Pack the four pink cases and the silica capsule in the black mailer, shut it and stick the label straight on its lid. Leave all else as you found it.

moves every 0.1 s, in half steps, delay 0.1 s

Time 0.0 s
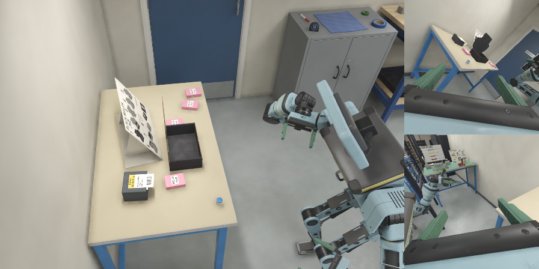C545 R603754491470529409405486527110e599797586 L598787384423507563555458572110e691839365

hold
R500496500 L500496500
R502486500e502484504 L500486500e510480492
R502474500e506472506 L502474500e516464490
R502462500500500502500e508462506 L502462500e514454490
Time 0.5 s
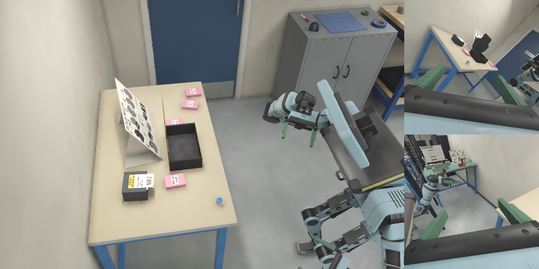C545 R603752491470529409405486527110e599796586 L598785384423507563555458572110e692838364

R502454500e506454504 L500452500500500502500e510448488
R500444500e504444502 L500444500e508442484
R500448500e506450502 L500450500e506448490
R502456500e508456504 L500456500e506454496
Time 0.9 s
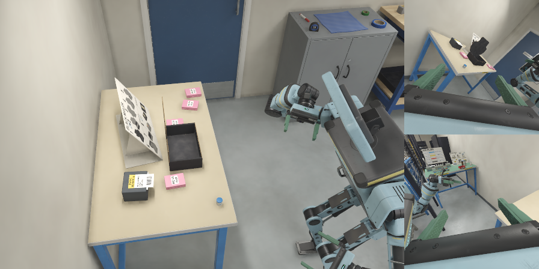C545 R603741491470529409405485527110e600785587 L598773384423506563556459572110e694826361

R502460500e510460504 L500458500e506454498
R502458500500500502500e512458504 L502456500e506452498
R502456500e514456506 L502456500500500502500e506452498
R502456500e514456506 L500456500e506452498
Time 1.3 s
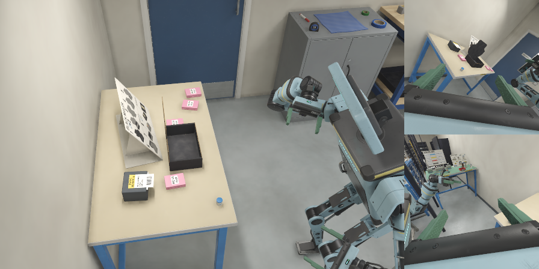C545 R604731491470529409405485527110e602776588 L599764384423506563556459572110e695816360

R500458500e516458504 L500458500e506452498
R500458500e518460507 L502458500e506452500
R500458502e520458507 L502458500e508452500
R502458502e522458507 L500458500e508450500
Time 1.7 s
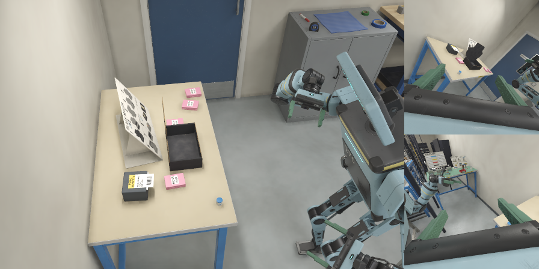C545 R604720491470529409405485527110e607764589 L599753384423505563556459572110e697802360

R502458500e524458507 L500458500e510448498
R498462498e528460509 L500462500e512448498
R496470498e532466511 L498472500e514452500
R494482500500500498500e536476511 L498484500500500498500e514458504
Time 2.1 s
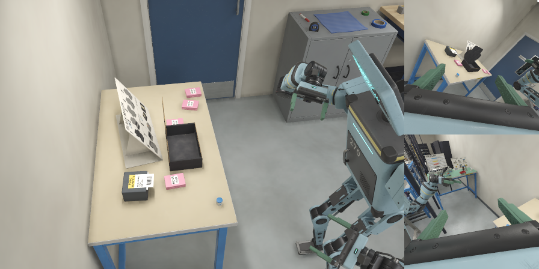C545 R604712491470529409405484527110e613755591 L599745384423505563556459572110e699791360

R492496500500500496500e526490507 L496498500500500496500e514472500
R494504500 L496506500e508486496
hold
hold
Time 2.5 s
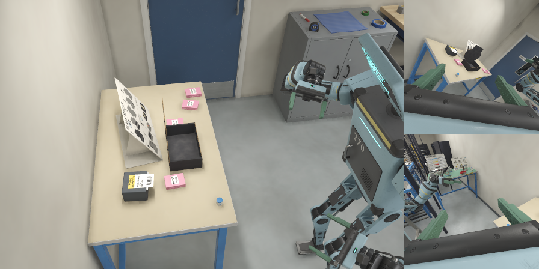C545 R602713491471530409405487527110e617754592 L598746384423507563555458572110e701788360

hold
hold
B501499500
R500498500 B503497500
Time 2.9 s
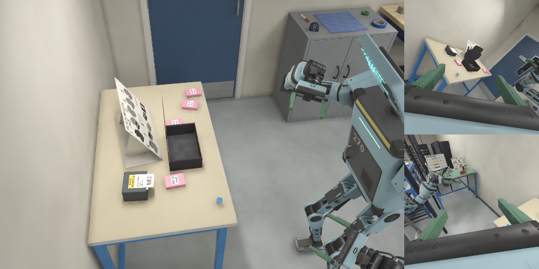C545 R603712491470529409405486527110e616754592 L598745384423507563555458572110e701788360

B505493500
B508489501
B512486501
B515483501
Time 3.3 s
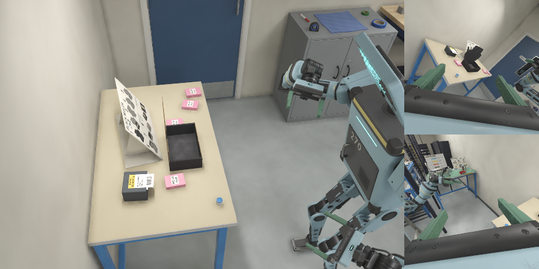C545 R600712494470529409405486527110e613754594 L595745387423507563555458572110e699788362

B517480501
B519476501
B521474502
B524471502
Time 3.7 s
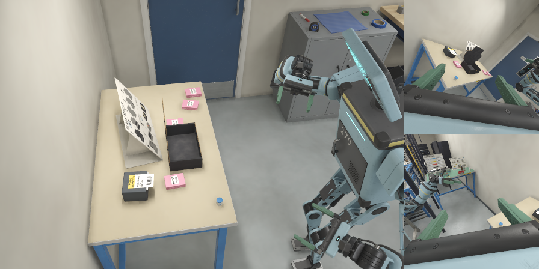C545 R591712502471529409405486526110e605754602 L586745395423507563555458572110e691788370

B526469502
B527467502
B529465502
B530464502
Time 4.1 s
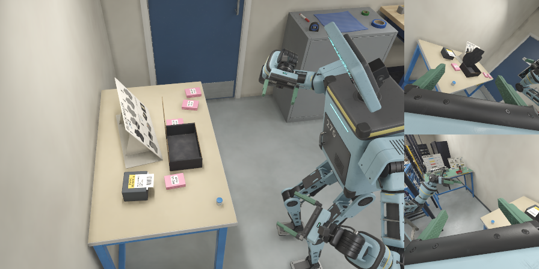C545 R577712514471529409404486526110e591754613 L574745407422507562555458573110e679788382

B530463502
B531462502
B532462502
B532462502
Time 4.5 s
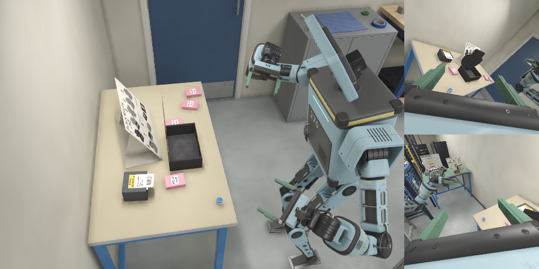C545 R559712530472529409404486525110e571754630 L557745423422507562554458573110e660788400

B531462502
B530463502
B530464502
B529465502
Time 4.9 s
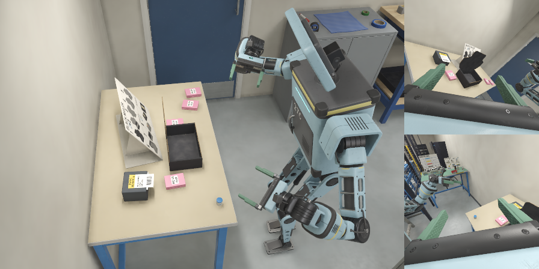C545 R545712542472529408404486524110e558754641 L543745435421507561554458573110e649788411

B528466502
B527468502
B525470502
B522473502
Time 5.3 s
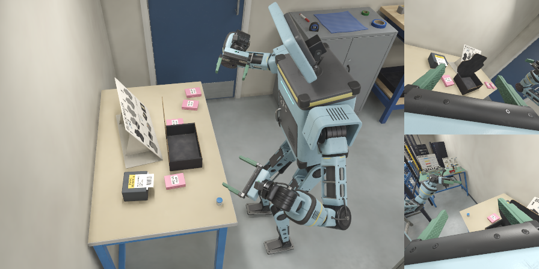C545 R529712555473529408404486524110e540754656 L528745448421507561553458574110e632788426

B520476502
B518479501
B515482501
B512485501
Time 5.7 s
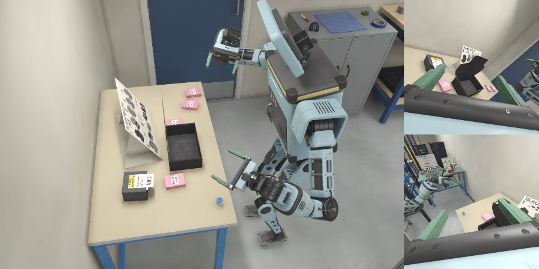C545 R521712562473529408404486523110e532754662 L520745455421507561553458574110e625788433

B510488501
B507491500
B504495500
hold
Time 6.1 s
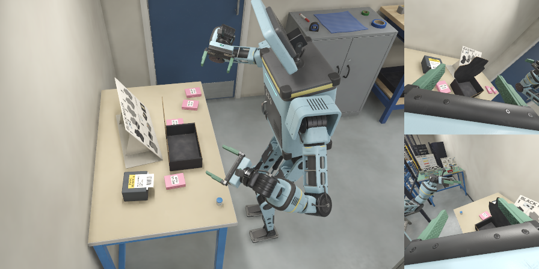C545 R516712566474529408404486523110e526754667 L515745459421507560553458574110e619788438

hold
hold
E506513
E516534
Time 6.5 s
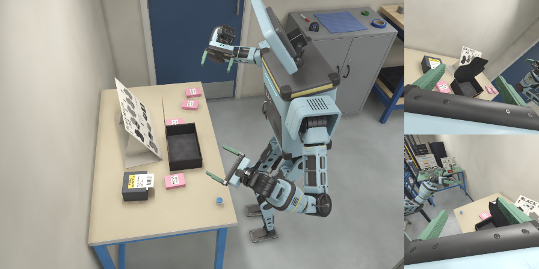C545 R516712566474529408404486523110e526754667 L516745459421507560553458574110e619788438

E524552
E524551
hold
hold
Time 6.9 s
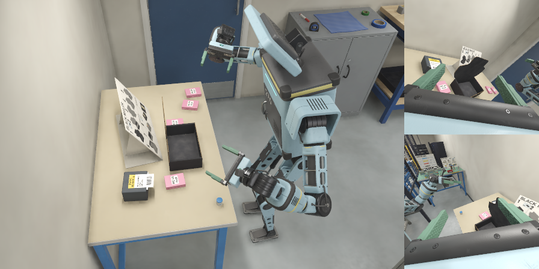C545 R516712566474529408404486523110e526754667 L515745459421507560553458574110e619788438

hold
hold
hold
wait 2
R524504490486468512484 L469506466513494508460
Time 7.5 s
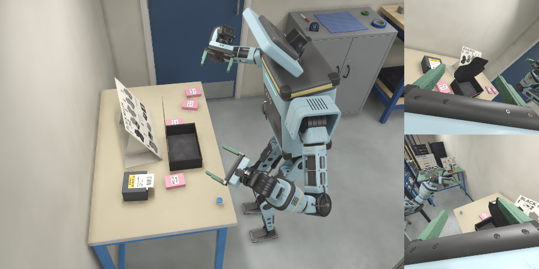C545 R516712566474529408404486523110e526754667 L515745459421507560553458574110e619788438

R547504484467440525500 L439514431526490517460
R536492500446444531500 L425524420531486522461
R518472523430460530500e555642443 L424524422528480523500
R493466552422482527500e570644423 L426528424526472523500
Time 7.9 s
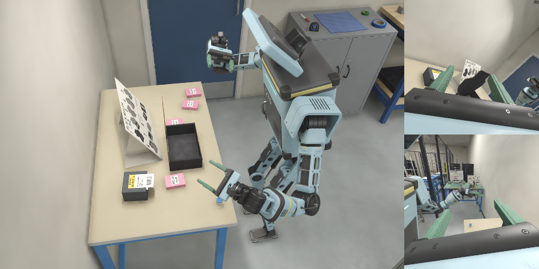C545 R523711565505499400405470495094e531771663 L503749445416486553552452570067e611793444

R471466574417500524500 L429532421522466524500
R456476592422518519500 L432538415518458525500
R446488602429532510500 L439544410516448523500
R445498608438538505500 L450548404511434518500
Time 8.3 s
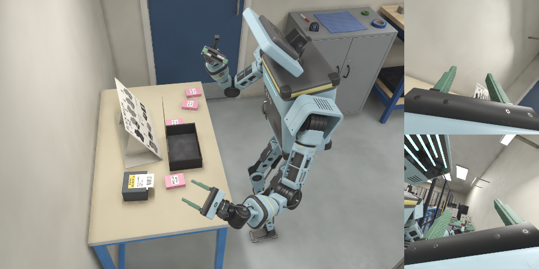C545 R516705585504441419413458527094e552803641 L486758425410462520539448576064e593802460

R450510611449542503500 L467544399504424513500
R456516612457546501500 L492528397499418506500
R462520613462546497500 L517502403493416503500
R468522612466546498500 L539458430489426506500
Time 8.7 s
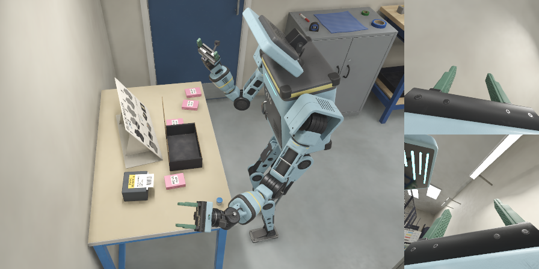C545 R506707609482418446429472565094e565811627 L483764404416456468493451587064e581805476

R476524614470546497500 L552420458486442510500e452492555
R484524615474548496500 L559400478488452512500e460490544
R492522614476548496500 L558398494489460514500e463488538
R500518616480546499500 L558398506491468517500e466486535
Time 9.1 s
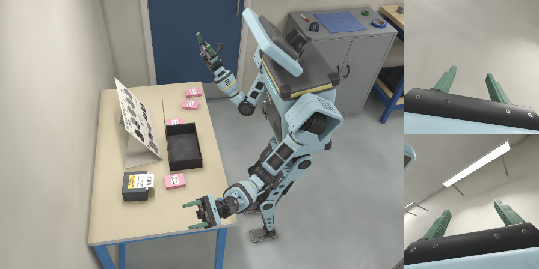C545 R503712631467411469453487587094e570813620 L492747399434447447467457584064e574803484

R508516615482546497500 L558402514493474519500e470484531
R517512615484546497500 L559402524495480519500e475486528
R525506614486546500500 L562406531494484521500e477488526
R531500613488546500500 L565412536496486524500e482490523
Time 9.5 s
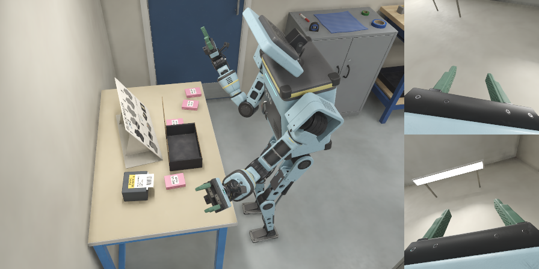C545 R505715656459409493486498599094e571813616 L505726403452436440459456580064e568801490

R538494608488544500500 L566416540496488524500e494498509
R545488605489544502500 L567418548496492524500e518510481
R550482598491542505500 L560432551501500520500e538518458
R549476582493534505500 L530460550507510507500e564520422
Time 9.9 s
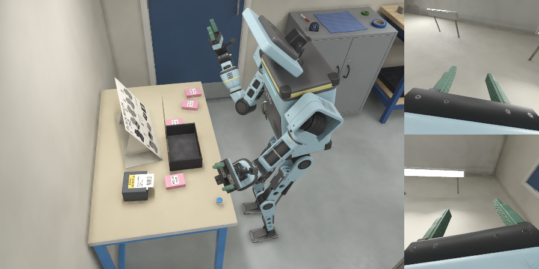C545 R514713680461409513520506598094e567812619 L518708412468428438461451578064e569801490

R542478564495528503500 L488498547516518491500e577516406
R539476556495526503500 L466520543520522481500e562506422
R548466561495530505500 L449544536520524467500e553496428
R555456570495534507500 L428574528521526451500
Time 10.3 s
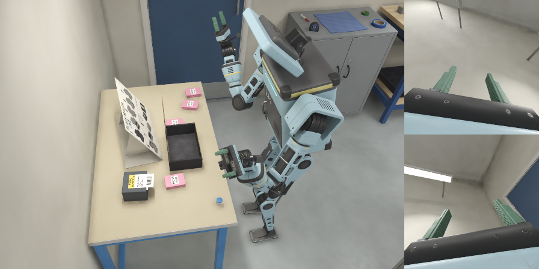C545 R525707696470408526543511589094e561810628 L514710423450443435466444576064e585804470

R546440563495534505500 L427594524520524441500
R528428550496532499500 L435604525515522436500
R485462530490518488500 L449606526511520437500
R443512514481502478500e612512603 L465598526506520440500e538470446
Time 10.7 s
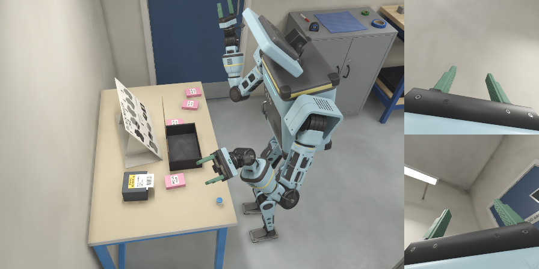C545 R530695707475410536562514578094e564808648 L500732428422480441454454576064e596799454

R419548508475496471500e635502609 L476600530505520438500
R415572512470494464500 L486608534501522433500
R416592518469494458500 L500618535500526429500
R424600517469494456500 L518618534499528425500e536446443
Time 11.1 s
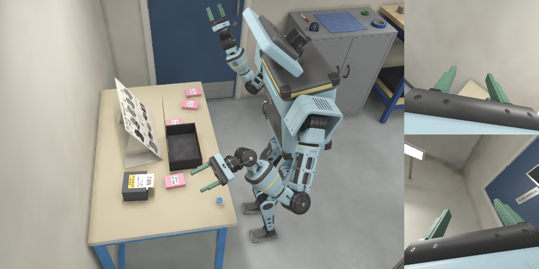C545 R515707709456425550562515577094e584807664 L498752435413516453450474583064e601794445

R433604511471496454500 L534612536496528428500e530454456
R440606504474496453500 L543602542498526443500e531470471
R447610499476494451500 L546596549499520457500e535490486
R456612494478494452500 L545586555502514474500e538510505
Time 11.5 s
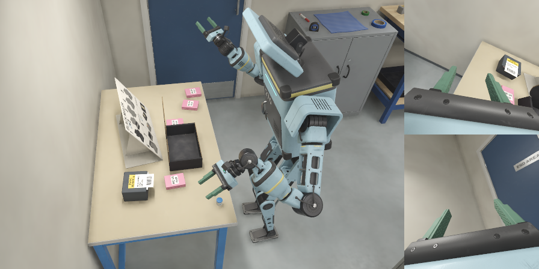C545 R501730711434456561564509576094e599800676 L506776443423555468461498592064e609784436

R465616490478492452500 L542582560504510487500e544522518
R471616483478492452500 L540582560504508490500e545526522
R478614476480490452500 L540580560504508490500e543526524
R485616471482486450500 L540582562504510490500e542526526
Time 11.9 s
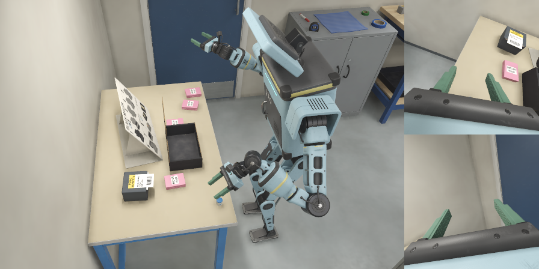C545 R493755709421493561561499579094e606793684 L515794456427564475468501595064e618788438

R492614462484484451500 L534566551503508492500e535520522
R500610453484482453500 L518532523
R504608444482478454500 L503508505502500498500
R507602436482472454500 L498500500
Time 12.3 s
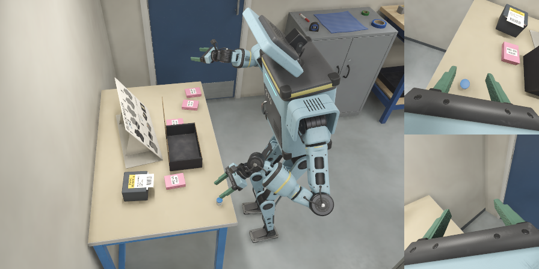C545 R492783698418534546545489588094e610782692 L521805464430568480472500596064e625792443

R511594427483468458500e499460526
R513584415482464464500e494464523
R515572405481460468500e490462525
R514558395478456474500e484462524
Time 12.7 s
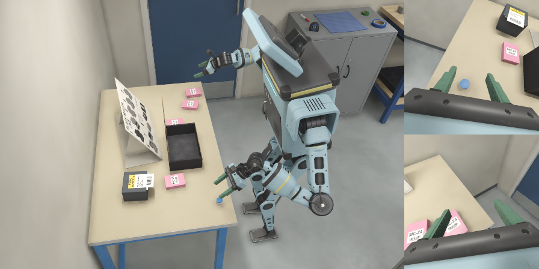C545 R495800683422559523521491597094e610776697 L521805464430568480472500596064e625792443

R510538410481464482500
R506518454489482492500
R500504488
R500500500500498500500
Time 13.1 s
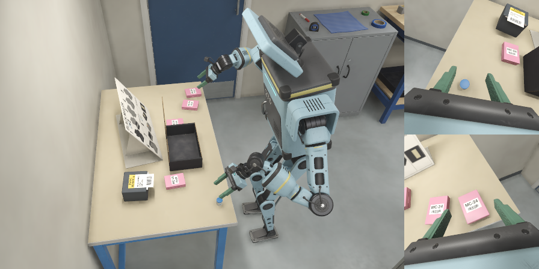C545 R497808668427568500501500600094e607770700 L521805464430568480472500596064e625792442

hold
hold
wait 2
R498498502
hold
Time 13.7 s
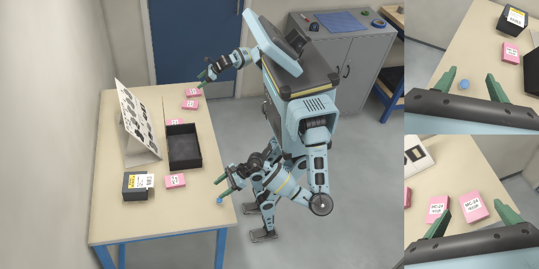C545 R496807668427568500500500600094e607770701 L521805464430568480472500596064e625792442

R498500500
hold
hold
L505536497499498504500
L509570493497498508500
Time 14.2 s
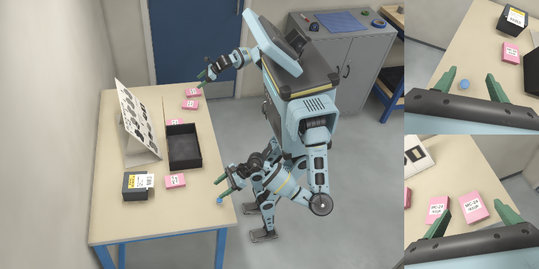C545 R496807668427568500500500600094e607770701 L521806464429568479472500596064e627793443

L511578494497498506500e551516531
L509568495499498506500e539518533
L505556497499498504500
L502544498
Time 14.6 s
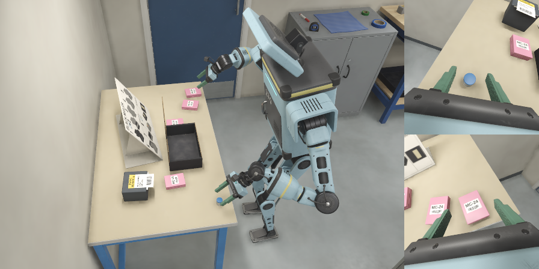C545 R496807668427568500500500600094e607769701 L523820463427565478470500596064e634795448

L500520500
hold
hold
hold
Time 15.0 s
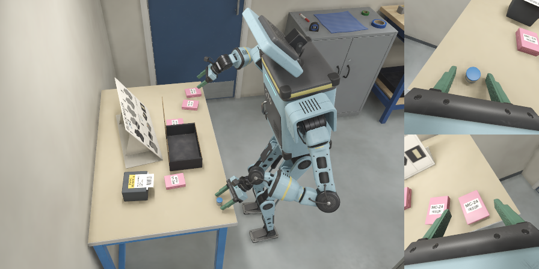C545 R496807668427568500500500600094e607770701 L523826463427564477470500595064e636796450

L500500500500500500460
L498500500500500500460
L500500500500500500460
L500500500500500500473
hold
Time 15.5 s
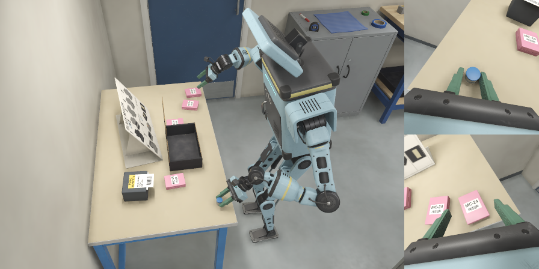C545 R496807668427568500500500600094e607770701 L523826463427564477470500595029e636796450

hold
L502484500
L508456501
L502434513e484494487
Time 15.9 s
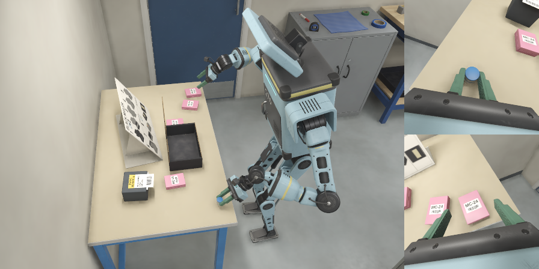C545 R496807668427568500500500600094e607770701 L524822463427564477470500595028e636795448

L490432533e460510499
L472438554500502500500e432526515
L457448572500504500500e409538531
L447454580500504500500e395542545
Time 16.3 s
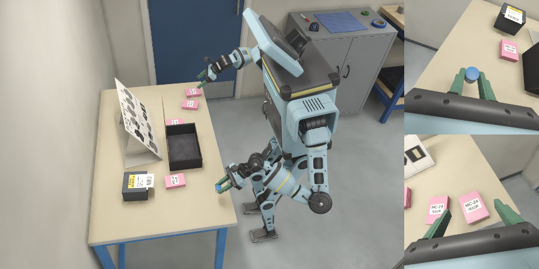C545 R496807668427568500500500600094e607770701 L519808474426564478471500596028e622800451

L447458584500506500500e389536552
L446458586e390526558
L446458586502504500500e394516563
L444462586502506500500e401508566
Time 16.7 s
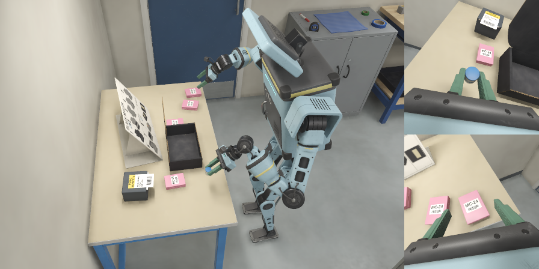C545 R496807668427568500500500600094e607769701 L507799493426564481475500597028e598806464

L444474588500506500500
L444484590500504500500
L444492590500504500500
L444502590502506500500e443492569
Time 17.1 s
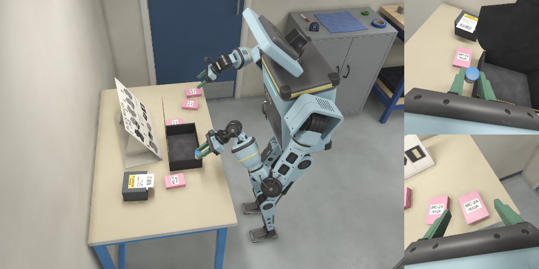C545 R496807668427568500500500600094e606770701 L496795510425564483478500597028e584806475

L441512591502506500500e453492569
L443518592500506502500e458488566
L443518592e458484566
L441518591502504500500e460480566
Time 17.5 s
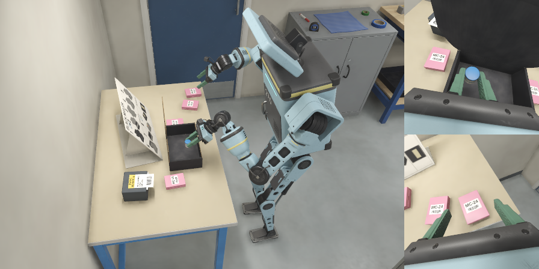C545 R496807668427568500500500600094e607770701 L482798533425564485481500598028e570803494

L442518589502506500500e462476565
L457514570
L480508533
hold
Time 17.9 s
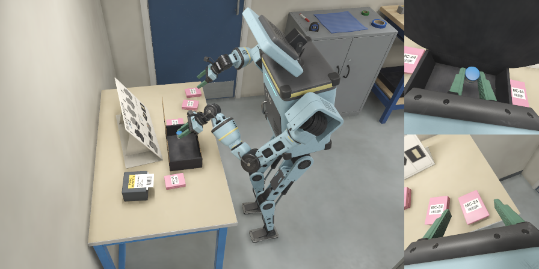C545 R496808668427568500500500600094e607770701 L473801547424564487484500599028e564799504

L501502496500502500500
hold
hold
hold
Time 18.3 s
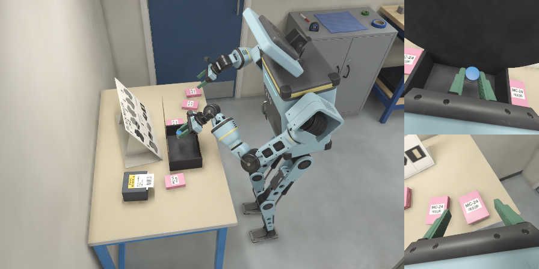C545 R496807668427568500500500600094e607770701 L473801547424564488485500599028e564799504

L476500488
L453504478
L453520478
L468542484
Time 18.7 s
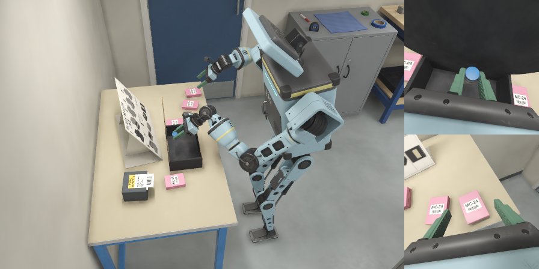C545 R496807668427568500500500600094e607769701 L466803543424564488484500599028e561796503

L485558493
L496568499
L500572500
L500570500
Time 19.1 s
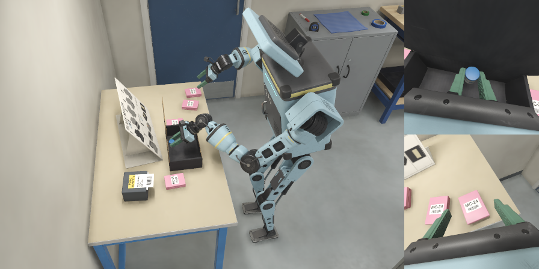C545 R496807668427568500500500600094e607770701 L464817543424564488484500599028e564799502

L500554500e515512507
L500534500
L502516500
L502506500
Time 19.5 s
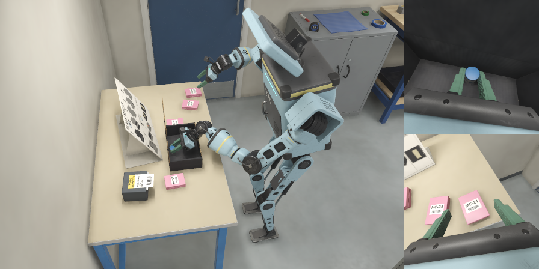C545 R496807668427568500500500600094e607770701 L464826543424564488484500599028e566800503

hold
hold
R482534497500500490495 L500500500500500500514
R465566492499500484500e430496506 L500494500
R459572493501500484500e431502502 L500464500
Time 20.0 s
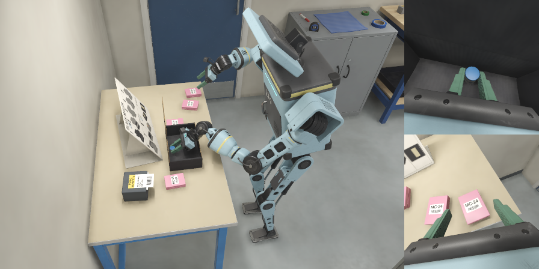C545 R495810668429570500500500600089e603769701 L464826543424564488484500599036e566801503

R467562494500500488500e444510494 L502430500
R474546496 L506414499
R480536497500500498500 L511416496
R488518500 L517428471500498498500
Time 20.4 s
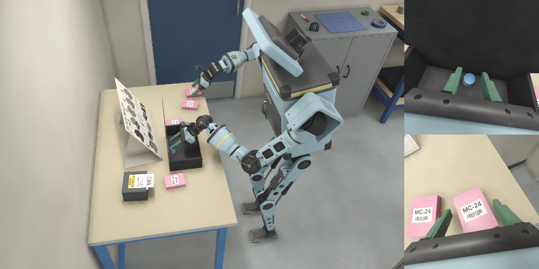C545 R487824667435576500500500600089e591771701 L464813543424564488485500599042e564799502

R496506499 L524446441
R500500498 L532470418500498498500
L537490405500496498500e535520439
L540500401501496496500e542520436
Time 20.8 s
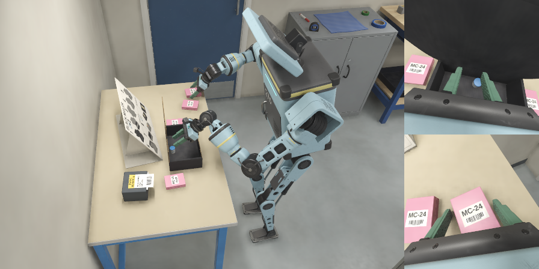C545 R486827667436576501500500600089e590773700 L470801531425565488484500599042e564799494

L540500401e542514432
L538500401499498496500e543508430
L533506404499496496500e542504436
L506526418500496498500e533502453
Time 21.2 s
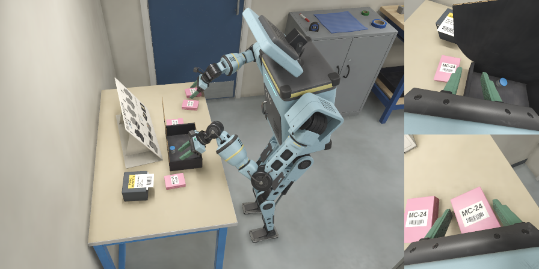C545 R486826667436576501500500600089e590773700 L478801509427567486482500598042e574802479

L480546438500496498500
L480536466500498498500
hold
hold
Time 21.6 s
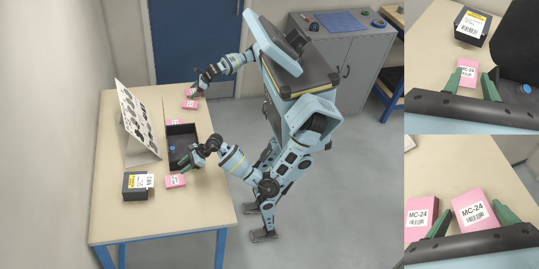C545 R486826667436576501500500600089e590773700 L477808496428568485479500598042e579802472

hold
L500500500
hold
L498500500
hold
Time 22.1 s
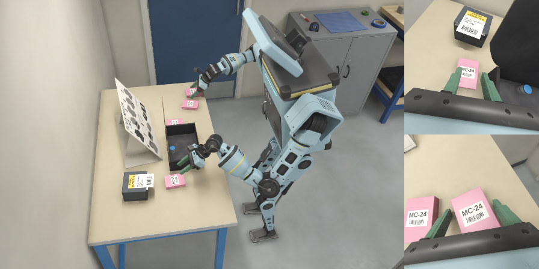C545 R486826667436576501500500600089e590773700 L477808496428568485479500598042e579802472

hold
hold
R500500500500500500475 L507486473499506504500
R500496500 L514472444498514510500
R506470499 L516466430498518512500
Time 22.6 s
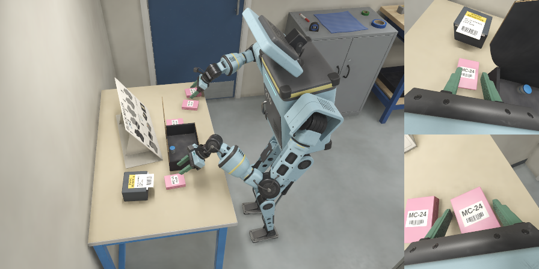C545 R485827667436576501500500600082e590773700 L477806494427567486481500598042e580802469

R509444495 L517466428498518512500e548480433
R504438476 L516466430498518512500e549478438
R494446450498498498500 L517470438498516512500e547466431
R484462426500496498500e452518486 L508482463e529472452
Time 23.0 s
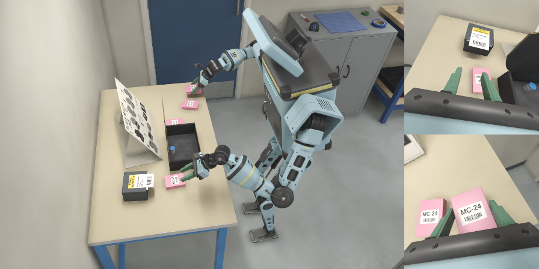C545 R487817664435576500500500600075e589768702 L481799478420560495494500600042e590797454

R477476411500496500500e443546466 L502492486500504502500e509488483
R474484402500496502500e440564451 Le502498498
R475484398498494500500e435566440 L500502502
R475480396498494500500e431562431
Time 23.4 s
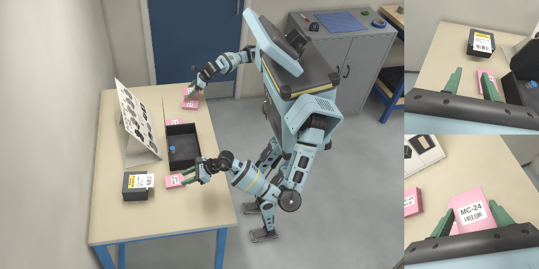C545 R482811646436577499498499600075e577776695 L482796473418557499499500600042e594793448

R475482396500494500500e431554427
R475482398500494502500e432544423
R475482398500496502500e433534419
R475484398500496500500e436526416
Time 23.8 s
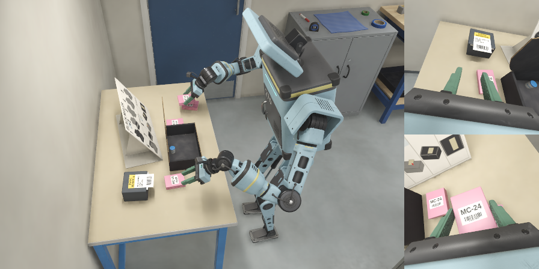C545 R477807624436577496494500600075e562788680 L482796473418557499499500600042e593794448

R475480398500494500500e438520414
R479484397e444514413
R484488396500496500500e450510412
R490488397498494502500e458504416
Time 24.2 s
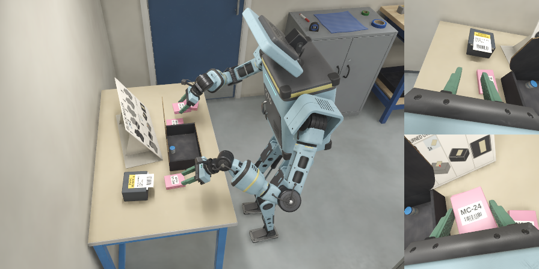C545 R471803601436577494491500600075e548793661 L482797473418558499498500600042e593794448

R496494396498494500500e464504417
R502496397500496500500e472502416
R508498394500496500500
R512502395500496500500
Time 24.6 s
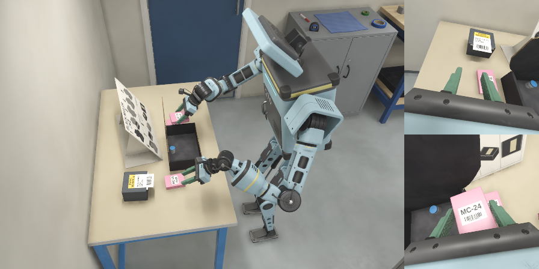C545 R470802578436577492487500599075e540793642 L482796473418557499498500600042e593794448

R513504401500496500500
R509500435
R504498476
hold
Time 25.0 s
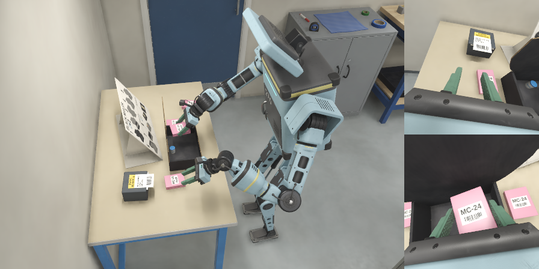C545 R472802558437577491485499599075e536792627 L482796473418557499498500600042e593794448

R500500502
hold
hold
L500500498
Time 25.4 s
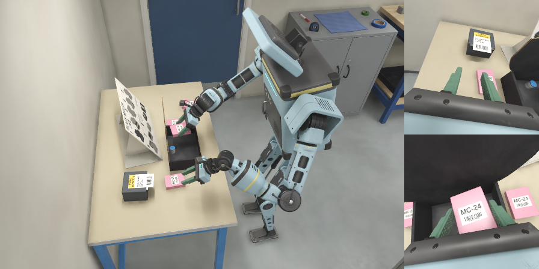C545 R472802558437577490485500599075e536792627 L482796473418557499499500600042e593794448

hold
hold
R483522505500510500500
R470544507500518500500
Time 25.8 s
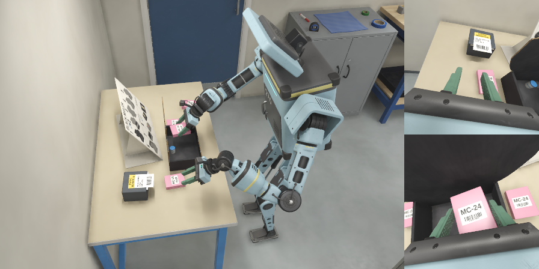C545 R470804559436577492488500599075e536792626 L482796473418557499499500600042e594793448

R479560504500514500500
R491566503500508500500e523522496
R500570502
R500564500
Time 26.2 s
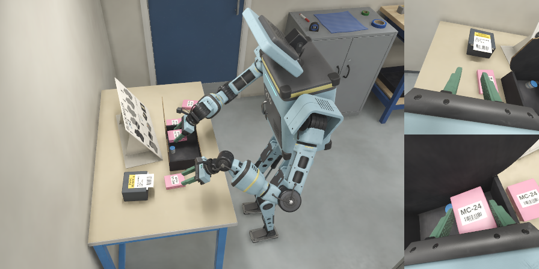C545 R467818559436577497495500600075e540796625 L482796473418557499499500600042e594794448

R500550500
R500534500
R502518500
hold
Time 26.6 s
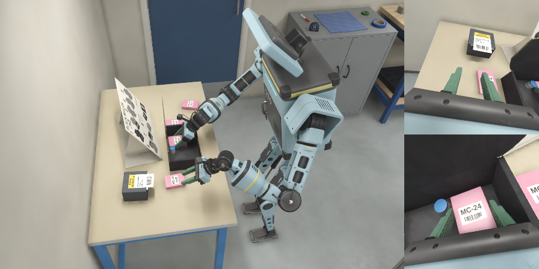C545 R467826559436577497495500600075e542798625 L482796473418557499499500600042e594793448

hold
hold
R500502500500500500514 L493516529501492494540
R500496500500500500508 L486530556502484490540
R502464502 L482534570502482488540
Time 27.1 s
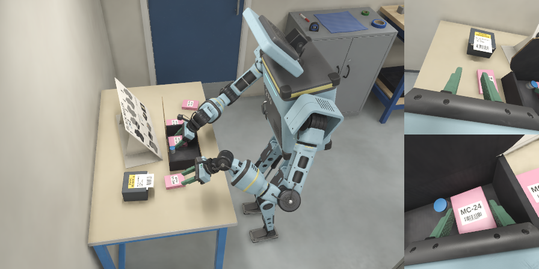C545 R468826559436577497495500600077e543798626 L481798475419559497496500600042e592795450

R502426502 L482532570502484488540
R504414501 L484532568502484488537e455522571
R507416507502502502500 L487530563502484490500
R514432535501504504500 L493518541501490494500
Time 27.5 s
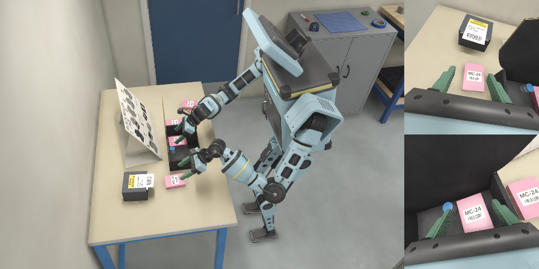C545 R468811560436576497495500600082e538794625 L477806492427567487482499598083e579801469

R521456567501504506500 L498504514
R525482588501506508500e526518572
R527498600500508510500
R529508604500508510500
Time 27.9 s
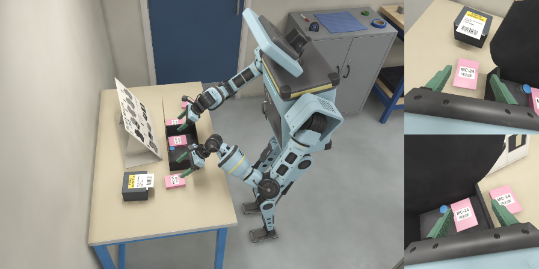C545 R472803572432573499498500600082e540795635 L477807496428568485479500598084e578801470

R527508602500508510500
R527508604500510510500
R529508602502510511500
R529508602502508511500e563490592
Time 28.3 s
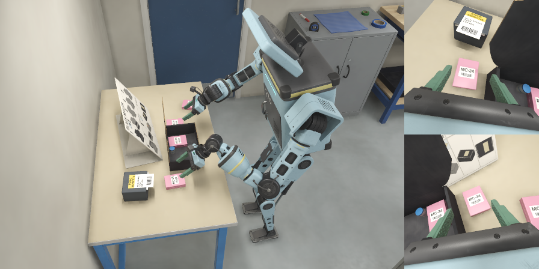C545 R479804595427568504504500600082e551797656 L477807496428568485480500598084e578801470

R529510602500508510500e569480593
R529508604500510510500e571466594
R529506604500510510500e571452594 L500500500
R529510604500508510500
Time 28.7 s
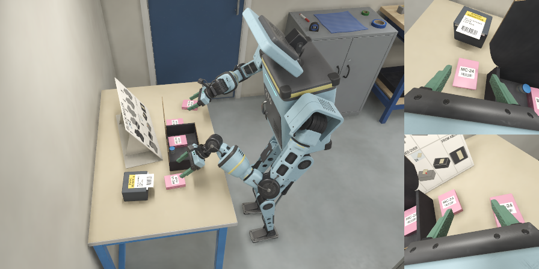C545 R486806617422562509511500599082e566792677 L477807496428568485480500598084e578801470

R528508596502508511500
R516502558
hold
hold
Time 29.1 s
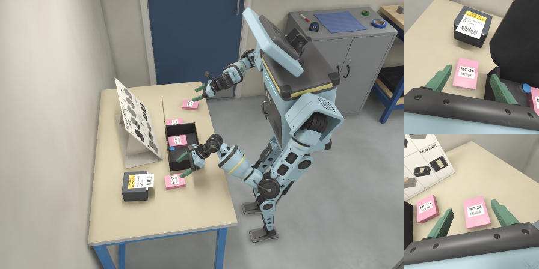C545 R491807636418556513516500599082e578780693 L477807496428568485480500598084e578801470

hold
hold
hold
R502500500 L500500502
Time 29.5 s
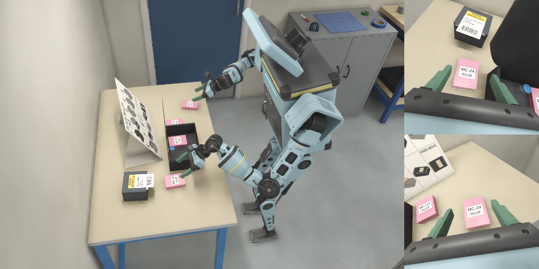C545 R491807636418556513516500599082e578780693 L477807496428568485480500598084e578801470

hold
hold
hold
R484534501499498494512 L507486473499506504500
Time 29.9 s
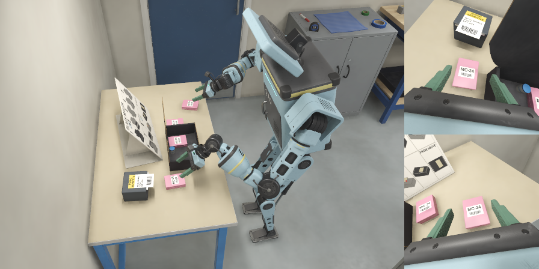C545 R491807636418556513516500599082e578780693 L477808496428568485480500598084e578801470

R467568502498494486500 L514472444498514510500
R463572502498494486500 L516466430498516512500
R467560502498496489500 L516466432498516512500e548482435
R473548503 L518466434498518512500e549478438
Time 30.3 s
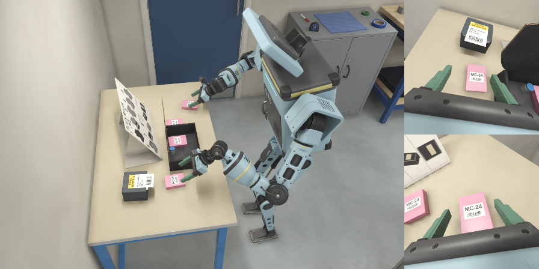C545 R485820637423563510513499599094e576782691 L479802484422563491489500599084e584798460

R477536502 L517468438498516512500e549474442
R488518500 L511480461
R498506500 L502494486500504502500
L498500500500502500500
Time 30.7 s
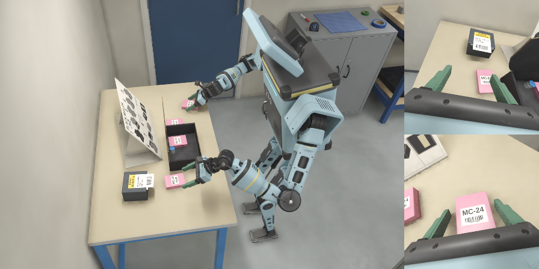C545 R481826637424564509512500599094e575785688 L482796474418557498498500600084e594794448

hold
R500500500500500500470
hold
hold
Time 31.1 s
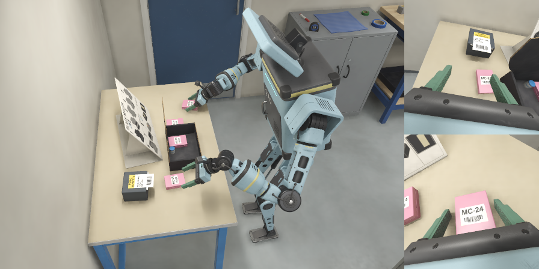C545 R481826637424564509512500599086e575785689 L482796474418557498498500600084e593794448

hold
hold
hold
R500494500
R504470501
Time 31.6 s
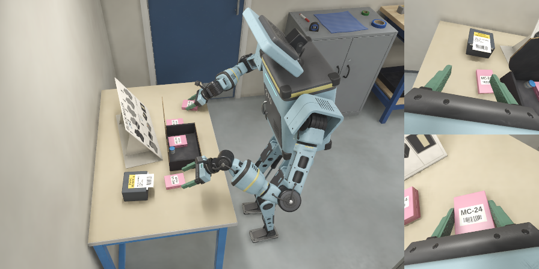C545 R481826637424564509512500599071e575785688 L482796474418557498498500600084e593794448

R507442495500498500500
R501432472500496500500
R489438445500494500500
R476452419500492500500e449538444
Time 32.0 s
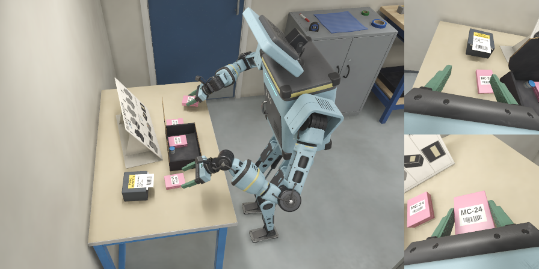C545 R481813631424564507510500600071e570783688 L482796474418557498498500600084e593794448

R468464403500490500500e440546427
R465470398500490500500e435540420
R465470397500488500500e433530417
R468470395500488500500e437520416
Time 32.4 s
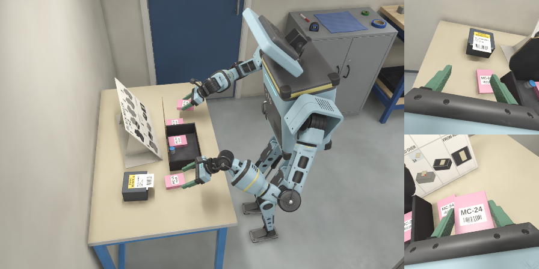C545 R474807612423564503503500600071e559790675 L482796474418557498498500600084e593794448

R472472394500488500500e442512415
R480478391498488502500e450508414
R491486389498488500500e458508416
R501492389500488500500e466506415
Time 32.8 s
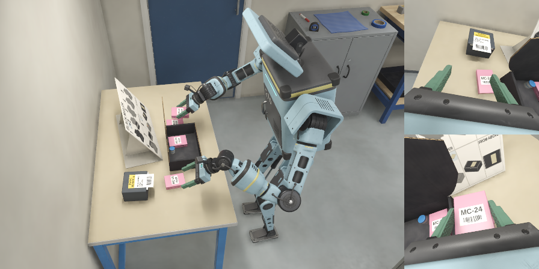C545 R469801586424564495493500600071e544794652 L482796474418558498498500600084e593794448

R507498390500490500500e476504417
R511502388500488500500e482504418
R512502397500488502500
R509502437
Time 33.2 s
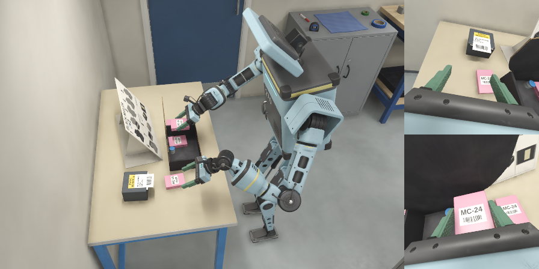C545 R470801564424565489485500599071e540795638 L482796474418557498498500600084e593794448

R503498480
hold
hold
hold
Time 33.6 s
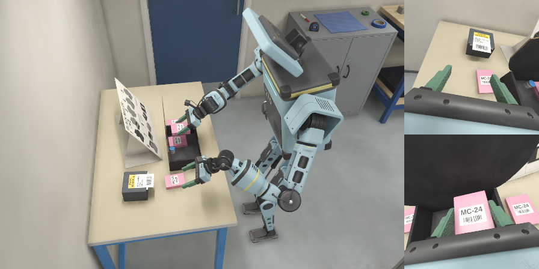C545 R471801559424564488484500599071e539795632 L482796474418557498498500600084e593794448

hold
R486518498
R474536496500502498500
R478548496
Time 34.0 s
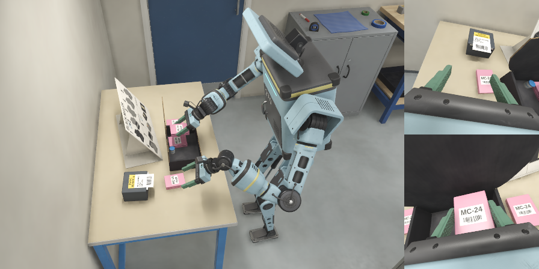C545 R469804559424564488484500599071e539795632 L482796474418557498498500600084e593794448

R490552498
R498556502
R500552502
R500538500
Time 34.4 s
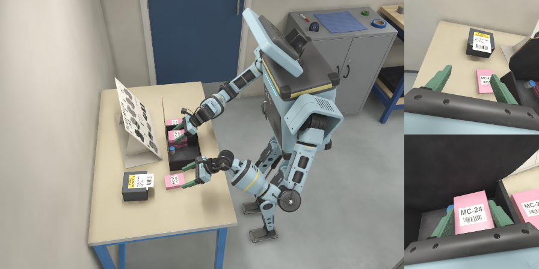C545 R466816558425565489485500599071e541797632 L482796474418557498498500600084e593794448

R502526500
R500512500
R500504500
hold
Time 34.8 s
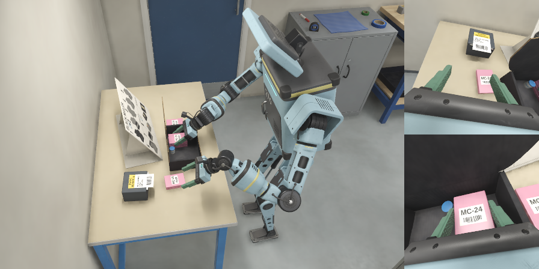C545 R466820558424564488485500599071e543798632 L482796474418557498498500600084e593794448

hold
R500500500500500500514 L493514527501492494500
R502494500500500500508 L486530556502486490500
R502462500 L482534568502484488500
R503428505 L482532568502482488500e451526573
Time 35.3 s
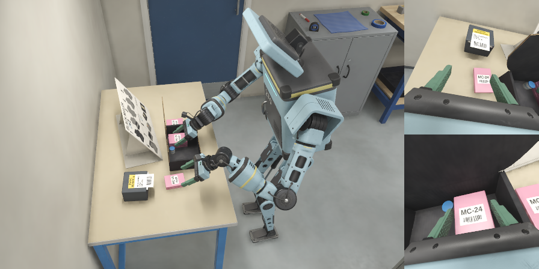C545 R467820558424564488485500599084e543798632 L481800480421561495493500600084e589796454

R505414517500500502500 L484532568502482488500e452522575
R506422538500500502500 L485532562502484488500e458516568
R500450571499500504500 L492518537
R495478597499502508500e522500585 L497506516
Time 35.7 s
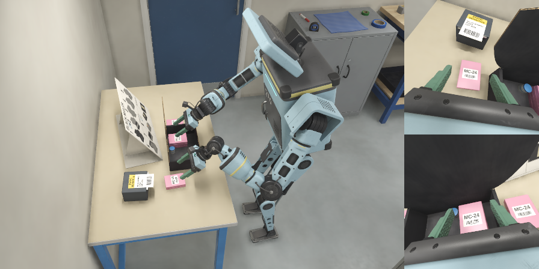C545 R468803562424564488485500599079e539794635 L477807494428568486480499598084e579801469

R495496609499502508500e534500597
R498500607499500508500e539494600 L500500500500500500500
R510526595499500508500
R523548577499502508500
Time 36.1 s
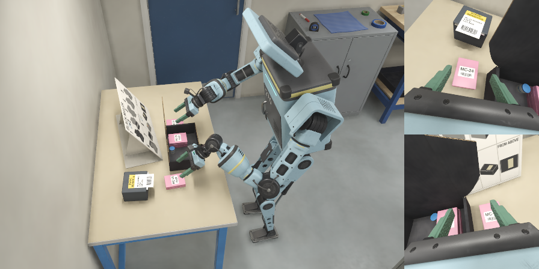C545 R467801585420559488485500599079e545794655 L477808496428568485479500598084e578801470

R519536544
hold
hold
hold
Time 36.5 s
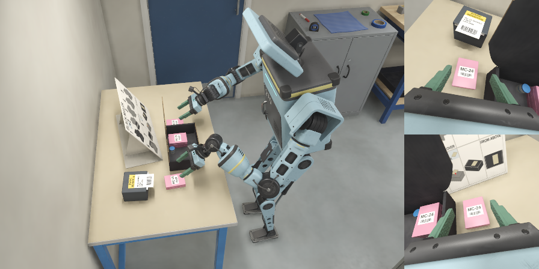C545 R471807595418556488486500599079e554794666 L477807496428568485479500598084e578801470

R500502500
hold
hold
R500502500
hold
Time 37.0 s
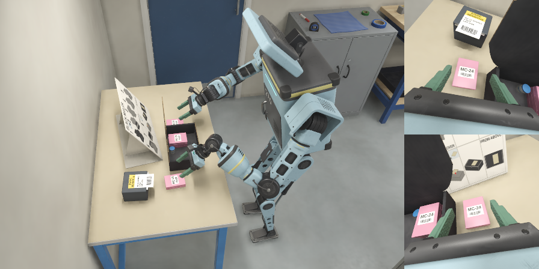C545 R471807595418556488486500599079e554794666 L477808496428568485479500598084e578801470

hold
hold
R483486526500494500500 L501524492502498486500
R467472549500488500500 L500548486504498476500
R461466560500484500500 L484556487503498482500
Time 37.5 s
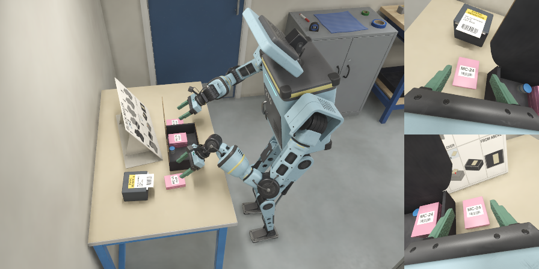C545 R468805599419556486483500599079e553789672 L477811495433573485479500598084e577800471

R461466560500484498500 L471558489
R461464558500484498500 L469550493
R464468553500486498500 L473538493
R478480535500492500500 L479530494
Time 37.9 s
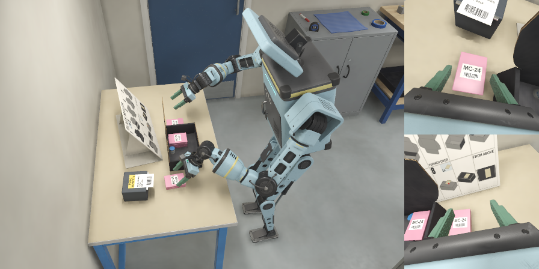C545 R461799610421557478473500596079e553780681 L472822493437577486478500598084e575800472

L482526497
L490516498
hold
hold
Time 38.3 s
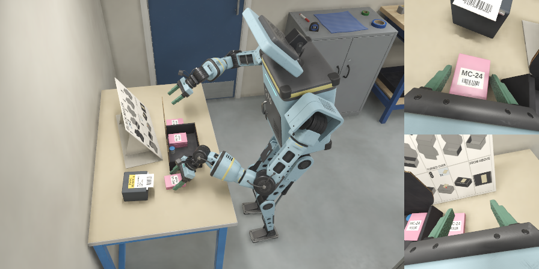C545 R458796615422557475469500595079e553776684 L468827492437576486478500598084e574800473

R500500500
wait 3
R500498500
hold
hold
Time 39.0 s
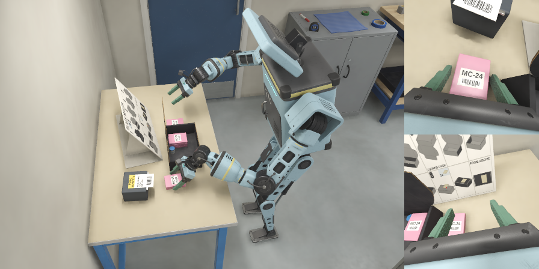C545 R458796615422557475469500595079e553776684 L468827492437576486478500598084e574800473

hold
L500500500500500500480
hold
hold
hold
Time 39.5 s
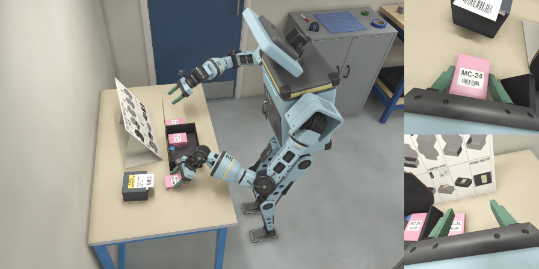C545 R458796615422557475469500595079e553776684 L468827492437576486478500598070e574800473

L511490498e508504501
L531470497
R500500498 L545450500
L548442506
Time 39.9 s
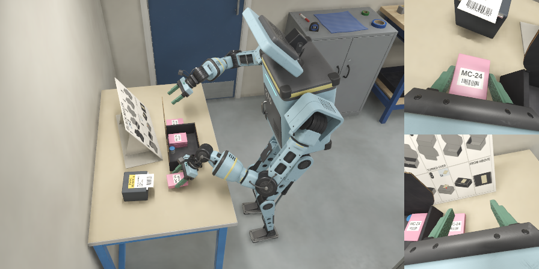C545 R458796615422557475469500595079e553776684 L473823492437576486478500598070e576800472

L541432519500502500500
L534422536
L521428554500502498500e469494525
L507448578500504498500e460496546
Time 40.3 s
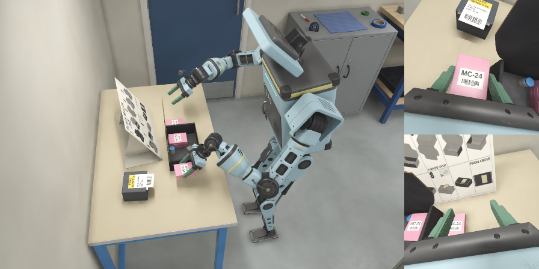C545 R458796614422557475469500595079e553776684 L481807497437576486479500598070e577800470

L494472594500504500500e457496558
L483488599e458494564
L479498600500502500500e462492566
L479502600500504500500e466490567
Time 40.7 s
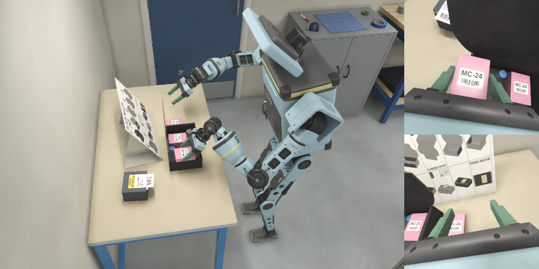C545 R458796615422557475470500595079e553776684 L479802520437577488482500598070e566798485

L484502578
L493500537
hold
L500500498
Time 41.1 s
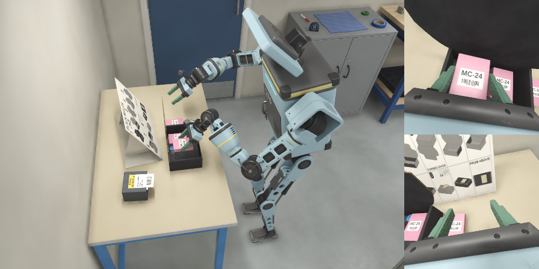C545 R458796615422557475469500595079e553776684 L477802531437577488483500598070e563797492

hold
R500500502
L498504500
L486522498500502500500
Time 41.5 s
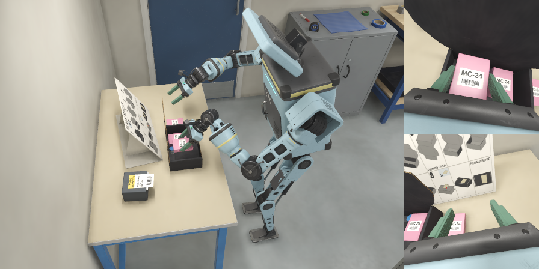C545 R458796615422557475469500595079e553776684 L477803530437577489483500599070e563797492

L476544498500504500500
L482562499
L494568501
L500566500
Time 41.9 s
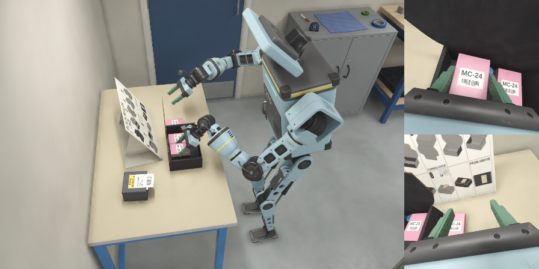C545 R458796615422557475470500595079e553776684 L473813530437577490484500599070e564798492

L500562500e524518504
L500550500
L500534502
L500516500
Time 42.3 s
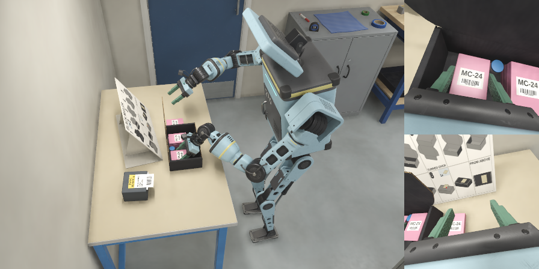C545 R458796615422557475469500595079e553776684 L473826530437577490484500599070e569802492

hold
hold
hold
R517516474500506500506 L500502498502500500514
R531530449500512500500e501552458 L500496498502500500509
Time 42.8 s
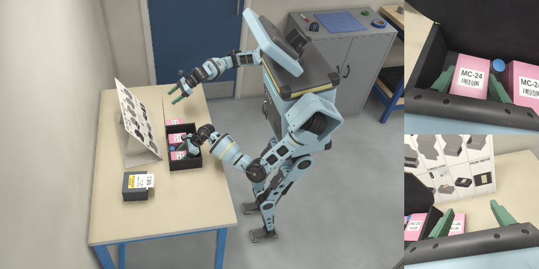C545 R458796614422557476470500595079e553777683 L473827530436577490485500599072e569802492

R539532440500516502500 L502462498500500500500
R539528442500516502500 L504424501
R539532442500516502500 L506410501
R536532445500514502500 L507412493500500502500
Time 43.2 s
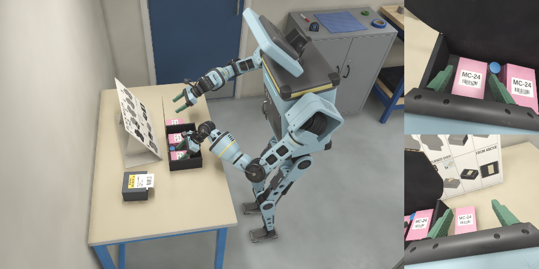C545 R467804601419557484481500598085e553790671 L474816530436576490485500599079e566799491

R522520467 L508428463499502506500e494492475
R508506489500502500500 L512446433499504508500e513500449
L514466409500506510500e531506428
L514480397500508512500e547506415
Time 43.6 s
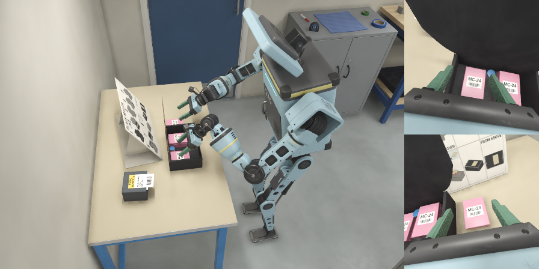C545 R471807595418556488486500599085e554793666 L476802523433574491486500599079e565798485

L515492393498508514500e558504413
L515488391497506516500e562498413
R500502500 L517490393498506514500e565494418
L515490393498508514500e566486422
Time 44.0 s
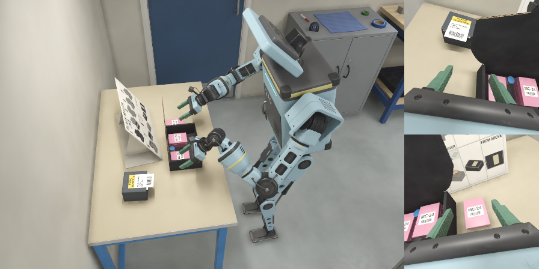C545 R471807595418556488486500599085e554793666 L479799499426567494492499600079e577798466

L515490393500508514500e570480425
L513490401500508514500e566476434
L509492439
hold
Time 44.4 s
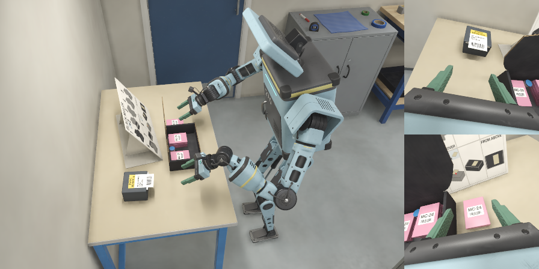C545 R471807595418556488486500599085e554793666 L482797476419558498498500600079e592795450

hold
L500502502
R498504500
R484534497501500492500
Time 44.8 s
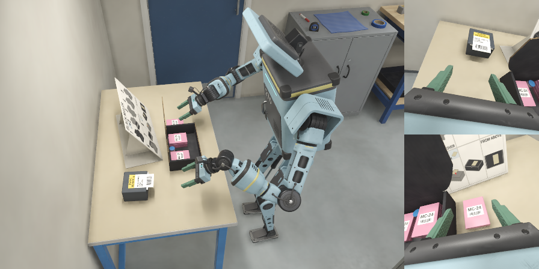C545 R471807595418556488486500599085e554793666 L482796474418558499498500600079e593794448

R468566495502498486500
R465570494502496486500
R468562495502498490500
R473548493
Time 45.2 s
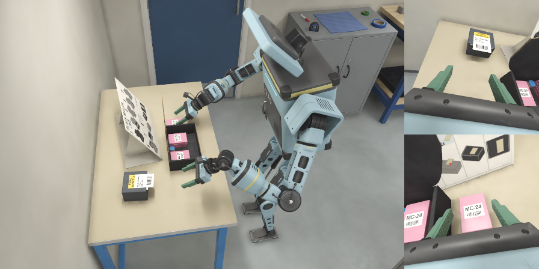C545 R465818594423562488484500599085e552794663 L482796474418558499498500600079e594794448

R478536496500500498500
R488518498
hold
hold
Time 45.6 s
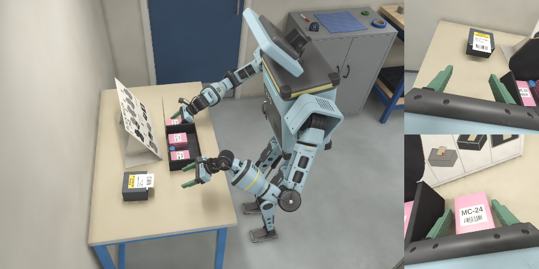C545 R460826594424564488484500599085e550795660 L482796474418558499498500600079e593794448

hold
R500500500500500500480
hold
hold
hold
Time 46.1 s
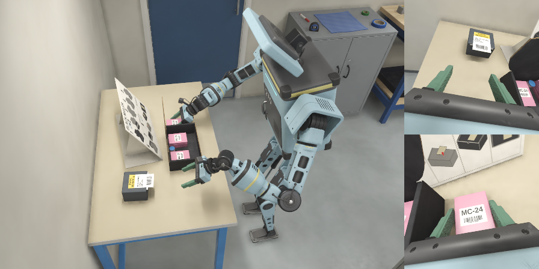C545 R461826594424564488484500599071e550795660 L482796474418558499498500600079e593794448

R502484500e502502502
R508458501e497494508
R512434502e490486512
R511418504e484480511
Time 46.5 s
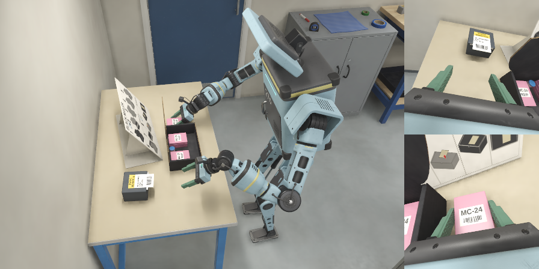C545 R462820594424564488484500599071e549793661 L482796474418558499498500600079e593794448

R516420491
R519422471
R520442443
R519474416
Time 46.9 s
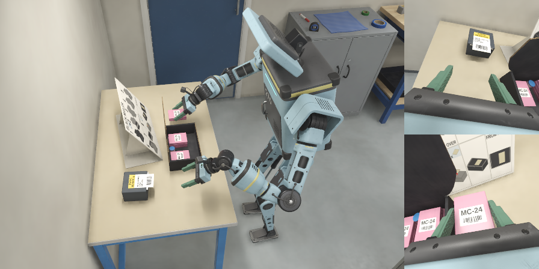C545 R465803590424564488484500599071e544791657 L482796474418557499498500600079e593794448

R517494401
R516500395
R516500395e484510404
R518498396e489508403
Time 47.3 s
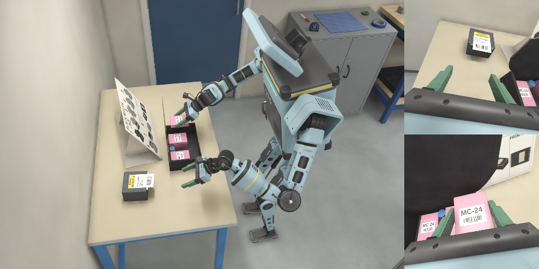C545 R468802571424564488484500599071e539793643 L482796474418558499498500600079e593794448

R518498398e492500407
R518500398
R518500396
R518500396
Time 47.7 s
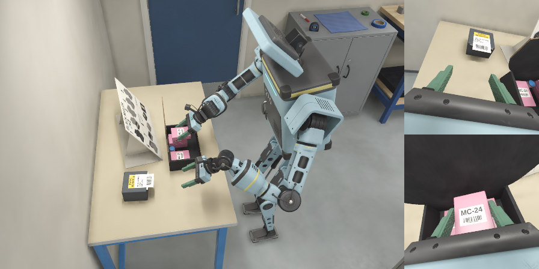C545 R472801545424564488485500599071e537792617 L482796474418557499498500600079e593794448

R514498421
R508498463
hold
hold
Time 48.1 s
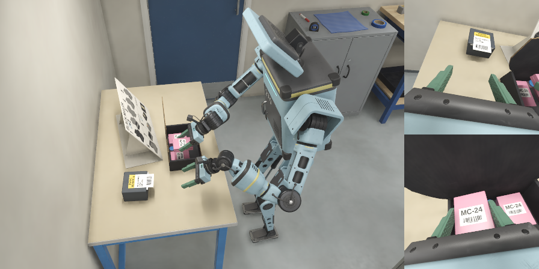C545 R475801531424564488485500599071e537790608 L482796473418558499498500600079e593794448

hold
hold
R486518498
R474538498
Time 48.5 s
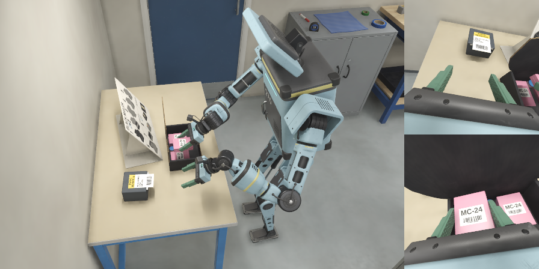C545 R475801532424564488484500599071e537790608 L482796474418558499498500600079e593794448

R480550497
R492554499
R498554500
R500550500
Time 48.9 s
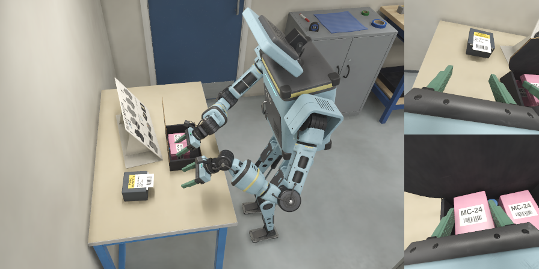C545 R471813531424564488484500599071e539792609 L482796474418558499498500600079e593794448

R500538500
R500526500
R500512500
hold
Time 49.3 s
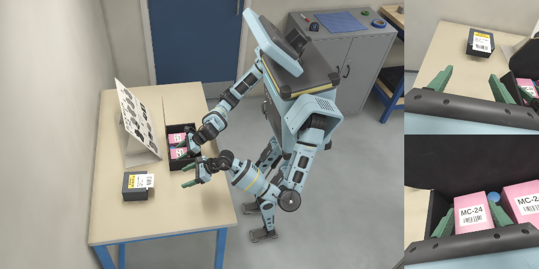C545 R471820531424564488484500599071e540794609 L482796474418558499498500600079e593794448

R500502500500502498500
hold
hold
R500502500500500500514 L495496503509490493465
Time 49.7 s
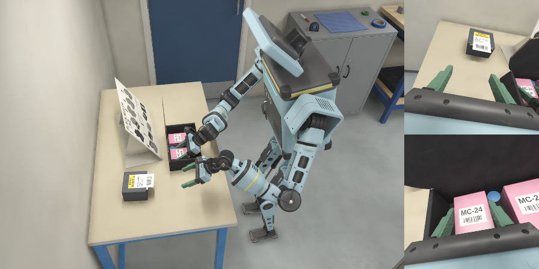C545 R471820531424564489485500599071e540793608 L482796474418558499498500600079e593794448

R502496502500500500508 L491494507519480485500
R502466502 L489492506522476481500
R504430503498500498500 L491492507524476480500
R507414507495504493500 L493492507523476482500
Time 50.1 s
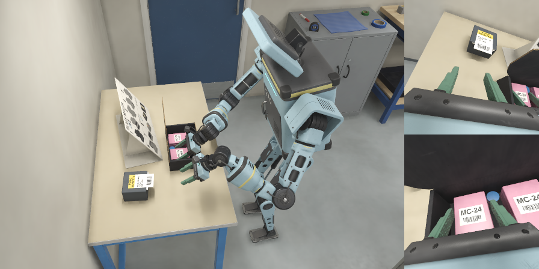C545 R471817531424564489485500599079e540793609 L481795475424565496486489598048e587794452

R507418519492512488500e487486492 L493492507522476481500
R503434541489516484500 L490492508522478481500
R498452560487520480500 L490492508523478482500
R495464564486522477500 L492492511523476482500
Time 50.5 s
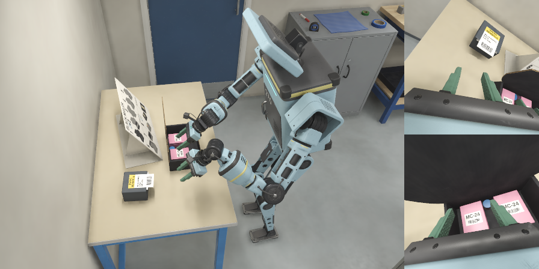C545 R472799538430571490495508600079e536790610 L479793477436577496464475590044e574792460

R498472559484522477500 L492492511522476479500
R498476559484524477500 L492492509522476479500
R498478557486524477500 L492492509522478481500
R499478555486522477500 L492492509522478481500e462484532
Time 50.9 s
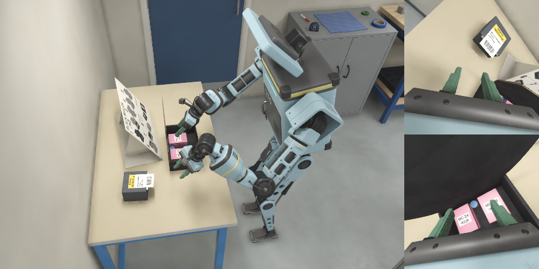C545 R472793550440579492512519598079e535790612 L477792479448585499447468578044e567789464

R499476555484522477500 L492490511522476481500
R498474557484524477500 L490490510523476482500
R498474557484524477500 L490492510523476482500
R497474552486522477500e465468551 L492490511522478481500
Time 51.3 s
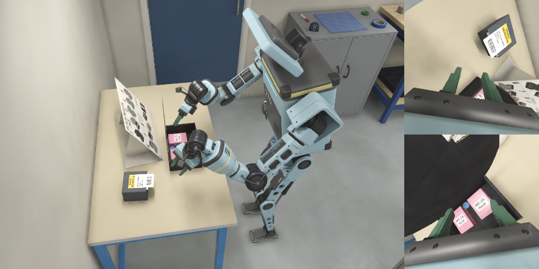C545 R472788562453588491532527591079e534788614 L475790481460591506429465561044e559785471

R499474555486522477500e450448587 L492490513522478481500e476470500
R498474559484522475500e458446588 L491490515522478481500e480462484
R501474555484522475500e473452574 L492488511522476481500e483462483
R499474553484522475500e480458566 L492490511523476482500e484464485
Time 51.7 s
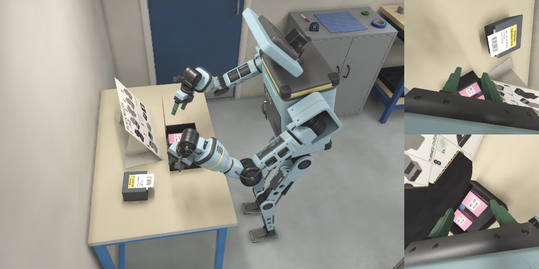C545 R471782574467593486552530580079e526780628 L473787484471595516415467542044e553779471

R499474553484522477500e488464559 L492490511523478484500e487464483
R499474555484522477500e491468553 L492488513523478482500e486464485
R497474552484522477500e493468550 L489486514523478482500e486464487
R494478548484522477500e496470544 L490488512523476482500e488464488
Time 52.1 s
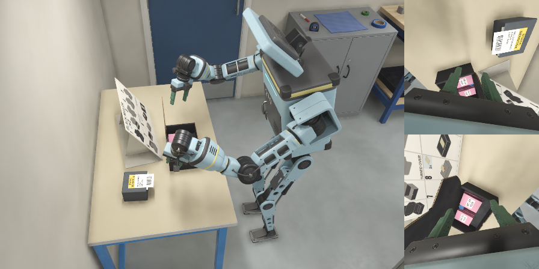C545 R471776587482596478572528564079e523770644 L471785487482594530405476518044e549769468

R489480541484522477500e497472538 L490488512523476482500e490464488
R483490529484522477500e495474528 L492488513522478481500e490466490
R474498520484522477500e495476517 L490488512522478481500e488474498
R464506510484522477500e491474507 L488484512523476482500e488480508
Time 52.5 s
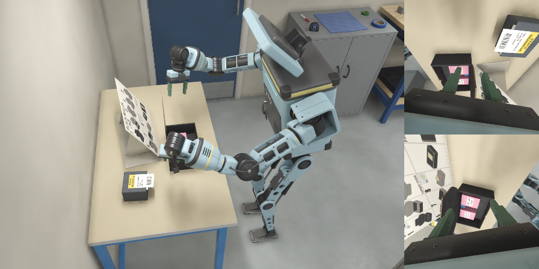C545 R468773595494594468586521547079e522764651 L469782490489590543401489497044e546761466

R457512501484522477500e488472498 L490486512521478483500
R453518492484522477500e488470490 L495494507514488490500
R447520487484524477500e484470477 L498498502
R446522484485524479500
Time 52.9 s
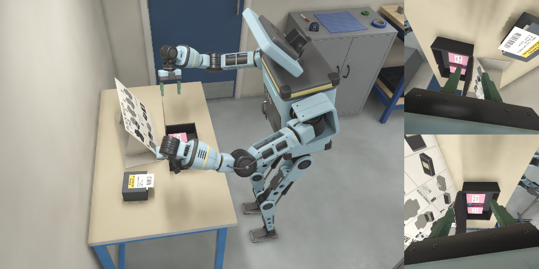C545 R460775595504590457594511532079e520759650 L468780492492585552401500484044e544759468

R448522485485522479500
R469514491492512488500
R489506496498504498500
hold
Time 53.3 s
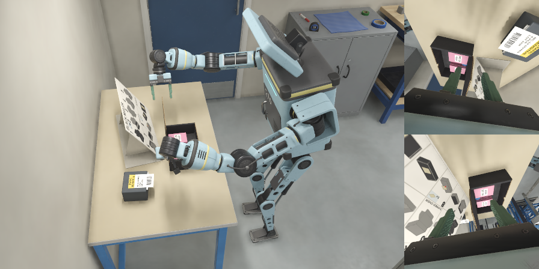C545 R450779593509585448599499517079e516754642 L467780492492585553401500484044e544759468

hold
R502514476506502501466 L494510525492500499500
R504526452514502502500 L487520551486500498500
R505528448515500505500 L486522554484500497500
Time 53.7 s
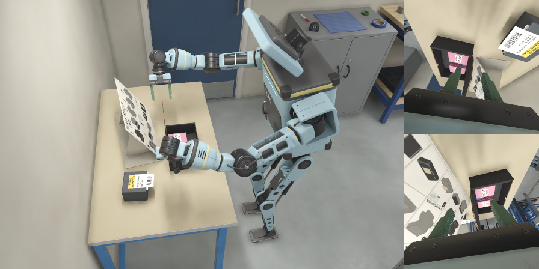C545 R450781589508587451599500516070e516755638 L467781496492587549401500484044e543759471

R506522456513500504500 L492520545484500497500
R507520459514500502500 L495520542486500498500
R507518463513500504500 L493520537488500498500
R504512476510500504500 L496512522492500499500
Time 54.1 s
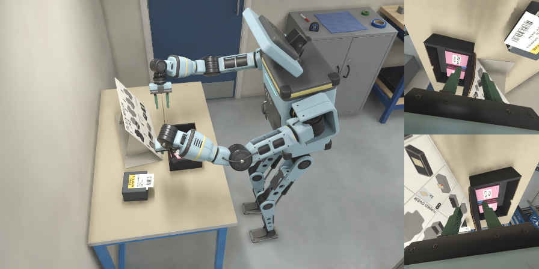C545 R452786579506592460599500516045e515756632 L465786506494592539401500484044e541759478

L499504508
hold
hold
R500500500500500500460 L500500500500500500460
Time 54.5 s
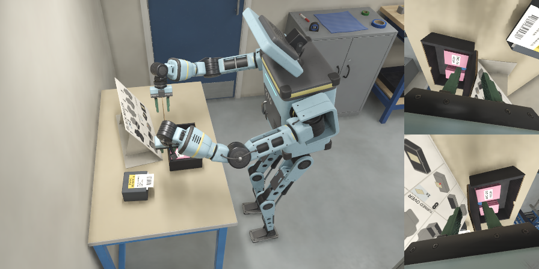C545 R452787578505593463599501516045e515756632 L465787507495593537401500485044e540759478

R500500500500500500460 L500500500500500500460
R500500500500500500464 L500500500500500500460
hold
hold
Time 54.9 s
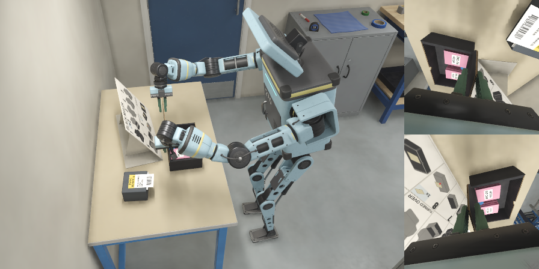C545 R452787578505593463599501516003e515756632 L465787507495593537401500485005e540759478

hold
R500500500498502500500 L502500500500496500500
R504500501498516502500 L506500501500484502500
R510500502497530504500 L512502502499470504500
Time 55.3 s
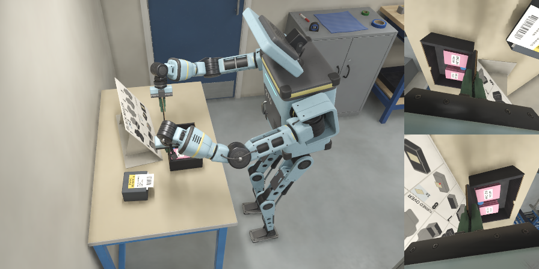C545 R452787578504593463599501514002e516757633 L465787507493593537402500482002e541761477

R514500502497536506500 L513502504501464506500
R514500500497538506500 L515502505501464506500
R514502500495538503500 L515502507501464504500
R514502500495538503500 L513502506503462505500
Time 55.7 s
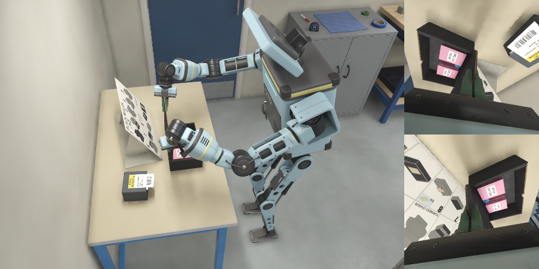C545 R454787578491592462599506490002e519764639 L467787508481592534409496460002e546769475

R516502499495536505500 L513502506503462507500
R516502499495536505500 L515502509503464509500
R517504497493536505500 L515502509505464509500
R515504496493536507500 L513502508505464509500
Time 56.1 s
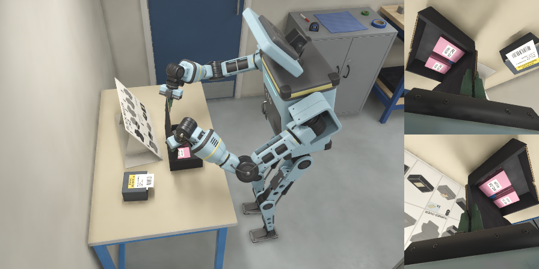C545 R458788578476590464592509463002e523770644 L470787509467590527424492436002e551777474

R515504495493536507500 L513502508505464509500
R515504495493534507500 L512502510507464509500
R515506495491534507500e515522507 L512504510506466511500
R516506493491534507500 L512504512506466511500
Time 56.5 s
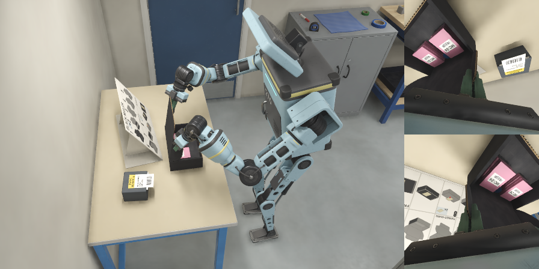C545 R461788577461586468578512439002e527776646 L473788511454587518445489417002e556784475

R516506493491534507500 L510504512508466512500
R516508493489534506500 L510504512508466512500
R514508490489534506500 L510504514508466514500
R514510490488532508500 L510504514510468514500
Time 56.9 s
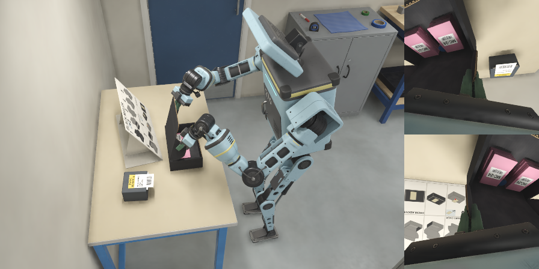C545 R464789576446580475555511417002e531783645 L476789513442581506474489404002e561792479

R516510491488532508500 L510506514510468514500
R516510491486532508500 L509506516510470514500
R516512489486530510500 L509506516511470516500
R516514489486528512500 L511508516511472518500
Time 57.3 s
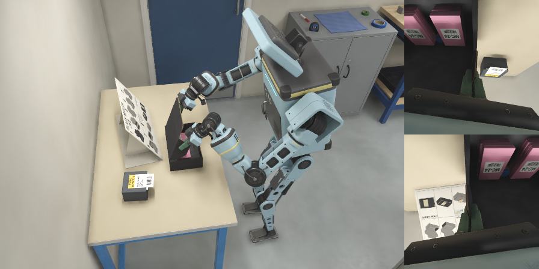C545 R466790575435574482534507406002e534788643 L478791514435576496497493400002e564796483

R518516489485526516500 L513510517510476524500
R520520491486520520500 L516514515507482528500
R521524494490512525500 L518518513503490531500
R523528498491506529500 L520520512498498534500
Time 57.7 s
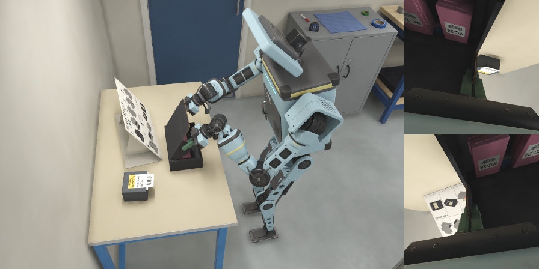C545 R470793574420560489512498401002e544797642 L481794516422561485520501402002e576805487

R523532498495500532500e549528533 L520524512496502536500
R520534499496500534500e549524533 L518524511495502538500
R518536499496500534500 L516526511495504538500
R516538499498500534500 L514528511494504535500e562514484
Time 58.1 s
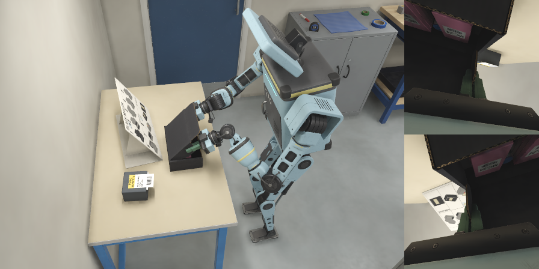C545 R474798574409539488511495401002e552802648 L485799517410540482521503402002e588810484

R514540500498500534500 L510528510493504537500e557512490
R512538500499500530500 L510528510494504533500e549510498
R509528497501500518500 L507518509496504522500
hold
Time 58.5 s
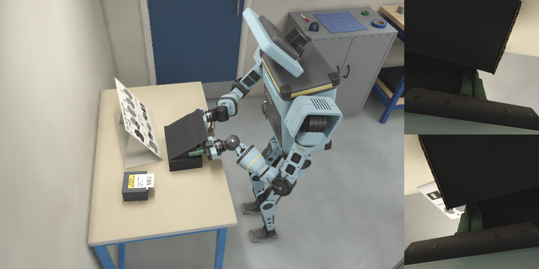C545 R476804575402510485514494401002e564806652 L488806517403511480520504402002e602814483

R503510496503502496500
hold
L500498510500506500538
hold
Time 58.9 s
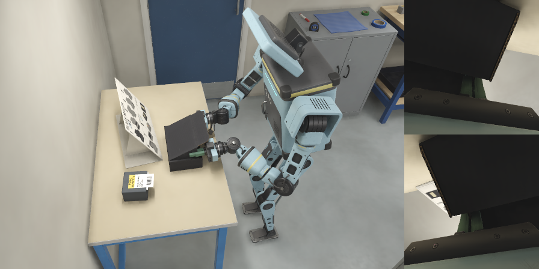C545 R477805575401509486514494401002e564806651 L488806517403511480520505402002e602814483

L499500504
hold
hold
hold
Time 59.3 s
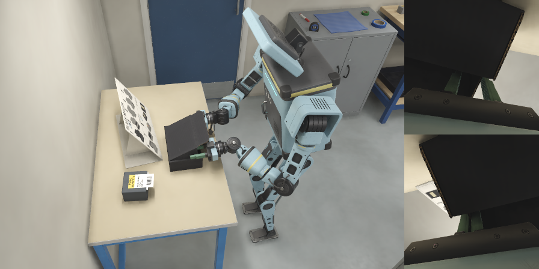C545 R477805574401509486514494401002e564806651 L488806519402510483518505402040e602814482

L508500499
L545496508
L581492514498500500500
L574490507485500493500
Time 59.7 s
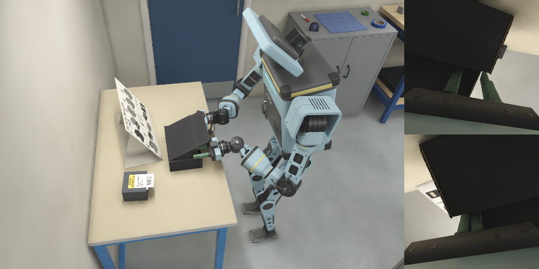C545 R477805574401509486514494401002e564806651 L495805520402511483518504402040e605814482

L545490496472502487500e515494470
L523492486466504486500
L514492480466506486500
L511492482466504484500
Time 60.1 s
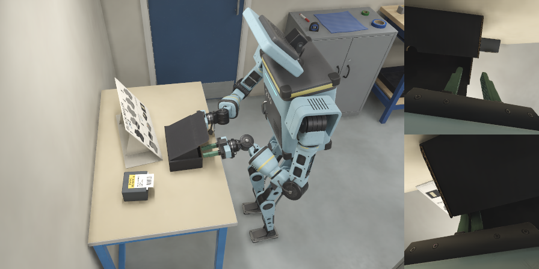C545 R477805574401509486514494401002e564807651 L504803518403516483514479403040e611812475

L509492483466504484500
L507494483466504484500
L507494483466504484500
L507492485466504484500e478488474
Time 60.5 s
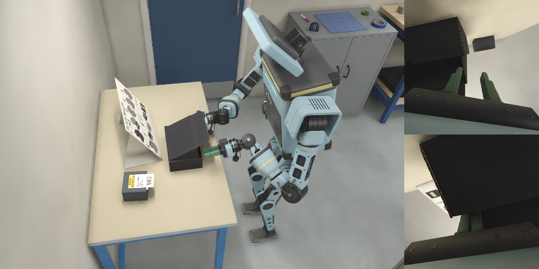C545 R477805574401509486514494401002e564807651 L506801514405523481506454412040e608810470

L506490487466504484500e476486475
L504488489466504486500e474488483
L503490492466504486500
L503490494466506484500
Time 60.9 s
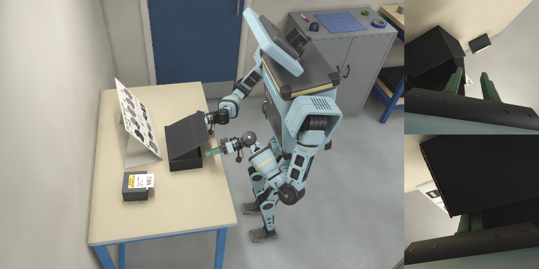C545 R477805574401509486514494401002e564806651 L507799512406528478498434425040e604808466

L501486496466506484500
L498486498466504484500
L496484499466504484500
L495484503466504486500
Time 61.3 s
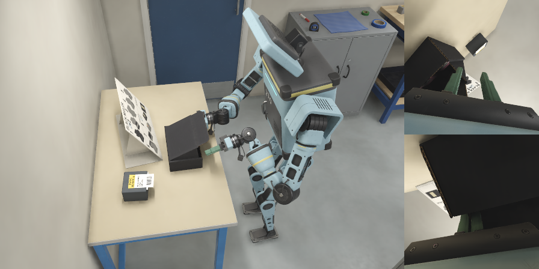C545 R477805574401509486514494401002e564807651 L508796511409533473485416447040e596806465

L495484503466504486500e456490507
L495482503466504484500e454488506
L495480505466504484500e456488509
L492480511468508484500
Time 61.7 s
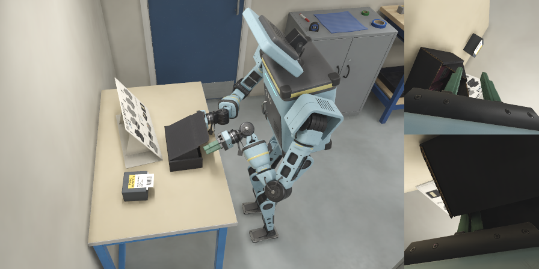C545 R477805574401509486514494401002e564807651 L507792512412535468473408471040e586804467

L491480517470510485500
L489488529476516486500
L484496544486522487500
L480502559500526490500
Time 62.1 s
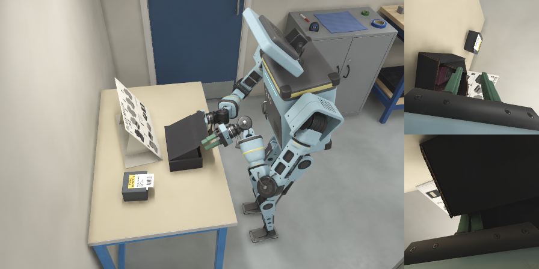C545 R477805574401509486514494401002e564807651 L505789517413539470463408490040e580801469

L477506573512530492500
L479508575516532493500
L480506570515532495500
L487502542511520498500
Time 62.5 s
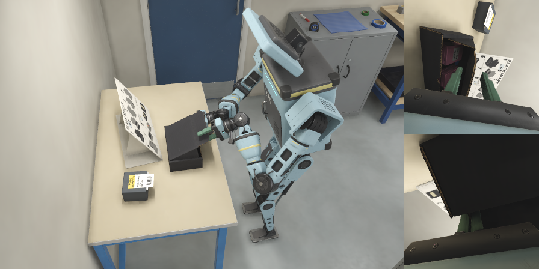C545 R477805574401509486514494401002e564807651 L500790533411545493455411493040e576801474

L495502515
hold
hold
hold
hold
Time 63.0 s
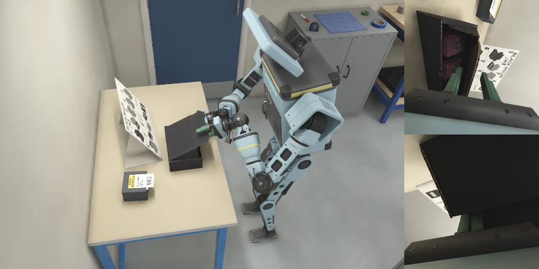C545 R477805574401509486514494401002e564807651 L499790537411546500454411493040e575801474

L500500498
L498500498
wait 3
R500500500500500500500
hold
hold
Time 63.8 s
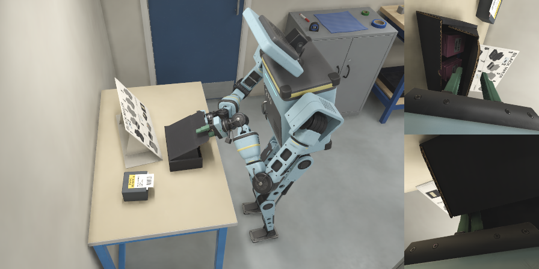C545 R477805574401509486514494401002e564807651 L499791536411546499454412493040e575801474

hold
R500500500500500500522 L500502500500502500460
hold
R500502500
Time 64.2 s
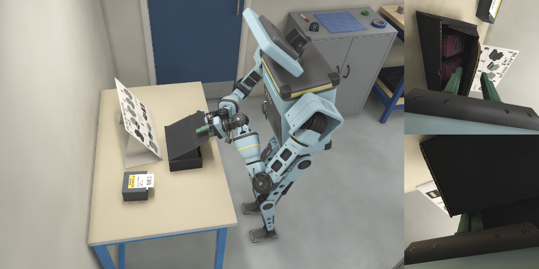C545 R477805574401509486514494401008e564807651 L499790536411546500454411493040e575801474

hold
L500502498
hold
R514502500502500498500
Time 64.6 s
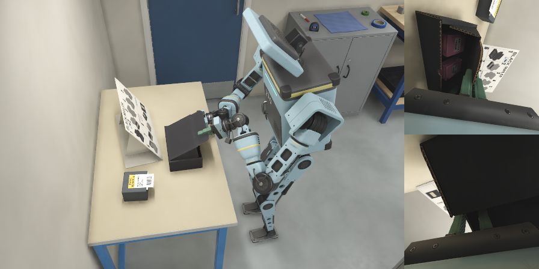C545 R477805574401509486514494401024e564807651 L499790536411546500454411493002e575801474

R550500507506498499500
R571498512510494502500
R560494515517488509500e522488550
R538490517524482512500
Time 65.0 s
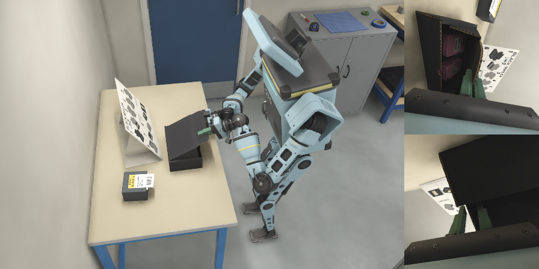C545 R486805576402510484516498401024e569807655 L499790536411546500454411493002e575801474

R520486524526480513500 L498502500500498498500
R509486528526480513500
R504488525526478515500
R501490520526478515500 L500508500499498504500
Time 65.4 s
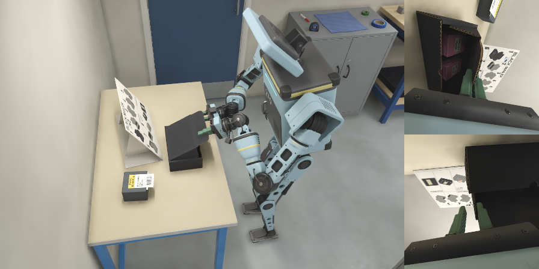C545 R492802581405505470531521407024e569798672 L499790536411546501454412493002e575801474

R499492518526480513500 L506522501497498516500
R499492518526480513500 L512536502496498526500
R499492518526478513500 L512540500497498530500
R499492516526478513500 L510542500497498530500
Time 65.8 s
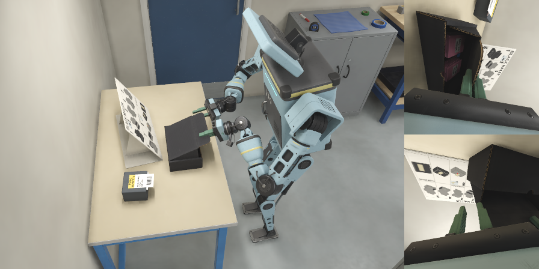C545 R492800585410503457540540418024e567790681 L501794537407536500464407494002e581803472

R498494514526480513500e488450536 L508544501495498530500
R494496509526480515500 L508546501495498528500
R491496507526478513500 L506546501497500528500
R491498505526478513500 L504540501498500526500
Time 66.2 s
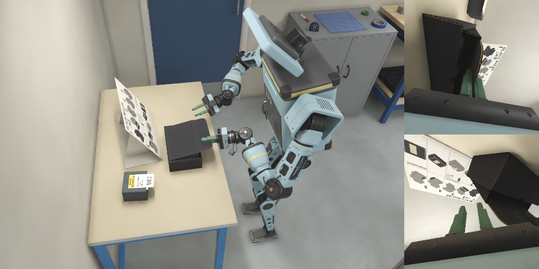C545 R492798588417504444547560435024e565780689 L503803537401515498485401498002e590806469

R489498502526480513500 L502522500
R488500498526480513500
R485500495526478513500
R485504493526478513500
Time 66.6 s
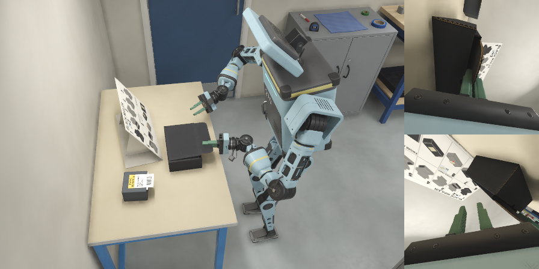C545 R489798589428510432549577459024e562771692 L504809537400504498496400500002e594807469

R483504491526480513500
R481502491526480513500
R481504491526478513500
R483504491528478513500
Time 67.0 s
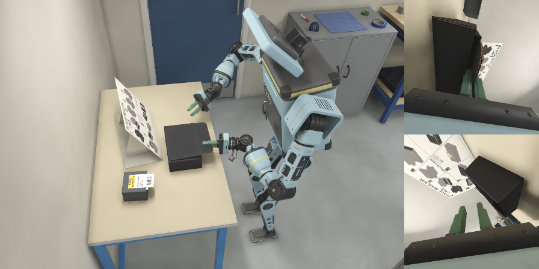C545 R485799587438518424546587483024e556766692 L504809537400504498496400500002e594807469

R483504491528480513500
R481504491526480513500
R481506491526478513500
R483506493526478513500
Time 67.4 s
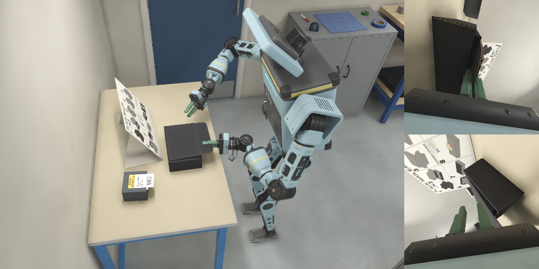C545 R482800585447527420539592506024e549758691 L504809537400504498496400500002e594807469

R483506493526480513500
R483506493526480513500
R481504493526478513500
R483504495523482510500
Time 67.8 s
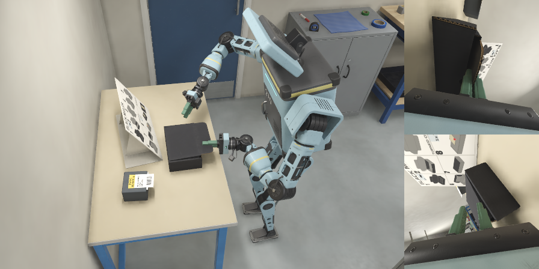C545 R478801584456539419527592529024e540747687 L504809537400504498496400500002e594807470

R490502498513492504500
hold
hold
R500500500500500500500
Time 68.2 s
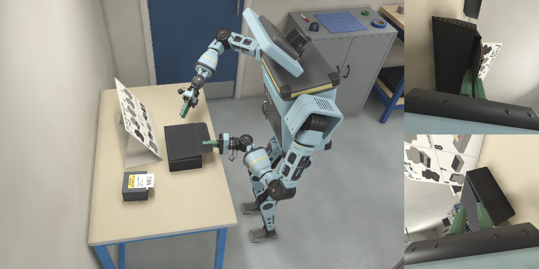C545 R476801583461546420520589541024e535741683 L504809537400504498496400500002e594807470

R500500500500500500476 L498486500
L490450498502500502500
R499504494 L480420497501500506500e468488495
R498516477500498500500 L468410495499500516500e458482495
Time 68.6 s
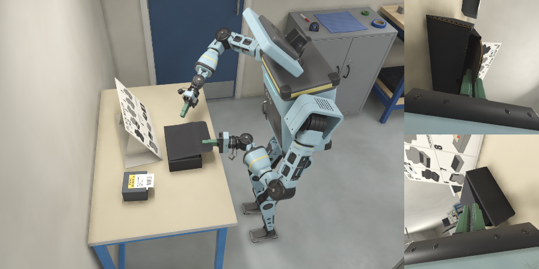C545 R476801583461546420520589541000e535741683 L503804537400504498496400500002e593807469

R498526467 L463420493498500526500
R497528469500498500500 L467440494496500532500
R498528479500498500500 L474462496496500534500
R502524490 L480472499495500538500
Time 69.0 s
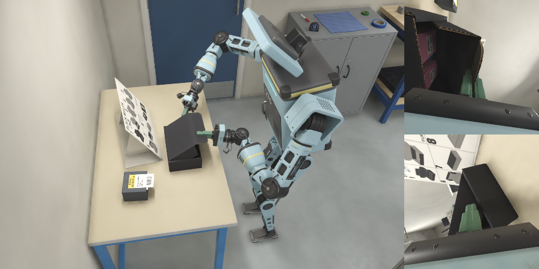C545 R475806577462546420520589541000e532744679 L496788536401490498510401503002e585804469

R502518498 L484480499497502538500
R502510500 L488488500498502536500
L490488500496502534500
R502508500 L492490501498502534500
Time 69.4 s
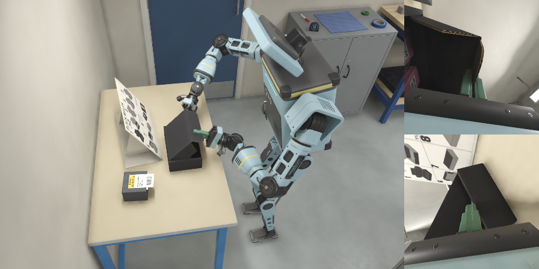C545 R475808576462545419519589541000e532748678 L492784535406465499535406507002e583803470

L494492499498502532500
L498496500
hold
R502508500 L502494502503502505500
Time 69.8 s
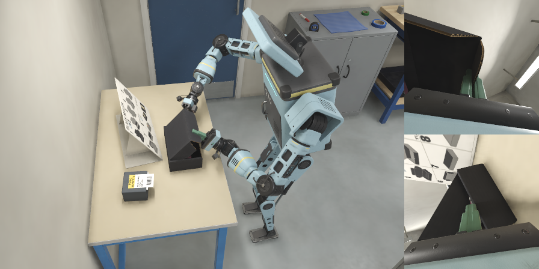C545 R475808576462545419519589541000e532748678 L490784535414449501551414510002e580802471

hold
hold
L500496500503502505540
L502496500503502505540
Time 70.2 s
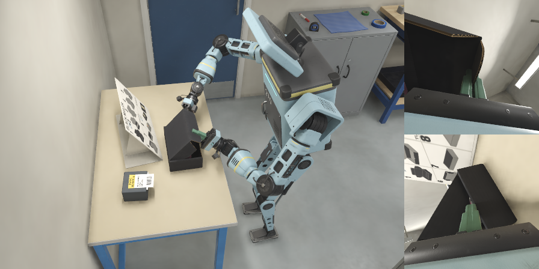C545 R475809576462545419519589541000e532748678 L490783535414448500551415510009e580802471

L500500500502502502535
hold
hold
hold
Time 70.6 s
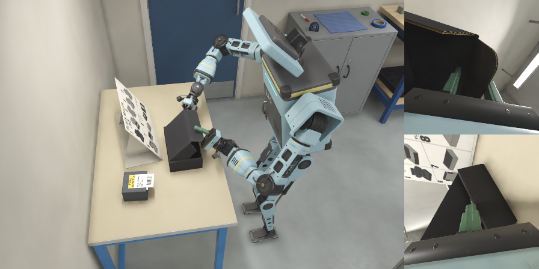C545 R475809576462545419519589541000e532748678 L490783535415448501552415509044e580802471

L513504504503502494500
L546510514503504480500e531508485
L569514524505508468500e546514482
L563508525506508465500e544514489
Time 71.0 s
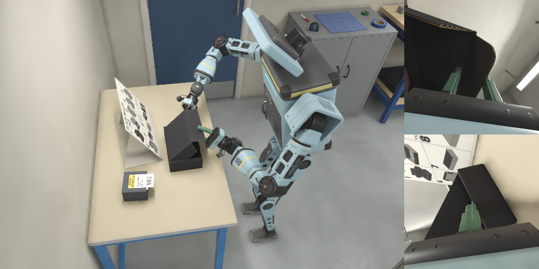C545 R475809576462545419519589541000e532748678 L497785537410457502544410506044e583803470

L544498526504508464500e529512499
L523482528504508464500e507506509
L509474532506508465500e486504522
L498466532506508465500
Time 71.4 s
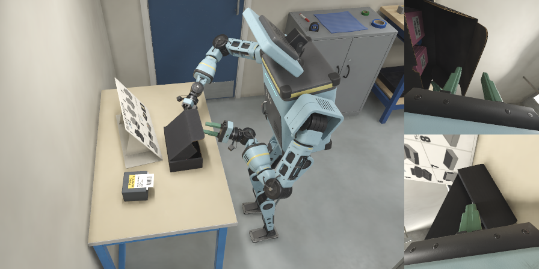C545 R475809576462545419519589541000e532748678 L505783544402483506517402500044e589806469

L493466531505508462500
L491464531505508462500
L493466531507508463500
L495466532506508465500
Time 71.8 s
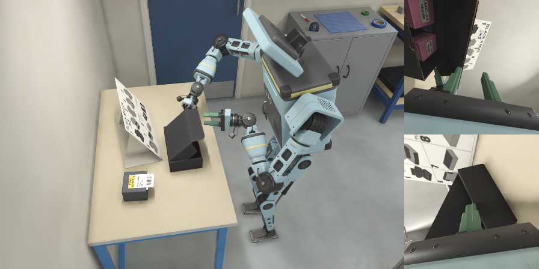C545 R475809576462545419519589541000e532748678 L504774551402514513486401495044e578805480

L495466532506510465500e436476554
L495466532505510462500e435470558
L498472526504508468500
L499484516503504482500
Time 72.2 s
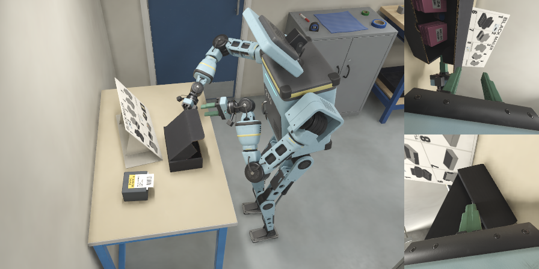C545 R475809576462545419519589541000e532748678 L503767558409536519463407494044e568801490

hold
hold
L472508473500496502500
L448518450
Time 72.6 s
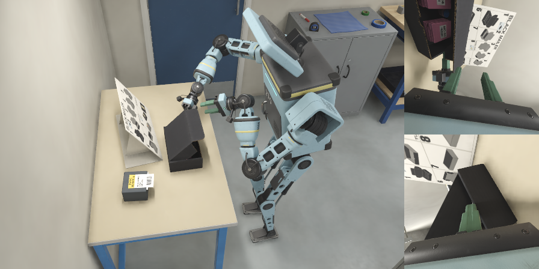C545 R475809576462545419519589541000e532748678 L503767558411540521458409493044e565799494

L453532455500496498500
L470542474501498496500
L487550492501500492500
L498556498502500486500
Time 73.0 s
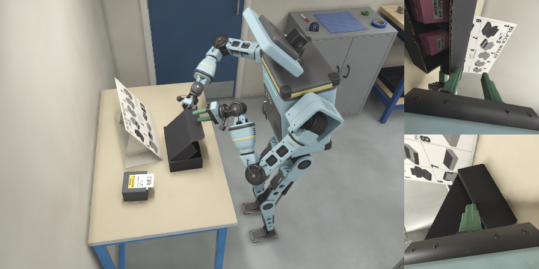C545 R475809576462545419519589541000e532748678 L494774550411542518457410492044e567799486

L498560500503500480500
L492560499504500476500
L484556497504500474500
L480556497505500472500
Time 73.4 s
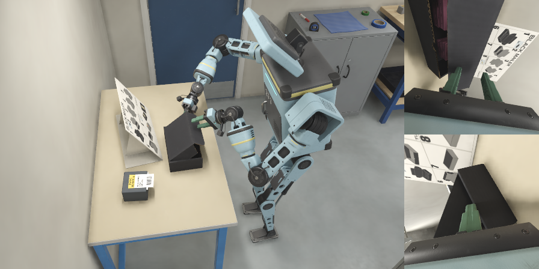C545 R475809576462545419519589541000e532748678 L494787550418554520443418489044e571802485

L480556497504500476500
L484556497503498482500
L494556499500498490500
L502550502
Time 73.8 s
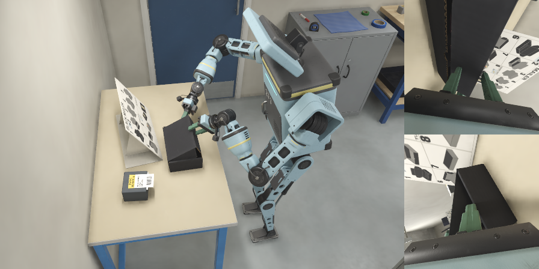C545 R475809576462545419519589541000e532748678 L491798549428566521431429487044e571802486

L502532502
hold
hold
L496506499
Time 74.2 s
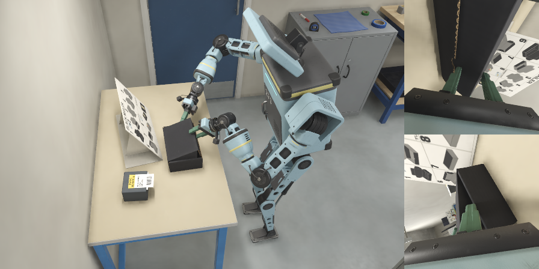C545 R475809576462545419519589541000e532748678 L492803550428566521431429487044e574804486

L496506499500502498508
R501496506 L500504500502500490500
R499480518 L508500501504500478500
R495462528 L515498505505500472500
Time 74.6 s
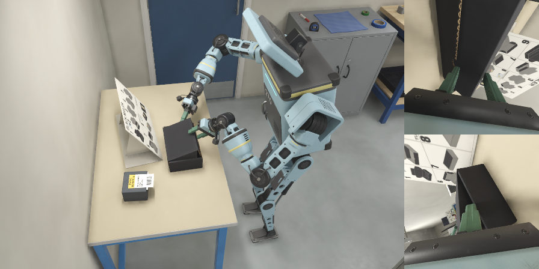C545 R475808577463546419519589541000e532748678 L492804550431569522427433486053e574804486

R494452525502500498500 L521498506505500468500
R495462503507502497500 L517512505505500470500
R496472475511502496500 L510530502506500477500
R495482457514504492500 L502542500505500483500
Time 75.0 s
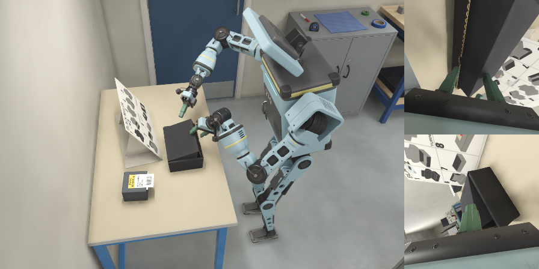C545 R474799580462548421521588544000e532738680 L496805551447581525415450484053e569801490

R494484454516504493500 L494542497502500486500
R493488468513504494500 L490536498
R496496487507502497500 L486528498
L488518498
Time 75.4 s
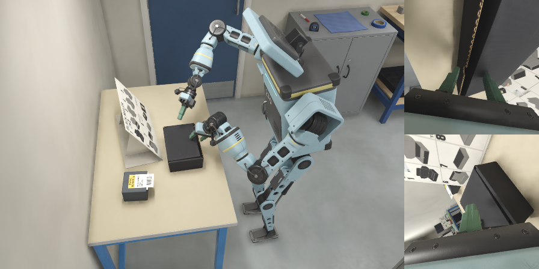C545 R472796571463557427526582551000e524719665 L494813550454585526411457483052e570802490

hold
L496502499
hold
R500502500
hold
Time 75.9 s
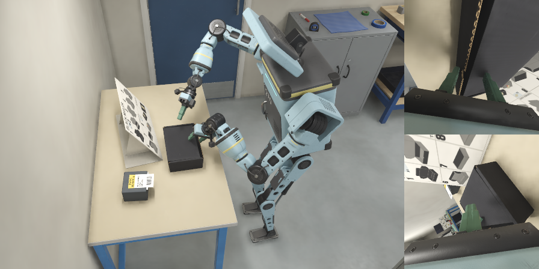C545 R472796572463557427526582551000e524719665 L494814550454585526411457483052e570802490

hold
R500502500
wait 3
L500504500
L500510500
L500514500
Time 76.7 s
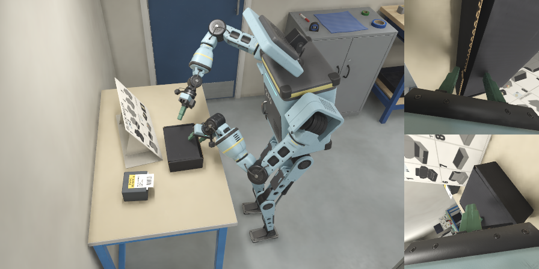C545 R473796572463557427526582551000e524719666 L494814550454585526411457483053e570802490

L500514500
L500514500
hold
L500514500
hold
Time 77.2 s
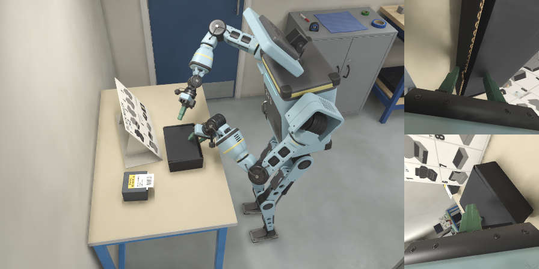C545 R473796572463557427526582551000e524719665 L494815550452584526412455483053e571803490

L500514500499500494480
hold
L498514500
L498518500
L494520499
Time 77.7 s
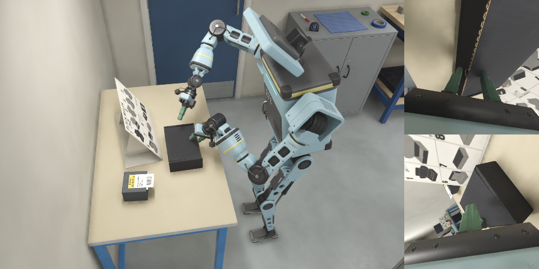C545 R473796572463557427526582551000e524719665 L494814550453584526412456483039e571802490

hold
L492518499
L492518499501500496504
hold
hold
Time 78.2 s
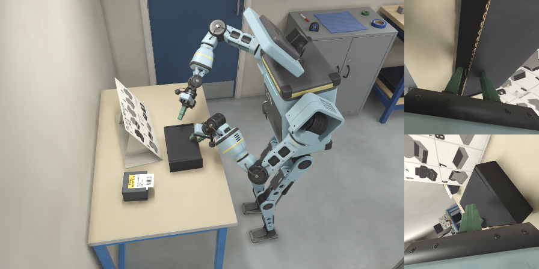C545 R473796572463557427526582551000e524719665 L494814550453584526412456483039e570802490

L492518499499500496500
hold
hold
L496502499500500500500
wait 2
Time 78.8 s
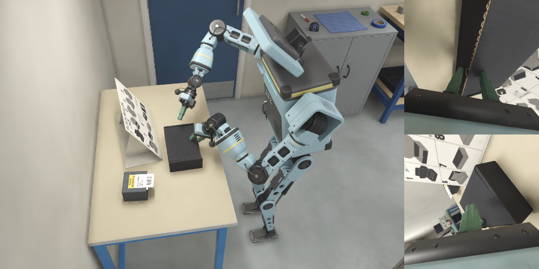C545 R473796572463557427526582551000e524719665 L494813550453584526412456483035e570802490

hold
R500502500
L500500500
hold
hold
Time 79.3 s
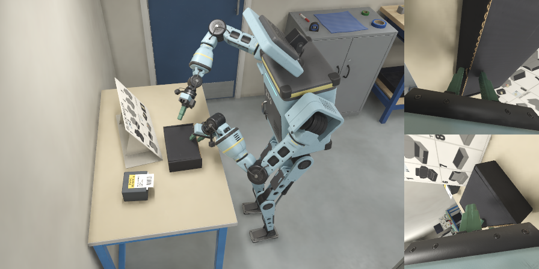C545 R473796572463557427526582551000e524719666 L494813550453584526412456483034e570802490

L498502500500500500514
L498502500500500500523
hold
hold
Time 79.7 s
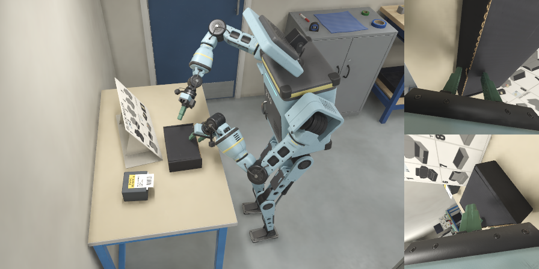C545 R473796572463557427526582551000e524719666 L493813550453585526412456483056e570802490

hold
L504498501500500502500
L511490496498500514500
L518478491493500527500
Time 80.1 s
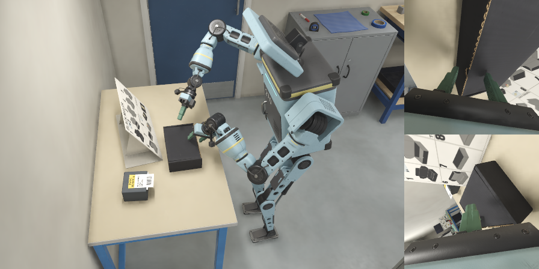C545 R472796572463557427526582551000e524719666 L494813550452584526412455483056e571803489

L524462488492500533500
L523450482492498533500
L502448464493498531500
L477454447491496529500
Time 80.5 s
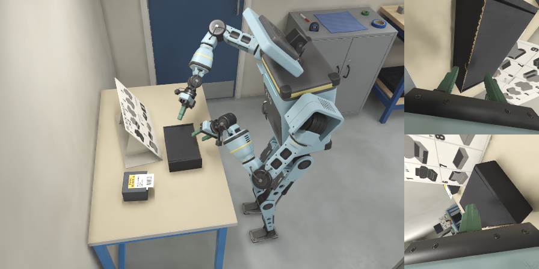C545 R473796572463557427526582551000e524719666 L498804546433571521426434486056e577804482

L455458431490494523500
L447462422491494517500
L441466417489494514500
L441472417489492514500
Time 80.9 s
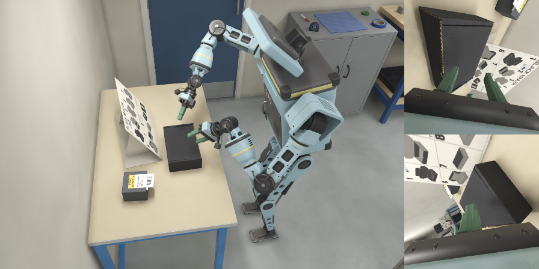C545 R472796572463557427526582551000e524719666 L490795533422561514438423488056e575801474

L440480414491492517500
L440494414491492517500
L442510415489494516500
L443520417491494517500
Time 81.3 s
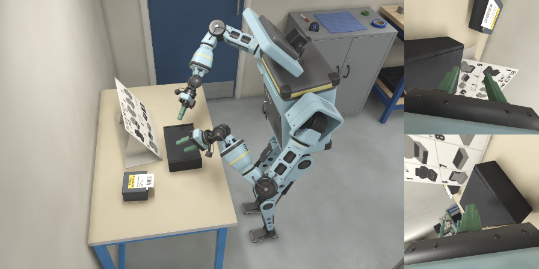C545 R473796572463557427526582551000e524719666 L476791514415552505448415491056e575796465

L443530419491492517500
L445536421491492515500
L447538422491494515500
L452534429491494515500
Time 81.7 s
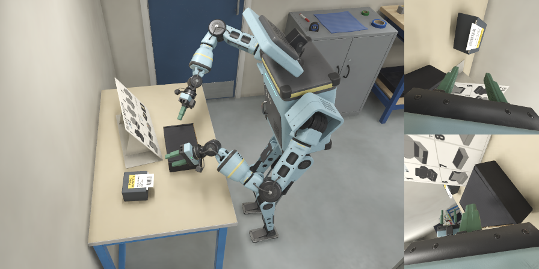C545 R473796572463557427526582551000e524719666 L463797496409542498458409495056e578795460

L471524456
hold
hold
hold
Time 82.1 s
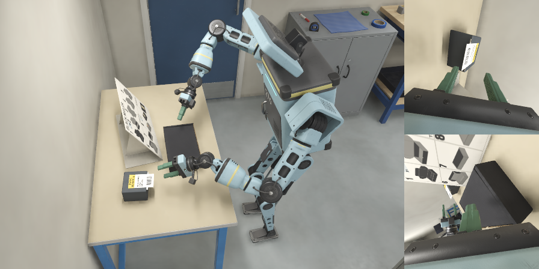C545 R472796572463557427526582551000e524719665 L457802486407535494465406497056e578795460

hold
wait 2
L502500502
hold
hold
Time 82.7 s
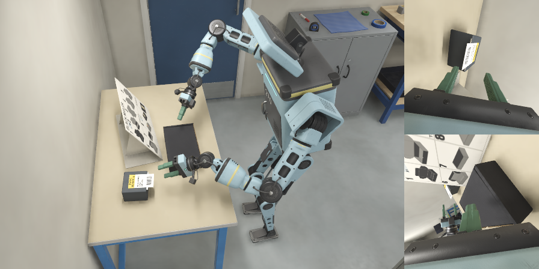C545 R473796572463557427526582551000e524719666 L457802486407536494465407497056e578795460

L498504500500500502476
L489514492498498514500
L482528485498498526500
L478534484497500530500
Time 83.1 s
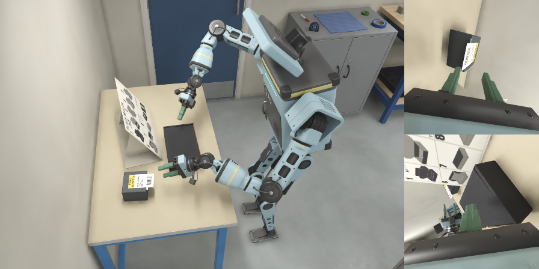C545 R473796572463557427526582551000e524719666 L456803486405531493469405498040e579796461

L476534484497500528500
L472526487498498522500
L467518492497498516500
L464508496
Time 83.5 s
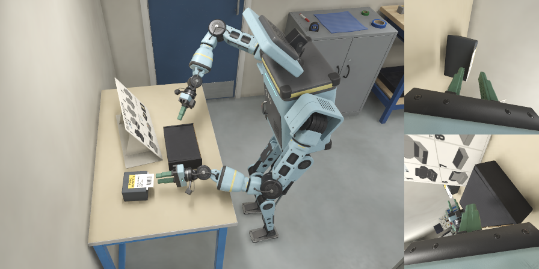C545 R473796572463557427526582551000e524719665 L451810482401512492488401499032e581804473

L466506496500500502500
L478500496
hold
hold
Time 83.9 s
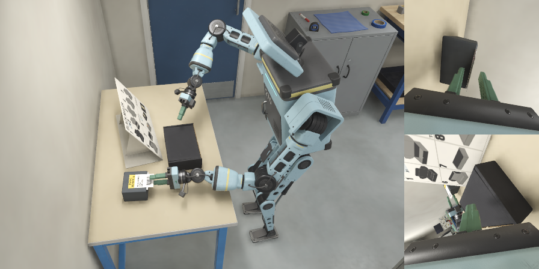C545 R472796572463557427526582551000e524719665 L444812482401509492491400500032e575803480

hold
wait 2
L500500498
hold
hold
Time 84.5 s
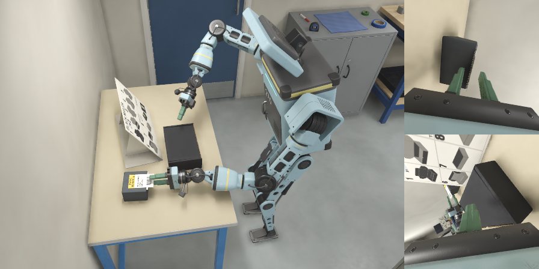C545 R472796572463557427526582551000e524719666 L444812481401509492491400500032e575803480

hold
L500500500500500500468
hold
hold
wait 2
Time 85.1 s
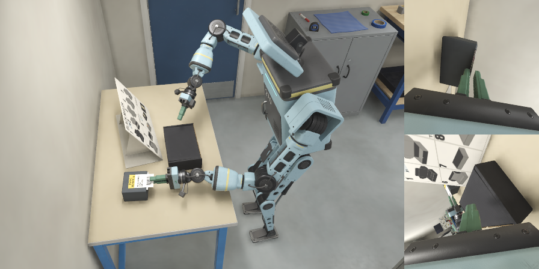C545 R472796572463557427526582551000e524719666 L444811481401509492491400500003e575803480

hold
L504492499
L510476500
L526458504
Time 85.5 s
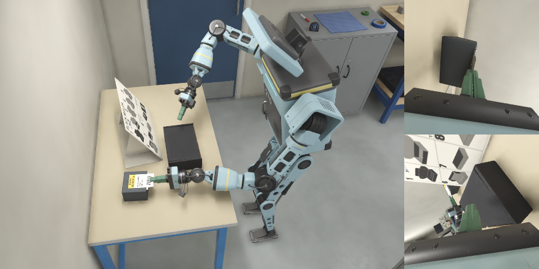C545 R472796572463557427526582551000e524719666 L444811481401509492491400500000e576803479

L541446511
L549452531500500498500
L550468562501498494500
L550482584501496494500
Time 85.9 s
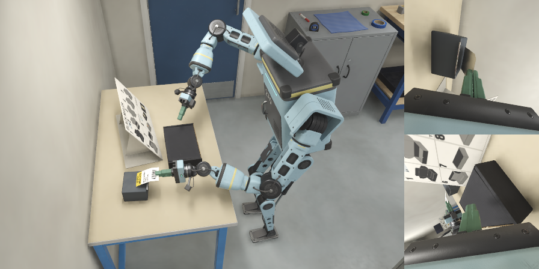C545 R473796571463557427526582551000e524719666 L452801484401509492491400500000e581803471

L549488594501494494500
L548492596501494492500
L547492593501496492500
L549492594501496494500
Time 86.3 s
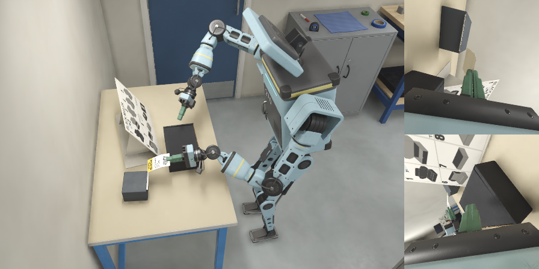C545 R472796572463557427526582551000e524719666 L463798504402515488485401499000e585808480

L547492591501494494500
L547494593501494492500
L549492594501494492500
L549492594501496492500
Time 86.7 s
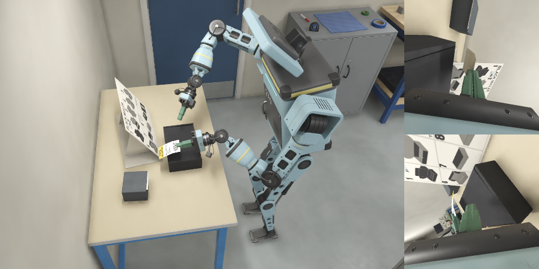C545 R473796572463557427526582551000e524719665 L474796525403521485480402497000e588812495

L549494594501496492500
L536494571503496496500
L517498533
L503500507
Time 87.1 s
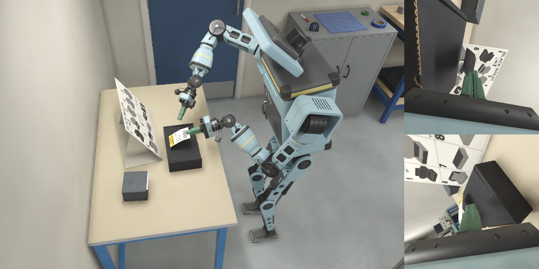C545 R473796572463557427526582551000e524719665 L484795544405525482475403496000e591813510

hold
hold
L496522501
L494542501498498500500
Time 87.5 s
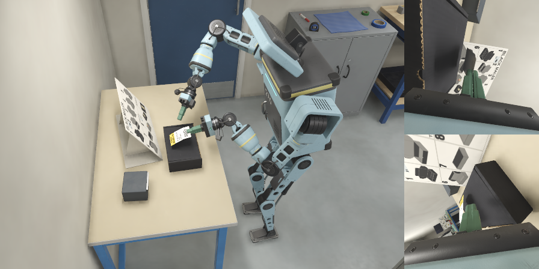C545 R472796572463557427526582551000e524719665 L484795545405525482475403495000e591813511

L498544500
L504532501500500502500
L510526502
R499502496 L512524502499500504500
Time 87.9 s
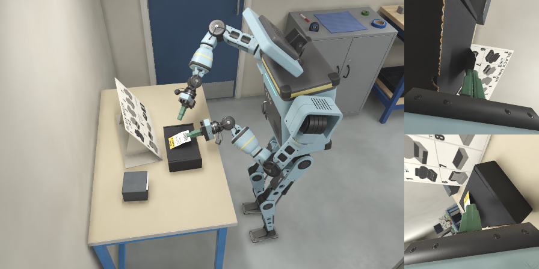C545 R472796572463557427526582551000e524719666 L484803545405525481476403496000e594814510

R492508476 L510522502499500506500
R486514455 L510522504499502506500
R481518444 L506512501
R479518444
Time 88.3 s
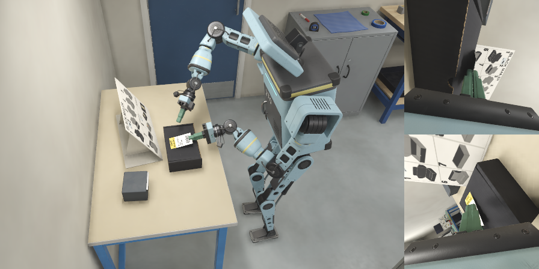C545 R471798567463557427526582551000e521720661 L487808545404521481479402497000e597815508

R481518444
R481518446
R483520448
R486522455
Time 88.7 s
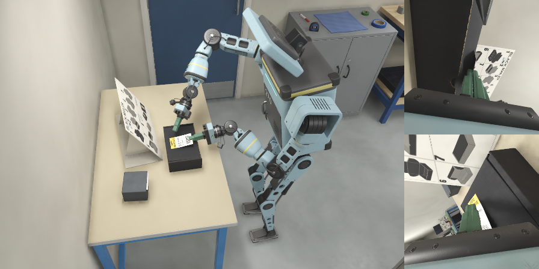C545 R466802553463557427526582551000e515726646 L487808545404521482479402497000e598815508

R490524474
R495524491
R500524498
R500522500
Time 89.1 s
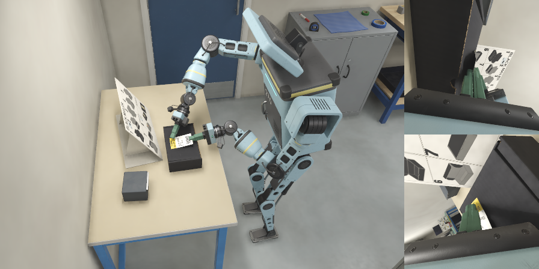C545 R464807548463557427526582551000e514730642 L487808545404521482479402497000e598815508

hold
R500512502 L500502500
hold
hold
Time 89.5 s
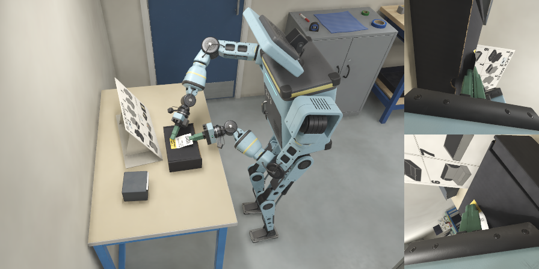C545 R464809548463556426525583551000e514732643 L487808545404521482479402497000e598815508

L500498500500500500514
L500498500500500500509
hold
hold
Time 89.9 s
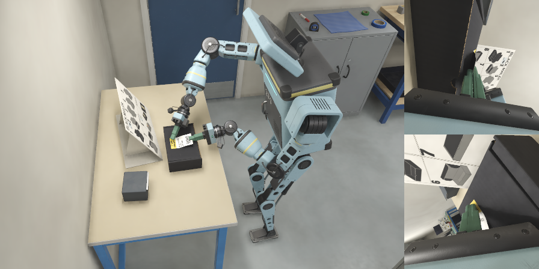C545 R464809548463556426525583550000e514732643 L487808545404521482479402497000e598815508

hold
hold
hold
L512496502500498500500
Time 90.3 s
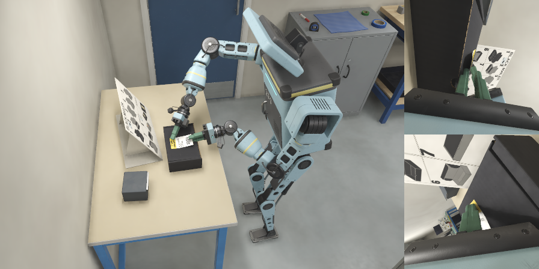C545 R464809548463556426525583550000e514732643 L487808545404521482479402497008e598815508

L524492504
L532490505e514504488
L532488505e511504484
L526480504e502502486
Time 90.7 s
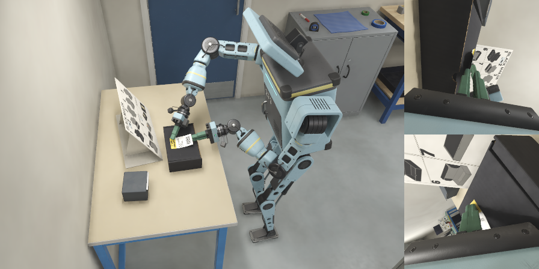C545 R464809548463556426525583550000e514732643 L492807546404521481479402497008e600815508

L514472502e495500493
L483472493501500492500e475494504
L449478487505500485500e451488512
L426490481505502481500
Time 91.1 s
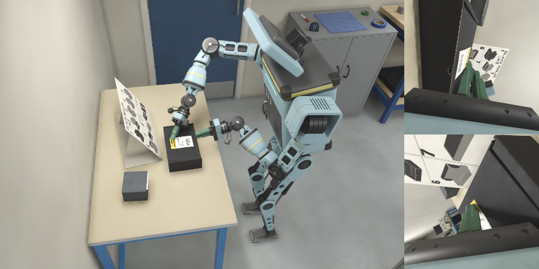C545 R464809548463556426525583550000e514732643 L493801546405525481476403496008e595814507

L415504477504502474500
L409508474505502472500
L415510477504502474500
L432518482503500480500
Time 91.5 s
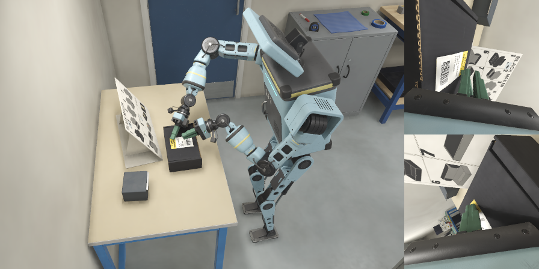C545 R464809548463556426525583550000e514732643 L474801541411542483458409493008e579808510

L453526488502500486500
L473530493
L486528498
L494518499
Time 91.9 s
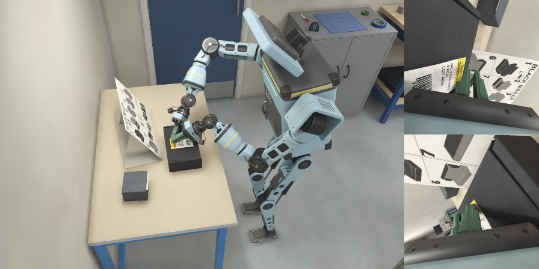C545 R464809548463556426525583550000e514732643 L465806539415550484451413492008e574805510

hold
hold
hold
L500506500
L500510500
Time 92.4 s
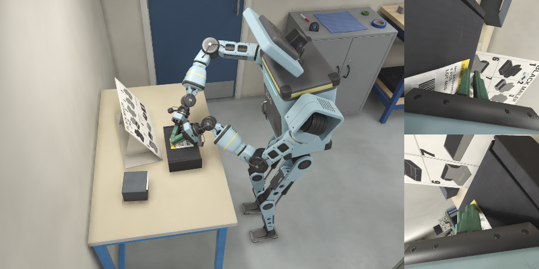C545 R464809548463556426525583550000e514732643 L465808539415550484451413492008e574805510

L498510500
L500512500
L516514503
L533514506
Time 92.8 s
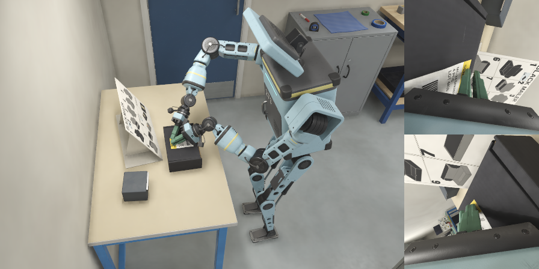C545 R464809548462556426525583550000e514732643 L465809539414549484452413492007e575806510

L547516508
L551516509
R500510502 L549514509
L549514511
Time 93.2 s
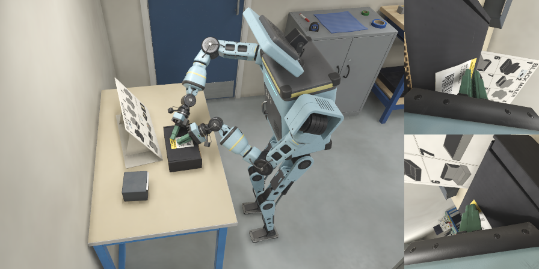C545 R464809548463556426525583550000e514732643 L474809540413547484453412492006e581809509

L551516511
R498508502 L553514511
L551512509
L547512508
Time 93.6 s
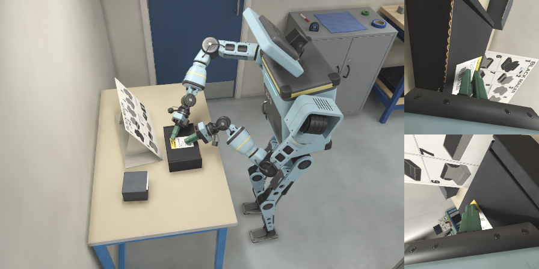C545 R464809548463557426525583550000e514732643 L485809542414548484453412492006e590812509

L530512505
hold
hold
L506510501
R498504502502502498540 L506506501501500494533
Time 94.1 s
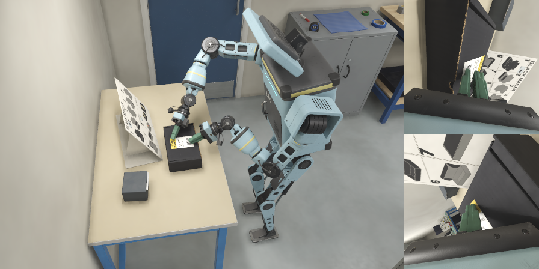C545 R464809548463557426525582551000e514732643 L488810543414548484453412492007e592813509

R498486502 L506486501
R499464508 L505464493501502496500
R508460538502506500500 L506452465501506496500
R515462566500510502500 L510462433501512494500
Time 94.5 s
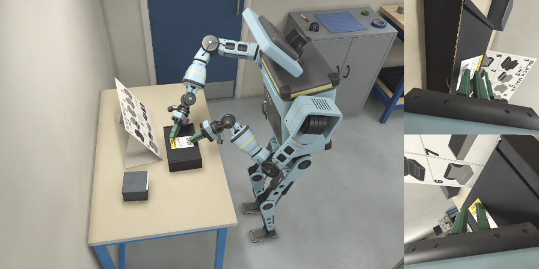C545 R464805548463557427526582551026e514727642 L488806542414550485451413492008e591813509

R520474585498514500500 L513472411501514494500
R520484595498516500500 L515480403501516496500
R520486597500516500500 L515482403501518494500
R521486599500518500500 L513482403501518494500
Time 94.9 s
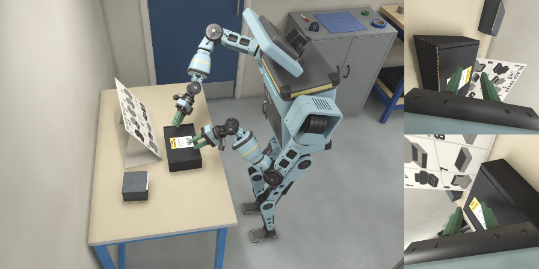C545 R469798568454556431531583547040e522716660 L491798522415553495447415498040e592813489

R521486599500518500500e548492584 L513480401501518494500
R522490597498516500500e557508593 L514484409499516494500
R521488599498516502500e565514593 L510490445500510498500
R518488593500516502500e568514585 L503498482500504498500
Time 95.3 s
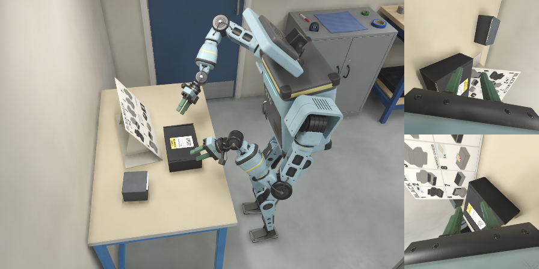C545 R474795590445555438537583541040e534716680 L494793501418556506444417504040e595809471

R510492557500510500500e544510548
R503500519
hold
hold
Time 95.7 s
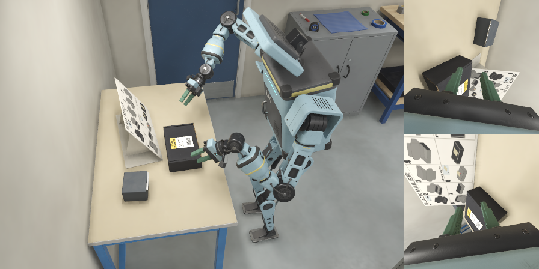C545 R476793600441555441539584539040e540718686 L494793501418557507444418504040e595808471

hold
hold
R500500502 L500500502
L500502502
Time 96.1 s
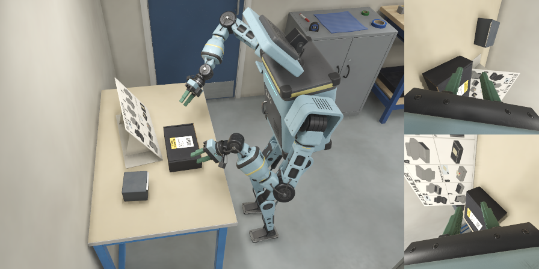C545 R476793600441555441539583539040e540718686 L494793501418557507443418504040e595808471

hold
hold
hold
hold
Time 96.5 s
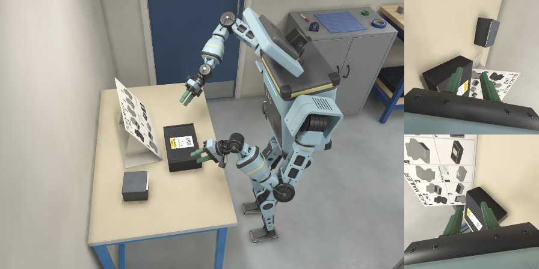C545 R476793600441555441539583539040e540718686 L494793501418557507443418504040e595808471

R500500500
hold
hold
hold
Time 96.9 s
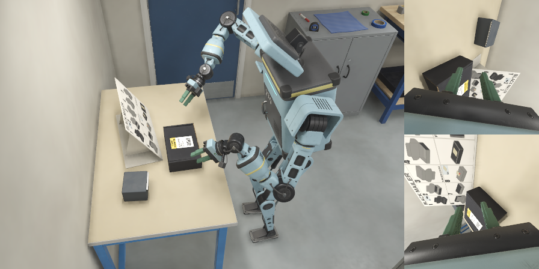C545 R476793600441555441539583539040e540718686 L494793501418557507443418504040e595808471

done
